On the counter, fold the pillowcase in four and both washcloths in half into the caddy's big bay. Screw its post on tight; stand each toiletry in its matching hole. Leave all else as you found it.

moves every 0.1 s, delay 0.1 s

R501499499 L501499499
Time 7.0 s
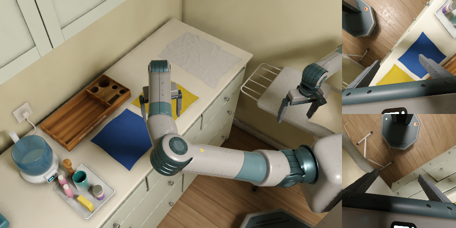C552 R637780462500600500402500482128e707725508 L493764452500600500402500482128e504699368

R501502499 L502501499
R501509499e499511500 L502508499e499510502
R501518499e500520500 L502517499e499518502
R502524499e500526500 L501524499e500525502
R501524499e500526500 L501523499e500525502
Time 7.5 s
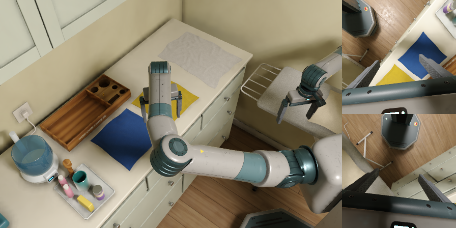C552 R637782462500600500402500482128e707727508 L494767452500600500402500482128e504701368

R501517499e500520500 L501517499e500519502
R501509499
hold
hold
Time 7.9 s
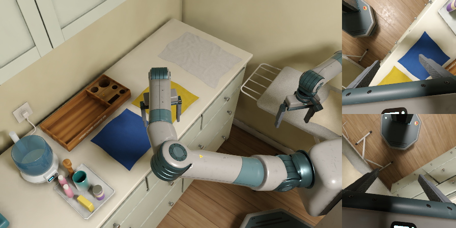C552 R637789462500600500402500482128e707734508 L493773453500600500402500482128e504708368

hold
hold
B502501501
B508504503
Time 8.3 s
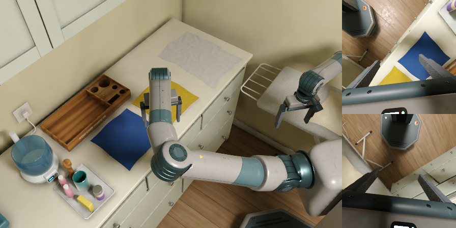C552 R637789462500600500402500482128e707734508 L493774452500600500402500482128e504708368

B516508505
R500500501 B525512508
B534516511
B542520514
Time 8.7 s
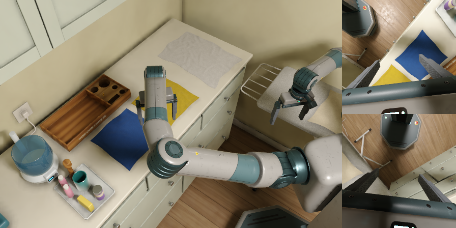C552 R631789468500600500402500480128e701734514 L487773456500600500402500480128e500708371

B548523517
B553526519
B557528520
B559530520
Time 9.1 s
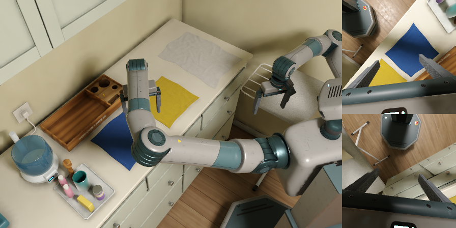C552 R613789484500600500403500475128e682734532 L470774465500600500403500475128e488708380

B561530521
B562530521
B561530521
B558529520
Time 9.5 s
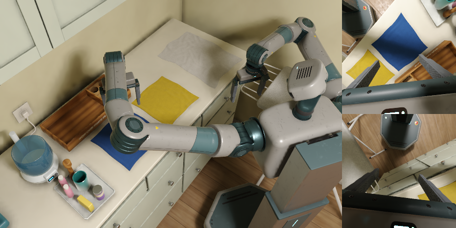C552 R589789503500600500405500469128e656734555 L448774476500600500405500469128e471708392

B554527519
B549524517
B543521515
B536517512
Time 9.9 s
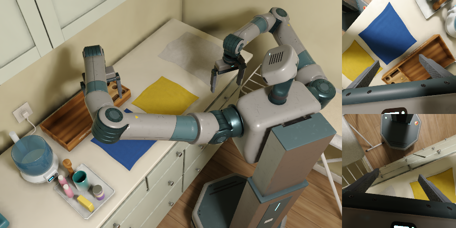C552 R567789519500600500407500464128e631734575 L428774484500600500407500464128e455708401

B529514510
B520510507
B511505504
hold
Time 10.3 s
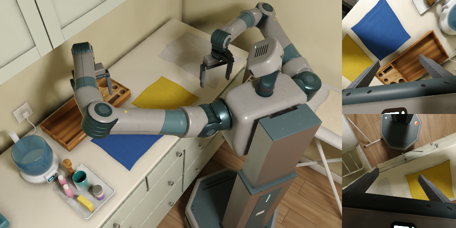C552 R556789526500600500407500462128e616734585 L418774488500600500408500462128e446708406

hold
hold
hold
hold
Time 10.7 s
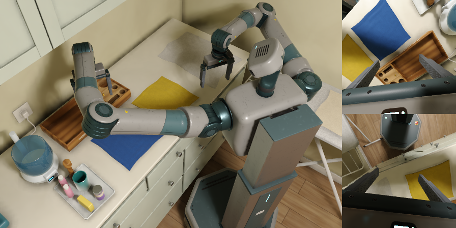C552 R557789526500600500408500462128e616734585 L418773487500600500408500462128e446708406

hold
hold
hold
R503500508500502500494
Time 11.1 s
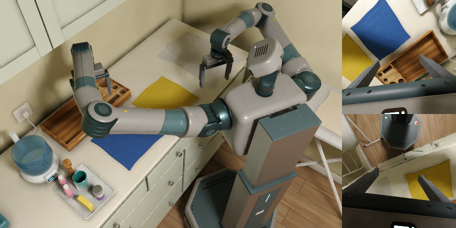C552 R556789526500600500408500462128e615734585 L418774487500600500408500462128e446708407

R503501519500505500481
R503502535500509500500
R505503546500512500486
R506503556500515501500
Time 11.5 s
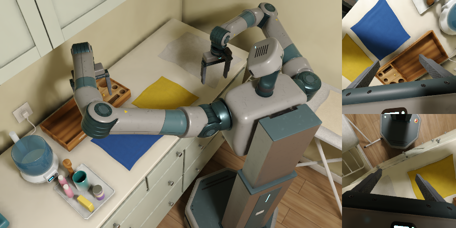C552 R557789533500600500405500467097e619735587 L418774487500600500408500462128e446708407

R507504563501516501485
R506504567501517501500
R506504568501518500485 L501499499
R506504569501518500500
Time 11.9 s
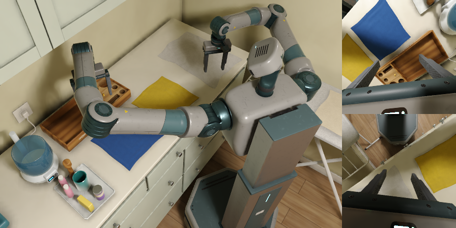C552 R558791553500600500401500485067e632739590 L418774487500600500408500462128e446708407

R507504569501518500489e527504503
R507504569501518500500
R507504568501518500496
R506504568501518500500
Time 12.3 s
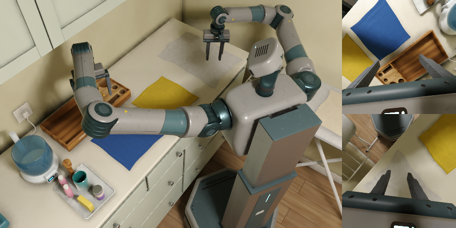C552 R560793575500600499400500505050e641741591 L418774487500600500408500462128e446708407

R506504568501518500500
R506504569501518500500
R506504569501518501500
R506504569501517501500
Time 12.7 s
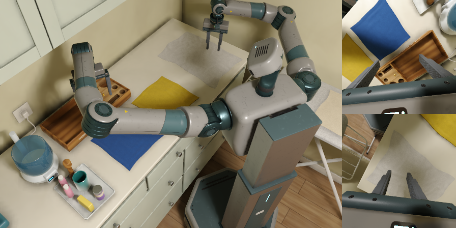C552 R562794597500600499403501525050e645743592 L418774487500600500408500462128e446708407

R506504569502517501500
R506504568502518500500
R506504568502518500500
R506503564501517500500
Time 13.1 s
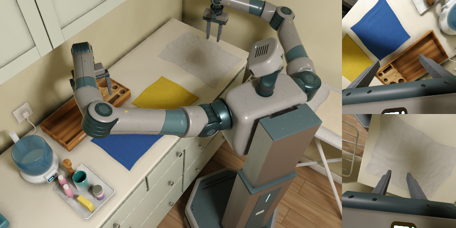C552 R563796619500600499410500543050e643744592 L418774487500600500408500462128e446708407

R505503560501515500500
R504502549502513500500
R503501538502510500500
R502500523
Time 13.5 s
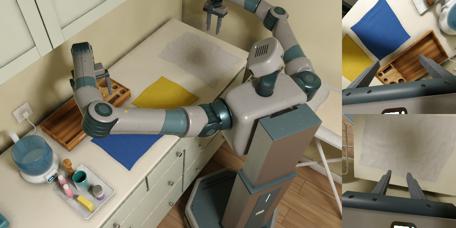C552 R565797638500600499418501558050e636743591 L418774488500600500408500462128e446708406

R501499511
hold
hold
hold
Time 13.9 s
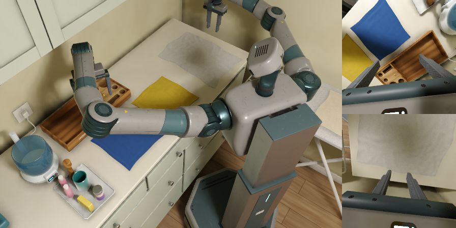C552 R565797642500600500420500560050e632743591 L418774487500600500408500462128e446708406

hold
hold
hold
R502498499
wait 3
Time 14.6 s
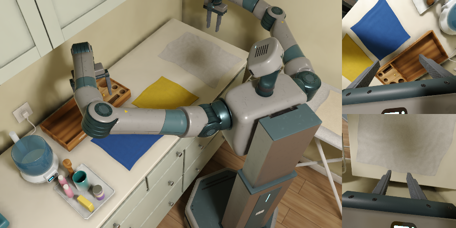C552 R565797642500600500420500560050e632743591 L418774487500600500408500462128e446708406

hold
L499502500501502503491
L496505502502504505473
L492510504503508509500
L489514506504511513479
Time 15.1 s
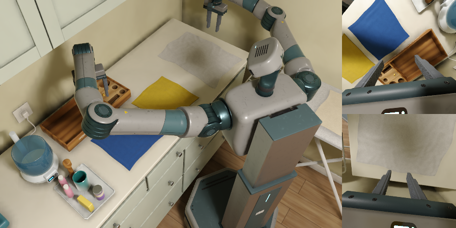C552 R565797642500600500420500560050e632743591 L417775488497600501407498464101e446709406

L486517508505513516500
L485519510506515518481
L484519511506516519500
L485518512507516519489
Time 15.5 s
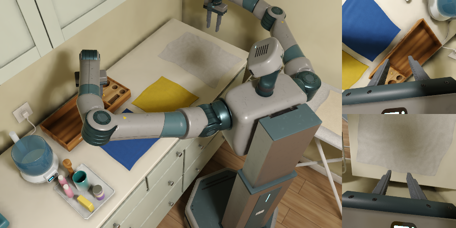C552 R565797642500600500420500560050e632743591 L412781491481598508404483477061e445714403

L487515513507517518500
L490511514507517518500
L493507516508517517500
L495503518508518517500
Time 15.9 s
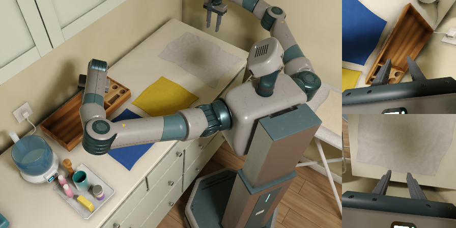C552 R565797642500600500420500560050e632743591 L407786495464591520407465493050e444720398

L497501519508518517500
L499499519508518516500
L501497519508518516500
L502495519509519516500
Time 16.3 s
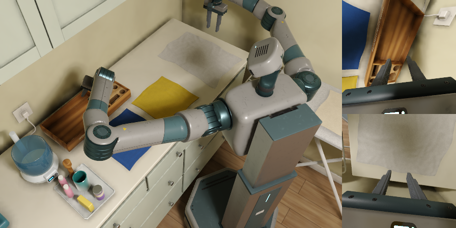C552 R565797642500600500420500560050e632743591 L406787501454581536415448507050e446721393

L504493519509519516500
L505490519509519516500
L507488519509518516500
L507487519509518516500
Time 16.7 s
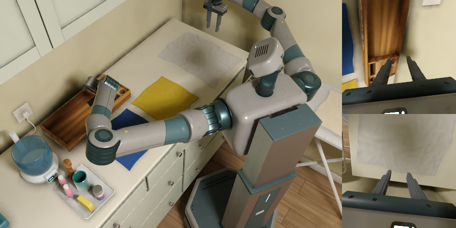C552 R565797642500600500420500560050e632743591 L406785507450570551426435517050e448721389

L508487518509518516500
L507486517509518516500
L507485517510518516500
L506485515509516515500
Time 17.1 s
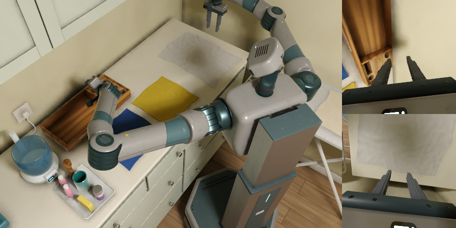C552 R565797642500600500420500560050e632743591 L408781514451554569445420524050e450723385

L504489510507512511500
L503493505
hold
hold
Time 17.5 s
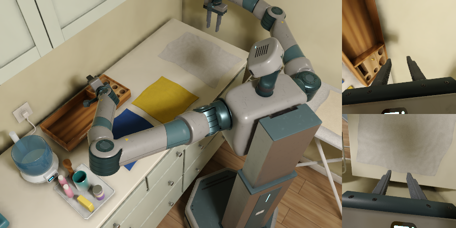C552 R565797642500600500420500560050e632743591 L409778517455543578458412524050e450727382

hold
hold
hold
L502498499
L502497499
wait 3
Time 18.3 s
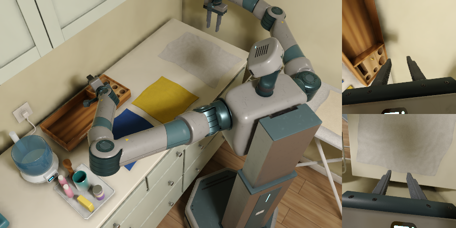C552 R565797642500600500420500560050e632743591 L409778517455543579458412524050e450727382

L501495504503505506500
L501491509505510511500
L500489514508514516500
L499489516508516517500
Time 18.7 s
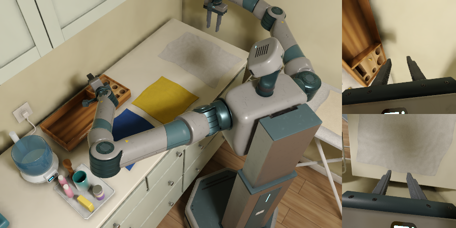C552 R565797642500600500420500560050e632743591 L409776519457537582466409523050e450729382

L498492520508517518500
L499495524507518518500
L500499529505518518500
L503502534504518517500
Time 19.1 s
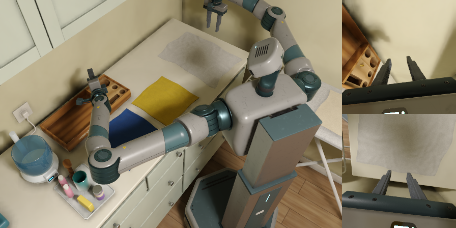C552 R565797642500600500420500560050e632743591 L408774526468522592488403519050e448739381

L507503539502519517500
L511504544501519516500
L517504547500520516500
L522505549499520515500
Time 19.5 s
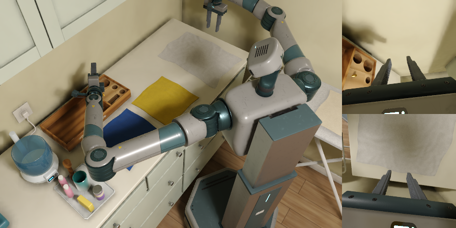C552 R565797642500600500420500560050e632743591 L409776538485516598510402517050e442750389

L528503550498521515500
L532503550496521514500
L536503549495521514500
L540503548494520514500
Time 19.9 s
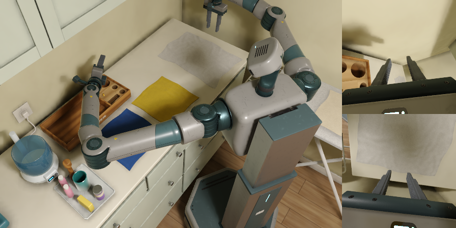C552 R565797642500600500420500560050e632743591 L418777555505517598530406515050e436755404

L543503546494520514500
L545502544494520514500
L547503540493520514500
L549503537493520514500
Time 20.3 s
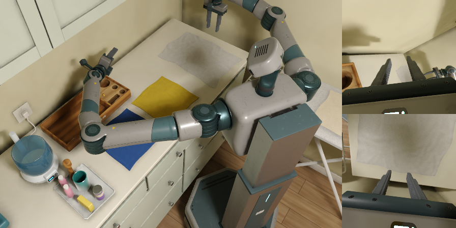C552 R565797642500600500420500560050e632743591 L431779570524526594547413512050e431756420

L551503534492520514500e495492554
L552503531492520514500e499490556
L553504529492520514500e501485556
L552504527492519514500e503485556
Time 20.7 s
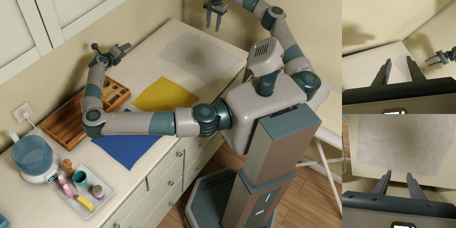C552 R565797642500600500420500560050e632743591 L447780581539538584562422507050e430754437

L552505524492519515500
L551505520491518515500
L551506516491518516500
L551507513491518516500
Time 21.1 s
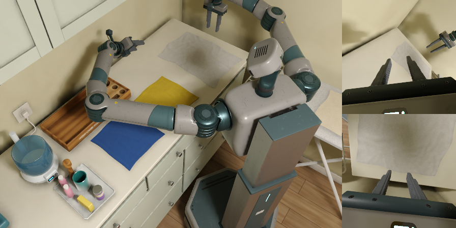C552 R565797642500600500420500560050e632743591 L461782588547551572573432500050e431749454

L550509511491518516500
L550508510491518516500
L549508509490518516500
L548508508490518516500
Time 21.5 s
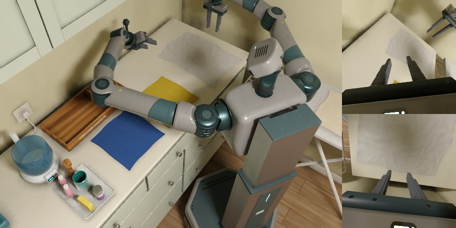C552 R565797642500600500420500560050e632743591 L479785593550567554584447489050e435743469

L547509506490517516500
L546508504491517517500
L543509501491516518500e528477547
L541509498492516518500e529477545
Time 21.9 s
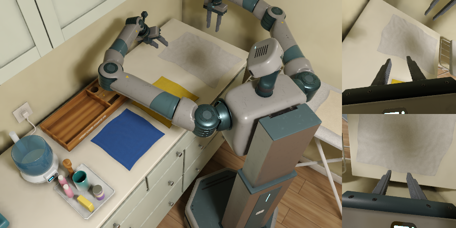C552 R565797642500600500420500560050e632743591 L493788595545581537589461477050e442737485

L539509495492516518500e531476543
L538509493492516518500
L537509493491516519500
L536509493491515519500
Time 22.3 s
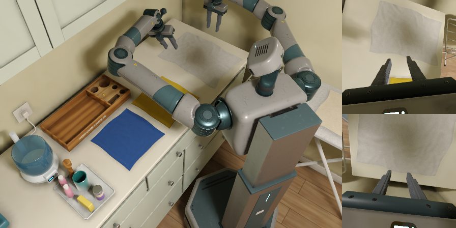C552 R565797642500600500420500560050e632743591 L506792594533592522590476464050e451729498

R501499498 L536508494491515519500
L536508494492515519500
L534507494492515518500
L532506494493514516500
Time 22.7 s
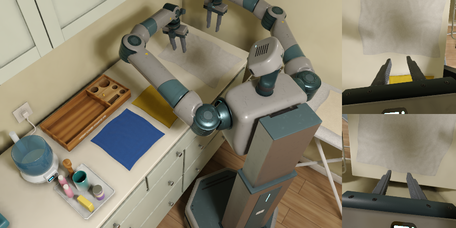C552 R565797642500600500420500560050e633743591 L517795592516598509586490450050e463723510

L526505495494511514500
L519504496496508510500
L512502497497505507500
hold
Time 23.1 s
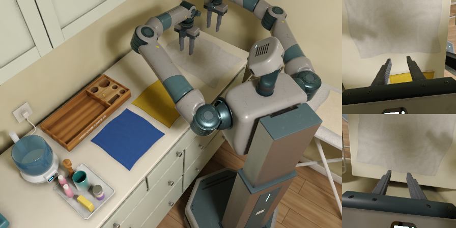C552 R565797642500600500420500560050e633743591 L525797591502600501580499441050e475719520

hold
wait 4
L500500498
hold
hold
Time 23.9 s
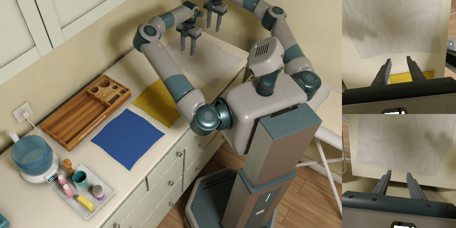C552 R565797642500600500420500560050e633743591 L526797591500600500580500439050e478718521

hold
R502506499500501500500 L500506500500501500500
R503515499500502500500 L501515501
R506528500500503500500 L503528503500502499500
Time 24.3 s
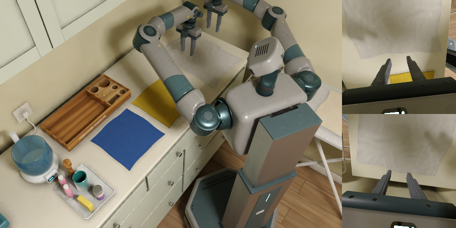C552 R565798642500600500421500561050e633743591 L526798591500600500579500439050e478719521

R507538500500503500500 L504538505500503499500
R509546500500503500500 L505546506501503499500
R508550500500503500500 L505549506501504500500e506530514
R507549499500503500500 L504549505e506528512
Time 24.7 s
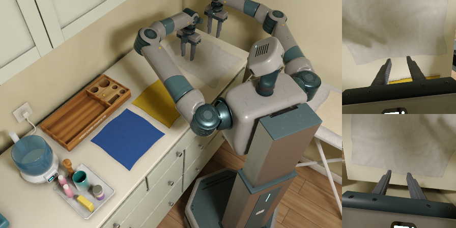C552 R567810643500600500423500563050e635749592 L527810593500600500578500437050e478725524

R505545499 L503546503
R503538499 L501538502
R502530499 L501531500
R501521498 L500521499
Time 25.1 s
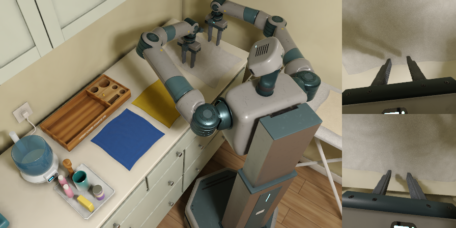C552 R569825643500600500424500565050e638757592 L528825594500600500576500435050e479733527

R500513498 L501514499
R500507498 L501507499500501500500
hold
hold
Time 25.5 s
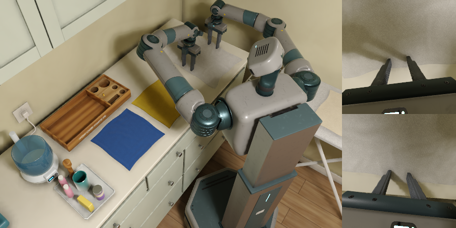C552 R569829643500600500424500565050e638760592 L528829594500600500576500435050e480737528

hold
R500501499
hold
R500502499500501500490 L500502499500500499490
hold
R501502500500500500490 L501502499500500500490
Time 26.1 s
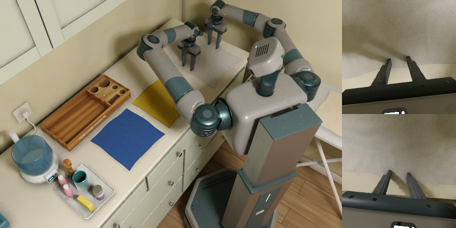C552 R569829643500600500424500565040e638761592 L528829595500600500576500435040e480737528

R501502500500500500490 L501502500500500500500
R502502500500500500490 L502502500500500500490
R502502501500500500490 L502502500500500500490
R502502501500500500496 L502502500500500500496
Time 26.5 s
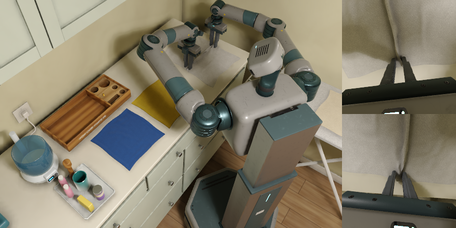C552 R569829643500600500424500565021e638761592 L528829595500600500576500435021e480737529

hold
hold
hold
R501502499500500500491 L500502499500500499491
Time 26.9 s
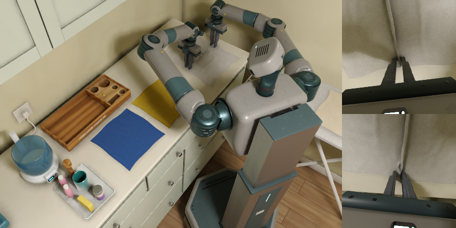C552 R569829643500600500424500565017e637761592 L529829595500600500576500435017e480737529

R501502499500500500491 L499502498500500499491
R500502498500500500495
R500501498 L498501497
R500500497
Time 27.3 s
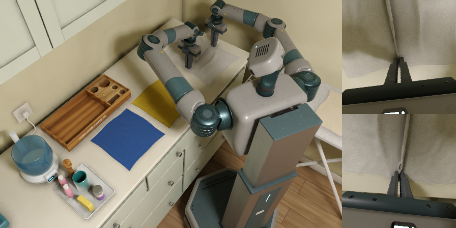C552 R569829643500600500424500565003e638761592 L529829595501600500576500435008e480737529

R499499497 L498500497
hold
hold
hold
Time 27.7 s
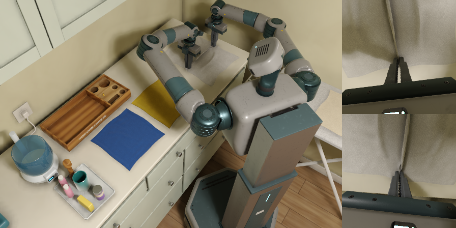C552 R569829643500600500424500565003e638761592 L528829595501600501576500434008e479737528

hold
hold
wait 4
L500500499500500500505
hold
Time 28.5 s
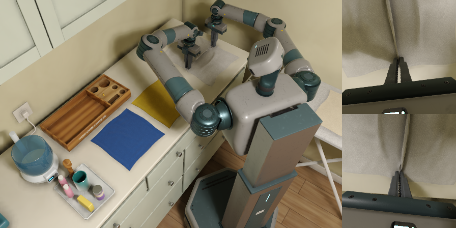C552 R569829643500600500424500565003e638760592 L528829595501600501576500435010e479737528

hold
L500500498500500500494
L500500498500500500494
L500500499500500500494
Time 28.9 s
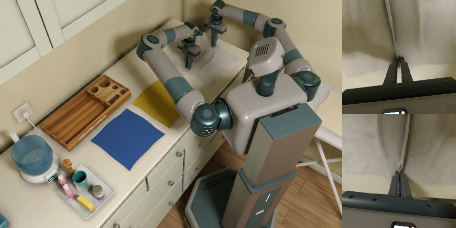C552 R569829643500600500424500565003e638760592 L528829595501600500576500435007e479737528

L500500499
L499500498
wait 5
R500490498 L500490499
R501479498 L500480498
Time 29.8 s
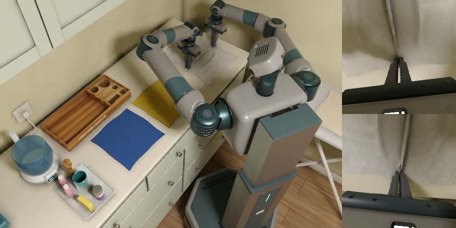C552 R569829643500600500424500565003e638760592 L528829595501600500576500435007e479737528

R503464496 L502465497500499501500
R506454493 L505454493
R512447486500499500500 L512447486
R519446479 L519446478499499501500
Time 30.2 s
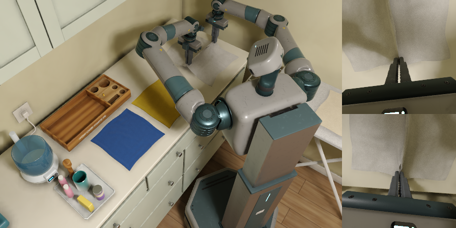C552 R570819642500600500424500565003e639756592 L529819594500600500576500435006e479732527

R527449470500499500500 L527450469e505465492
R533454463499498500500 L534454462
R536457459 L539456457500499500500
R538459457499498500500 L541458455500498500500
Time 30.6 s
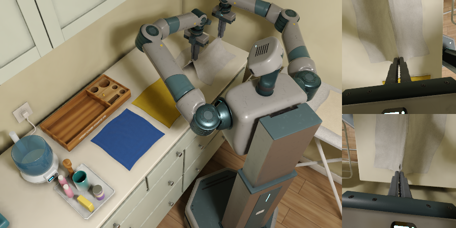C552 R578803633500600501423499564003e651748592 L538803584499600500577501436006e480720524

R539459456 L540459454
R539459455499498500500e544473490 L540459454499498500500
R539458455e542470488 L541459454e517467492
R538459455499498499500e541466485 L541460454499498500500e519466491
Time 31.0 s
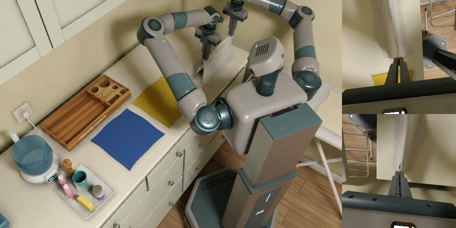C552 R590790620499600501422498563003e667742590 L551790570499600501578501437006e483709520

R537461457e537468484 L539461455
R534464461e534473484 L536464459
R528470467498499499500e527479486 L529470466499499499500
R520478475e519483489 L522478474
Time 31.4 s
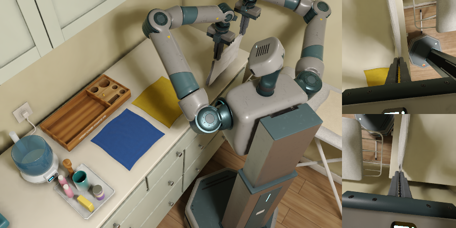C552 R602778607499600502421498562003e681731585 L563778557499600501579501439006e489698517

R509489486e509486493 L510490486
R498500497e499491498 L498501497
R488511506e490498503 L488511506
R482518512 L481518512
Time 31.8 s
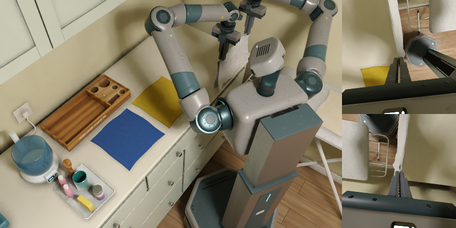C552 R605775603500600500421500561003e685726582 L567775553499600500579500439006e492694516

R477523516 L477524516
R474527518500500499500 L474528518499500499500
R472530519499500498500 L472531519498500498500
R470533521498500497500 L470534520497500496500
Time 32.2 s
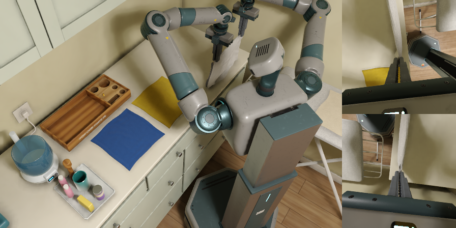C552 R598782608501600499421501561003e679728584 L560782558500600499579499439006e487699517

R469535522498500496500 L468535522497500496500
R467537523497500496500 L467537523497500495500
R466537524498499496500 L466537523497500496500
R466537524498500496500 L466537524498500496500e481534503
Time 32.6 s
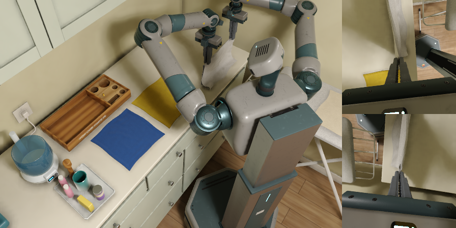C552 R588794616505600495421507561003e666733589 L550794566505600495579493439006e480710519

R466537525498500496500 L465537524498500496500
R466537524498500496500 L466537524498500496500
R467536524498500497500 L467537523498500497500
R468535523499500497500 L468535523498500497500
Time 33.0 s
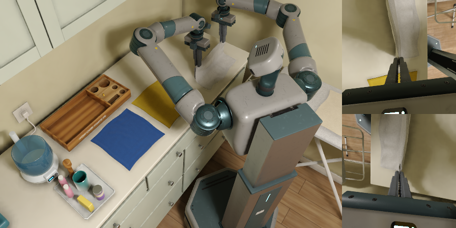C552 R577806624510599491421513560003e650740591 L539806574510599492579487440006e474721520

R470532522499500497500 L470533521498500497500
R472530520 L471530520
R474527519499499498500 L473528519499499498500
R475525519500499498500 L474526518499500498500
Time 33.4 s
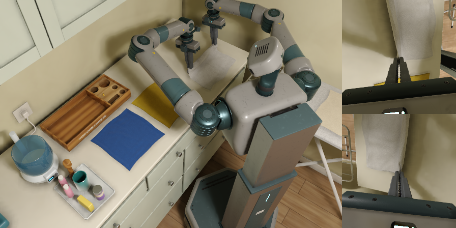C552 R569816630513599489422517560003e632746591 L530816580513599489578483440006e471732521

R477523518499500498500 L476524517499500498500
R479521516500500498500 L478521515499500498500
R482517513500500498500 L482517512
R487513508 L487513509
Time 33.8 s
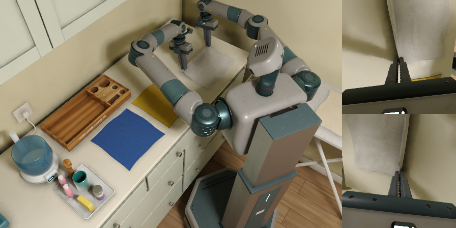C552 R560825637515598487422520560003e613752587 L521825587516598487578480441006e470739522

L492508505500500500500
R499503500
hold
hold
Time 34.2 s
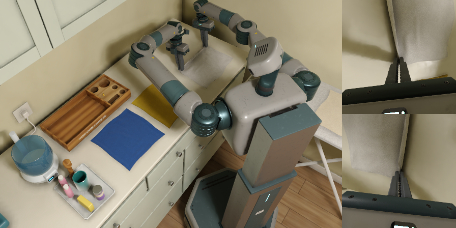C552 R557828640516598487422520560003e599756581 L518828589516598487578479441006e470742523

hold
L501499499
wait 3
L502498500
hold
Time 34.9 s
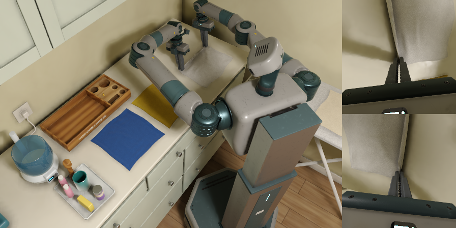C552 R557828640516598488422520560003e598756580 L518828589516598487578479441006e470742523

hold
L501499499
hold
hold
R503498496500500500516 L501499499500500500513
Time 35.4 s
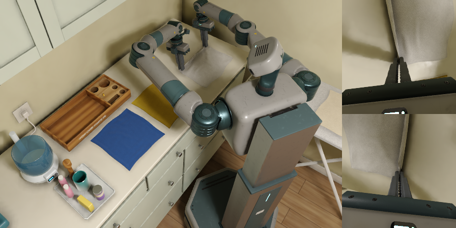C552 R557828640516598488422520560003e598756580 L519827589516598487578479441006e471742523

hold
hold
hold
R503497495 L500497499
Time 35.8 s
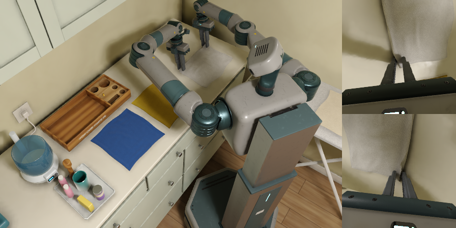C552 R557827640516598487422520560019e598756580 L519827589516598487578479441019e471742523

R503491495500501500500 L499491500501501500500
R505485494500502500500 L499485501501502500500
R508479490500505501500 L499479502502505500500
R512476486501507502504 L499477503503507501504
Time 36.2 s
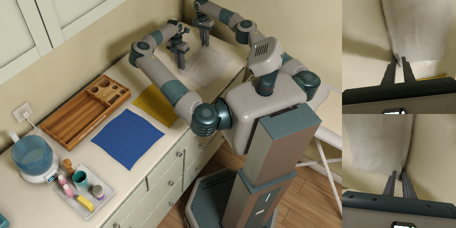C552 R557825640516598487423520561019e599755580 L518825589516598488577479440019e470741523

R517475480501511504500 L501475505504511501500
R522475476501515505504 L502475506504514501504
R525475471501519506500 L503476506505518501500e507489503
R527475468501521506504 L503476507506520501504e507489503
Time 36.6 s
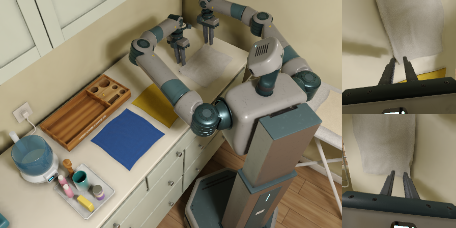C552 R562818634511599488430517570027e618749588 L518817591514598490569483430027e471738522

R527477465501523507500e571486509 L505478507507522501500e507489503
R526479463501524507504 L507480508507522500504
R524483463502524506500 L510483508506523500500
R521487462502524505504 L512487509506523499504
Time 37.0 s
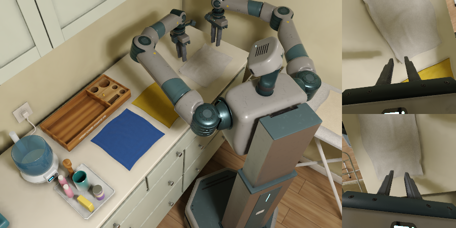C552 R570810624501599489449510585035e643744592 L520811594512599494551489414035e472734522

R518490463502524505500 L514491510506523499500
R516492463502525505507 L515493511506523498506
R515493462502525505500 L516493511505524498500
R515494462503524504500 L516493510505524498500
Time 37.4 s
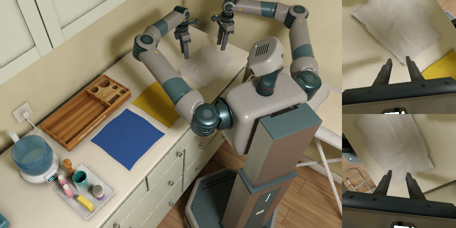C552 R576807613493600493473504596046e660741591 L524808597512599497527494404045e475733524

R512494464502524504500 L516494511505524498500
R509494467502524504505 L515494511504524498505
R504495470501524503500 L514496513503524498500
R499496474501524503500 L513496514502524498500
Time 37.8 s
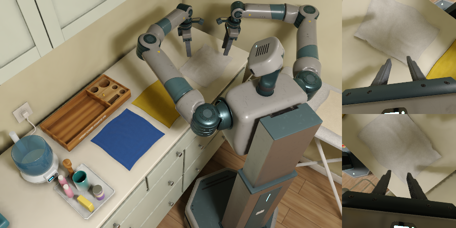C552 R580806602487599500500500600051e672740589 L529806601513599498500498400050e478735527

R494497477501524502500e499492499 L513497515501524498500
R491497480501525502505 L512497515500524498506
R489497481501525502500 L511497515500524498500
R489497481500525502500 L510497515500524498500
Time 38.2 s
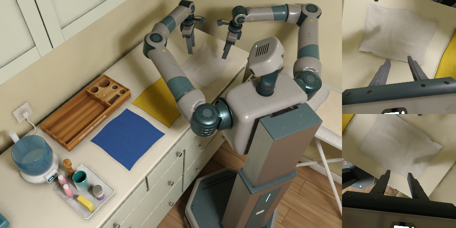C552 R578805595485599505527499596056e673738588 L533805607515599495473499404056e485737532

R489497481500524502500 L510498515500524498500
R490497482501522502500 L510498514499522498500
R491497485501519502500 L509498512500519498500
R493498488501515502500 L507498509500515499500
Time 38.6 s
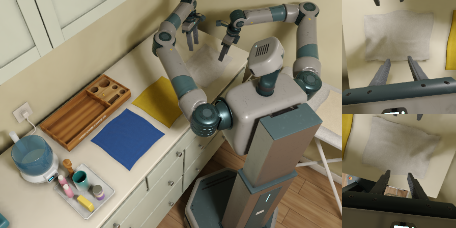C552 R575804589485598509551500586056e670736588 L537805612516598490449500414056e495739537

R495498491500510501500 L504498505500511499500
R497499494 L502499502500506500500
hold
R499499498500501500500
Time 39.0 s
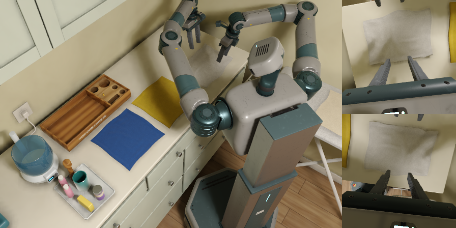C552 R574804587485598511560500580056e668735589 L538804614515598488439500421056e502741540

hold
hold
R500499499
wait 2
L498499498
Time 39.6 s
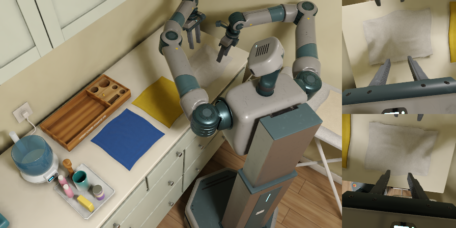C552 R574804587485598511561500579056e668735589 L538805614515598488439500421056e503741540

L497499498
hold
hold
hold
hold
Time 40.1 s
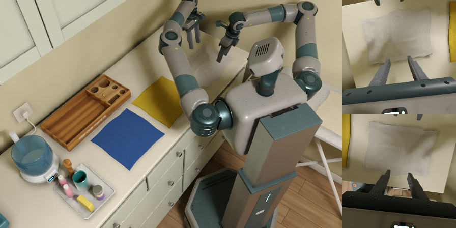C552 R574804587485598511561500579056e668735589 L538805614515598488439500421056e502741540

R499507498 L500507497501500500500
R499516497500500499494 L499515496501500501494
R498529496499500498500 L499528495
R497537495e491520505 L499536495502500502500
R498543495499500498500e492523505 L499542495
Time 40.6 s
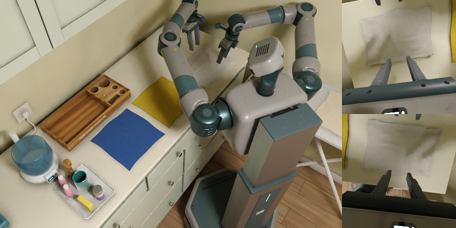C552 R574808587486598511561500579050e667737589 L538809614514598489439500421050e501743540

R498544496e491522504 L500544495
R499540496499499499500e492522503 L499539496501500501500
R499532497e494519502 L500532497
R500522498e496516501 L500522498e502513502
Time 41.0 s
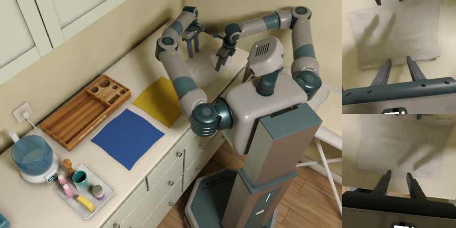C552 R573822586488599510561500579050e664744591 L537823613513599490439500421050e498750539

R500514499 L500514498e504509502
R500507499 L500507498e504505501
Le504503501
hold
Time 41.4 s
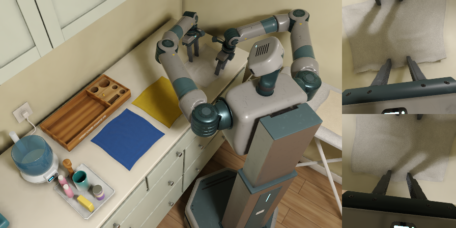C552 R573829585488599509560500580050e664747591 L538828613512599490439500421050e498752539

L499501499
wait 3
R500500499
R500501499
hold
R500502499 L499502498
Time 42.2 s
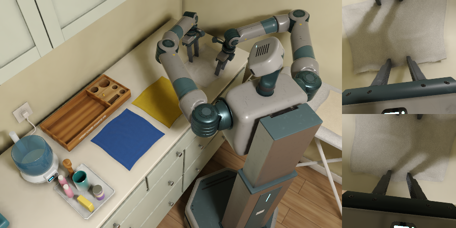C552 R573829585487599509560500580050e664748591 L538829613512599491439500421050e499752540

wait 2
R500502499500500500490 L500502499500499500490
L500502498
R500502498500500500490 L500501498500500500490
R501502498500500500490 L501501497500500500490
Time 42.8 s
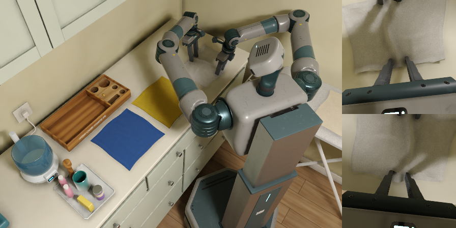C552 R573829585487599510560500580031e664748591 L538829613512599491440500420032e498752540

R501502498500500500490 L501502497500500500490
R502502497500501500490 L501502497500500500490
R502502497500501500490 L501501497500500500495
hold
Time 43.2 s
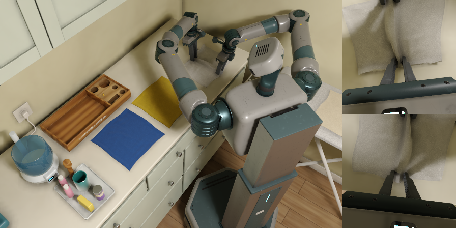C552 R573829585487599510560500580031e664748591 L538829612512599491440500420021e498752539

R501502498500500499493
hold
hold
hold
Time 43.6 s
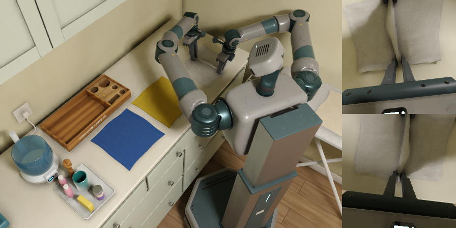C552 R573829585488599510561499579017e664748591 L538829612512599491440500420017e498752539

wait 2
R500502499499500500492 L500502499500500499491
R499502499499500500492 L499502499500500499491
R499502500500500500494 L499501499500500500495
R499501500 L498501500500500500495
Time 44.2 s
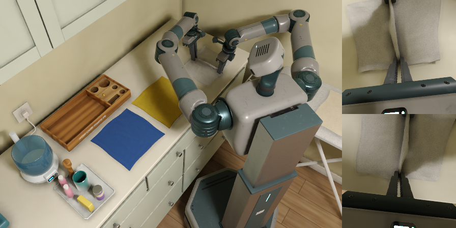C552 R573829585488599510561500579005e664748591 L538829612513599491440501420009e498752539

R499500500 L498500500
R499499500 L498500500
hold
R499499499 L498500499
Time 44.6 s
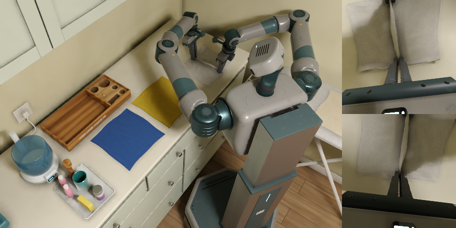C552 R573829585488599510561500579005e664748591 L538829613513599491440501420008e498752539

hold
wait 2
R500492499 L499492499
R500483499 L499484499500501500500
R499473499 L499473498
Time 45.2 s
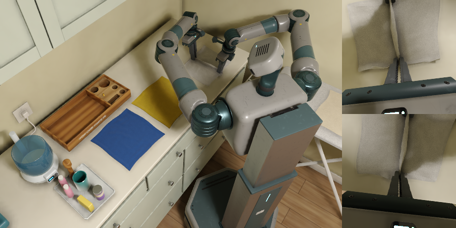C552 R573828585488599510561500579005e664748591 L538828613513599491440500420008e498752539

R499467499499500500500 L500467498
R499466498 L500466498
R500470499 L500470498499500500500
R500480499 L500481498
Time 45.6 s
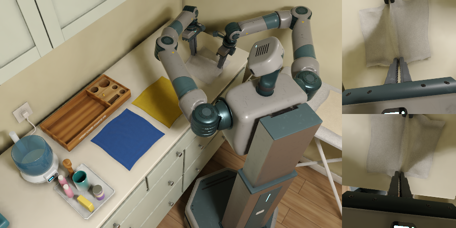C552 R573818586487599509561500579004e665743590 L537818613513599491439501421008e498747539

hold
L499496499
hold
hold
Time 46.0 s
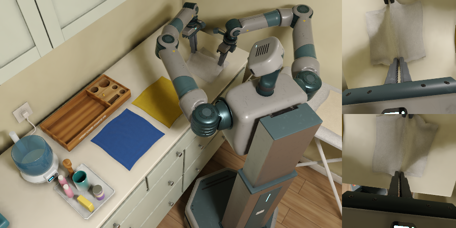C552 R573815586487599509561500579004e665740590 L537815613513599490439500421008e499745539

hold
hold
R500490499500498499500 L499490497501499500500
R501479500500496499500e501487498 L498479495501497500500
R502462501500494500500 L497462493501494500500
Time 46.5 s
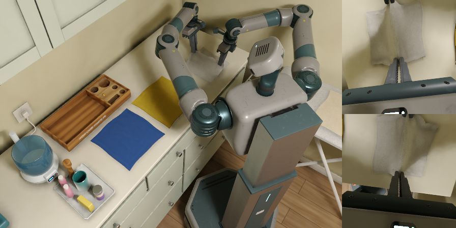C552 R573814586488599509560500580004e665740590 L537814613513599490439500420008e499745539

R503450501501492500500 L496450490500491500500
R503443502501489500500 L496442487500489500500
R504442503500486500500 L494442485500486500500
R503450504500483500500 L493450481500484500500
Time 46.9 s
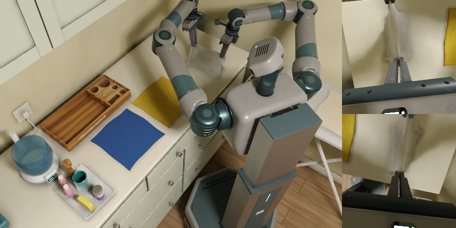C552 R574799587487599509552500585004e667732588 L536798610513599492448500415008e495737537

R503459504500481500500 L491459477500481500500
R502471503500478499500 L491471472500478500500e471477479
R501479502500476499500 L490479467500476500500
R499484501500475500500 L490484463500475500500
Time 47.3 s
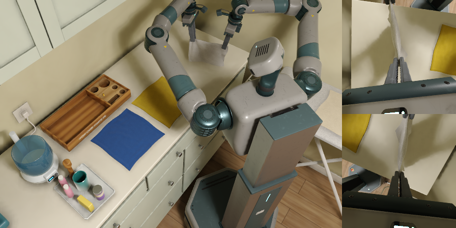C552 R575786588486599505533500595004e669727587 L534786603514599496467501406008e487728531

R497487498500475500500e497501501 L490487459500475499500
R495488496500475500500e494499501 L491488456499475499500
R494488492500475500500 L491488453499475499500
R491488490500475500500 L492487450499475499500
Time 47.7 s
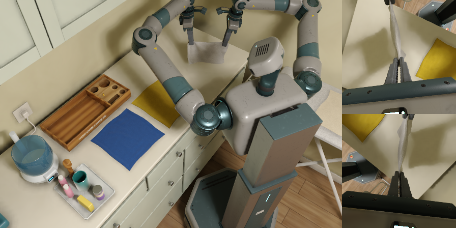C552 R574782588485599501505500600004e669727587 L531782591515599500494501400008e475721521

R489487487500475500500 L492487448500475500500
R488488485500476500500 L493488448500476500500
R488489484500477500500 L494489450499477500500
R489491486500481500500 L495491458499481499500e481487470
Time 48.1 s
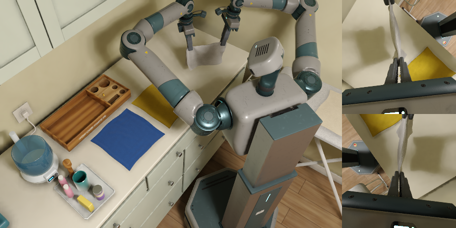C552 R571778585485599497478500597004e665726587 L528778575514599505522502402007e464716508

R491493488500485500500 L496493467499485499500
L498496479
hold
hold
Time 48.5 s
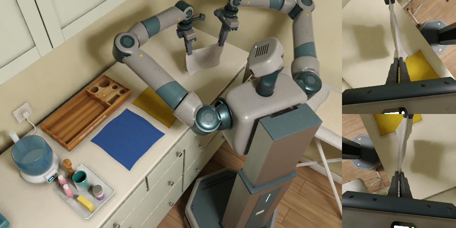C552 R568776581486599494462500593004e661726588 L527776565514599507537501407004e458712499

R501499499
hold
hold
hold
hold
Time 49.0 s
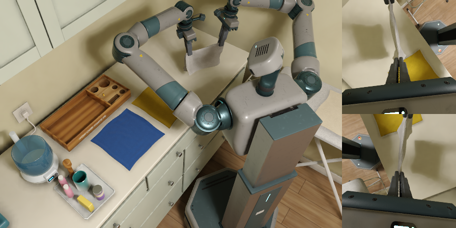C552 R568776581486599494462500593004e661726588 L527776564515599506538500407004e458712499

L501499499
hold
hold
hold
hold
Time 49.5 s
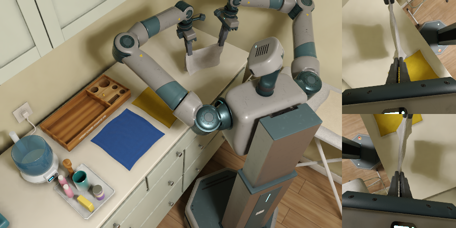C552 R568776581486599494462500593004e661726588 L527776564515599506537500407004e458712499

hold
hold
B500501501
B496508509
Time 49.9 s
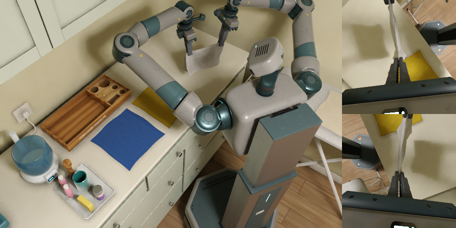C552 R568776581486599494462500593004e661726588 L527776564515599506537500407004e458712499

B490521524
B483535540
B478546552
B474552559
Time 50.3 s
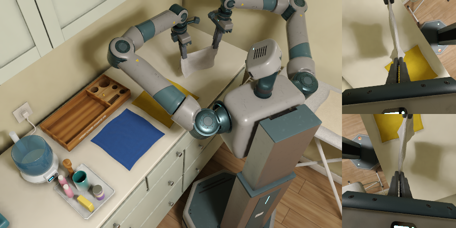C552 R556777574486599493457500590004e646726585 L516776555513599506543500410004e450712484

B474551559
B477544552
B483533540
B491519523
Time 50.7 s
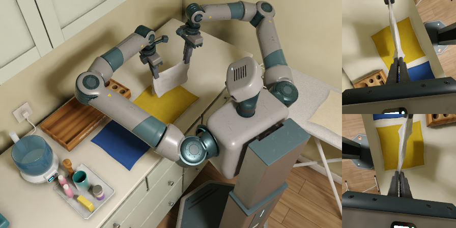C552 R522776548488599492444500583004e609726573 L485776523513599510556500417004e431712442

B497510513
B498515517
B497530532
B494546546
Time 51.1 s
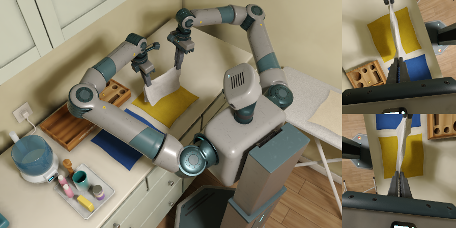C552 R510777538488599490438500578004e596726569 L476776510512599510562500421004e426712427

B492556556
B491559560
B492554556
B494544546
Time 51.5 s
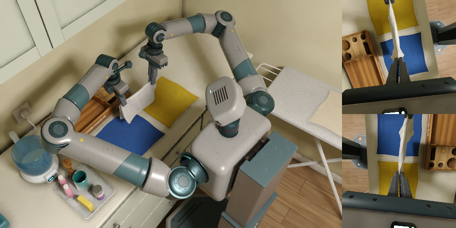C552 R476776508490599489427500568004e558726554 L446776476511599512573500432004e412712388

L508498507499500501500 B496529531
B498513515
hold
L502499502
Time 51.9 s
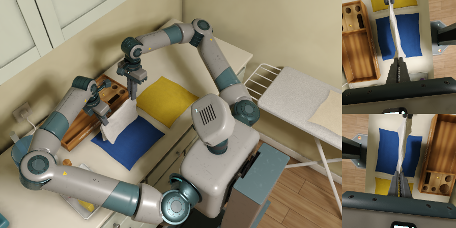C552 R459776488491599488421500561004e537726542 L432776454510599513579501439004e406712364

hold
hold
hold
hold
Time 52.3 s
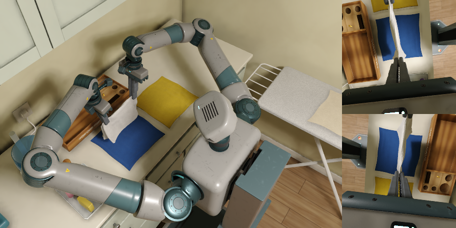C552 R460776490491599488421500561004e536726542 L433776455509599512579500439004e406712363

hold
hold
hold
hold
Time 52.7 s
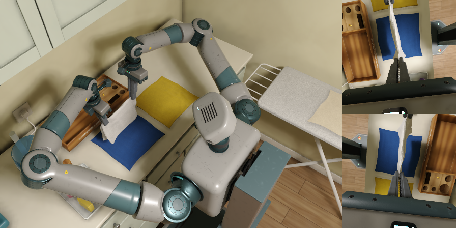C552 R459776489491599488421500561004e536726542 L433776454509599513579500439004e406712363

hold
hold
hold
hold
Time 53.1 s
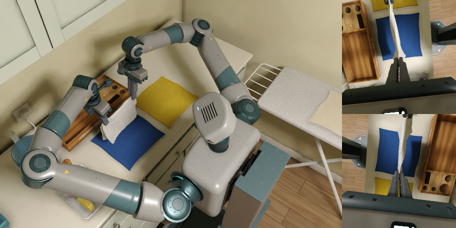C552 R459776489491599488421500561004e536726542 L433776454509599513579500439004e406712363

hold
hold
hold
hold
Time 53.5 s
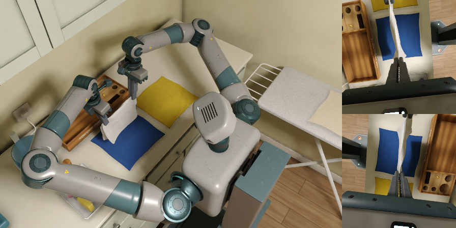C552 R460776490491599488421500561004e536726542 L433776454509599513579500439004e406712363

hold
hold
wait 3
R492499502501500501500 L492499501501500501500
R481499504502500503500 L481500504502500503500
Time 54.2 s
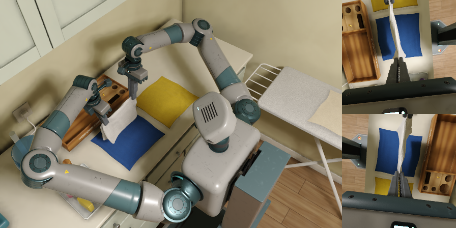C552 R459776490491599488421500561004e536726542 L433776454509599513579500439004e406712363

R465500508504500505500 L464500508504500505500
R452501511505500507500 L451500511505500507500
R441501514506500508500 L440500513506500508500
R434500515507500510500 L434500515507500509500e496510497
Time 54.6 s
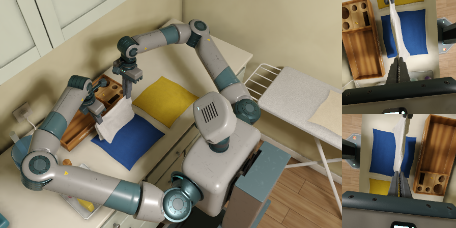C552 R451776492487599491421495561004e531726540 L424776457505599516579506439004e405714362

R431500517508500510500 L431500516507499510500e496510499
R431499520508500511500 L431500518507499510500e497510503
R433499524508500510500 L432499523507499510500e497511510
R435499529507500510500 L434499529507500510500e498512518
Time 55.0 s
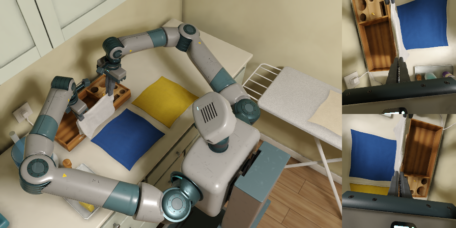C552 R429777497478597498422483560004e520727534 L402777462496597523578517440004e404717361

R437499535507500510500 L437499535507500509500e499513527
R440499540507500510500 L440499539507500509500e501512534
R442500543507500509500 L443500542507500509500
R445502543507500509500 L445502543507500509500
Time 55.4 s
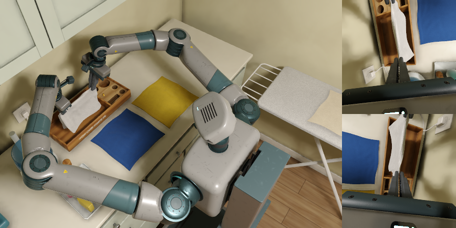C552 R408777507469595504424472558004e510728527 L381777472488595530576528441004e404720368

R450508541507500509500 L449508540506500509500
R455514537506500509500 L454515536506500509500
R463521531506501508500 L463520530506499508500
R470523525505501507500 L471523525505499507500
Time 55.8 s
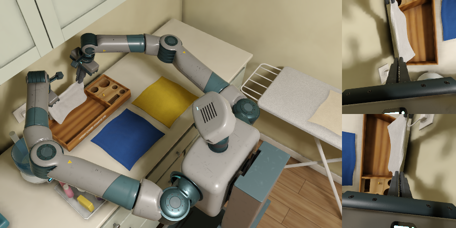C552 R391779520461591510426462556004e502732520 L364779485480591535573538443004e405725380

R478521518504501505500 L479521518
R486517513503500504500 L486517512502500504500
R495513505502500502500 L495514505
R504513499501500501500 L504512499501500501500
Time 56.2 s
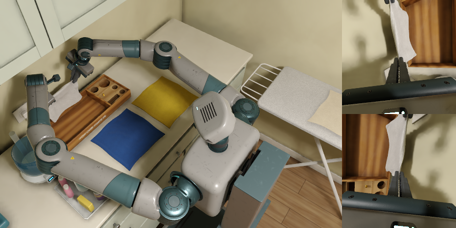C552 R382786527456589514429456555004e497737517 L355787492475589539571544445004e405731386

R512514493500500499500 L512515493500500499500
R517519488498500498500 L517519487499500497500
R522525483496500496500 L522525483497500496500
R526531480495500494500 L526530480495500494500
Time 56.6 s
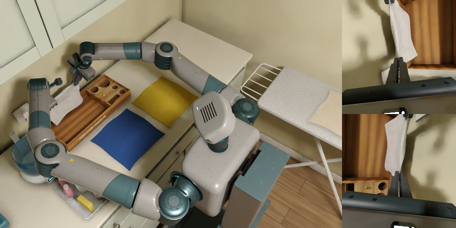C552 R384791526456589514429456554004e499739519 L357792490475589539571544445004e404733384

R531535478494500492500 L530535478494500493500
R533537476494500492500 L533537476493500492500e496510491
R535539475494500492500 L534539474493500491500
R535540474494500492500 L534539474494500492500
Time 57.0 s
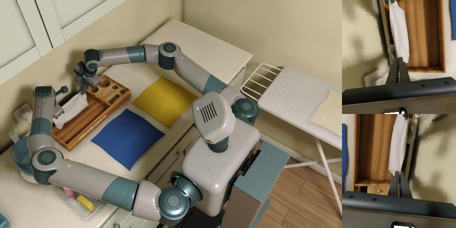C552 R392802519463592509426464557004e503744524 L365802484481592534574536443004e402736379

R533539476494500493500e508516509 L533539475494500492500
R531537477494500493500e506518507 L531537477495500493500
R528533480495500494500e506515506 L528533479496500494500
R525529482496500495500e505516505 L525529482496500495500
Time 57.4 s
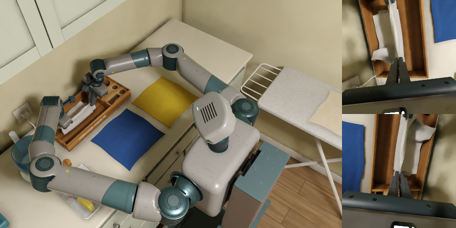C552 R403815511470595504424474559004e507749528 L376815476489595528577526441004e400740374

R520522486497500496500 L520522485497500496500
R515516489498500497500 L515515489
R510509493 L509509493
L505505496499500499500
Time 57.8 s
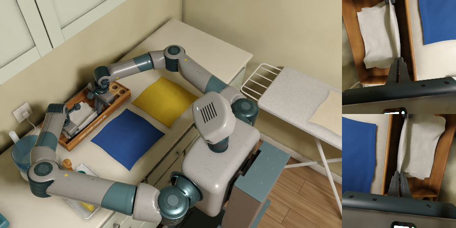C552 R409823506474597500422479560004e509753530 L382823471494597525578520441004e399743371

hold
hold
hold
hold
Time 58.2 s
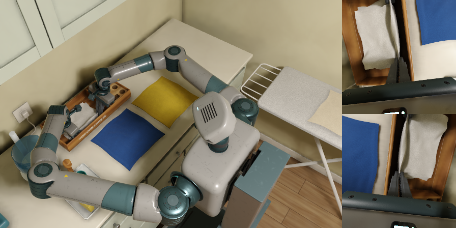C552 R410825505475597500422480560004e509754530 L383825470494597524578519440004e399743371

R501499500
R501499501
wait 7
R502499500500500500514 L501499500500500500514
hold
hold
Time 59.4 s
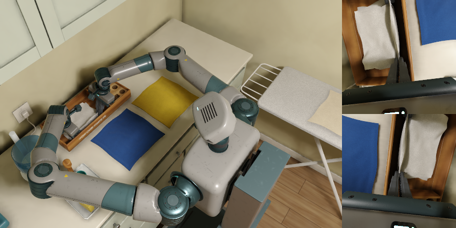C552 R410825506475597500422480560009e509754530 L383825470495597524578519440008e399743371

hold
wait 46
R501498500 L502497499
R502491499499500500500 L503491499
R503482498499500499500 L504482498499500500500
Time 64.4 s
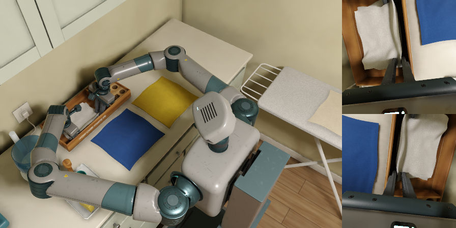C552 R410825506475597499422481560018e509754530 L383825470495597524578519440018e399743371

R506469498498500498500 L506469497498500499500
R510460497498500497503 L509460496497500498503
R518457496497500496500 L516457493497500497500
R529461493497500495507 L526461490496500496506
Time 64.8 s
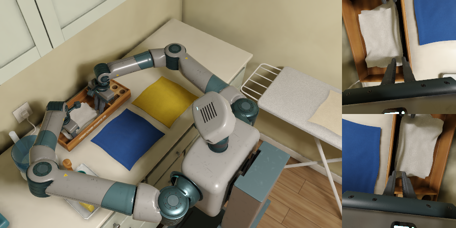C552 R412817505477597498422483560020e509750530 L384817470495597523578518440021e400739370

R543471491498500494500 L538471485495500496500
R556481489498500493507 L549481481494500496507e503482496
R566490487499500493500 L557490477494500497500
R571496487499500493507 L562495475494500498507
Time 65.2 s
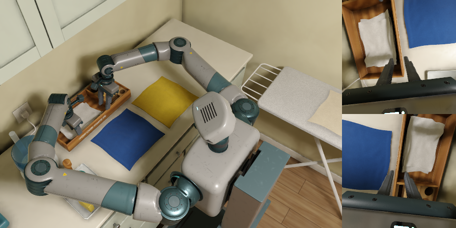C552 R423807503482598496421489560034e515743534 L394807466499598518579512440034e400733368

R574498486499500493500 L565498473493500498500
R573499486499500493509 L565499474493500498509
R570500486499500493500e536496517 L562500475494500497500e503489504
R565500487499500494500 L556500477495500497500e503491504
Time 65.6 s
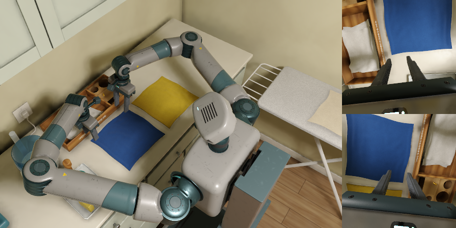C552 R445806499489599495421494561050e528742541 L414806458501599512579506439050e401728366

R554500489499500494500 L546499480496500498500
R541500491 L536499485496500498500
R525499494 L522499491
L511500495
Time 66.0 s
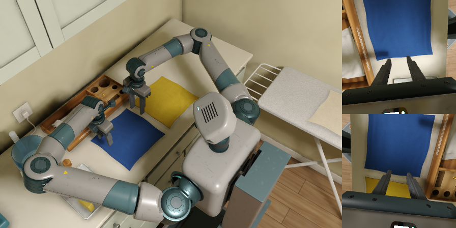C552 R463806495494600494420499561050e538740546 L430806451503600507579502439050e402725367

hold
hold
L501499499
hold
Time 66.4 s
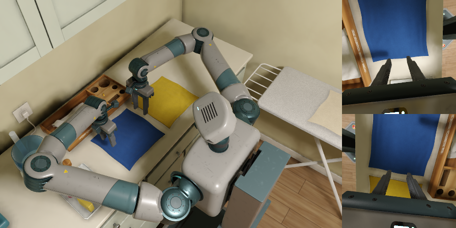C552 R466806494496600494420500561050e539740546 L433806450504600505579500439050e402725367

hold
R502507499500501500500 L501506500500501500500
R502516498 L501515501
R502528497500502500500 L501527502500502500500
R502535497501503500500 L501535503501502500500
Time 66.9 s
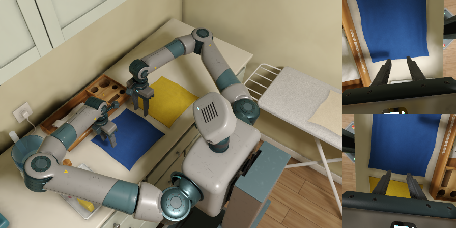C552 R467809494496600494421500561050e539741546 L433809450504600505579500438050e402726368

R502541497 L502540503501502500500
R502541497501502500500 L502540502501502500500e497523510
R502537498 L502536501
R502530498500501500500 L501529501
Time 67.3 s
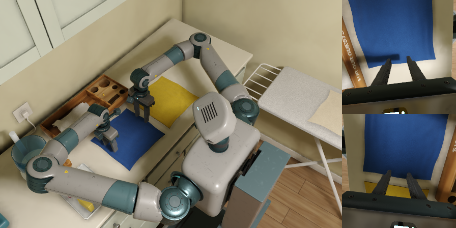C552 R467821494496600495423500563050e538748547 L433821452504600505577500437050e401733370

R502521499 L501521500
R501514499 L501514499500500500500
L501507499
hold
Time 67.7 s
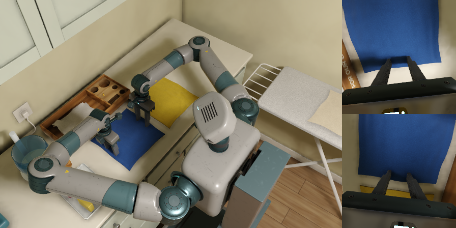C552 R467829493496600495423500564050e538753547 L433828452504600506577500436050e400737372

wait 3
R501501499 L501501499
L501502499
R501502499
hold
hold
R501501500500500500490 L501502499500500500490
L501502500
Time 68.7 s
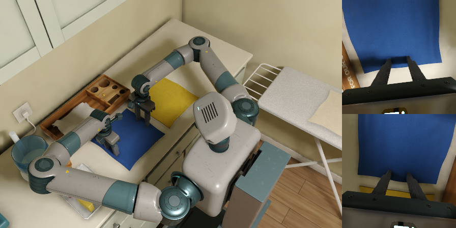C552 R467829493496600495423500564050e538754547 L433829452504600506577500436050e400738372

R502502500500500500490 L501502500500500500490
R502502501500500500490 L502502501500500500490
R502502501500500500490 L502502501500500500490
R502502501500500500490 L502501501500500499490
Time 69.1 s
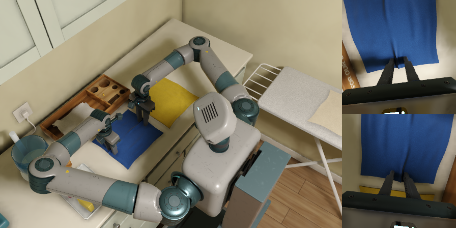C552 R467829493496600495423500564031e538754547 L433829452504600506577501436030e400738372

R502502501500500500492 L502501500500500499493
hold
hold
R502502500500500500492 L501501499500500500492
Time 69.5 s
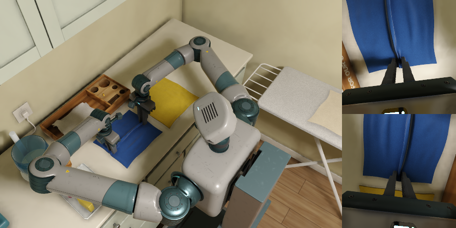C552 R467829494495600495423500564016e539754547 L433829452505600506577500436017e400738373

R501502499500500500492 L501501499500500500492
R501501499500500499495 L500501498500500500495
R501501498500500499495 L500501498500500500495
R500500498 L499500498
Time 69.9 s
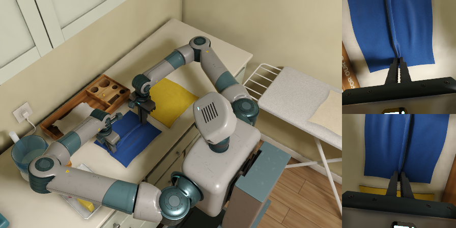C552 R467829494495600495423500564009e539754547 L433829452504600506577500436006e400738373

R500499498 L499499497
hold
hold
hold
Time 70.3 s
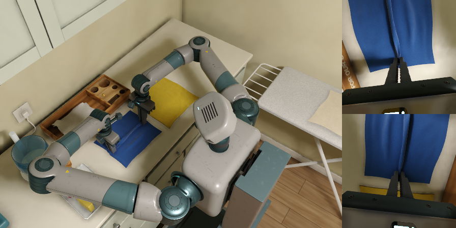C552 R467829494496600495423500564007e538754547 L433828452505600506577500436006e400738372

hold
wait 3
R501490499 L500490499
R501479499 L500479499
R501462499500500501500 L500462499500500501500
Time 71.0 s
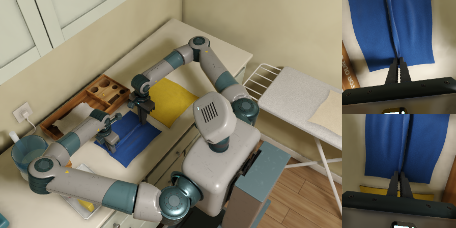C552 R467828493496600495423500564007e538754547 L433828452505600506577500436006e400738372

R502449499501500502500 L501449499501500502500
R502438500502500503500 L500438500502500503500e507464492
R500432500503500504500 L499433500503500504500
R493434501504500505500e500461495 L492435501503500505500
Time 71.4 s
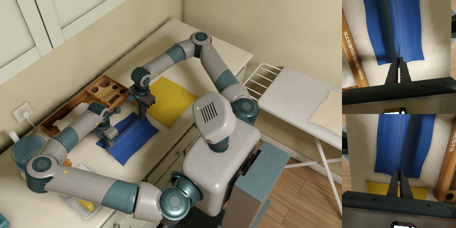C552 R467814493494600496423498564007e539746547 L433814452503600507577502436006e401730369

R483440503504499505500e493465492 L484440502504500505500
R468451506505499505500e483470488 L470451505504499505500
R455462509505499505500 L457461508505499505500
R443472512505499506500 L444472510504498506500
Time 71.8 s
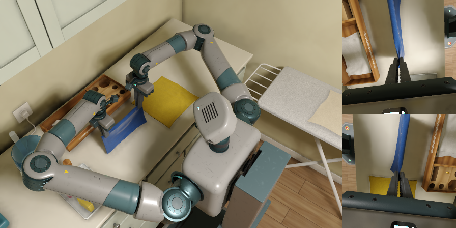C552 R464796494489599499423492563007e538734545 L430797452498599510577508436006e404719365

R435478514505499506500 L436478512505498506500
R431481515505498506500 L433482512504498507500
R429483516505498506500 L432484513505498507500e499503499
R430485519505498507500 L433485516505499507500e499504505
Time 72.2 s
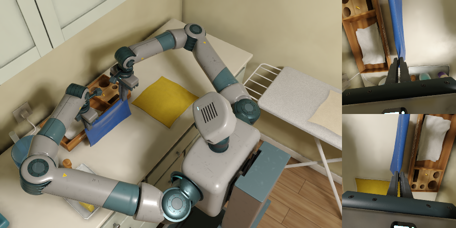C552 R443787499483598504423484562007e527730539 L409787457492598515577516439006e404718362

R432487523506499508500 L433487521505499507500e500504512
R434490530506499508500 L435490528505499508500e500507521
R436494536506500508500 L437494535506499508500e501509529
R438497542506500508500 L439497540506499509500
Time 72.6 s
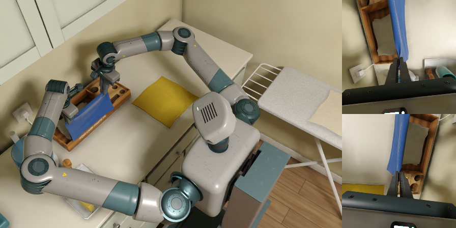C552 R421782505477597509423476559007e515729531 L388783463486597520577524441006e403719364

R440500544507500509500 L441500544507500509500
R444505544507500509500 L444504543507500509500
R449510541507500509500 L448509541507500509500
R456515536507500509500 L455514535506500509500
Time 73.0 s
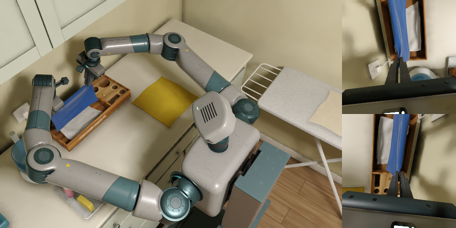C552 R401782518469594514425467557007e505731523 L368782476478594526575533443006e404723375

R463517531507500508500 L463517530505500508500
R472516524505500507500 L472515523505500507500
R481512517504500505500 L482512517
R492509508 L493509508
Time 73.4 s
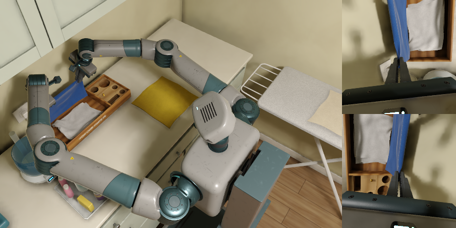C552 R388787529462590520428458555006e498736518 L354787486471591531572542445006e405729385

R503508499 L503508500
R512510493500500500500 L512509492500500501500
R518513488499500499500 L518513487499500500500
R522519484498500497500 L522518484498500498500
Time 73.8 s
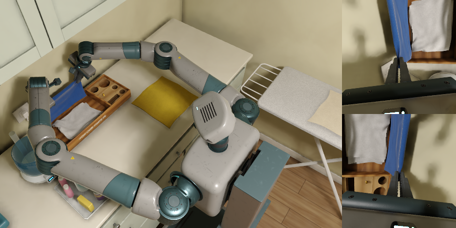C552 R386790530460589522429455554006e499738518 L353790488469589533571544445006e405731385

R524524482496500495500 L524523482497500496500
R526529480495500493500 L526529481495500493500
R528532480493500492500 L527532479494500492500e496511496
R530535478493500491500 L530535478493500491500e497511496
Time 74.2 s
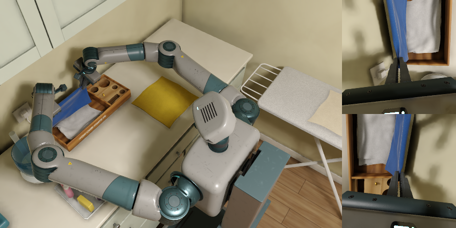C552 R393798525464591519427460556006e502741523 L360798482472591530572540444006e403733379

R532536477493500491500 L532536476493500491500
R532535476494500492500 L532535476494500492500
R531534477495500493500 L531533476494500493500
R528530478495500494500 L528529479495500494500
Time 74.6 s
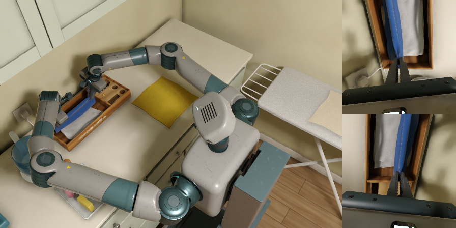C552 R402809518473595512424471558006e505746526 L369809475481595523576529442006e401736376

R526526481495500494500 L525526481495500494500
R521520485496500495500e503510503 L521520485
R516514489e500505501 L516515488497500496500
R510508493 L510508493
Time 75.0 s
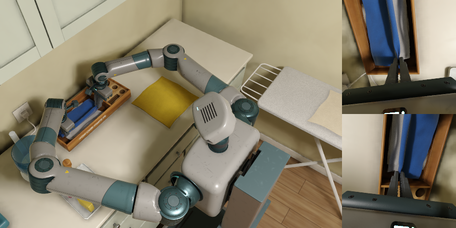C552 R410818512479597507423479559006e507750528 L377819469487597518577522440006e400739373

R506504496499500499500
hold
hold
hold
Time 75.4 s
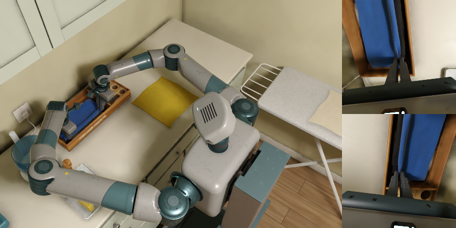C552 R412821510480598506422480560006e508750529 L379821467489598517578519440006e400740372

hold
hold
R501498500500500500514 L502499499500500500514
hold
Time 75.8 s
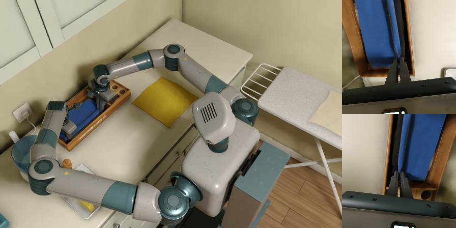C552 R412821510480598506422481560008e508751529 L380821467489598517578519440006e400740372

hold
hold
hold
hold
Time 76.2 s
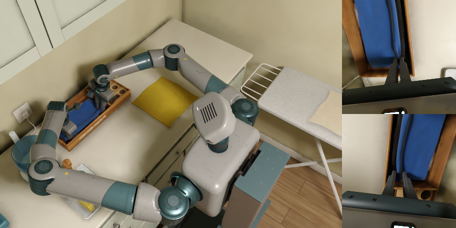C552 R412821510480598506422481560020e508750529 L380821467489598517578519440014e400740372

R502498499 L501497500
R503492499 L502491499
R504484499500500499500 L504483499499500499500
R508473500499500498500 L508473500499500498500
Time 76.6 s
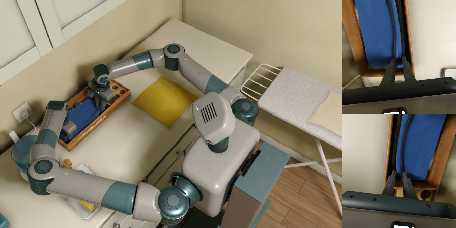C552 R413820510480598506422481560020e508750529 L380820467489598517578519440020e400740372

R513466502498500497500 L514465502498500497500
R524465507497500496500 L524465507497500496500
R535469513496500496503 L535469513496500496503
R548479520497500496500 L547478520496500496500e510485528
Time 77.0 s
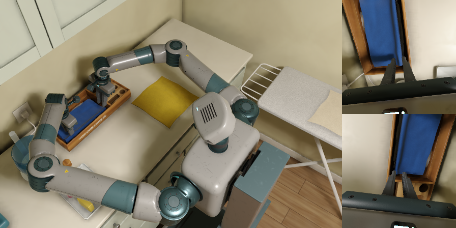C552 R417810511484599504422485560020e510745530 L384810468492599515578515440021e401735373

R558488525497500496505 L558487525497500497504e511488532
R565494529 L564494528498500497500e512490535
R567497529498500497503 L567498528498500498504
R568498529498500497500 L568499529498500497500
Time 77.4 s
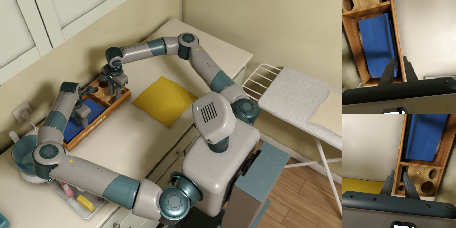C552 R435806519487599501421489560031e523743539 L402806476496599512579511439031e404730381

R569499529498500497504 L569499529499500497503
R569499530498500497500 L568499529499500497500
R569499529498500497504 L568499528499500498504
R568499529498500497500 L568498528499500498500
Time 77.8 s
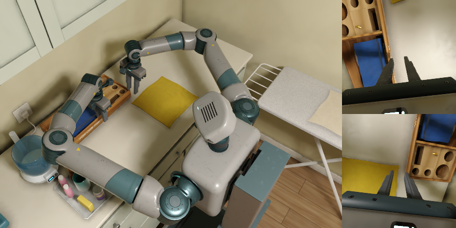C552 R456806529489599499421492561039e544743548 L423806486499599510579507439038e409728393

R568499529498500497503 L568499528499500498504
R568499529498500497500 L567499528499500498500e529496545
R568499528498500497504 L567499528498500497503
R568499528498500497500e563503503 L567498528
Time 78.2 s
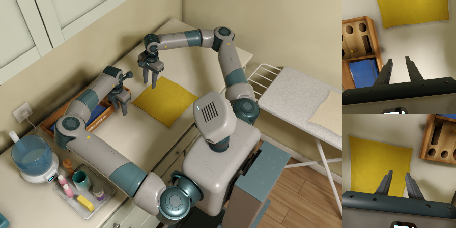C552 R478806539492600497421495561046e565745553 L445806495500600508579505439045e417727407

R567498528498500497505e560503500 L567498528499500497505
R564498527e557503497 L564498526499500498500
R559499524499500498500e551504495 L559499524499500498500
R549499520499500498500 L548499520
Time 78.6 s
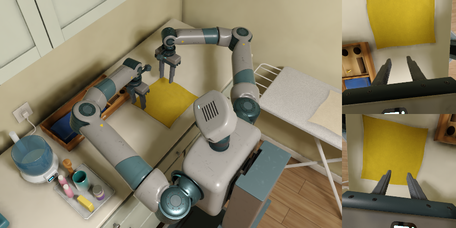C552 R499806548494600495421498561051e586746554 L466806504503600506580501440050e428726422

R538499515 L537498515500500498500
R523499508 L522499508
L511499503
hold
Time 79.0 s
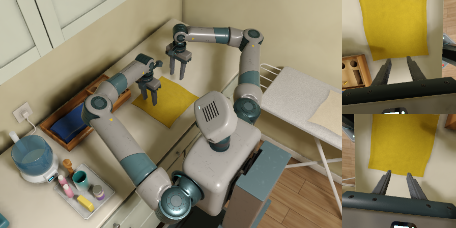C552 R511806553495600494421500561051e598747552 L478806510504600505580500440050e436727430

R501498499
hold
hold
hold
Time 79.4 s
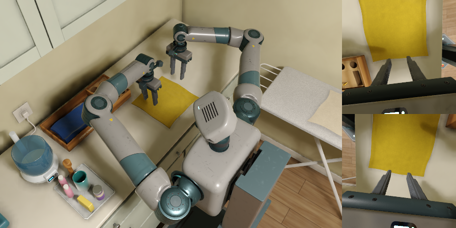C552 R511806553495600494421500561051e599747552 L478806510505600506580500440050e436727430

hold
R499499497
hold
hold
hold
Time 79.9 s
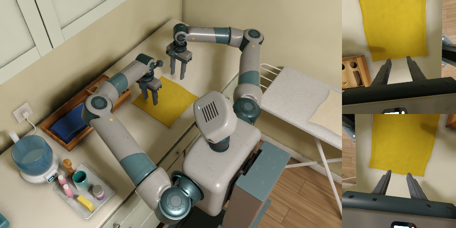C552 R511806553495600494421500561051e599747552 L478806510505600506580500439050e436727430

hold
R501506499 L501506499500501500500
R501514499500501499500 L501515500
R502526498500502499500 L501527501500502501500
R503534498 L501536502500503501500
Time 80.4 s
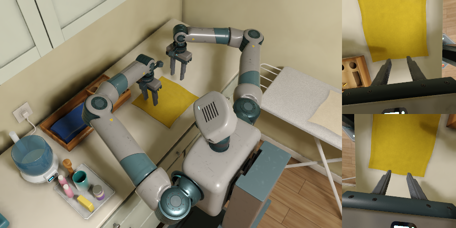C552 R512807553496600494421500561051e599748552 L478807510505600505579500439050e436728431

R503540498500502500500 L501541502
R503541499 L500542501500502500500
R502536498 L501537501
R501529498501501500500 L500530499
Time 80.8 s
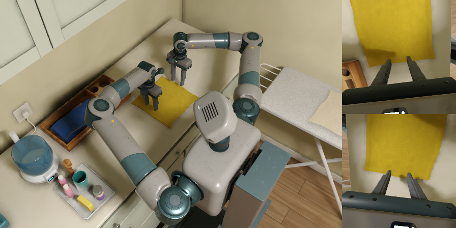C552 R512819553496600494422501563051e600752552 L478819511504600505578500437050e437735433

R500521498 L501521499
R500513499 L501514498
R500507499
hold
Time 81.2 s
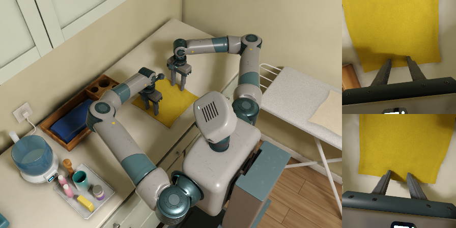C552 R512828553497600495423501563051e600755552 L479828511505600505577500437050e437741434

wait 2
L500501499
R500501499
L500502499
hold
R500501499
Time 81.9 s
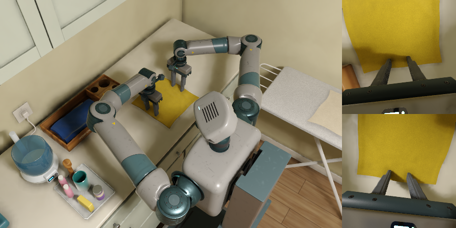C552 R512829553496600495423500563051e600755552 L478829511504600505577500437050e437741434

L500501498
R501502499500500500490 L500501499500500500490
L501502499
R501502500500500500490 L501502499500500500490
R502501500500500500490 L501501500500500500490
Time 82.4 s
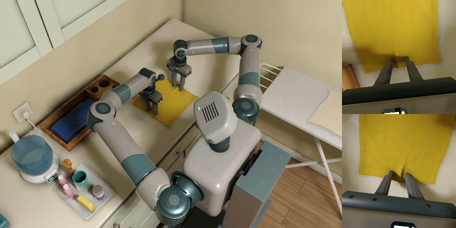C552 R512829553496600495423500563037e600755552 L478829511504600505577500437031e437741434

R502502500500500500490 L502501500500500500490
R502502500500500500490 L502501500500500500490
R502502500500500500490 L502502500500500500496
hold
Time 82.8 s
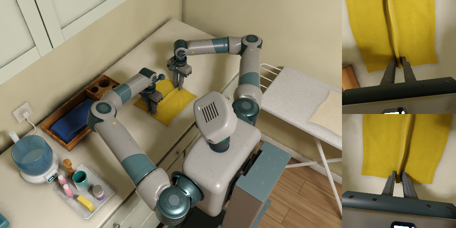C552 R513829553496600495423500563018e600755552 L479829512504600505577500437018e438741435

hold
hold
R501502499500500500491 L500501499500500499491
R500502499500500500491 L500501498500500499491
R500501498 L499501497500500500495
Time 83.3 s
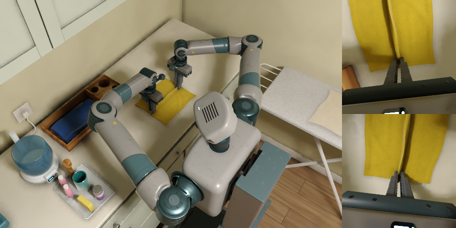C552 R513829553496600495423500563008e600755552 L479829512504600505577500436009e438741435

L499501497500500500495
R499500498 L498500497
R499499498 L498499496
hold
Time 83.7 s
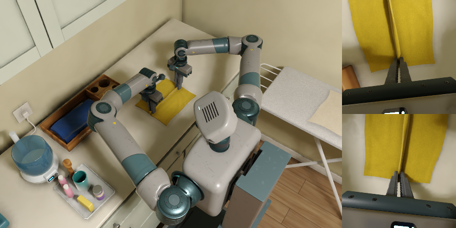C552 R513829553496600495423500563008e600755552 L479829512504600505577500436007e437741435

hold
R500499498
hold
hold
R500499498500500500504
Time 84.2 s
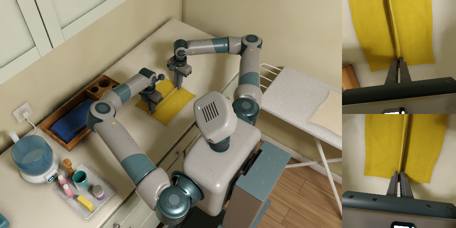C552 R512829553496600495423500563008e600755552 L479828511504600505577500436007e437741434

hold
hold
R500500498500500500494
R500500498500500500494
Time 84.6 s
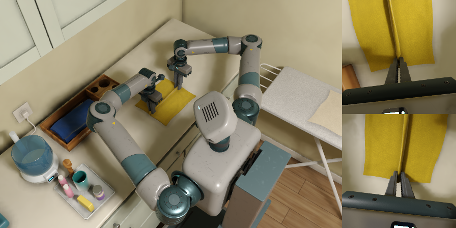C552 R512828553496600495423500563012e600755552 L479828511504600505577500436007e437741434

hold
hold
hold
R501499499500500500490
hold
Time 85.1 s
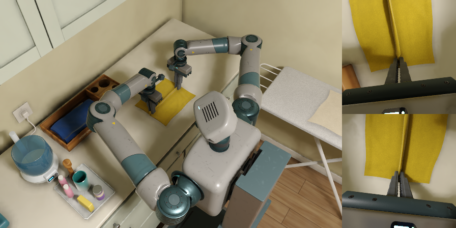C552 R512829553496600495423500563006e600755552 L478828511504600505577500437007e437741434

hold
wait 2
R500490499 L500490499
R500479499 L500479499
R500463499501501500500 L500463499501500501500
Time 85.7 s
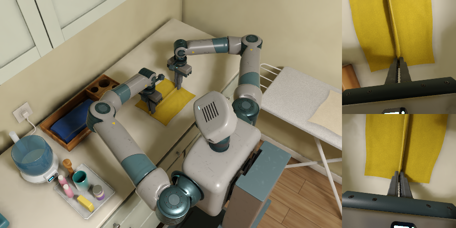C552 R512828553496600494423500563005e600755552 L478828511504600505577500437007e437741434

R500449498502501501500 L500450498
R500438498503500502500 L500439498503500502500
R499433497503500503500 L498433497503500503500
R493435495504500504500e495479500 L493435494504501504500
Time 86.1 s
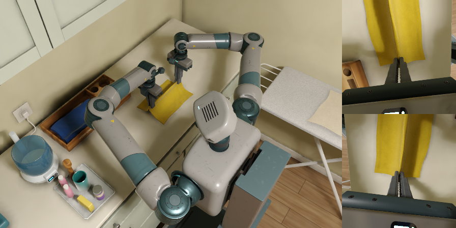C552 R512815553495600496423498564005e601751551 L478815511503600506577502437006e437733432

R485442490504500504500e490478501 L485442490504500505500
R473454484504500504500e477480503 L473455483503500504500
R461466477503499504500 L461466477503500504500
R449478472503499503500 L450478471502500503500
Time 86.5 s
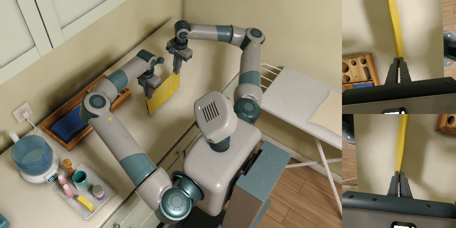C552 R509796551490599500423492564005e598745552 L475796509498599511577508437006e435720427

R441486468502499503500 L442486467502499503500e467489458
R437490465502499503500 L439491464502499503500
R436492464502500503500 L437491463
R437492464503500503500 L438491463501499503500
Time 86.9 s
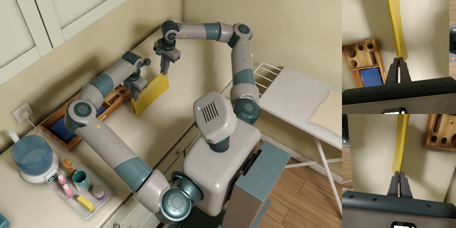C552 R491790542487599502423489563005e582740553 L457790500495599514577513437006e425716413

R437492464503499504500 L437492463501499503500
R436492464 L437492463501499503500
R436492464502499504500 L437492462501499503500
R436492464502499503500e435490483 L438492462501499503500
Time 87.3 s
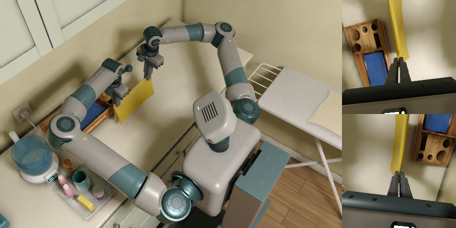C552 R471788531484599505423485562005e561737552 L437787489492598516577516438006e415716397

R436492464503499503500e437490480 L437492462502499503500
R436492464503499503500e436490476 L437492463502499503500
R436492464503499504500e437492473 L437492463502499503500
R436492465e439493470 L437492464502499503500
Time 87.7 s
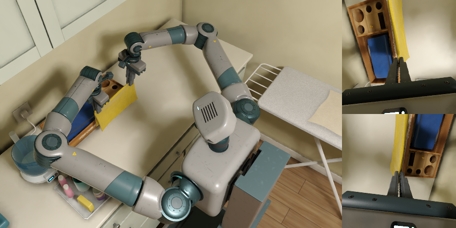C552 R450786520482598506422482561005e540734546 L417785477489598517577519439006e408717381

R436492468503500504500 L437492467502499503500
R437493477503500504500 L438493475502499504500
R438494488504500505500 L439494486503499504500e495507483
R439496505504499506500 L440496503503500506500
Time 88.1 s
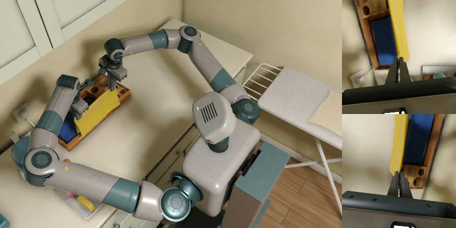C552 R429783509479597509423478560005e521731535 L396783467486597520577523440006e404720368

R440497520505499507500 L440496519504500507500
R441499533506499508500 L441498532505500508500
R443500541506500509500 L443500540506500508500
R446505544507500510500 L446504542506500509500
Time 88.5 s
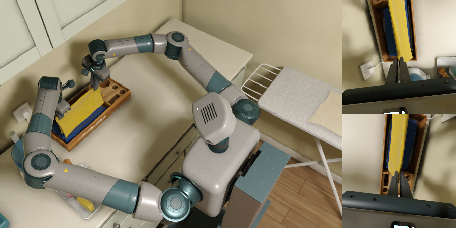C552 R409782512474596512424472558005e508732526 L377782470481595523576529442006e404722370

R450509542507500510500 L450509540507500509500
R457514538507500509500 L457514535506500509500
R464516532507500508500 L464516530506500508500
R473514524 L473515523504500506500
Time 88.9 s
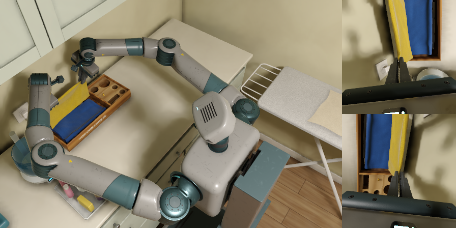C552 R392785525465592518427462556005e500735519 L359785482474592529573539444005e405727381

R481511518504500504500 L481511517504500505500
R490507512 L490506510
hold
hold
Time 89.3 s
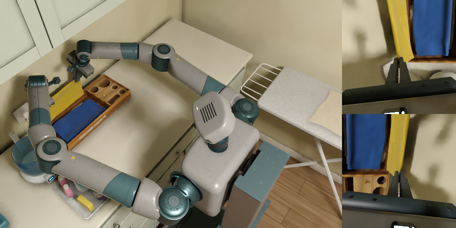C552 R384790531461590521428456554005e496739515 L351789489469589533570545445005e405732387

hold
L501499500
R502499500
hold
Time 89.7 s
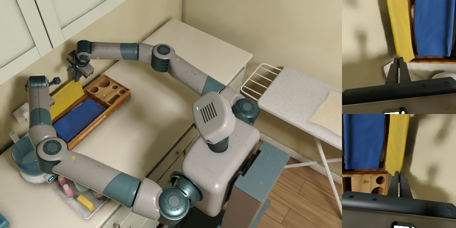C552 R384790532461589522429455554005e495739515 L351789489468589533570546446005e405732387

hold
hold
R502498500501500501500
R503498500 L502498499
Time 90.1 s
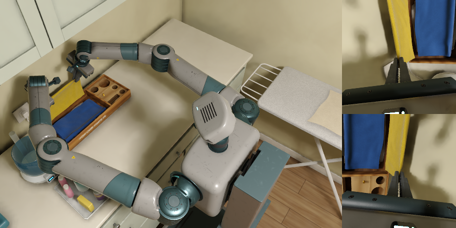C552 R384790532461589522429455554005e495739515 L351789489468589533570546446005e405732387

R504499500
R504499500
L502498500
hold
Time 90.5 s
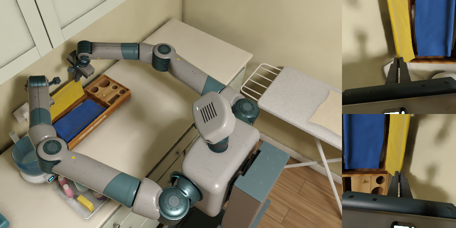C552 R384790532460589523429455554005e496739516 L351789489468589533570546446005e405732387

hold
hold
R505500497500501500500 L505500496500500499500
R509502494 L509502493
R515506490499500499500 L515506489499500499500
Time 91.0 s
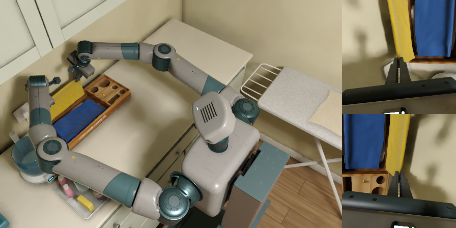C552 R384790532460589523429455554005e496739516 L352789489468589533570545446005e405732387

R520510487498500498500 L519510486498500498500e497499487
R523516484497500497500 L522516483497500497500
R525521482496500495500 L524521481496500495500
R527527480495500493500 L527527480494500493500
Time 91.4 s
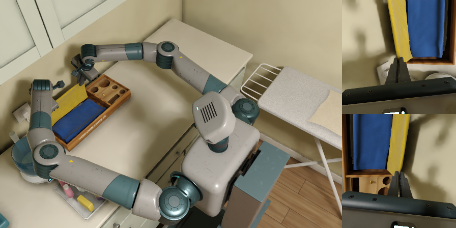C552 R390794528462590521428457555005e500740520 L357793485470590532571543445005e404732382

R528531479494500492500 L528531478493500491500
R530534478493500491500 L530534478493500491500
R532536477493500491500 L531535476493500491500
R532535477494500492500 L531535476494500492500
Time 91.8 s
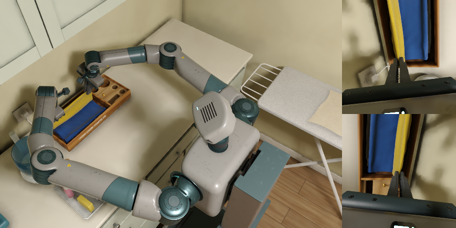C552 R398804521470594515425467557005e503744524 L366803478478594526575533442005e402734379

R531533478494500493500 L531533477494500493500
R529529480495500493500 L528529479495500494500
R526525482496500494500 L525525481496500495500
R520519486497500495500 L520519485497500496500
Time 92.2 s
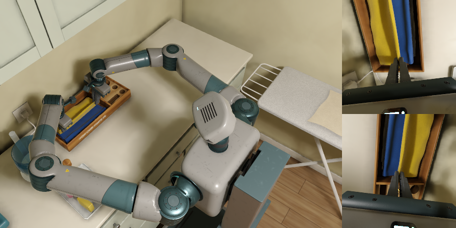C552 R408815514477597509423476559005e506749527 L375814471485597520577524441005e401738374

R516514489 L515514488497500497500
R510508493498500498500 L509508493
hold
hold
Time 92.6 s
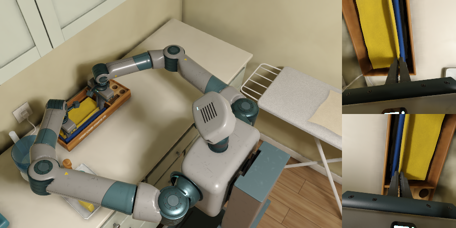C552 R412819511480598507422480560005e508752529 L379819468489598518578520440005e400740372

L502499499
hold
hold
hold
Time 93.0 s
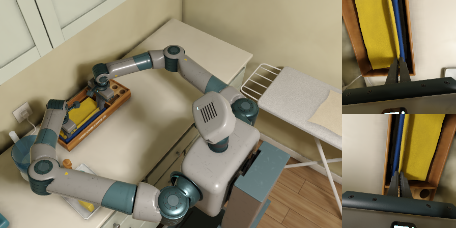C552 R412820511481598506422481560005e508752529 L379819468489598517578520440005e400740372

hold
R501499500
hold
hold
R501499500500500500512 L501499499500500499512
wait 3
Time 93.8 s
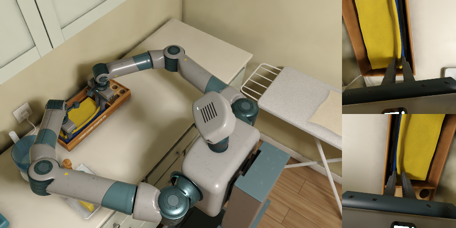C552 R412820511481598506422481560017e508752529 L379819467489598518578519440017e400741372

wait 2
R502496499 L502495500
R502489498 L503488499499500500500
R505480497499500499500 L503476498498500499500
R509470496498500497500 L504463497496499497500
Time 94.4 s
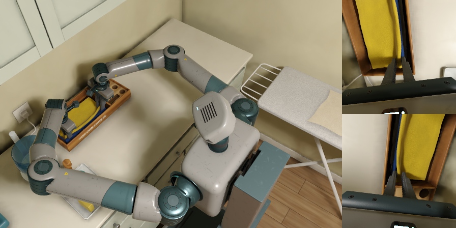C552 R412818511481598506422481560017e508752529 L379817467490598517578519440017e400740372

R517466495497500496500 L504451496494499495500
R527466494497500494500 L504441496491499493500
R540471494497500494500 L505440491490500493504e512470524
R552477494497500494500 L508444484489500494500
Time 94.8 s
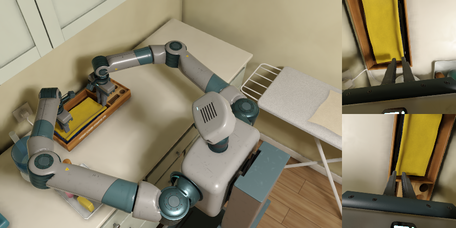C552 R418808509485599504421486560017e509747530 L380802466495599510579510440019e401734375

R561483493498500494500 L510455471491500496508
R566487492498500494500e536490523 L513468458493500497500
R568489491499500494500 L515481445496500498509
R568489491499501493500 L516491437
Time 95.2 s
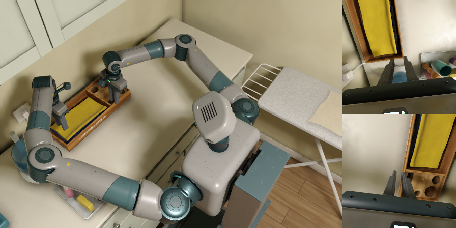C552 R436803507491600502421492560017e519743537 L383788457500600501579501439038e404725375

R566490491499501494500 L518496433499500500510
R563491492498501494500 L519499431
R556492493498500495500 L519499433500500500508
R546493495499500495500 L518499436e502503439
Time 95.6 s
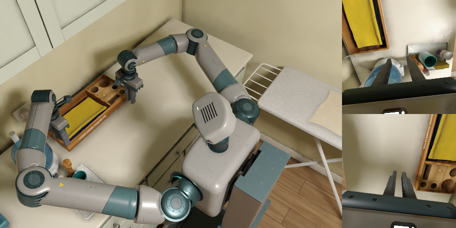C552 R457800505496600501421497561017e532740543 L388787436499600500579501439056e402723354

R532495496 L516499444500500499504e504503448
R518497497 L513500454
L509500468
L506500482
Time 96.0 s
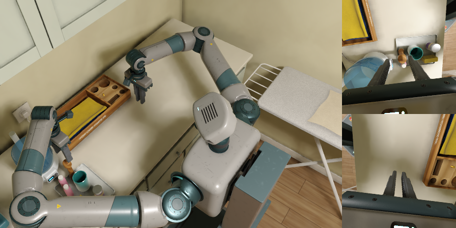C552 R466798503500600501421499561017e539739546 L393787419500600501579501439060e403724335

hold
hold
hold
L501502500499497500500
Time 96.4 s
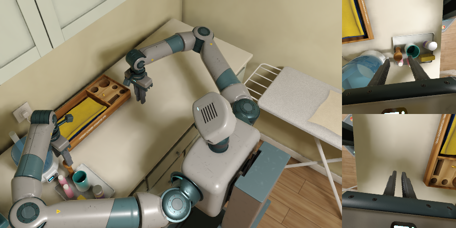C552 R467798503500600500421500561017e540739546 L394787416500600500579500439060e403725331

L501506501499493500500
L501511501499489500500
L501516502500485500500
L501520502500483500500
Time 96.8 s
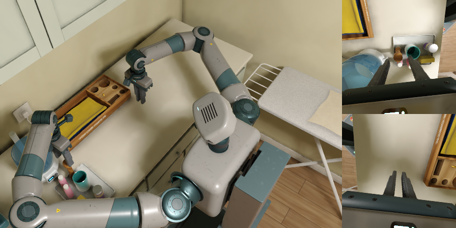C552 R467798503500600500421500561017e540739546 L394790416500600499584499445060e403725332

L501525501500483500500
L501528500500483500500
L501530500500484500500
L501526500500486501500e497509503
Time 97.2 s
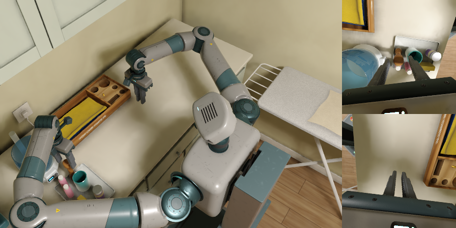C552 R467798503500600500421500561017e540739546 L394798416501600499593499462060e402728332

L501521500500490501500e498506503
L502512500500494501500
L502506500500497500500
hold
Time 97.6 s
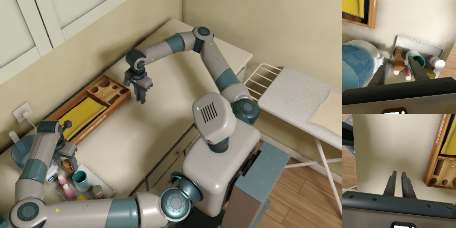C552 R467798503500600500421500561017e539739546 L394805416500600499596500473060e401730332

hold
hold
L501499499500500500460
L501499499500500500460
L501499499500500500460
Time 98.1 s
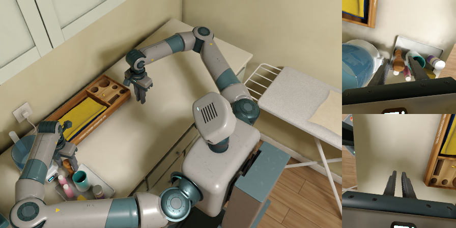C552 R467798503500600500421500561017e540739546 L394805417501600499596499473049e401730332

L501499500500500500490
L501494500500498500490
L501486500500495500490
L501474500500489501500
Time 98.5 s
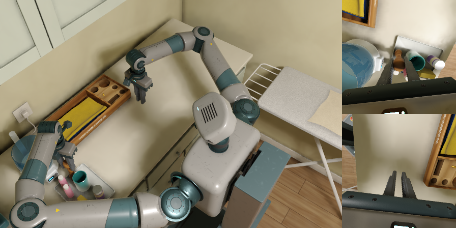C552 R467798503500600500421500561017e540739546 L394804416501600499597499474032e401730332

L501462500500484501500
L502452500500480501500
L501448500500478500500
L502450500500480500500e507474505
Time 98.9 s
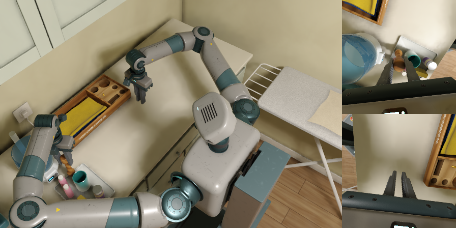C552 R467798503500600500421500561017e540739546 L394793416500600500600500491032e403726332

L501458500500483500500
L501470500500488500500
L501483500
hold
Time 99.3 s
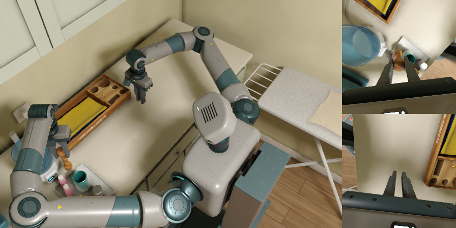C552 R467798503500600500421500561017e540739546 L394780417500600500600500510032e405719332

hold
hold
hold
B500499499
B500495490
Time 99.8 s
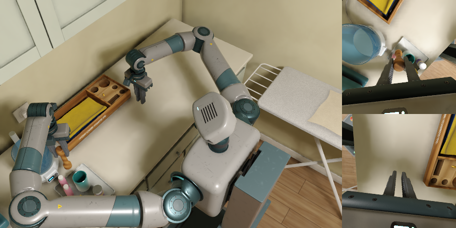C552 R467798503500600500421500561017e539739546 L393779417501600500599499511032e405718333

B500487473
B501477455
B501470442
B500467437
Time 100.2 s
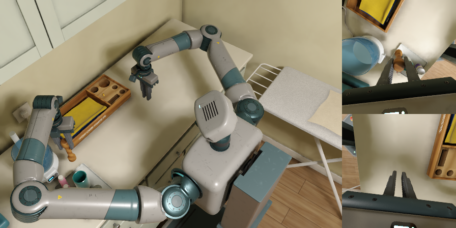C552 R477798512501600501425500566017e553739551 L398780430501600500600499504032e404718347

L503498500499499501500 B500469440
B500475450
L498499494 B500484466
B500493483
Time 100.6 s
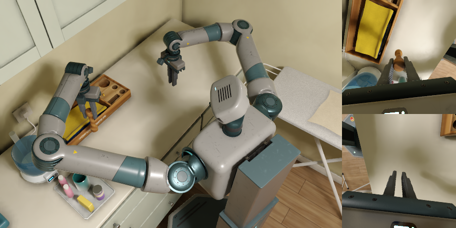C552 R508799535500600500437500578017e588739559 L417779468500600498599500488032e407718382

L496501496501500499500 B502494485
L498501498 B506488472
B509479454
B511472442
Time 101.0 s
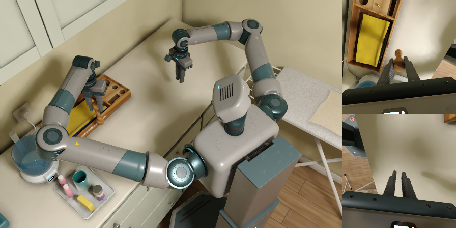C552 R517798539501600501442500582017e600739560 L421780477501600500598499482032e409718395

B512469437
B511471440
L498498495 B509478451
B506486468
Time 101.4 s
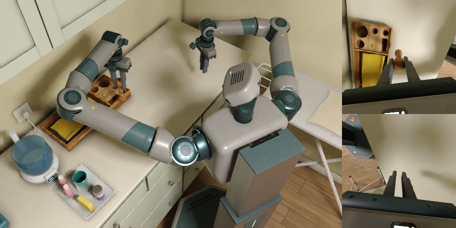C552 R550799559500600500457500590017e634739562 L446779514500600498594500465032e417718434

hold
hold
hold
hold
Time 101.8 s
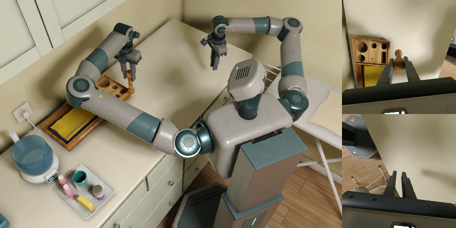C552 R560798561500600500462500593017e644739562 L453779523500600499592500460032e420718444

hold
hold
hold
hold
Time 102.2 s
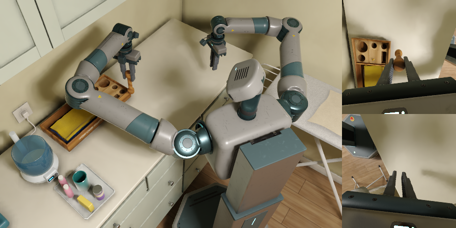C552 R559798561500600500462500593017e644739562 L453779523500600499592500460032e420718445

R491499496501498501497 L499499499500497500500
R481500494502496502500 L498500500500493500500
R466501490503493503500 L496500500500488500500
R455502487504491504500 L494501500500484500500
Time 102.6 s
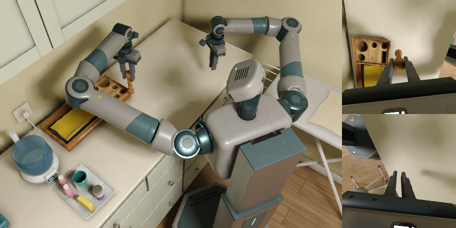C552 R557798561500600501461499592014e642739562 L452779523500600499593500463032e420718445

R444503483505488505500 L492501500500480500500
R437503481506487506500 L491501501501477500500
R433503480506486506503 L491501501501476501500
R432502480506486507495e442500497 L491501501501475501500
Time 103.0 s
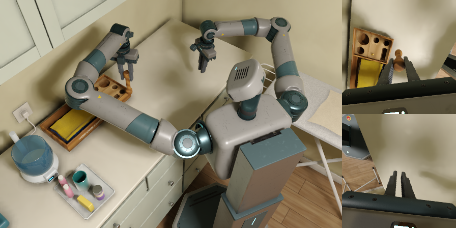C552 R541799557495600505450493587014e629740563 L450780523501600499598499482032e420718444

R432502480506486507500 L491502501500475501500
R432502480506486507500 L491502501500475500500
R432502480506486507500 L492502501500476500500e501497501
R432503480506486507500 L492501502501476500500
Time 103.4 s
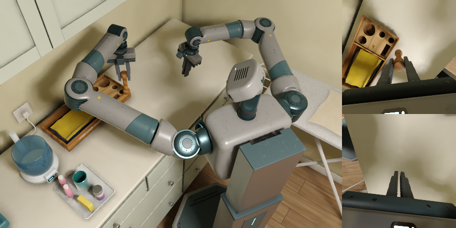C552 R519800550487599510438484577008e610739562 L446781524500600499599500510032e420718443

R432503480507486507500 L492501502501476501500
R432503479507486507500 L492501501500475501500
R432502479507486508503 L492501501500475500500
R432502480506486508492 L492501501500475500500
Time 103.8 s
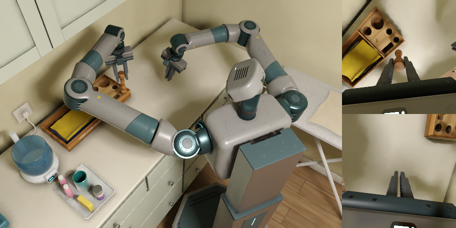C552 R499802545480597514430476567008e592741558 L444782525500600500594500533032e420717443

R432501480506486508500 L491502501500475500500
R432501480506486507500 L491502501500475501500
R432502480506486507500 L491502501500476501500
R433503481506486507500 L492501501501476501500
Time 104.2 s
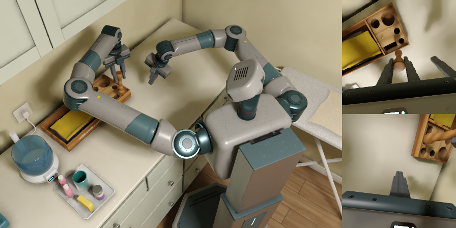C552 R474803538470594516422466552000e576743551 L440783525500600500579500561032e420718442

R439507484506488507500 L492501501501476500500e501499501
R445512489505490506500 L492501501500475500500e502498502
R456519494504493504500 L492501502500475500500e502498503
R466523500503495503500 L492501502500475500500e502498504
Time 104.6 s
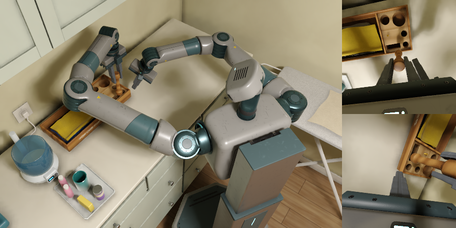C552 R453805532462591517418458538000e562746543 L437784526500600500560500580032e420717442

R478524502 L492501502500476500500
R487521503 L491501501500476500500
R494516503 L492501501500476501500
R498511501 L492502501500475501500
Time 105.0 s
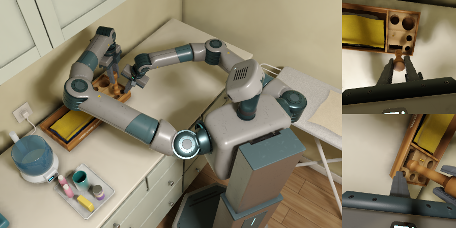C552 R444813532459590517417456533000e555751537 L434785527500600500536500593032e420716442

L492502501500475501500
L491501501500475500500
R501501500 L491501502500475500500
L491502502500475500500
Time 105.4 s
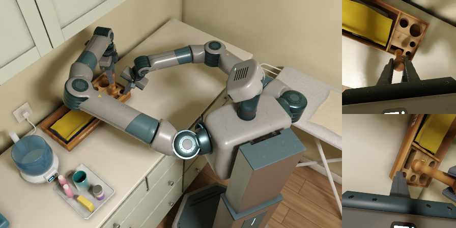C552 R443815532459589517417455533000e555753537 L431785527500600500509500600032e420716442

L491502502500476500500
L491502501500476500500
L491501501500476500500
L491501501500475501500e502498503
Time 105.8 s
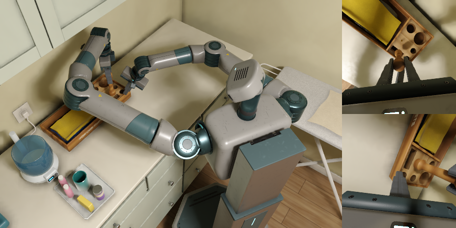C552 R443815532459589517417455533000e555753537 L427786528500600500482500598032e420717443

L491501502500475501500e503497505
L491501502500475501500e503497505
L491502501500476500500
L491502501500476500500
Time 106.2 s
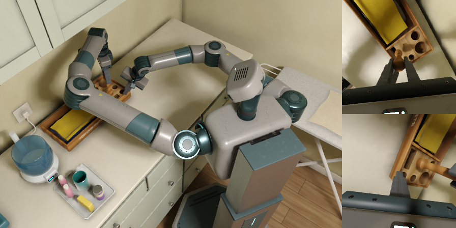C552 R443815532459589518417455533000e555753537 L424787528500600500455500589032e421716443

L491502501500475500500
L492501501500475500500
L492501502500475500500
L491501501500476500500
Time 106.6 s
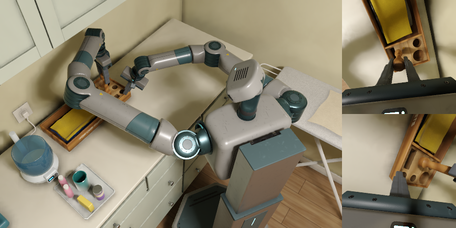C552 R443815532459589518417455533000e555753537 L421788529500600500433500574032e421716444

L491502501500476501500
L491502501500476501500
L492501501500476501500
L493501501501479500500
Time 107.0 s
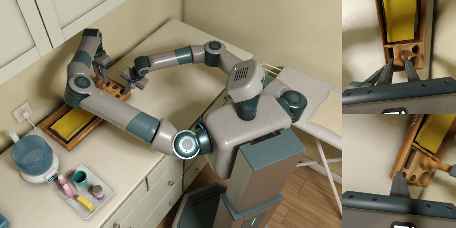C552 R443815532459589518417455533000e555753537 L418789530500600500415500553032e421716444

L495500501501485500500
hold
L500499500500497500500
hold
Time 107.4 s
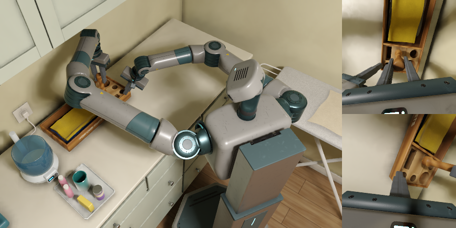C552 R443815532459589518417455533000e555753537 L415790530500600500407500536032e421716445

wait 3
L502499500
hold
L502499501
hold
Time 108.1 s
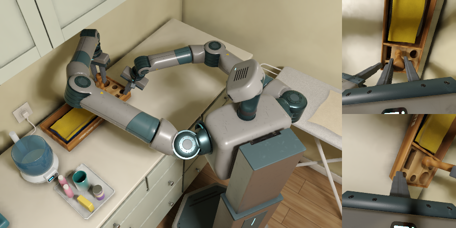C552 R443815532459589518417455533000e555753537 L415790530500600500406500535032e421716445

L501499500
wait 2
L500499499500497500500
L499500500500494500500
L499500500500494500500
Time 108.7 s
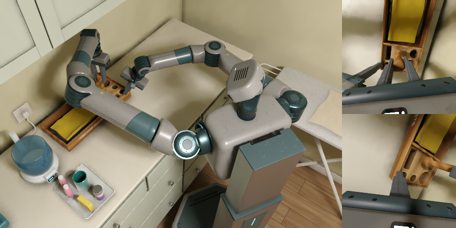C552 R443815532459589517417455533000e555753537 L415790530500600500406500535032e421716445

hold
hold
hold
hold
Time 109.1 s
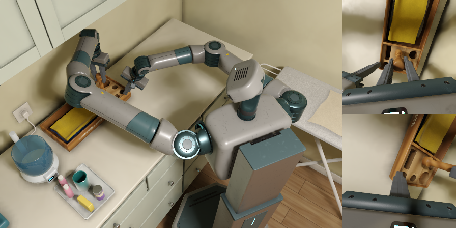C552 R443815532459589517417455533000e555753537 L415790531500600500405500530032e421716445

L499499500
L498499501
L498501501
L499503501e502500505
L500505500
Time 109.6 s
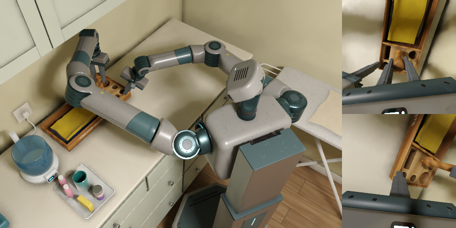C552 R443815532459589518417455533000e555753537 L414790531500600500405500530032e422716446

L501505500
L501506499
R501499500 L501499500
L501499499
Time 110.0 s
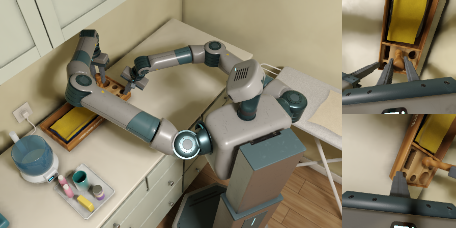C552 R443815532459589518417455533000e555753537 L414791531500600500405500530032e422716446

hold
hold
hold
hold
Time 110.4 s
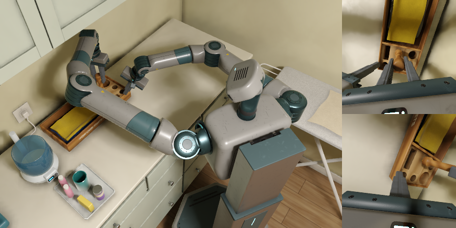C552 R443815532459589517417455533000e555753537 L414791531500600500405500530032e422716446

hold
L502500499
L502501499
hold
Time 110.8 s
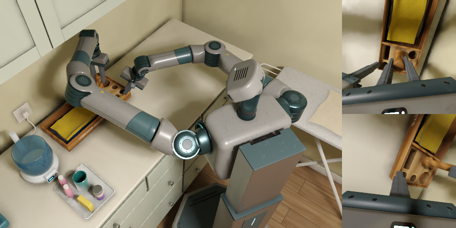C552 R443815532459589517417455533000e555753537 L414791531500600500405500530032e422716446

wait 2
L501502499
hold
L501501500
L502501500
L503502499
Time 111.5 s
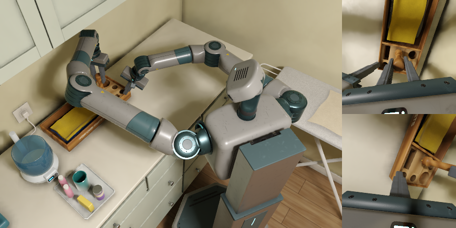C552 R443815532459589517417455533000e555753537 L414791531500600500405500530032e422716446

L503502498
L502501498
L500501497
L500501498
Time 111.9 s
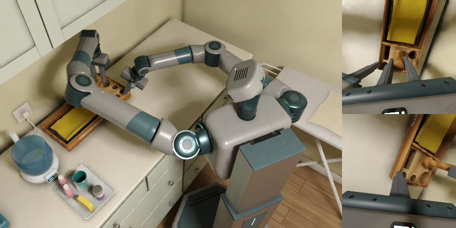C552 R443815532459589517417455533000e555753537 L414791531500600501405499530032e422715446

L500502499
L500502500
L500501501
L501501501
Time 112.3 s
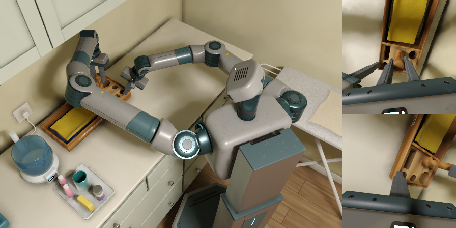C552 R443815533459589517417455533000e555753537 L414791531500600500405500530032e422716446

L501502502
hold
L502501501
hold
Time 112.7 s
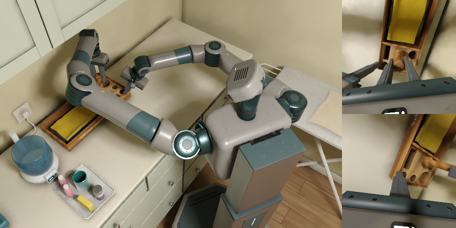C552 R443815533459589517417455533000e555753537 L414791531501600500405501530032e422716447

L503501499
hold
L503502498
L503502497
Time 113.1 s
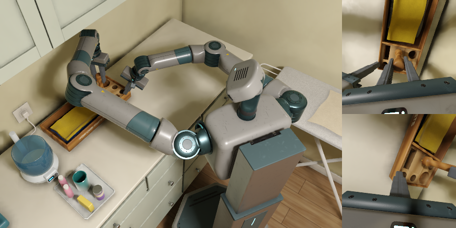C552 R443815533459589517417455533000e555753537 L414791531500600500405500530032e422716446

L503501497
L502501496
hold
L502502497
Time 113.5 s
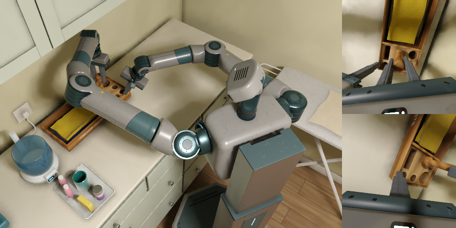C552 R443815533459589517417455533000e555753537 L414791531499600501405499530032e422716445

L501502497
L501501498
hold
L500501499
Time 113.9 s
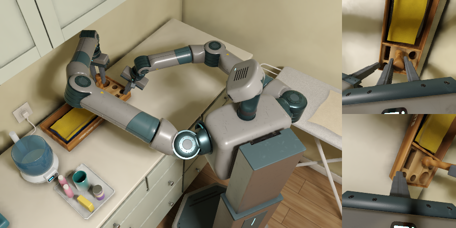C552 R443815533459589517417455533000e555753537 L414791530500600501405500530032e421716445

L499502500
hold
L499501500
L499501501
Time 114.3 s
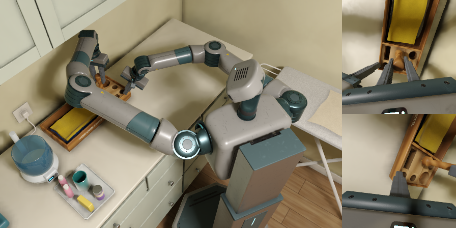C552 R443815533459589517417455533000e555753537 L414791530501600500405501530032e421716445

L498501502
hold
L500502502
L501502502
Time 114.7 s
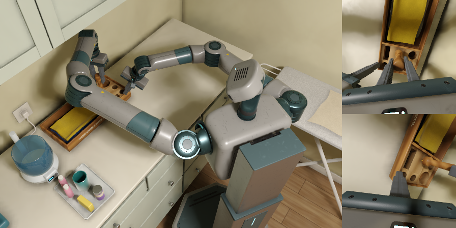C552 R443815533459589517417455533000e555753537 L413791531501600500405501530032e422716446

L501501502
L502501502
hold
hold
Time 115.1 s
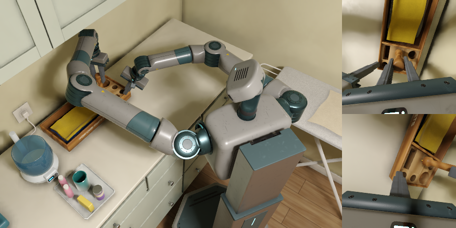C552 R443815532459589517417455533000e555753537 L414791532501600500405501530032e422716447

L503501500
hold
L504501499
hold
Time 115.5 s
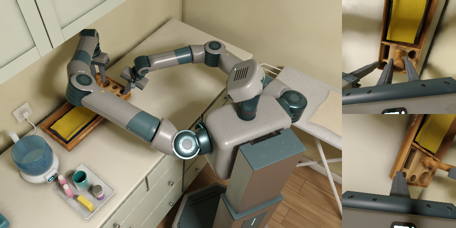C552 R443815532459589517417455533000e555753537 L414791532500600500405500530032e422716447

L504501498
L504502497
L505501497
hold
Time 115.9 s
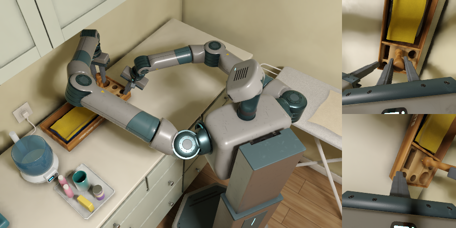C552 R443815532459589517417455533000e555753537 L414791532499600501405499530032e422716446

L504501497
L502501498
hold
L502502499
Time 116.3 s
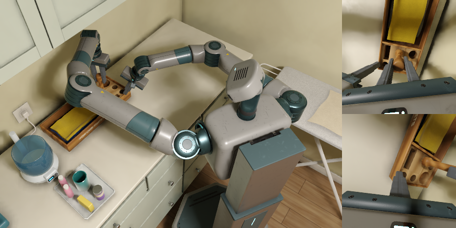C552 R443815532459589517417455533000e555753537 L415791531499600501405499530032e422716446

hold
L502501499
L502500499500500500500
L502501499500500501500
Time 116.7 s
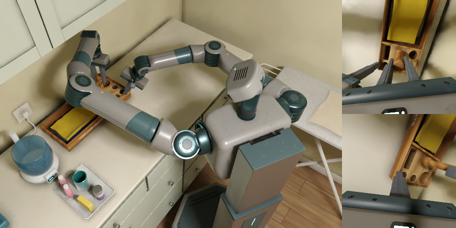C552 R443815532459589517417455533000e555753537 L415792531500600500405499530032e422716446

L502501499
L501502500500500501500
L500502500500500501500
L500502500
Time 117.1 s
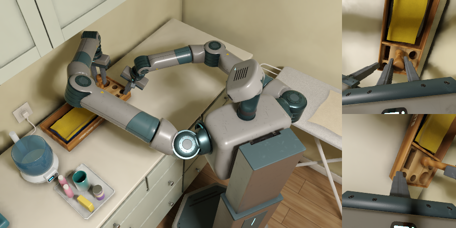C552 R443815532459589517417455533000e555753537 L415793531499600500405499530032e422716446

L500502500
L501502499
L501503499
hold
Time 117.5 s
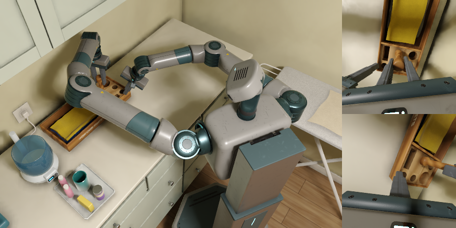C552 R443815533459589517417455533000e555753537 L414794531499600500405499530032e421717446

L502503499
L502504499500500500500
L502503499499500499500
L502502499
hold
L502501499499500499500
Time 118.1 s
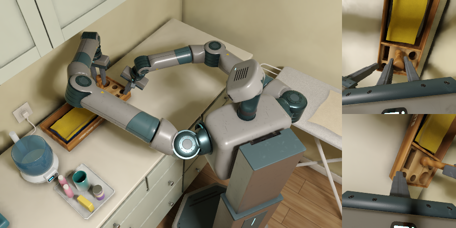C552 R443815533459589517417455533000e555753537 L414794531499600500405499530032e421717446

L501499500500500500500
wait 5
R501500500
R501502500
hold
R501503500
hold
hold
L501499500500506500500
L501500500500521500500
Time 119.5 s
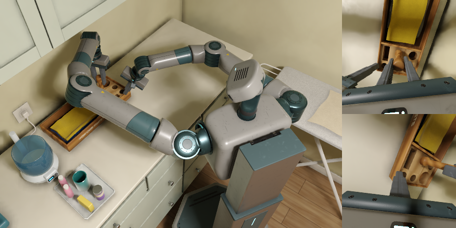C552 R443815533458589517417455533000e555753537 L414794531499600500405499530032e422717447

R501504500 L501500500500536500500
L501500500500546500500
R501503500 L501500500500550500500
L501500500500551500500
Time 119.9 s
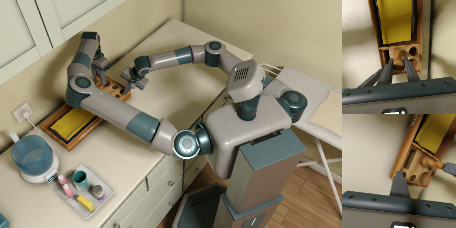C552 R443815533458589518417455533000e555753537 L414794531499600500422499563032e421719446

L501501500499552500500
L501501500499552500500
L500501500499552500500
L500500500499552500500
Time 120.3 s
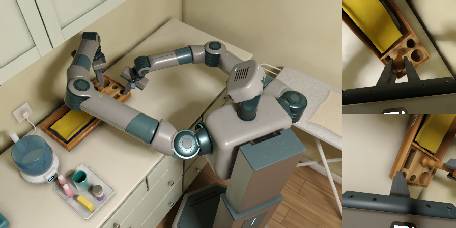C552 R443815533458589518417455533000e555753537 L414794531499600500468499595032e420721446

R501504500 L500500500499552500500
L500501500499552500500
L500501501499552500500
L500501501499552500500
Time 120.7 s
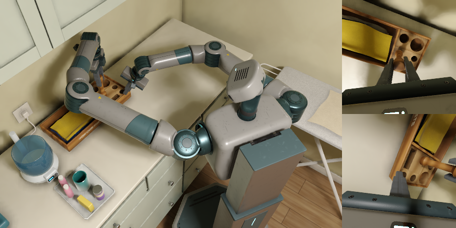C552 R443815533458589518417455533000e555753537 L414794531499600500525500597032e419724446

L500501501499552501500
L500501501499552501500
L500500501499552501500
L500500501499552501500
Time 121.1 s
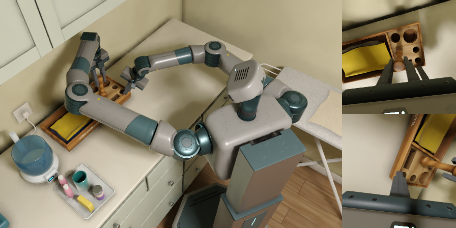C552 R443815533458589518417455533000e555753537 L414794531499600500568500573032e418726446

L501501502499552501500
L501501502499552500500
R501503499 L501501502499552500500
L501501502500552500500
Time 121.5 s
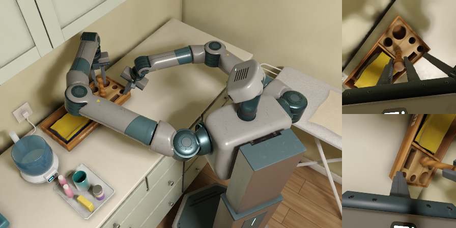C552 R443815533458589518417455533000e555753537 L414794531499600500599501517032e418728446

L501500502500552500500
L501500502500553500500
L502500502500553500500
L502500502500552500500
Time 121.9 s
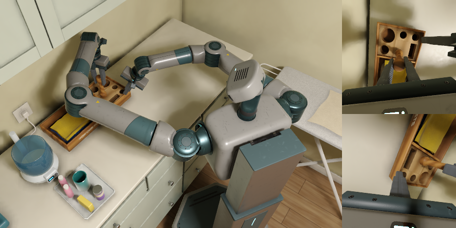C552 R443815533458589518417455533000e555753537 L414794531499600500592501461032e417730446

L502500502500552500500
L502501502500552500500
L502501502500552500500
L503500502499552500500
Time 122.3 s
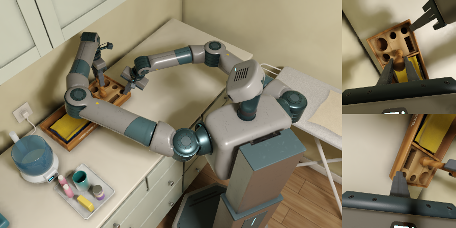C552 R443815533458589518417455533000e555753537 L414794531499600500556501417032e417732446

L503500501499552500500
L503500501499553500500
L503501501499553500500
L503501501499552500500
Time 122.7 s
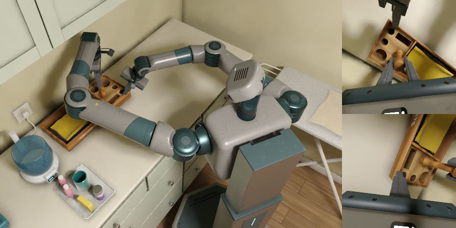C552 R443815533459589518417455533000e555753537 L414795531498600500502500400032e416734446

L503500501499552500500
L503500501499552500500
L503501500499552500500
L503501500498552500500
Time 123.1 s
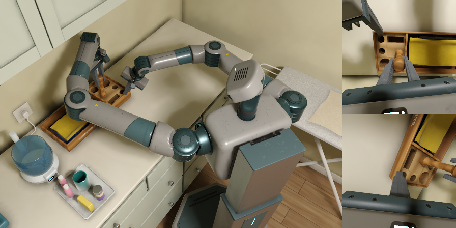C552 R443815533459589518417455533000e555753537 L414795531499600501447500415032e416735446

L502501500498552500500
L502500500498552501500
L502500500499551501500
L502500500499540501500
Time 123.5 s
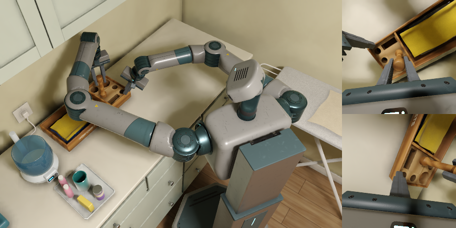C552 R443815533458589518417455533000e555753537 L414795531499600500410499457032e416737446

hold
hold
hold
hold
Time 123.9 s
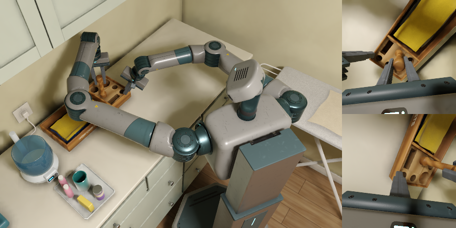C552 R443815533458589518417455533000e555753537 L414795531499600500401499484032e416737447

hold
L502501500500500501514
L501501499
L501500499
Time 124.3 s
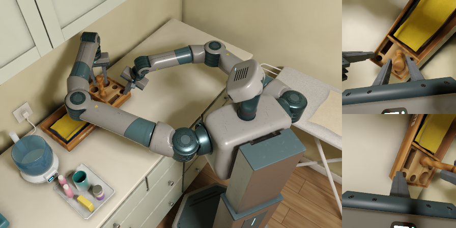C552 R443815533458589518417455533000e555753537 L414795531499600500401499484046e416737447

hold
L501499499500492500500
L501499499500472500500
L501499499500452500500e502496503
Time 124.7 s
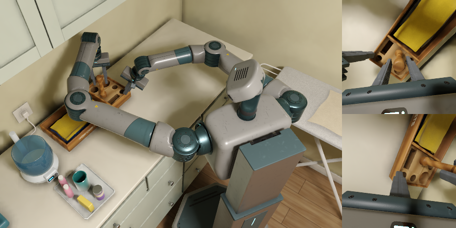C552 R443815533458589518417455533000e555753537 L414795531499600500402499480046e416738446

L501499500501438500500
L501499500501432500500
L501499500501430500500
L501499499501430500500
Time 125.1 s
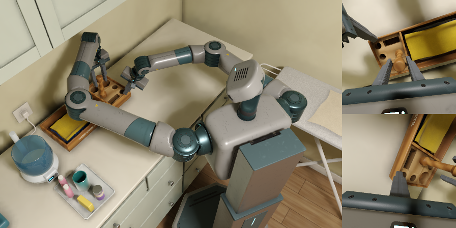C552 R443815533458589518417455533000e555753537 L414795531499600500435499424046e416736446

L501499499501430500500
L502499499501430500500e501496502
L502499499501430500500
L502499500501430500500
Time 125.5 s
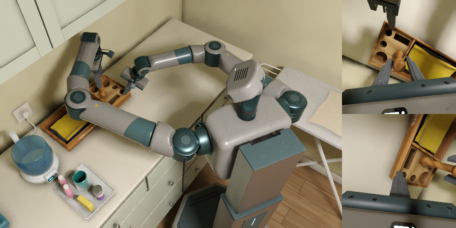C552 R443815533458589518417455533000e555753537 L414795531499600500497500400046e416736446

L501499500501430500500
L501499500501430500500
L501499500501429500500e502495503
L501499500501429500500
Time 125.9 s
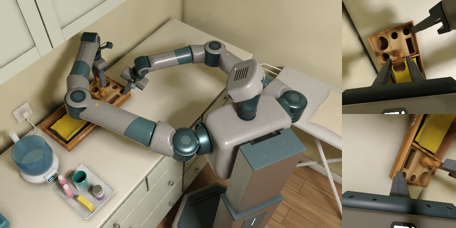C552 R443815533458589518417455533000e555753537 L414795531499600500575501433046e416735446

L501498500501430500500
L501499499501430500500
L501498499501430501500
L501499499501430501500
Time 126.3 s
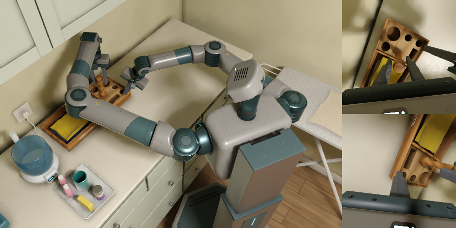C552 R443815533458589518417455533000e555753537 L414795531499600500600501505046e416733446

L501499499501430500500
L501499500501430500500e502495503
L501499500501430500500
L501499500501430500500
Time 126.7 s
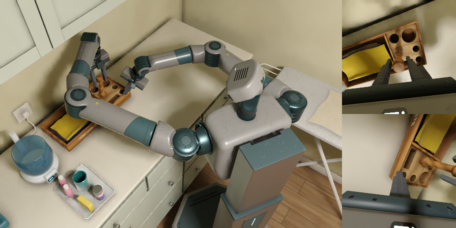C552 R443815533458589518417455533000e555753537 L414795531499600500567501574046e416733446

L502499499501430500500
L502499499501430500500
L501499499500429500500e503494503
L501499500500429500500
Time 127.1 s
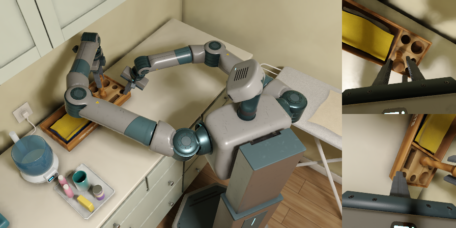C552 R443815533458589518417455533000e555753537 L414795531499600500496499600046e417731446

L501499500501430500500
L501499500501430500500
L501499499501430500500
L501499499500438500500
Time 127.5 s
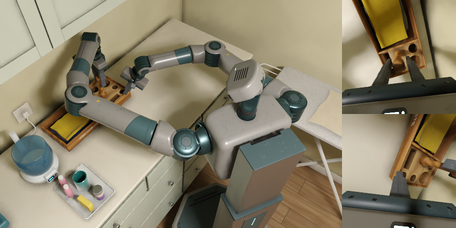C552 R443815533458589518417455533000e555753537 L414795531499600500427499568046e417729446

L501499499500458500500
L501499500500478500500
hold
hold
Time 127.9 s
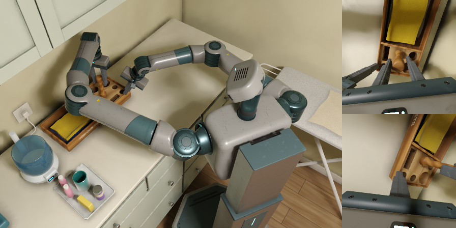C552 R443815533458589518417455533000e555753537 L414795531499600500404499528046e418728446

hold
L502499499500500500460
L502499499500500500460
L501499499500500500460
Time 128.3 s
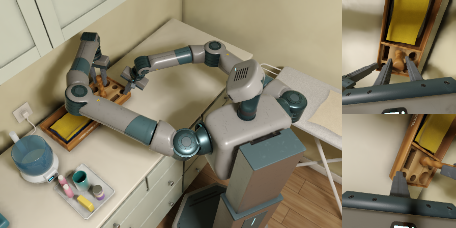C552 R443815533458589518417455533000e555753537 L414795531499600500404499527033e418728446

L501499500500500500490
L501499500500502500490
L501499500500518500490
L501499500500539500500e501500503
L501499499500557500500
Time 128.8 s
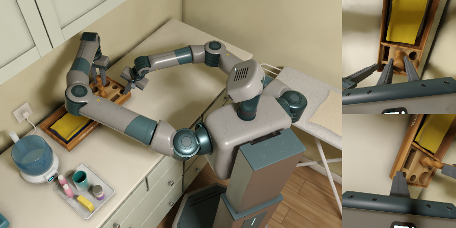C552 R443815533458589518417455533000e555753537 L414795531499600500407499536032e418729446

L501499499499566500500
L501499500499569500500
L501499500499570500500
L501499500499570500500
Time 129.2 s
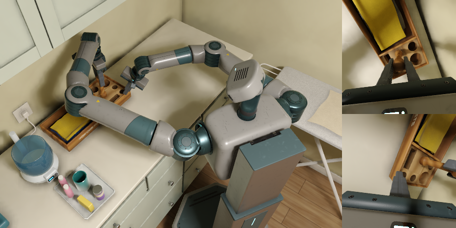C552 R443815533458589518417455533000e555753537 L414795531499600500452499588032e417729446

L500499500499569500500
L500499500499559500500e501502505
L500499500499545500500
L500499500499532501500
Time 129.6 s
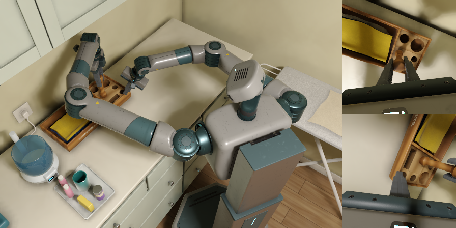C552 R443815533458589518417455533000e555753537 L414795531499600500523500597032e417731445

L500499500499526501500
R501504500 L500499501499524501500
L500499501499524501500
L500499501499535501500
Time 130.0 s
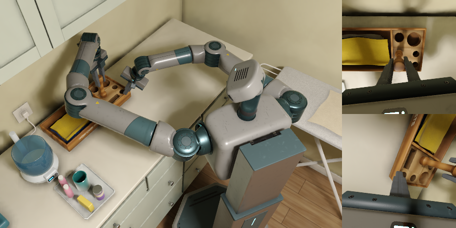C552 R443815533458589518417455533000e555753537 L414795531499600500551500586032e417731445

R501503500 L500499501499549501500
L500499501499561501500
L500499501499567501500
L501499501499569501500e501502505
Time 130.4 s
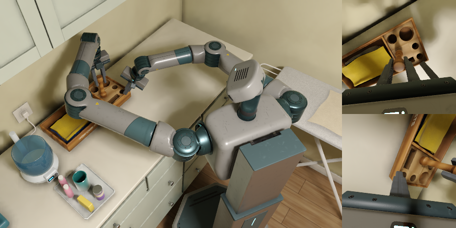C552 R443815533458589518417455533000e555753537 L414795531499600500588501548032e416733446

L501499501499569501500
L501499501499559501500
L501499501500545500500
L501499501500532500500
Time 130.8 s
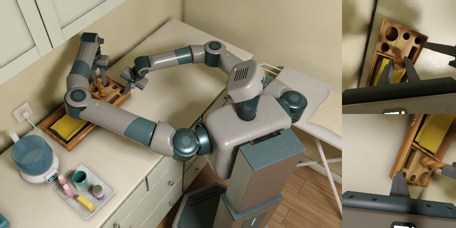C552 R443815533459589518417455533000e555753537 L414795531499600500598501479032e416734446

L501499501500526500500
R501504500 L501499501500524500500
L502499501500524500500
R501503500 L502499501500535500500
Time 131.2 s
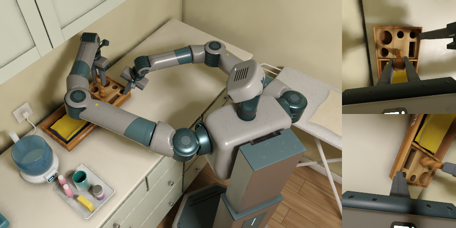C552 R443815533458589518417455533000e555753537 L414795531499600500587501450032e416735446

L502499501500549500500
L502499501499561500500e501502504
L502499501499567500500
L502499501499570500500
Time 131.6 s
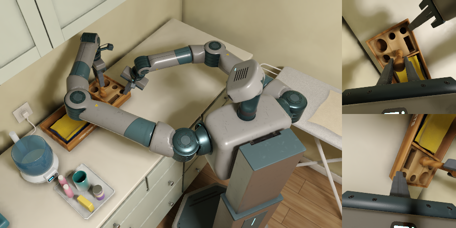C552 R443815533459589518417455533000e555753537 L414795531499600500550501413032e416736446

L502499501499570500500
L502499501499571500500e501503504
L502499500498570500500
L502499500498571500500
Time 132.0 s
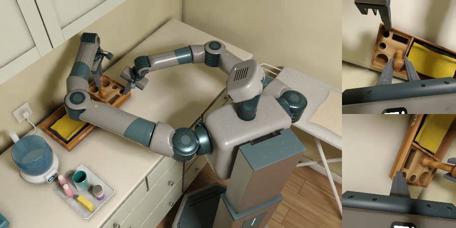C552 R443815533459589518417455533000e555753537 L414795531499600501474501403032e416736446

L502499500498570501500
L502499500499570501500
L502499500499569501500e501502503
L502499500499553501500
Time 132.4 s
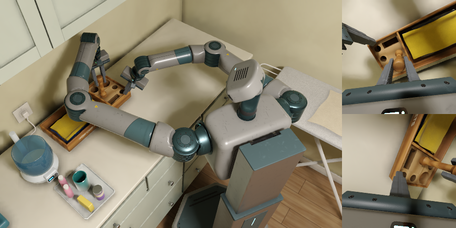C552 R443815533459589517417455533000e555753537 L414795531499600501414500449032e416738446

L501499500499532501500
hold
hold
hold
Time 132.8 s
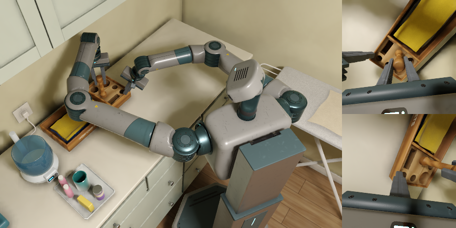C552 R443815533458589518417455533000e555753537 L414795531500600500401500484032e416738446

hold
L501499499500500501514
hold
hold
hold
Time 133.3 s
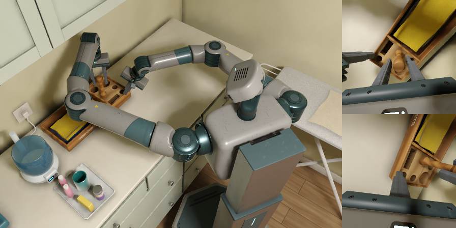C552 R443815533458589517417455533000e555753537 L414795531499600500401499484046e416738446

L501499499500492500500
L501499500500472500500
L501499500500452500500
L501499500501437500500e501497502
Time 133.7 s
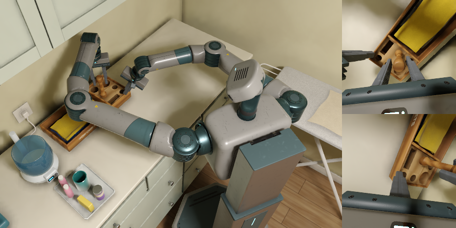C552 R443815533458589517417455533000e555753537 L414795531499600500403499476046e416738446

L501499499501432501500
L501499499501430501500
L502499499501430500500
L502500500501430500500
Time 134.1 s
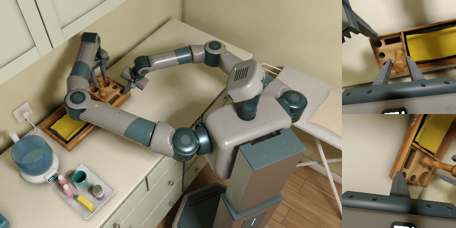C552 R443815533458589517417455533000e555753537 L414795531498600500442499418046e416736446

L501499500501430500500e502496502
L501499500501430500500
L501499499501430500500
L501499500501429500500
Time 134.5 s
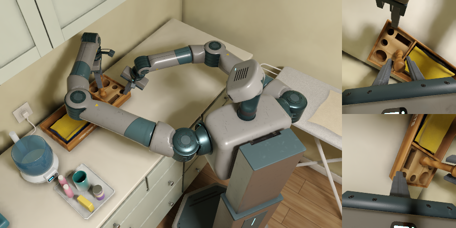C552 R443815533458589518417455533000e555753537 L414795531499600500516500401046e416735446

L501499500501429500500
L501499500501429500500
L501499500501430500500e501496501
L501499499501430500500
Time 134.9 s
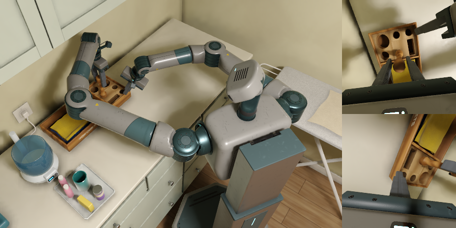C552 R443815533458589518417455533000e555753537 L414795531499600500581501442046e416735446

L501499499501430500500
L502499499501430500500
L501499500501430501500
L501499500501430501500e502495502
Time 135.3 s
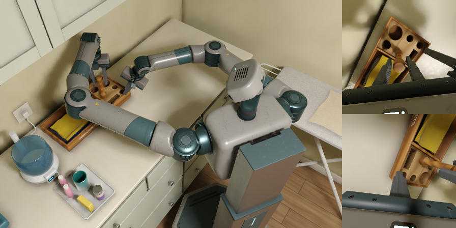C552 R443815533458589517417455533000e555753537 L414795531499600500599501516046e416734446

L501499500501430500500
L501499500501430500500
L501499500501430500500
L501499499500430500500
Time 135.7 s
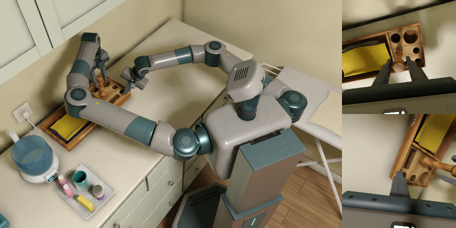C552 R443815533458589517417455533000e555753537 L414795531499600500560500580046e417732446

L502499499501429500500e502495503
L502499499501429500500
L501498500501430500500
L501499500501430500500
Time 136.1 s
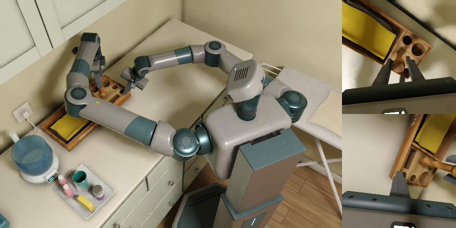C552 R443815533458589518417455533000e555753537 L414795531499600500485500599046e417731446

L501499500501430500500
L501499500500430500500e503494503
L501499499500438500500
L501498500500458500500
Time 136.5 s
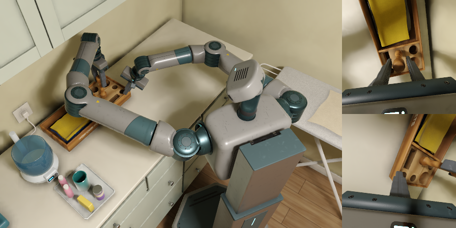C552 R443815533458589518417455533000e555753537 L414795531499600500426499568046e417730445

L501499499500478500500
hold
hold
hold
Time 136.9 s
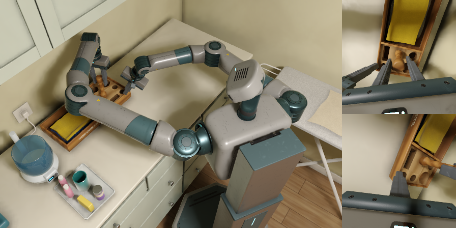C552 R443815533458589517417455533000e555753537 L414795531499600500404499527046e418728446

L501499500500500500460
L501499500500500500460
L502499500500500500460
L501499500500500500490
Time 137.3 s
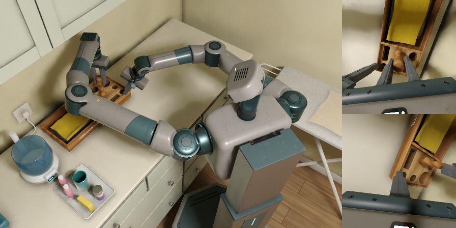C552 R443815533458589518417455533000e555753537 L414795531499600500404499527032e418728446

L501499500500502500490
L501499500500518500490
L501500500500539500500
L501500500500557500500
L501500500499566500500
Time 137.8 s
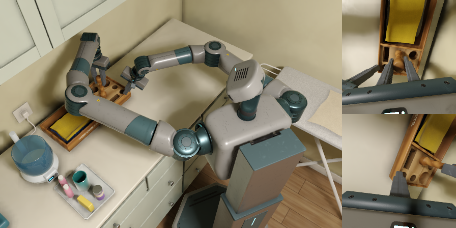C552 R443815533458589518417455533000e555753537 L414795531499600500409499541032e417729446

L501500500499569500500e500504503
L501500500499570500500
L501500500499570500500
L501500500499570500500
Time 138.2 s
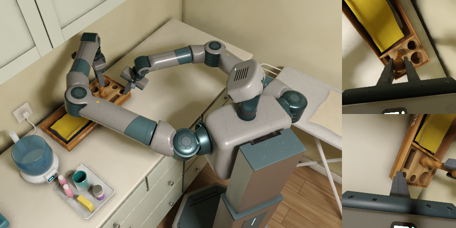C552 R443815533458589518417455533000e555753537 L414795531499600500461499592032e417730446

R501504500 L501500500499570500500
L501500500499570500500
L501500500499570500500e501503505
L501500500499571501500
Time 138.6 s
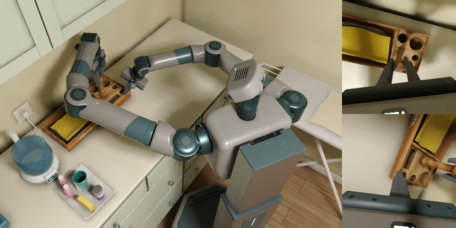C552 R443815533458589518417455533000e555753537 L414795531499600501537500593032e416732445

R501503500 L501500500499571501500
L501500500499571501500
L501500500498570501500
L501500500498570501500
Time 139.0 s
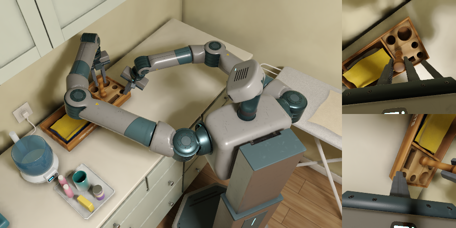C552 R443815533458589518417455533000e555753537 L414795531499600501592500540032e416733445

L501500500499570501500e501502505
L501500500499570501500
L501500500499570501500
L501500500499571501500
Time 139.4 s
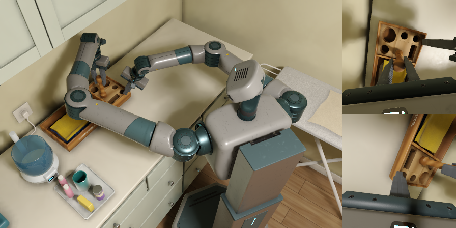C552 R443815533458589518417455533000e555753537 L414795531499600500593501464032e416734446

L501500500499571500500
L501500500500571500500
L501500500499570500500e500504501
L501500500499570500500
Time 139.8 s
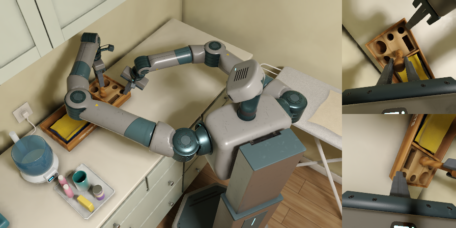C552 R443815533458589518417455533000e555753537 L414796531499600500541500409032e416736446

L501500500499570500500
L502500500499570500500
L502500500499570500500e501502504
L501500500498571500500
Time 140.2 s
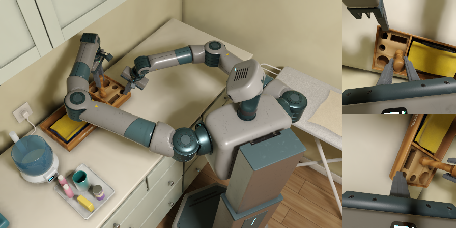C552 R443815533458589518417455533000e555753537 L414796531499600501465500406032e416737446

L501500500498571501500
L501500500498569501500
L501500500499553501500
hold
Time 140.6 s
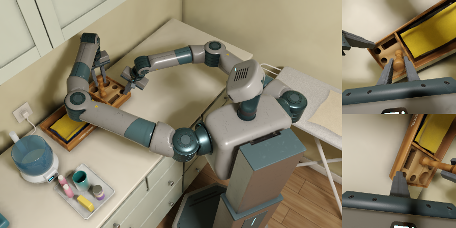C552 R443815533458589518417455533000e555753537 L414796531500600500409500458032e416738446

L501500500500513501500
hold
hold
hold
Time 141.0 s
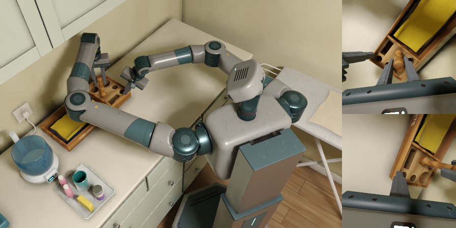C552 R443815533458589518417455533000e555753537 L414796531500600500401500484032e416738446

L501500500500500501514
hold
hold
hold
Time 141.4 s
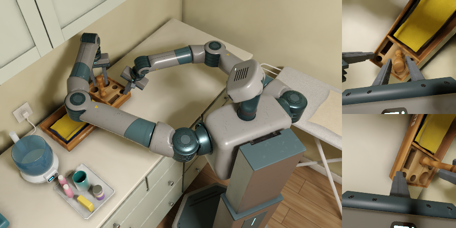C552 R443815533458589517417455533000e555753537 L414796531499600500401499484046e416738446

L501498499500492500500
L501498499500472500500
L501498499500451500500e502495502
L501499500501436500500
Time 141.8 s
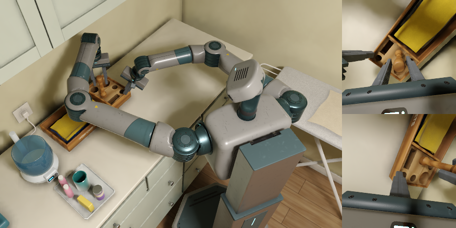C552 R443815533458589517417455533000e555753537 L414796531499600500403499476046e416738446

L501499500501431500500
L501499500501429500500
L501499499501429500500
L501499499501428500500
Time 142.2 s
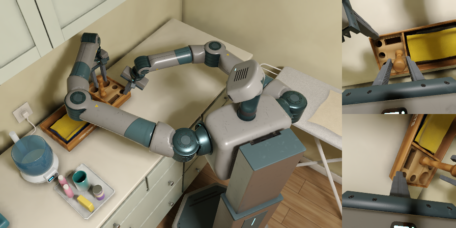C552 R443815533458589517417455533000e555753537 L414796531499600500443500418046e416737446

L501499499501428500500e501496502
L501499499501428500500
L501499500501429500500
L501499500501429500500
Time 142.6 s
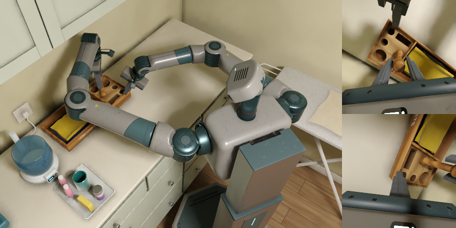C552 R443815533458589517417455533000e555753537 L414796531499600500520500402046e416736446

L501499500501429500500
L501499500501428500500e501497502
L501499500501436500500
L501499500501457500500
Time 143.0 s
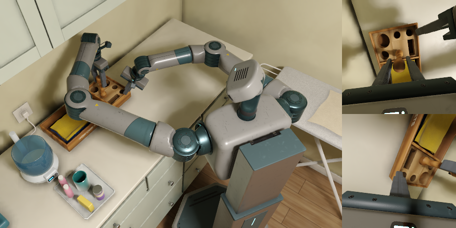C552 R443815533458589517417455533000e555753537 L414796531499600500583501445046e416735446

L502499499500478500500
R501504500
hold
R501503500
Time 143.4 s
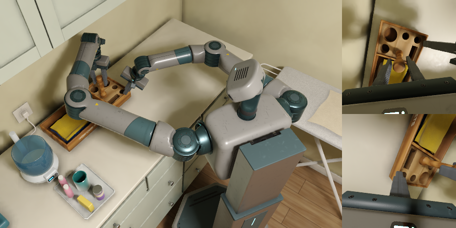C552 R443815533458589517417455533000e555753537 L414796531499600500598501480046e416734446

L501499500500500500460
L501500500500500500460
L501500500500500500460
L501500500500500500490
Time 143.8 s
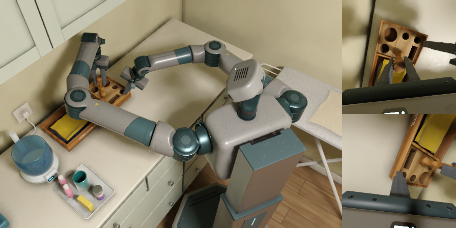C552 R443815533458589518417455533000e555753537 L414796531499600500598501480032e416734446

L501500500500502500490
L501500500500518500490
L501500499500540500500
L501500499499558500500
L501500499499567500500e501502503
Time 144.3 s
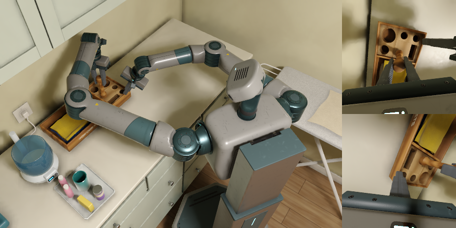C552 R443815533458589518417455533000e555753537 L414796531499600500594501465032e416735446

L501500500499570500500
L501500500499572500500
L501500500499572500500
L501500500499571500500
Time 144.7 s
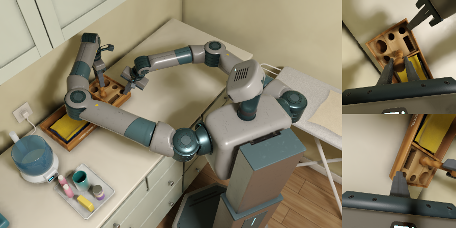C552 R443815533458589518417455533000e555753537 L414796531499600500545501410032e416735446

L501500500499560500500
L501499500500480500500
hold
hold
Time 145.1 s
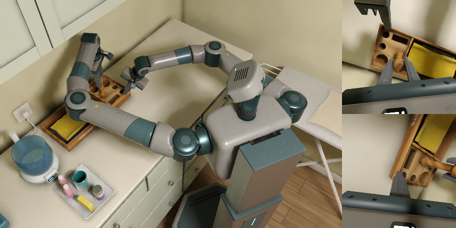C552 R443815533458589518417455533000e555753537 L414796531499600500484500401032e416737446

hold
hold
L501499500501507500500
L501499500501519500500e500500501
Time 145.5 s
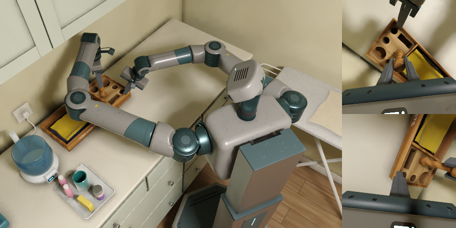C552 R443815533458589518417455533000e555753537 L414796531499600500524500403032e416737446

L501499500500528500500
L501499500500531500500
L501499500500532500500
L501499500500532500500
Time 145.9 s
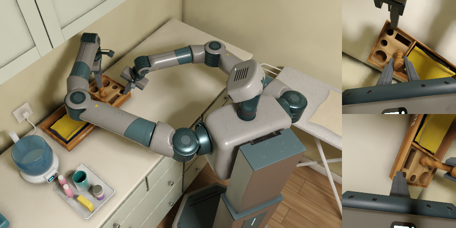C552 R443815533458589518417455533000e555753537 L414796531499600500501500400032e416737446

L501499500500533500500
L501499500500531501500
L502499500500523501500
hold
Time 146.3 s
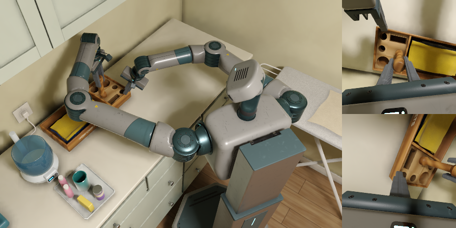C552 R443815533458589518417455533000e555753537 L414796531499600500467500406033e416737446

L501499500500506500500
L501499500
hold
hold
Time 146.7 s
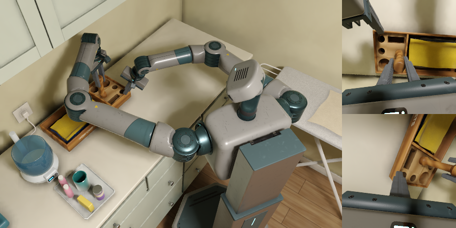C552 R443815533458589518417455533000e555753537 L414796531499600500457500410032e416738446

L501499500500501500521
hold
hold
hold
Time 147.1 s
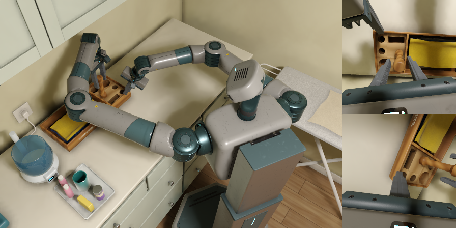C552 R443815533458589517417455533000e555753537 L414796531499600500456500410053e416738446

R501500500 L504497498
R502495500 L510493495
R505487498500500500510 L518488489e499492493
R511478496500500500507 L525484481
R522471490500500500503 L529483470
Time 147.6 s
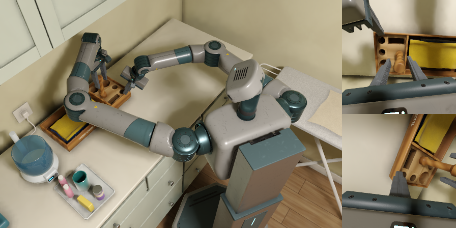C552 R443814533459589517417455533010e555752537 L416795530499600500456500410053e415737445

R534471485 L527485458500499499500
R546473480500500500514 L520491447
R555476476 L512497437499498499500
R560479474500500500510 L506502430499498499500
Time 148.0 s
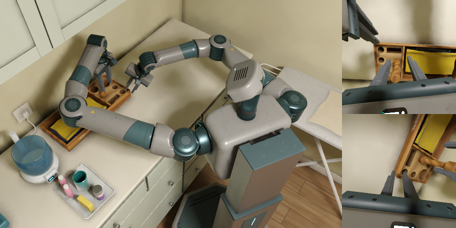C552 R452806529458589518417455533025e561746542 L424790519499600501457500410053e413735435

R560481474 L503505426499498499500
R555485477499500499505 L502506424499498499500
R545488482 L501506424499497499500e498516431
R532492487 L501506425
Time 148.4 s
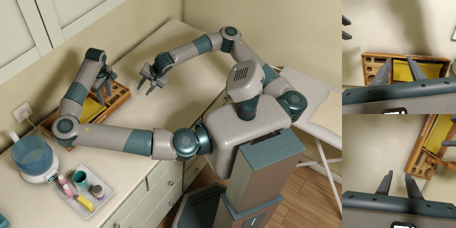C552 R470799521458589518418454533040e573741549 L425791496499600501458501409053e409740414

R518495492 L500507425499497499500
L501507424
L501507424499497499500
R502499499 L501507424
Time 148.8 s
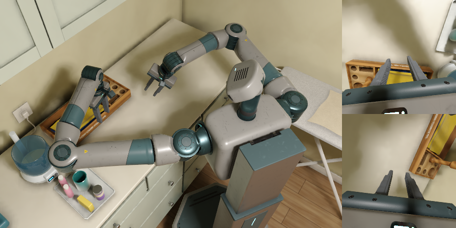C552 R477797518458589517417455534040e577739551 L425793473500600501461501408053e411746391

L501507424499498500500
L501506424499498500500
L501506424499498500500
L501506424499497499500
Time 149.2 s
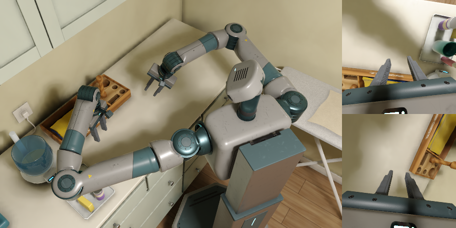C552 R477797518459589517417455534040e578739551 L425796449500600501463501407053e417755368

L501507424e544515432
L501507424499497499500e552502429
L501506424499497500500e560485428
L501505426e565473431
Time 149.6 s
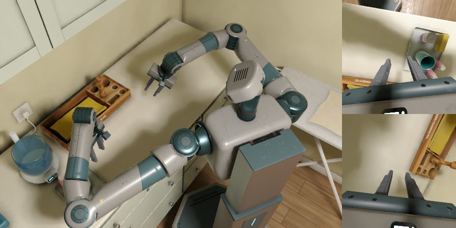C552 R477797518459590517417455534040e578739551 L425799425501600501466501406053e431762346

L501504430499498501500e568464438
L501504439499498501500e562459452
L501502451e552462465
L501502466e536471479
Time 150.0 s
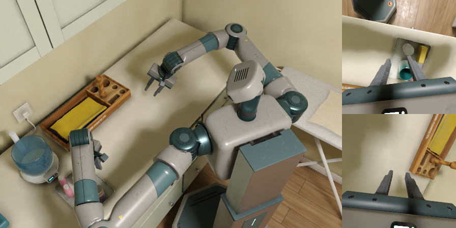C552 R478797518459589517417455534040e578739551 L425800403500600501468501405053e453753324

L501500481
hold
hold
hold
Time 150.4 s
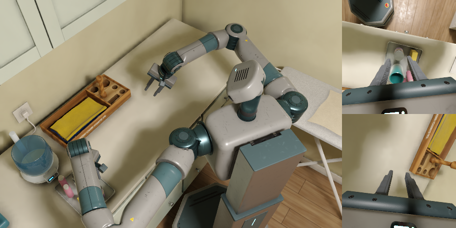C552 R478797518459590517417455534040e578739551 L425801394500600500469500405053e462745319

L501499499
L501500499
L502507499500499500500
L504516499
L505526499
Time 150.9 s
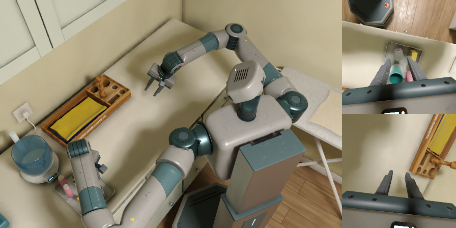C552 R477797518459589517417455534040e578739551 L425802394500600500469500405053e462745318

L505532499500499500500
L504531499
L503525499
L502515500
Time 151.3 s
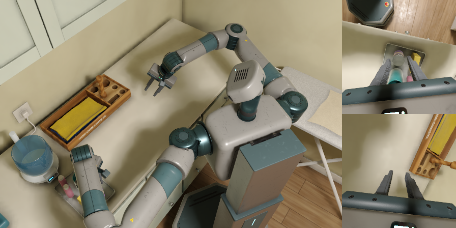C552 R477797518459590517417455534040e578739551 L426812394500600500470500405053e463747318

hold
hold
hold
L502499499500500500460
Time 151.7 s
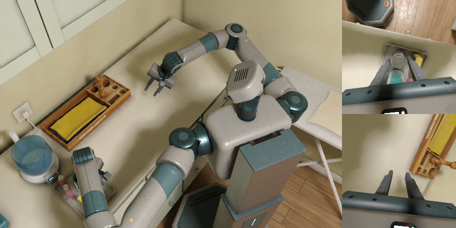C552 R477797518459590517417455534040e578739551 L426815394500600500470500405053e463748318

L502499499500500500460
L502499499500500500461
hold
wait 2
L501489499
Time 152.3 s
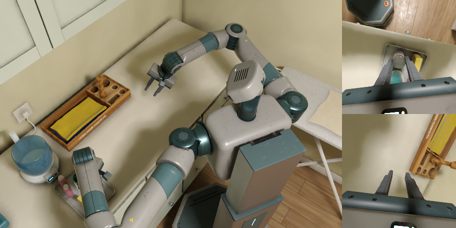C552 R477797518459590517417455534040e578739551 L426815394500600500470500405039e464748318

L501479500e497499502
L500466503
L499458510
L497459521
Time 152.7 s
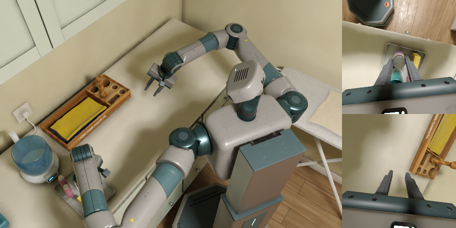C552 R477797518459590517417455534040e578739551 L426809394500600500470500405039e463747318

L494465533
L491477548e449495537
L488487559
L487494567
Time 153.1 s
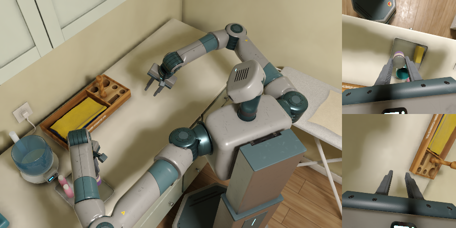C552 R478797518459589517417455534040e578739551 L423798405500600500470500405039e453743324

L486497570
L485498571
L484499571
L484499571
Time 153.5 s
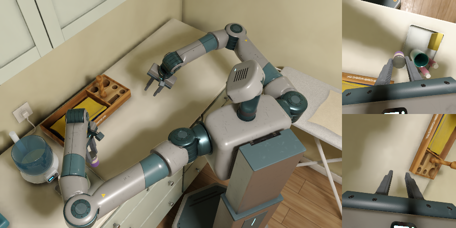C552 R477797518459590517417455534040e578739551 L419798425501600499470500405039e434744343

L484499571
L484499571
L484499571
L484499570
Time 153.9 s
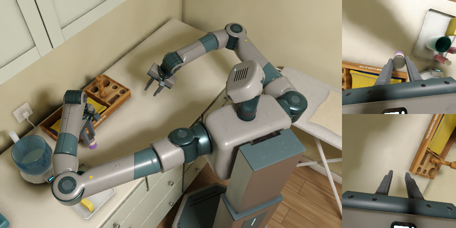C552 R477797518459590517417455534040e578739551 L412798450501600500470500405039e419749365

L484499571e476518576
L485499571e481514576
L486499571
L487498571
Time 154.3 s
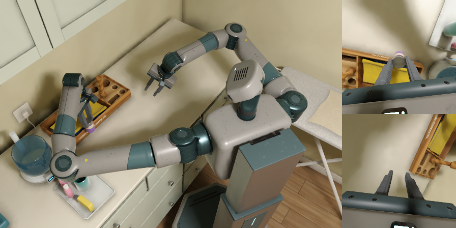C552 R477797518459590517417455534040e578739551 L408798471501600499470500405039e411755389

L488498571
Re499502500 L489498571e500500573
L490499572e503492572
Re499503500 L492498572e507485570
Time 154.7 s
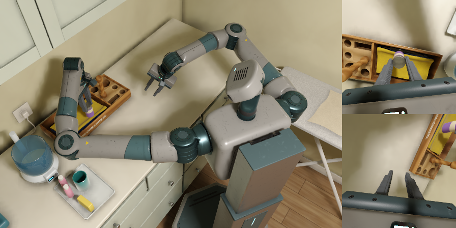C552 R477797518459589517417455534040e578739551 L403798497502600499470500405039e409757414

L493497572e511487572
Re499502500 L495497572501500502500e516489573
L497498571
L499500566
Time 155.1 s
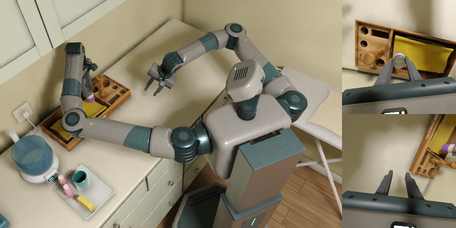C552 R477797518459589517417455534040e577739551 L400798520501600499470499404039e411753436

L500502558
L501504545
L501505531
L501504517
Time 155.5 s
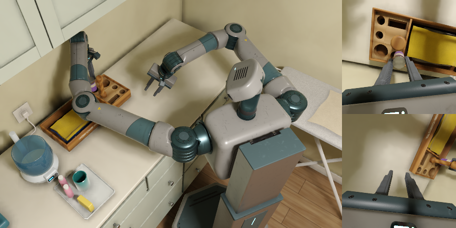C552 R477797518459590517417455534040e577739551 L400799538501600499470499405039e419751456

hold
hold
hold
hold
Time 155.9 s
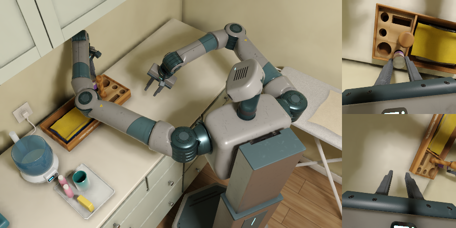C552 R477797518459590517417455534040e577739551 L400800542500600500470500405039e421751461

hold
hold
hold
L501497499
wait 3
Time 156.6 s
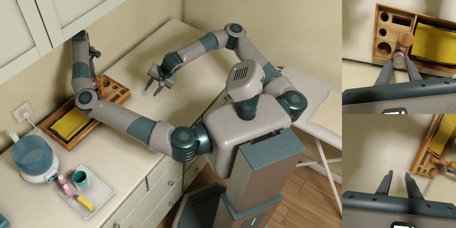C552 R477797518459590517417455534040e577739551 L400800542500600500470500405039e421751461

L502499499
L502501499
L503503499
L503504499
L503505499
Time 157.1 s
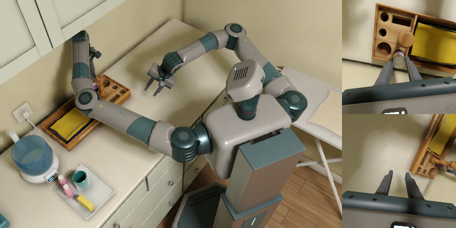C552 R477797518459590517417455534040e577739551 L400801542500600500470500405039e421752460

L502505499
L502505500
L501505500
L502505500
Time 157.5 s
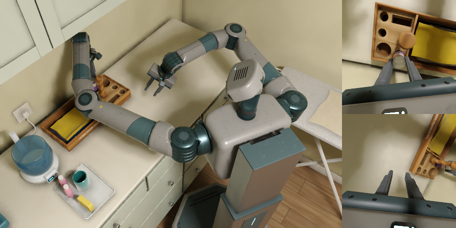C552 R477797518459590517417455534040e577739551 L400803542500600500470500405039e420753460

L502506499
L502506499
L501506498
L501505499
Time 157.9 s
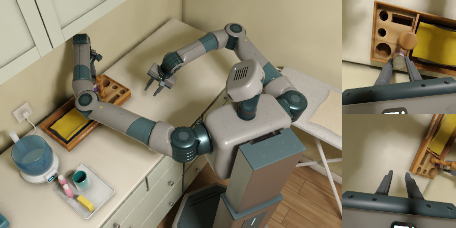C552 R477797518459590517417455534040e577739551 L400806542500600500470500405039e420754460

L501505499
L502505499
L502505499
L502505499
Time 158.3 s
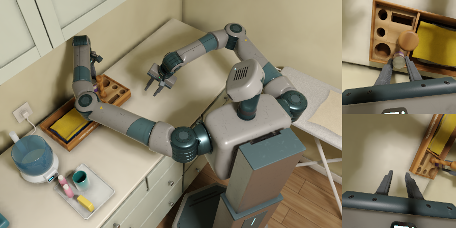C552 R477797518459590517417455534040e577739551 L400808542500600500470500405039e420755460

L502505499
L502505499
L502505499
L502506499
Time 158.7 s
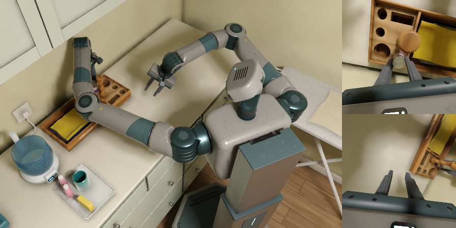C552 R477797518459590517417455534040e577739551 L400810542500600500470500405039e420756459

L502506499
L501506500
L501505500
L501504500
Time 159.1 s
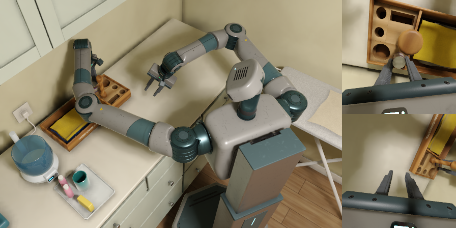C552 R477797518459590517417455534040e577739551 L400813541500600500470500405039e420757459

L502502499
L502501499
hold
hold
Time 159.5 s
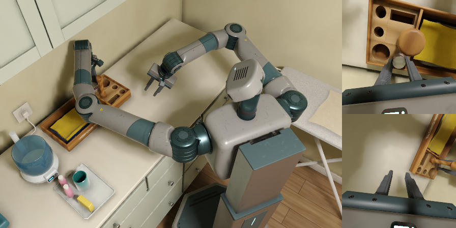C552 R477797518459590517417455534040e577739551 L400814542500600500470500405039e420758459

hold
L502498499500501500511
hold
hold
hold
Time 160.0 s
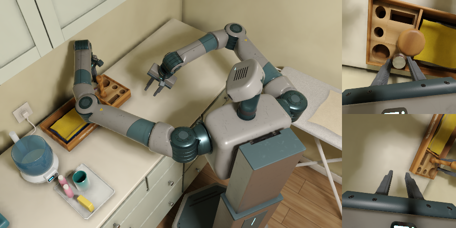C552 R477797518459590517417455534040e577739551 L400814542500600500470500405050e420758459

L501494499
L501485499
L502475494500499500500
L502468487
L503468474500498500500
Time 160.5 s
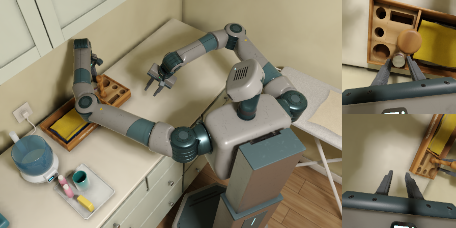C552 R477797518459590517417455534040e577739551 L400811541500600500470500405050e420757459

L503473460500497500500
L503481446500496500504
L503489435500495500500
L504495429500495500500
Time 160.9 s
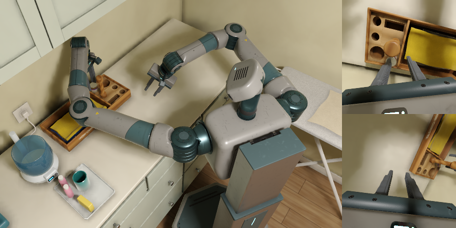C552 R477797518459589517417455534040e577739551 L401802531500600500472500404053e415754449

L504498426500494500500
L505499425499494499505
L505499425499494499500
L505499425499495499500
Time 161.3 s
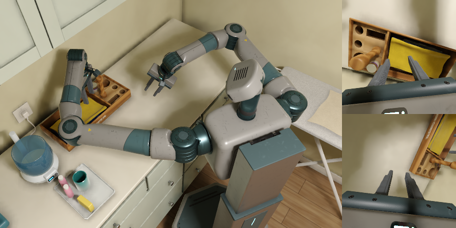C552 R477797518459590517417455534040e577739551 L401801508499600501478501402059e409755426

L505499425499495499500
L505499424499495499504
L505498424499494499500
L505499424499494499500
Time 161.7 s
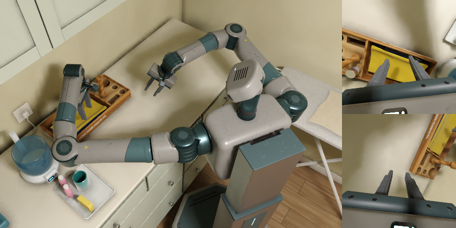C552 R477797518459590517417455534040e577739551 L403801485499600501484500401063e409755402

L505499425500494499500
L505499425500494499505
L505499425500495499500e524492430
L505498425499495499500
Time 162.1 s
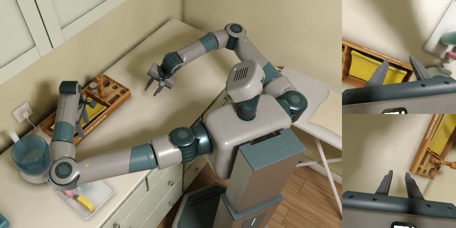C552 R477797518459590517417455534040e578739551 L404801461499600501490501400068e414752378

L505499426499495500500
L505499426499494500505
L504499426499494500500e540494438
L504499428500495499500e543495441
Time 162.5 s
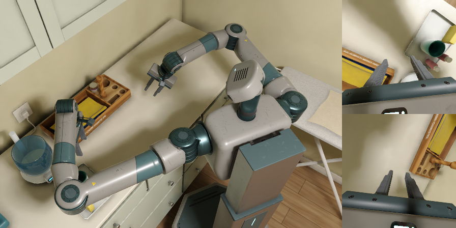C552 R477797518459590517417455534040e578739551 L405801437499600500496500400073e424749355

L504499431500495499500e543498447
L504499440500496499500
L504498451499496500500
L503498466
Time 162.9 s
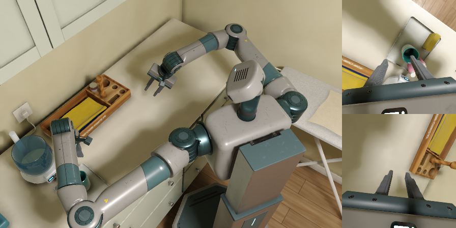C552 R477797518459589517417455534040e578739552 L405801415500600501502501400073e438748337

hold
hold
hold
L501499499
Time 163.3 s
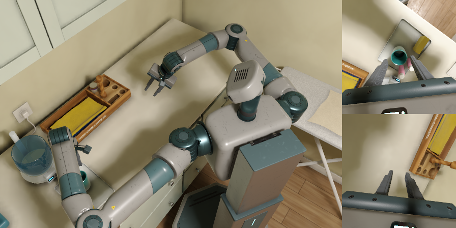C552 R478797518459589517417455534040e578739552 L406801407500600500504500400073e444748332

hold
L502500499
L502507499
L502516499
L502527499501499500500
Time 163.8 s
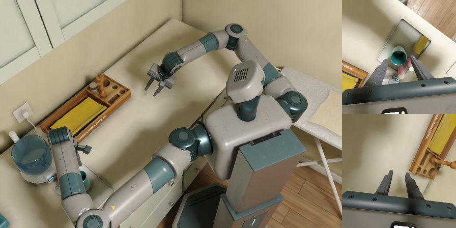C552 R477797518459590517417455534040e578739551 L406802406500600500504500400073e444748331

L502533500e502505498
L502531500e501505499
L502524500e499506501
L502514499
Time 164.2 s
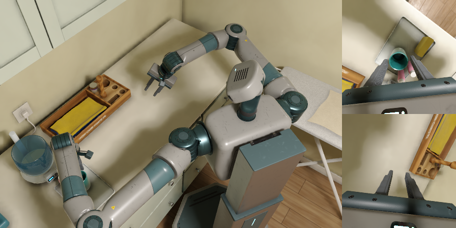C552 R477797518459589517417455534040e578739551 L406811406500600500505500400073e445749331

hold
hold
hold
L501499500
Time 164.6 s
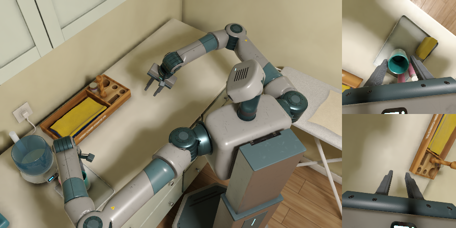C552 R477797518459590517417455534040e578739552 L406815406500600500505500400073e445749330

L501499500500500500460
L501499500500500500460
L501499500500500500460
L501499500500500500490
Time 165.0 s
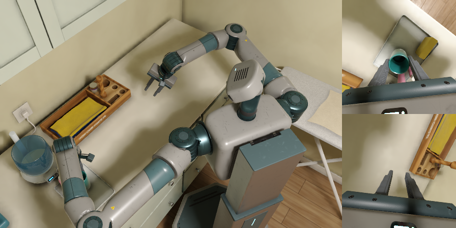C552 R477797518459590517417455534040e578739552 L406815406500600500505500400059e445749330

L501499500500500500490
L501499500500500500490
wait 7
L501499500
hold
hold
L501490500
L501480500
L502466503
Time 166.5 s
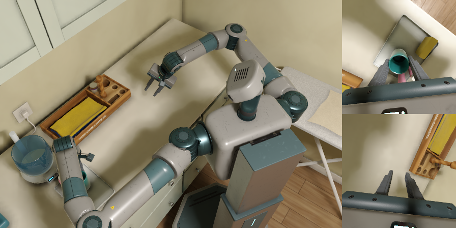C552 R477797518459590517417455534040e578739552 L406815407500600500505500400059e445749331

L504458508500498500500
L508458519499496501500
L511464531499494501500
L515476546500492500500e469489534
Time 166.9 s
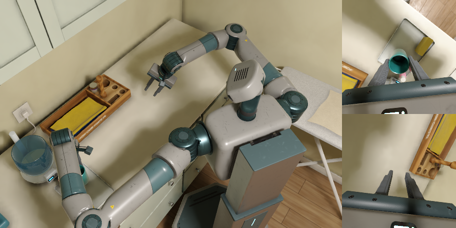C552 R478797518459589517417455534040e578739552 L407804409500600500507500400059e443747332

L518487557500489500500e463493542
L521495565500488499500e459499549
L523497568501487500500e457508558
L523498569501487500500
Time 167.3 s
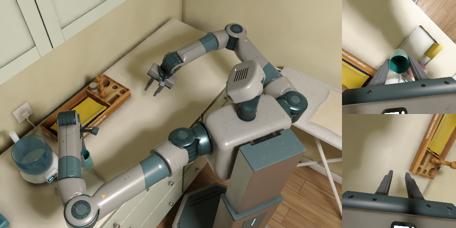C552 R477797518459590517417455534040e578739551 L411798425500600499517499401059e432745345

L523498569501486500500
L523498569501486500500
L524499569501486500500
L523499569500487500500
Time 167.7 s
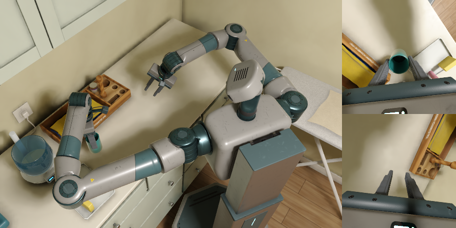C552 R477797518459590517417455534040e577739551 L418798448500600500532500405059e419749365

L523499569500487500500
L522499569500487500500
L521498570501487500500e487511580
L520498570501486501500e492508579
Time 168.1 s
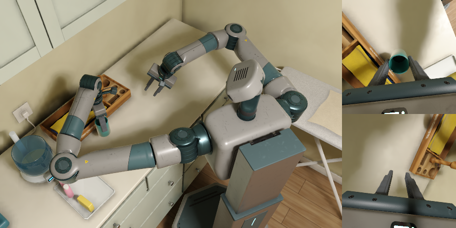C552 R477797518459590517417455534040e577739551 L425798470500600499546499411059e410754390

L519498570501486501500e497507578
L517499570501487501500e501501575
L515498571501487500500e504492571
Re500501500 L512498571501487500500e508487567
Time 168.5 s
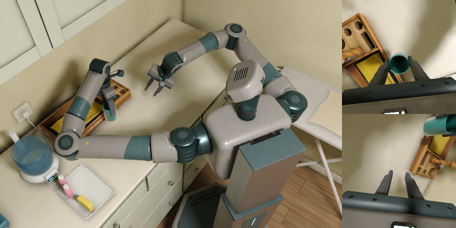C552 R477797518459590517417455534040e577739551 L431798493500600499559499419059e409757416

Re500501500 L508498571501486501500e511482564
L503498571501486501500e514485562
L497498571501486501500e518487563
L490498569501487501500
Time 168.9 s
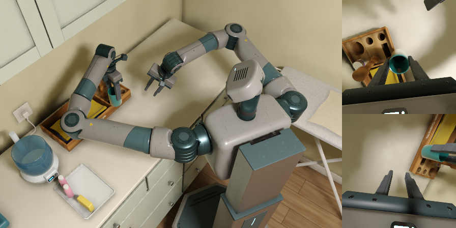C552 R477797518459589517417455534040e577739551 L433798516500600499570499429059e412752437

L482499567501487501500
L473497562502487501500
L465498555502487501500
L459500545501487501500
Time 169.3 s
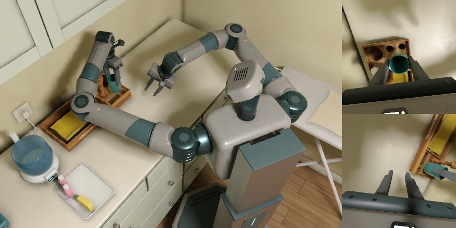C552 R477797518459590517417455534040e577739551 L429798538501600499580499440059e418749456

L458503536501489501500
L465505525501491502500
L474506516501494502500
L484504508
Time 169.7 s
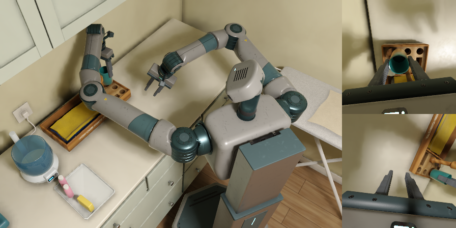C552 R477797518459590517417455534040e577739551 L416799551501600499587499451059e425748468

hold
hold
hold
hold
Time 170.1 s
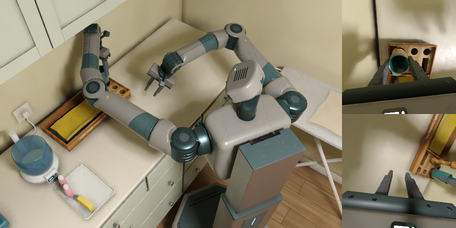C552 R477797518459590517417455534040e577739551 L412800554500600500589500454059e427748471

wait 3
L502497499
hold
hold
L503499498
L503502498
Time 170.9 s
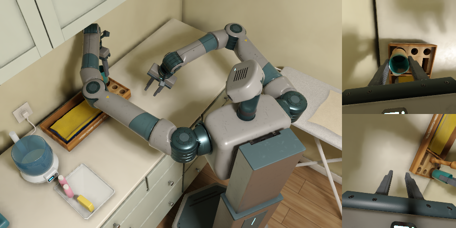C552 R477797518459590517417455534040e577739551 L412800554500600500589500454059e427748471

L503504498501499500500
L502505498
L502505499
L501506499500500500500
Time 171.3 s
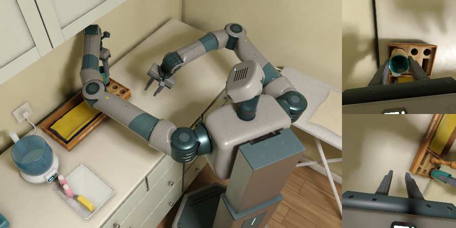C552 R477797518459590517417455534040e577739551 L412802553500600500589500454059e426749470

L501506499
L501506499
L502506499
L502506499
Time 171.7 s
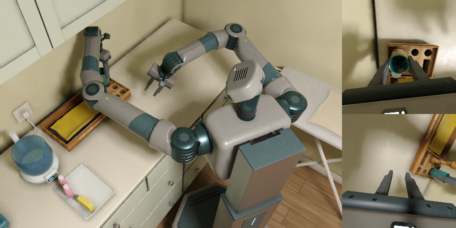C552 R477797518459590517417455534040e577739551 L412804553500600500589500454059e426750470

L502506499
L502506499
L502506499
L501506499
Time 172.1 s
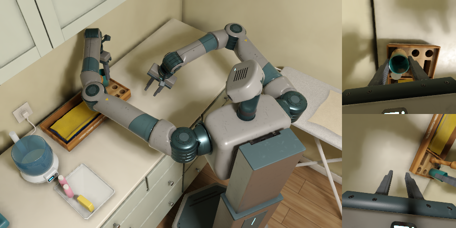C552 R477797518459590517417455534040e577739551 L412807553500600500589500454059e426752469

L501506499
L501506499
L502506499
L502506499
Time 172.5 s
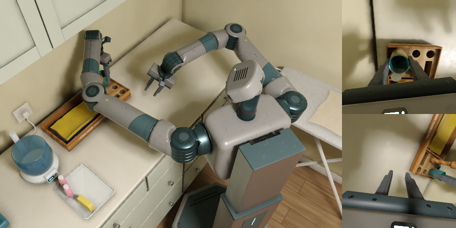C552 R477797518459590517417455534040e577739551 L412809553500600500589500454059e426753469

L502506499
L502506499
L502505499
L502505499
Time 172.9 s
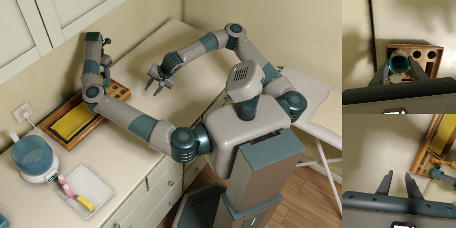C552 R477797518459590517417455534040e577739551 L412812553500600500589500454059e425754469

L501504499
hold
hold
L502499499
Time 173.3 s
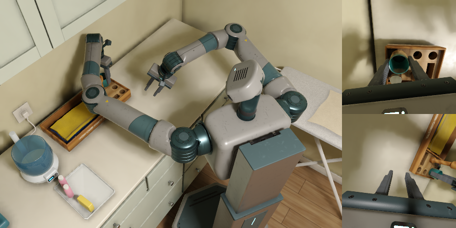C552 R477797518459590517417455534040e577739551 L412814553500600500589500454059e425755469

hold
hold
L502499499500500500510
L502499499500500500506
hold
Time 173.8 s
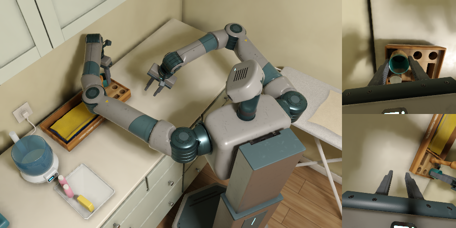C552 R477797518459590517417455534040e577739551 L412814553500600500589500454069e425755469

hold
L501494499
L501485499
L501471499
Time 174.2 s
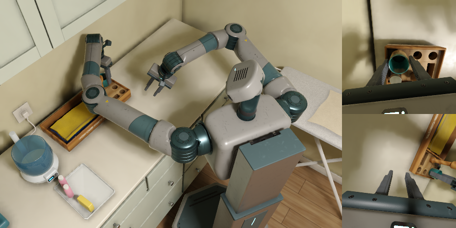C552 R477797518459590517417455534040e577739551 L412814553500600500589500454065e425755469

L502457499
L502445498
L503440495
L503442487500499500500
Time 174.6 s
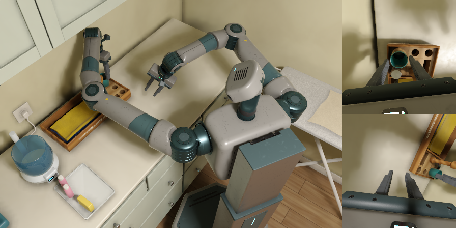C552 R477797518459590517417455534040e577739551 L412805553500600500589500454065e426750469

L505453476
L505467462500497500496e483480468
L506483447499497500500e475486450
L505495436499496500500e472492441
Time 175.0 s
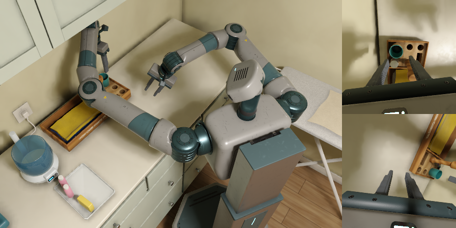C552 R478797518459589517417455534040e577739551 L413787547500600501589500455064e424742465

L504503429499495499500e472502435
L500507427499495499496
L497508427500495499500
L493508427500495499500
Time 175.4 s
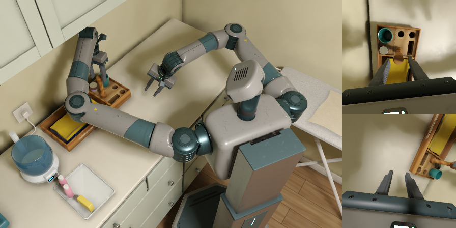C552 R477797518459590517417455534040e577739551 L414787527499600500591501460057e414741444

L490508427499495499500
L486507427499495499496
L484508428499495499500
L481508429499495499500
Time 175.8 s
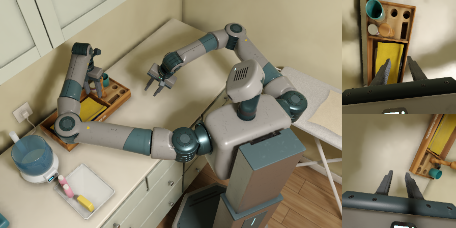C552 R477797518459590517417455534040e577739551 L410789504500600501594501465053e409745421

L480508429499495499500
L479507430499495500496
L478507430499495500500
L478507430499496500500
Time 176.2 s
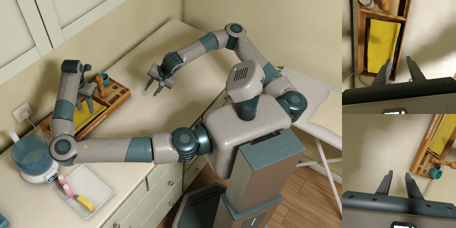C552 R477797518459590517417455534040e578739551 L403792481500600501595500470049e409748399

L478507430500496500500
L478507430500495500496
L479507430500495500500
L481507430499495500500
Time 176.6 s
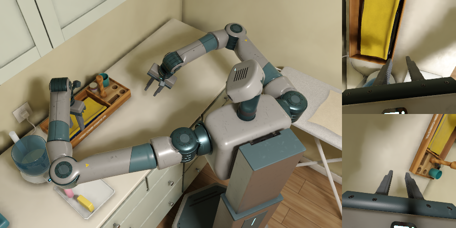C552 R477797518459590517417455534040e578739551 L396795459500600501597500474045e414752379

Re498500499 L483507429499495500500e523511449
L485507429499495500496
L488508428500495500500
Re498501499 L491508429500495500500e531499450
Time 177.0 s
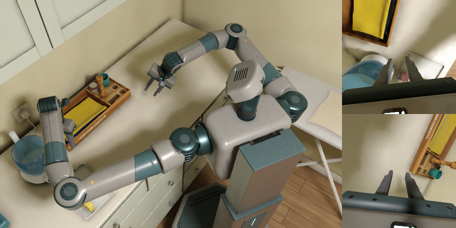C552 R477797518459590517417455534040e578739551 L390797439500600500598500479041e421755361

Re498501499 L495507432500496500500e533486451
L497505440499496501500e531478459
L499503451499497501500e526480468
L500501465e520484477
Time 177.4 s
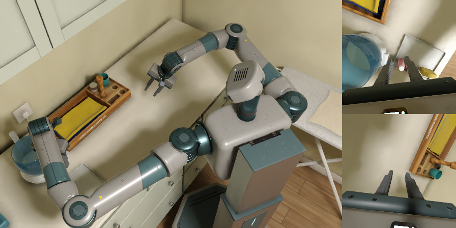C552 R477797518459590517417455534040e578739551 L387800417501600501599499484041e432753345

hold
L501499491500499500500
L501499497
hold
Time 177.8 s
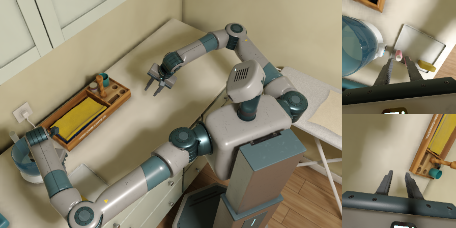C552 R478797518459590517417455534040e578739552 L386801406500600500599500486041e437749339

hold
L501507499
L501516499
L501527500
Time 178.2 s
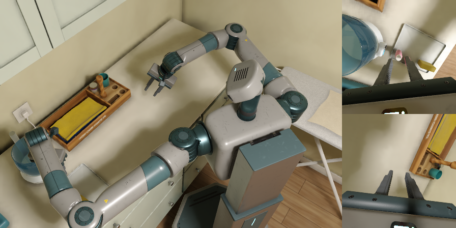C552 R477797518459590517417455534040e578739552 L386802406500600500599500487041e437749338

L501533500
L501531500
L501524499
L502514499
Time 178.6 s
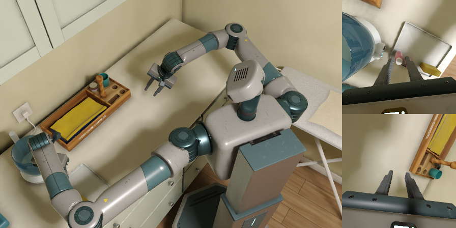C552 R477797518459590517417455534040e578739552 L386811406500600500599500487041e437749338

hold
hold
hold
L501499500
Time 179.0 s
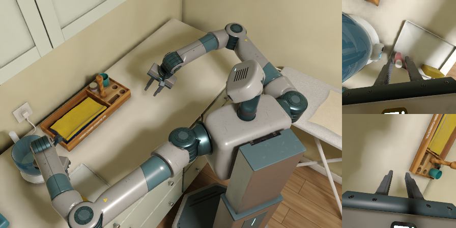C552 R477797518459590517417455534040e578739551 L386815406500600500599500487041e438749338

L501499500500500501460
hold
hold
L501499499500500500500
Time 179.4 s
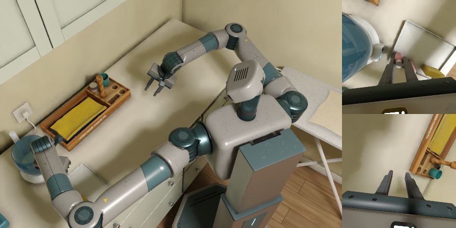C552 R477797518459590517417455534040e578739551 L386815406500600500599500487027e438749337

hold
hold
hold
L501489500e498503502
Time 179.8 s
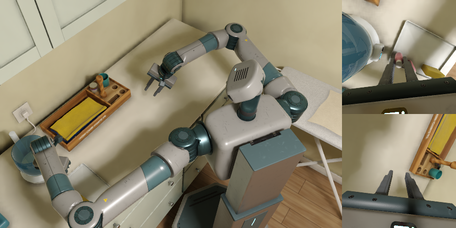C552 R477797518459590517417455534040e578739551 L386815406500600500599500487027e438749338

L502479500e498503502
L503465504e496501504
L505458509500499500500e492498509
L509458520500498500500e486498516
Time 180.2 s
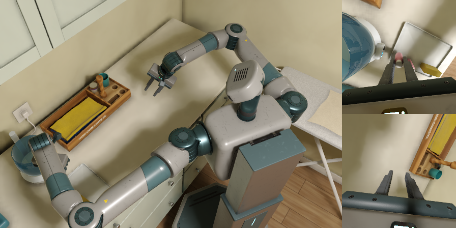C552 R477797518459590517417455534040e578739551 L386809406500600500599500487027e438749338

L513465531500497500500e482492522
L519476545500495500500e478490528
L524487556500494500500e474494534
L529494563500493500500
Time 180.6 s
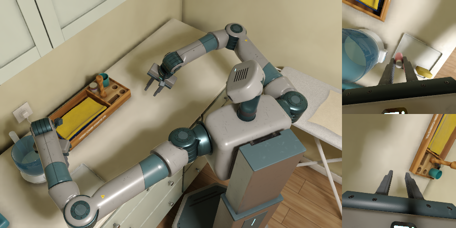C552 R477797518459590517417455534040e578739551 L390798417500600500600500491027e433747343

L532498565500493500500
L534499566500493499500
L535499565501493499500
L535499565501493500500
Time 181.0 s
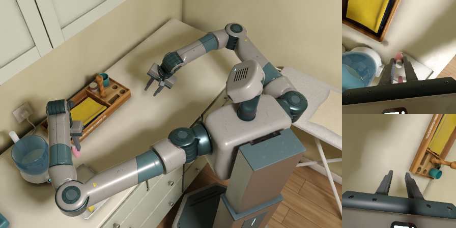C552 R477797518459590517417455534040e578739551 L400798438500600499600500499027e424748356

L536498565501493500500
L536498565501493500500
L536499565500493500500
Re498501499 L535499565500493500500e481510570
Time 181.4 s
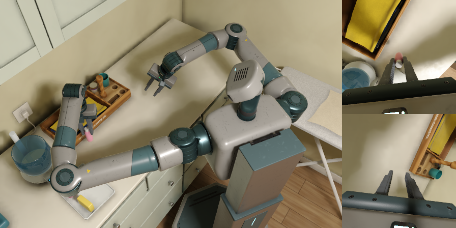C552 R477797518459590517417455534040e578739551 L409798456500600500600500506027e415751374

L535499566500493500500
L533498566501493500500
L532498566501493500500
L530499567501492500500
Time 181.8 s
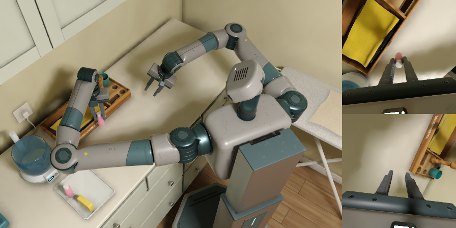C552 R477797518459590517417455534040e577739551 L421798480500600499599500515027e409754397

L528499568500492500500
Re500501500 L524499570500493500500e505494573
L520499570501493501500e509486570
L514498571501493501500
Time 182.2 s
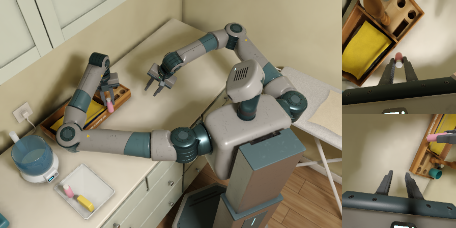C552 R477797518459590517417455534040e577739551 L429798502501600499597499523027e409756421

Re499502500 L509498571501493501500e515485565
L502498571501493500500e518486563
L496499571501493501500e521487560
L491501565502493501500e522491557
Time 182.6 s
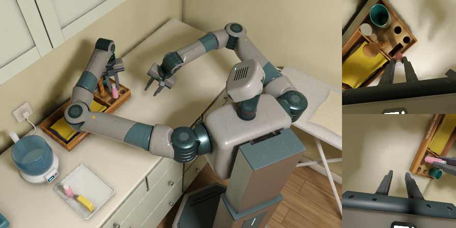C552 R477797518459590517417455534040e577738551 L432798525501600498595500531027e413751443

L489503557501494501500
L489505543501495501500
L491505530
L494504517
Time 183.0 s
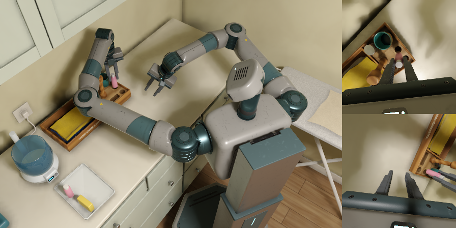C552 R477797518459590517417455534040e577739551 L428799543501600499593500537027e420748459

hold
hold
hold
hold
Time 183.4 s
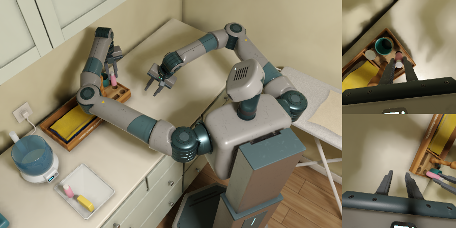C552 R477797518459590517417455534040e577738551 L427800546500600499593500538027e422748463

L501499499501499500500
L501501499
L501503499
L502504499
L502505499
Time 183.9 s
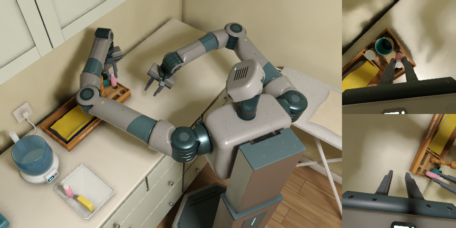C552 R477797518459590517417455534040e577739551 L427801546500600500592500539027e422749462

L502506499
L502506499
L502506499
L501505499
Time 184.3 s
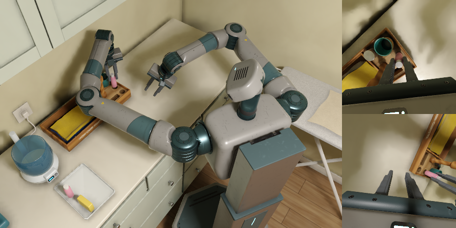C552 R477797518459590517417455534040e577739551 L427803546500600500592500539027e421750462

L501505499
L501505499
L502506500
L502506500
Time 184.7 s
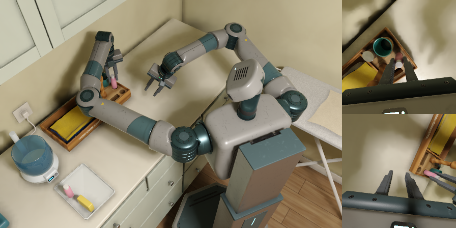C552 R477797518459590517417455534040e577739551 L427806546500600500592500538027e421751462

L502506500
L501506499
L501506499
L501506499
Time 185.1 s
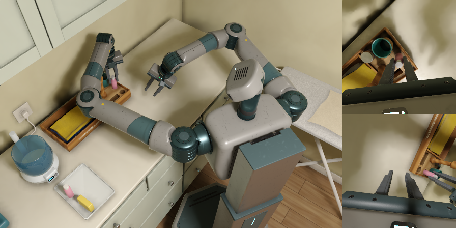C552 R477797518459590517417455534040e577739551 L427808546500600500592500538027e421752462

L501505499
L502505499
L502505499
L502506499
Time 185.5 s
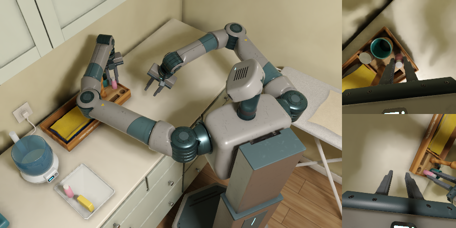C552 R477797518459590517417455534040e577739551 L427810546500600500592500538027e421753462

L501506499
L501506499
L501506499
L501505499
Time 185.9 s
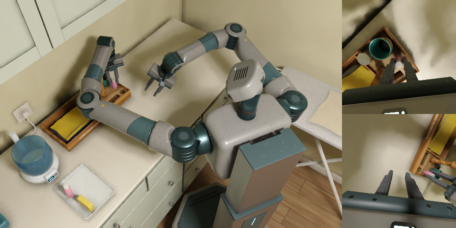C552 R477797518459590517417455534040e577739551 L427813546500600500592500538027e421755461

hold
L501501500
hold
hold
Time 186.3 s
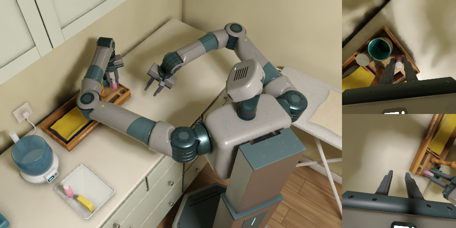C552 R477797518459590517417455534040e577739551 L427814546500600500592500538027e421755461

hold
L502498499501500501511
hold
hold
L501499499500500500500
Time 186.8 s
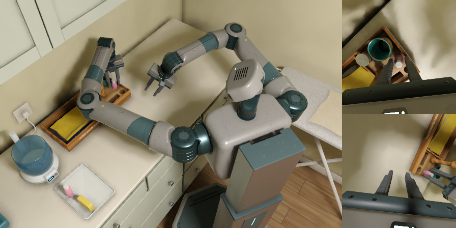C552 R477797518459590517417455534040e577739551 L427814546500600501592500538038e421755461

L501497499
L501490499
L502480498
L505471491
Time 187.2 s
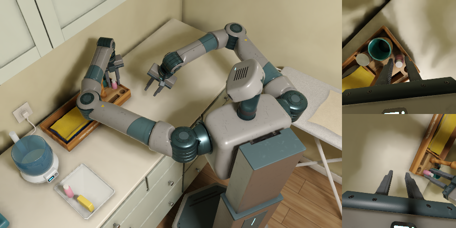C552 R477797518459590517417455534040e577739551 L427814546500600501592500538038e421755461

L507467482
L511470468
L514476455
L516486442
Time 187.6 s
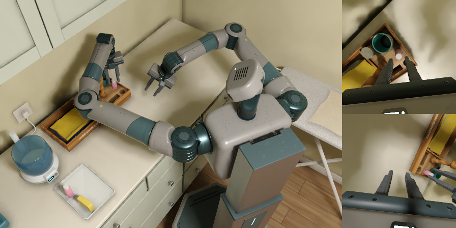C552 R477797518459590517417455534040e577739551 L428804542500600501592500538038e419751458

L515493434
L512497428
L509499426
L504499425e487500436
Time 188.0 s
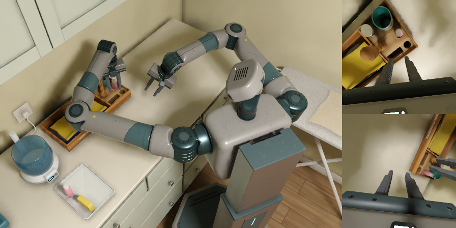C552 R477797518459590517417455534040e577739551 L433801523499600501592500538038e413751441

L500500425
L495500426
L491500426499500500503
L486499427
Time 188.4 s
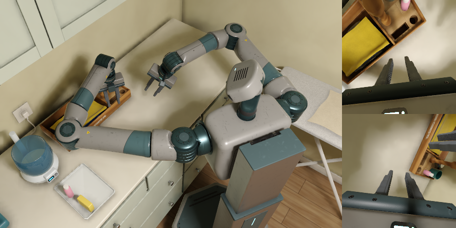C552 R477797518459589517417455534040e577739551 L433801499499600501592500538038e409752419

L482499427
L479499428
L476499429
L475499430
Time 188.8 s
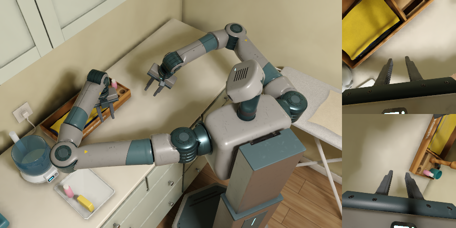C552 R477797518459589517417455534040e577739551 L427801476499600501592501538041e410752394

L473499431
L472499432
L471499432
L470499432e529503441
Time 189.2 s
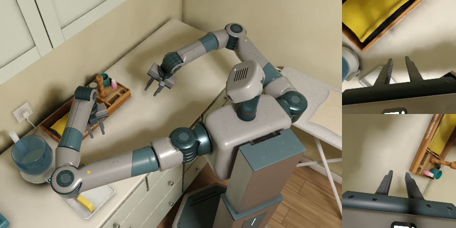C552 R477797518459589517417455534040e578739551 L418801454499600501592500538041e417752370

L470499432
L471499432
L472499432
L473499431e536491455
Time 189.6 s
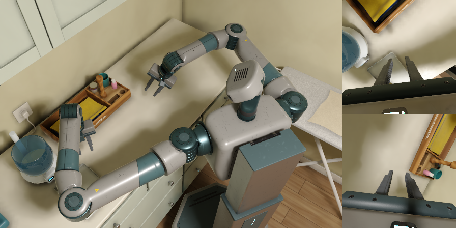C552 R477797518459589517417455534040e578739551 L408802432499600501592500538041e427753351

L475499431e537483458
L478499433e536478463
L481498438
L484498449
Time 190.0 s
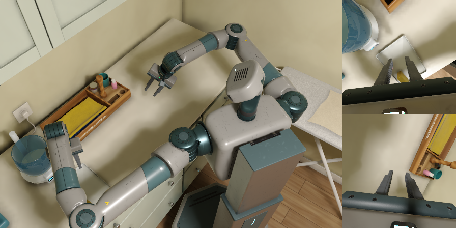C552 R477797518459590517417455534040e578739551 L400802411500600501592500538041e439749336

L488498460
L493499475
hold
hold
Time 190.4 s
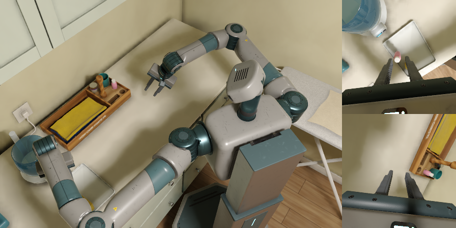C552 R477797518459589517417455534040e578739552 L395802396499600501592500538041e447747329

hold
hold
L501507499
L500516499499500499500
L500526499
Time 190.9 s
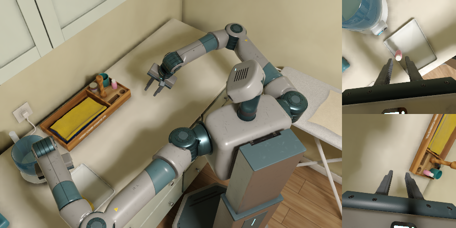C552 R477797518459590517417455534040e578739552 L394802395499600501592501538041e447747329

L500531500e497506502
L501529500e499507500
L501523500
L501514499
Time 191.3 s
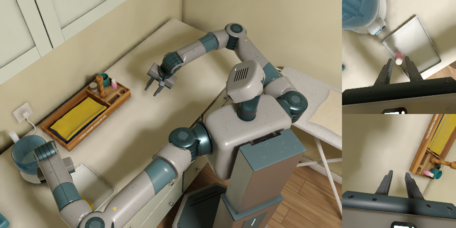C552 R477797518459590517417455534040e578739551 L394811395500600500592500538041e447748329

hold
hold
hold
L502499500500500500460
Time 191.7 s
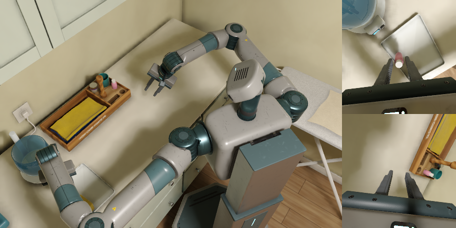C552 R477797518459589517417455534040e578739552 L394815395500600500592500538041e447748329

hold
hold
hold
hold
hold
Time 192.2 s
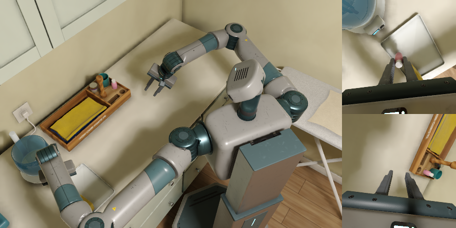C552 R477797518459590517417455534040e578739552 L394815395500600500592500538027e447748329

L501489499
L501479500
L502466503
L504459508e493498506
L507459519e486497513
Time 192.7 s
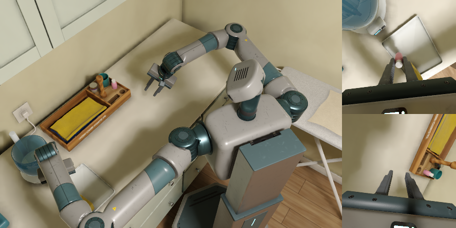C552 R477797518459590517417455534040e578739552 L394810395500600500592500538027e447747329

L511464531e482491517
L515476546500500500500e476485524
L519486557
L522494565
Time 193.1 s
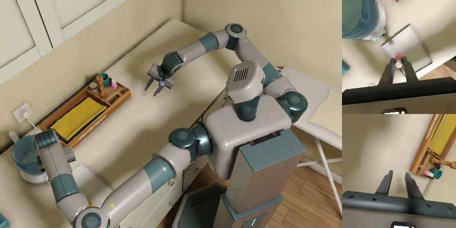C552 R477797518459589517417455534040e578739551 L396799404500600500592500539027e442745333

L523497568
L523499569
L523499569
L523499570
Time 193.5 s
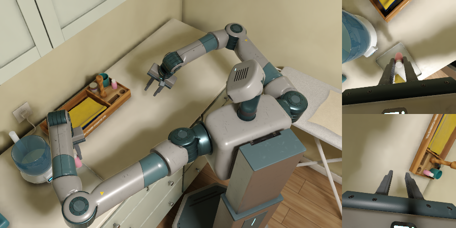C552 R477797518459590517417455534040e578739551 L403797425500600499592500539027e431744346

L523499570
L523499569
L523499569
L523498569
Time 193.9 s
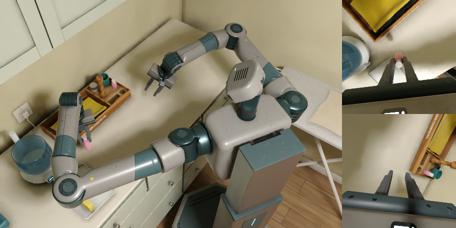C552 R477797518459590517417455534040e578739551 L410798448500600499592500539027e419748365

Re499500499 L523498570e477517575
L523498570
L523498569
L523498569
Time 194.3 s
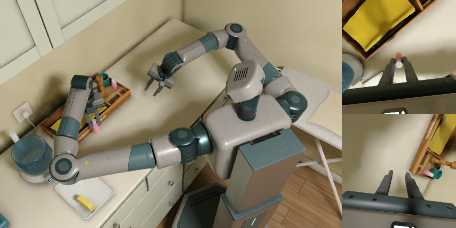C552 R477797518459590517417455534040e578739551 L416798470500600500592500539027e411754389

L523498569
L523499569e500504575
L523499569e503494571
Re499502500 L523499569e507484567
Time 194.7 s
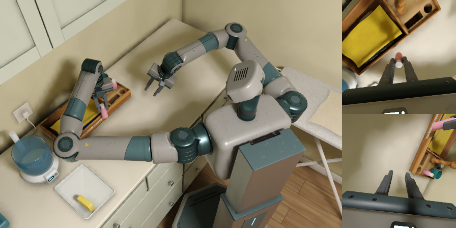C552 R477797518459590517417455534040e578738551 L423797492500600499592500539027e409757414

Re499504500 L523498569e510481565
L522497569e514484565
L522498568e518490567
L520500563e519498560
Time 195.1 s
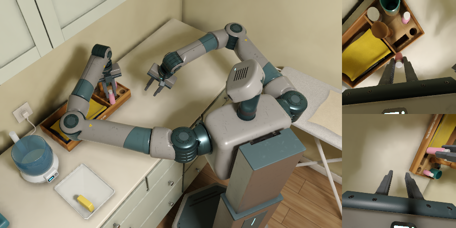C552 R477797518459590517417455534040e577739551 L429798512501600499592500539027e411752436

L518503556e520500555
L514505543
L510506530
L506504517
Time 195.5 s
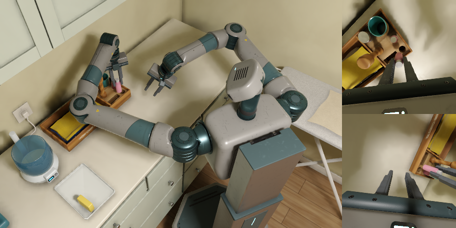C552 R477797518459590517417455534040e577739551 L436798534500600499592500539027e417751454

hold
hold
hold
hold
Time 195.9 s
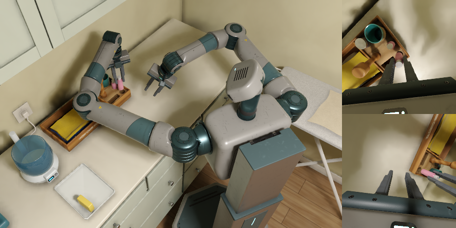C552 R477797518459590517417455534040e577739551 L437800538500600500592500539027e419751457

L502500499
L504502499
L504504498
L504505498
L502505499
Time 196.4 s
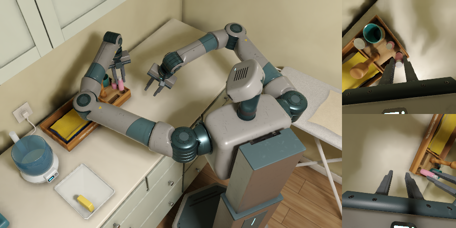C552 R477797518459590517417455534040e577739551 L438801538500600500592500539027e419752457

L502505499
L502506499
L502506499
L501506499
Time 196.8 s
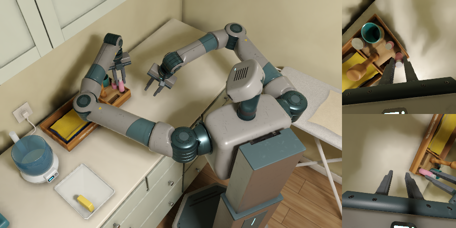C552 R477797518459590517417455534040e577739551 L438803538500600500592500539027e419753457

L501505500
L501506500
L502506500
L502506499
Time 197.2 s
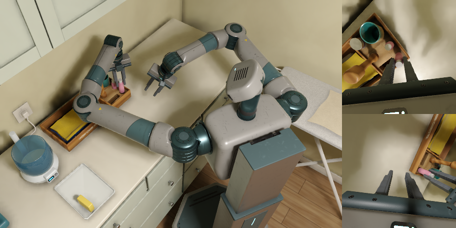C552 R477797518459590517417455534040e577739551 L438805538500600500592500539027e419754457

L502506499
L501506499501500500500
L501506499
L501506499
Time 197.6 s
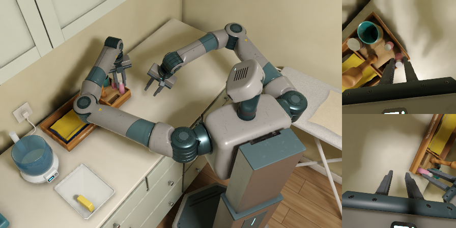C552 R477797518459590517417455534040e577739551 L438808538500600500592500539027e419755456

L502505500
L502506500
L502506500
L501506500
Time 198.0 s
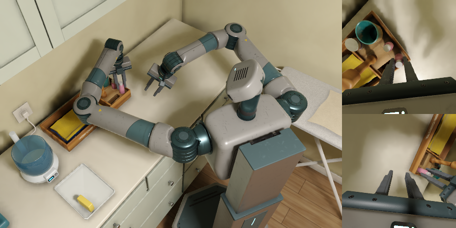C552 R477797518459590517417455534040e577739551 L438810538500600500592500539027e418756456

L501506499
L501506499
L501506499
L501505500
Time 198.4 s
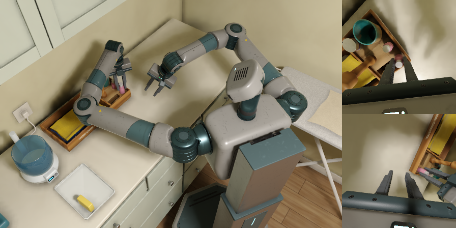C552 R477797518459590517417455534040e577739551 L438813538500600501592500539027e418757456

hold
hold
hold
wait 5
L501499500500500501510
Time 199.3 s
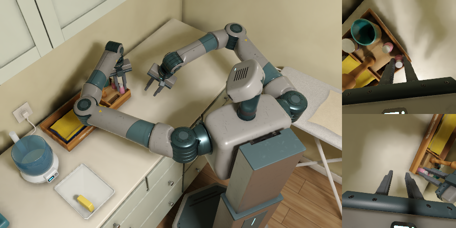C552 R477797518459590517417455534040e577739551 L438814538500600500592500539027e418758456

hold
hold
hold
L502497498
L504493493
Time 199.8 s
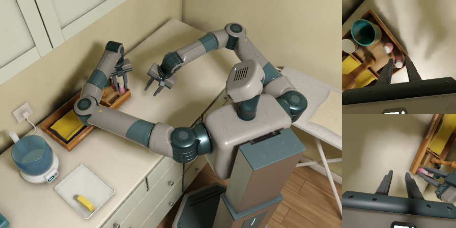C552 R477797518459590517417455534040e577739551 L438814538500600500592500538037e418758456

L507489486500499500500
L511486474500497500500
L514487462500496500500
L517491448500495500500
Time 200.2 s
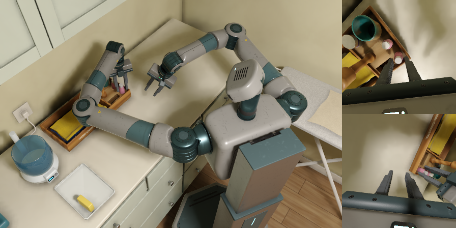C552 R477797518459590517417455534040e577739551 L439812535500600500592500539037e417757454

L519495439500494500500
L518498432499493500500
L515498430499493499500
L510499428499493499500e488498441
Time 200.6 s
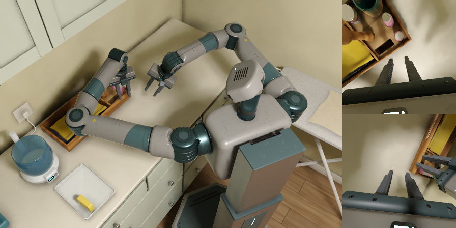C552 R477797518459590517417455534040e577739551 L444810518499600501589501545037e412757440

L506499428499493499500e490495438
L501499428499493499500
L497499428499493499500
L493499428499493499500
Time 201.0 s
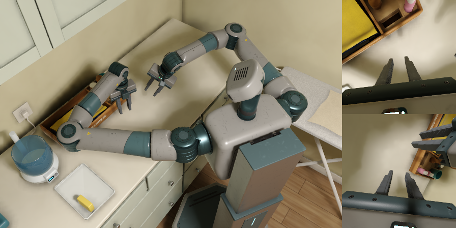C552 R477797518459590517417455534040e577739551 L446809495499600501586500552037e409756420

L490499428499493500500
L486499429499493500500
L484499430499493500500
L482499431499493499500
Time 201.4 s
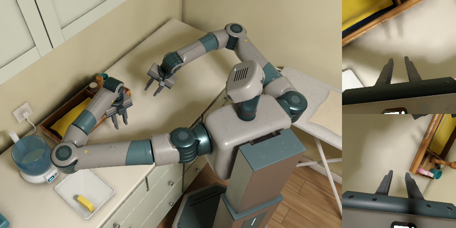C552 R477797518459589517417455534040e577739551 L443809472499600501581500558037e410755395

L480499431499493500500
L478499432499493500500
L476499432499493500500
L476499433500493500500e542494426
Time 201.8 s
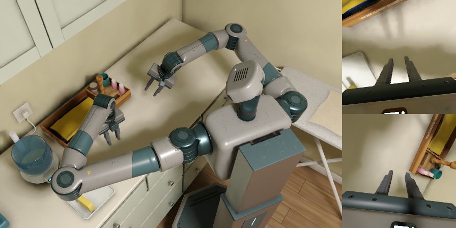C552 R477797518459590517417455534040e578739551 L436810450499600501576500564037e418752368

L475499433500493500500e546495430
L476499433500493500500e549496434
L476499433500493500500e550495442
L476499432499493500500e550497447
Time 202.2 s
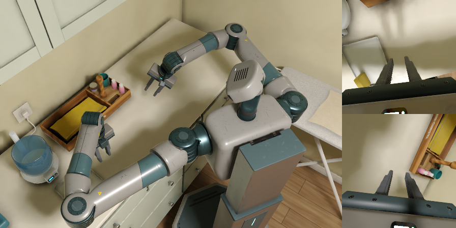C552 R477797518459590517417455534040e578739551 L428810429500600501571499570037e432750344

L477498432499493501500
L479499431499493501500
L481499433500493501500
L483499436500493500500e544501470
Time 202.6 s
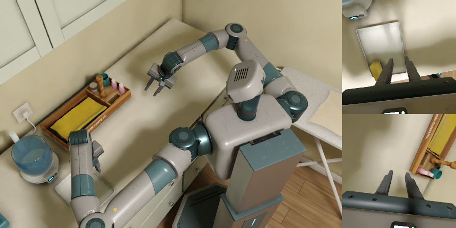C552 R477797518459590517417455534040e578739551 L420810408500600501566500575037e449749327

L486499442499494500500e538503475
L489499452499495500500
L493498465
L496499479499498501500
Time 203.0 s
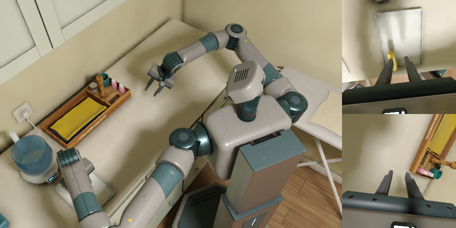C552 R477797518459589517417455534040e578739551 L415810388500600501560499580037e463749318

hold
hold
hold
hold
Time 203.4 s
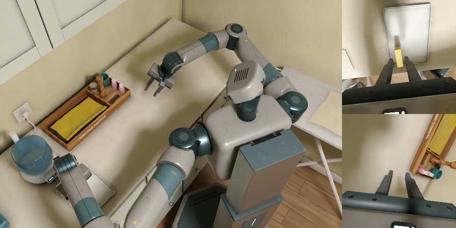C552 R477797518459590517417455534040e578739551 L413810383500600500559500581037e466749316

L502502499
L502507499
L502513499
L501517499
L501517500
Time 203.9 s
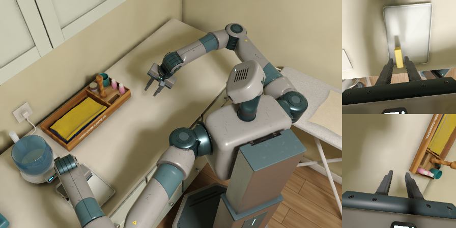C552 R477797518459590517417455534040e578739551 L414812383500600500559500581037e466749316

L501514500
L502508500
L501504499501500500500
hold
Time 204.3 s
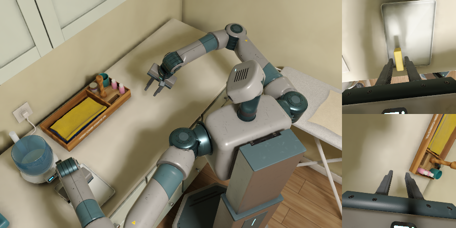C552 R477797518459590517417455534040e578739551 L414817383500600500559500581037e466750316

L501499499
hold
L502499500500499500463
Le498503501
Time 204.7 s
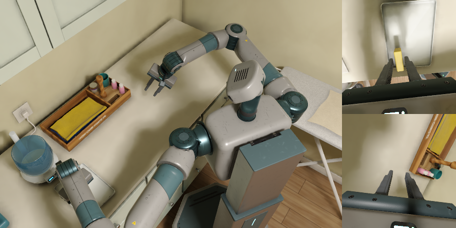C552 R477797518459589517417455534040e578739551 L413817383500600501559500581037e466750316

hold
hold
hold
hold
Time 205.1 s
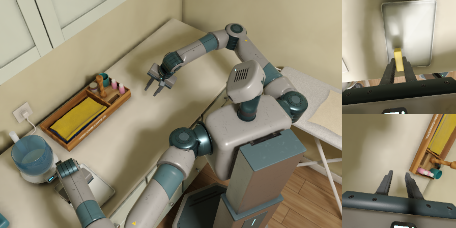C552 R477797518459590517417455534040e578739551 L414817383500600500558500581023e466751316

L501490499
L501480500500501500500
L501467503e494491504
L502459508499503500500e489491506
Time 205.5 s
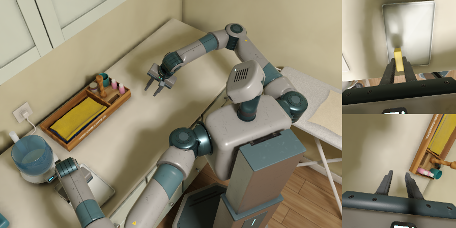C552 R477797518459590517417455534040e578739551 L413814383500600501558500581023e466750316

L503459518499506500500e481490511
L505465530499510500500e473491516
L506476545500515500500e463492524
L507486556500518500500e455495531
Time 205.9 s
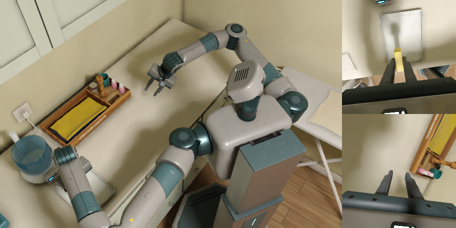C552 R478797518459590517417455534040e578739551 L414802389500600500564501577023e462747319

L508493564500521499500e448500538
L509497567500522499500
L509499569501523500500
L509499569501522500500
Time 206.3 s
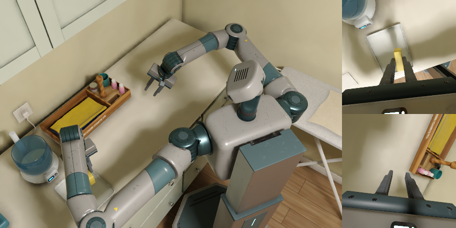C552 R477797518459590517417455534040e578739551 L416800410500600499580500560023e447746329

L510499569501522500500
L510498569501522500500
L509499570501523500500
L509499570501523500500
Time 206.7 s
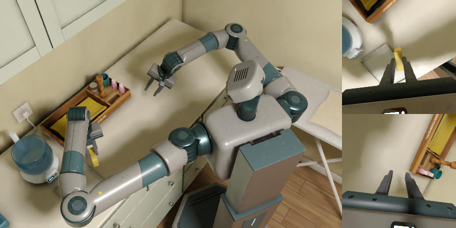C552 R477797518459590517417455534040e578739551 L419800432500600499592500539023e430747347

L509499570500523500500
L509498569500523500500
L509499569500523500500
L509499569501522500500
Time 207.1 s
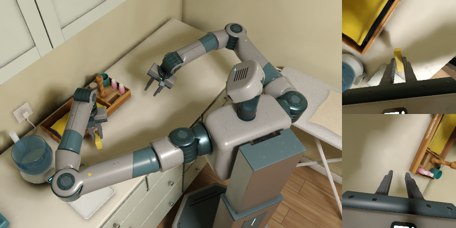C552 R477797518459590517417455534040e578739551 L421800455500600499599500514023e417751369

Re498501499 L509499569501522500500e481510575
L509498569501522500500
L509498569501523501500
L510498570501523501500
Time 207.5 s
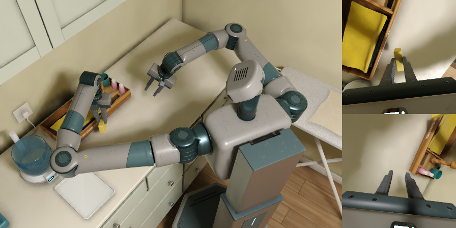C552 R477797518459590517417455534040e577739551 L423800477501600499599499489023e410754394

L509499570501523501500
L510499569501522500500
L509499569501522500500e506498570
L509499568501522500500e508491566
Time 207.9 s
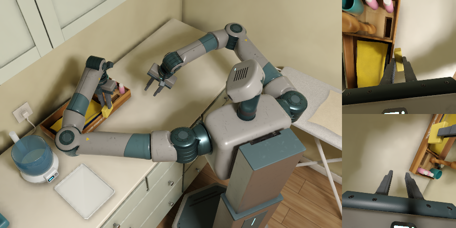C552 R477797518459590517417455534040e577739551 L426800500501600499593499464023e409757417

L508500563501521501500
L508502555501518501500
L506504542501514501500
L504506530501510501500
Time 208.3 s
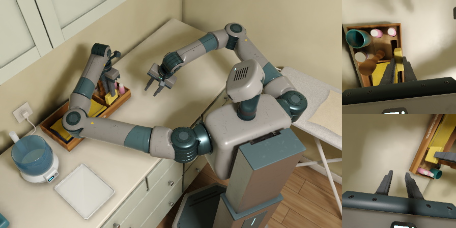C552 R478797518459589517417455534040e577739551 L428801520501600499583499444023e412754437

hold
L502502507
hold
hold
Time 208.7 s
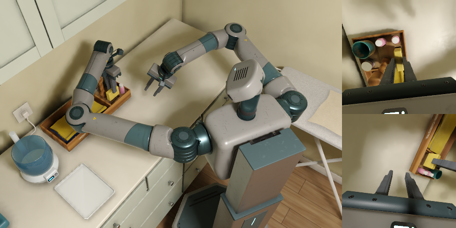C552 R477797518459590517417455534040e577739551 L428803525500600500579500439023e414755444

hold
L501499499
L500501499
L500503498
L500505498
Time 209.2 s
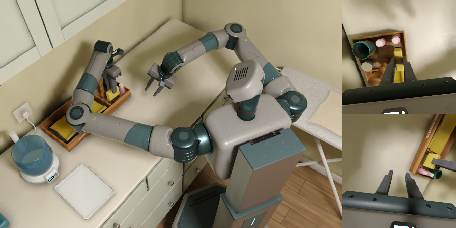C552 R477797518459590517417455534040e577739551 L428803526500600500579500439023e414755444

L500505499
L501506499
L501506500
L502506499
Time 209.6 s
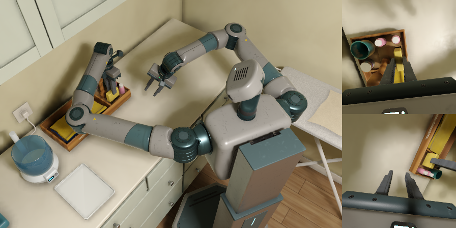C552 R477797518459590517417455534040e577739551 L428805525500600500579500439023e414756444

L502506499
L502506499
L502506499
L501506500
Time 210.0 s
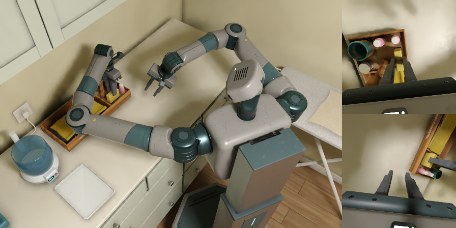C552 R477797518459590517417455534040e577739551 L428808525500600500579500439023e413757443

L501506500
L501506500
L502506499
L502506499
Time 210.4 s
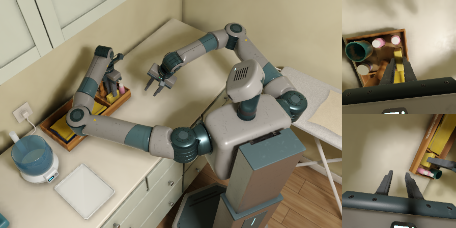C552 R477797518459590517417455534040e577739551 L428810525500600500579500439023e413758443

L502506499
L501505499
L501505499
L501505499
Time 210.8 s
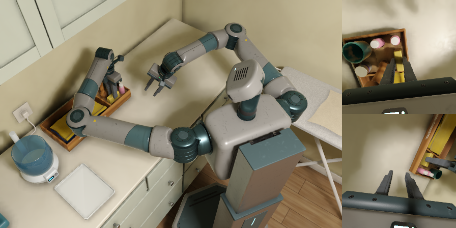C552 R477797518459590517417455534040e577739551 L428813525500600500579500439023e413759443

L502506500
L502506500
L502506500
L501504499
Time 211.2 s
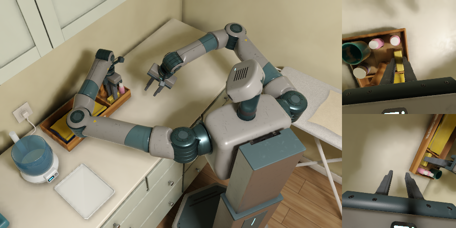C552 R477797518459590517417455534040e577739551 L428815525500600500579500439023e413760443

hold
hold
hold
L502499500500500500510
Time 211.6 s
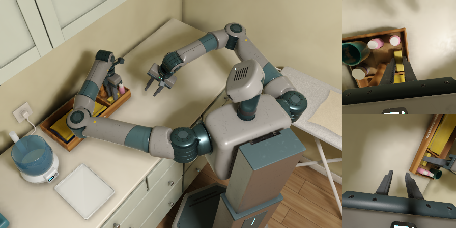C552 R477797518459590517417455534040e577739551 L428816525500600500579500439023e413761442

L502499500500500500506
L502498499
L502495499
L501490499
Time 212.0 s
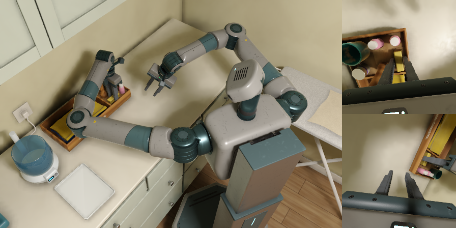C552 R477797518459590517417455534040e577739551 L428816525500600500579500439029e413761442

L501478500
L501467500
L502455498
Re499503500 L504447495500500500506e501472503
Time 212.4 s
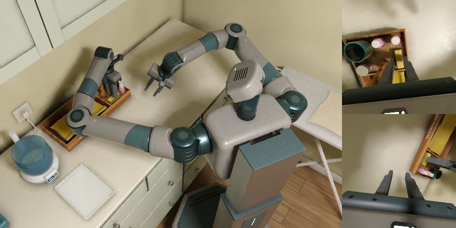C552 R477797518459590517417455534040e577739551 L428810525500600500579500439029e413759443

L509448487e499464495
L515454477500500500514e497465486
L524468463
L531481452500499500511
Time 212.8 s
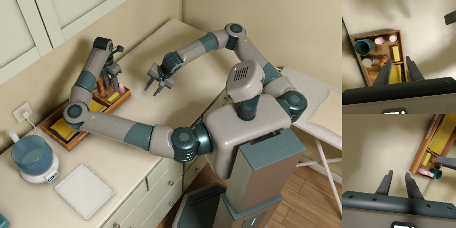C552 R477797518459590517417455534040e577739551 L431794521500600500579500439045e413749442

L537491445
L539496441500500499510
L539499442
L537500445499500499504
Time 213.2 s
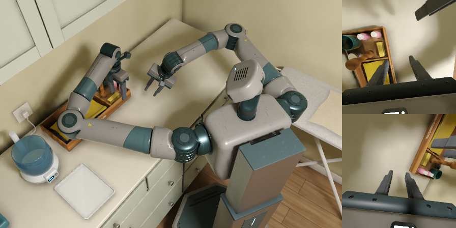C552 R477797518459590517417455534040e577739551 L441791504500600501579501439066e410747430

L532500453
L525500463e498497479
L517499476e499497487
hold
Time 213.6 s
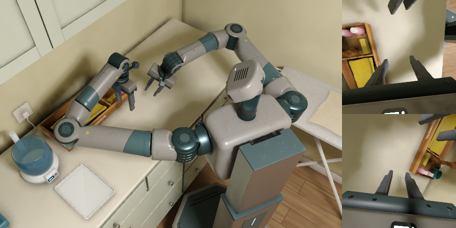C552 R477797518459590517417455534040e577739551 L451791490500600501579501439070e409747420

hold
hold
hold
hold
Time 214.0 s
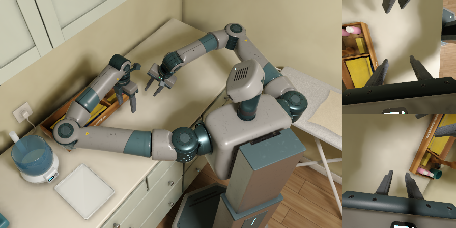C552 R477797518459590517417455534040e577739551 L452791488500600500579500439070e409746419

hold
hold
hold
hold
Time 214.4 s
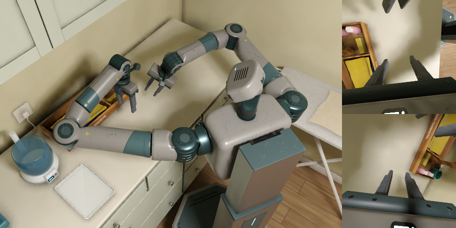C552 R477797518459590517417455534040e577739551 L452791488501600500579500439070e409746419

hold
hold
hold
hold
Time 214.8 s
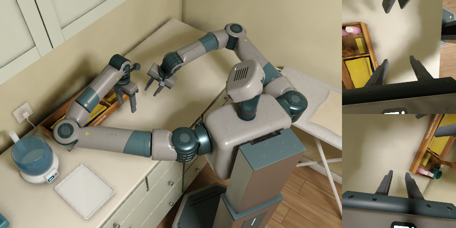C552 R477797518459590517417455534040e577739551 L452791488501600500579500439070e409746419

done
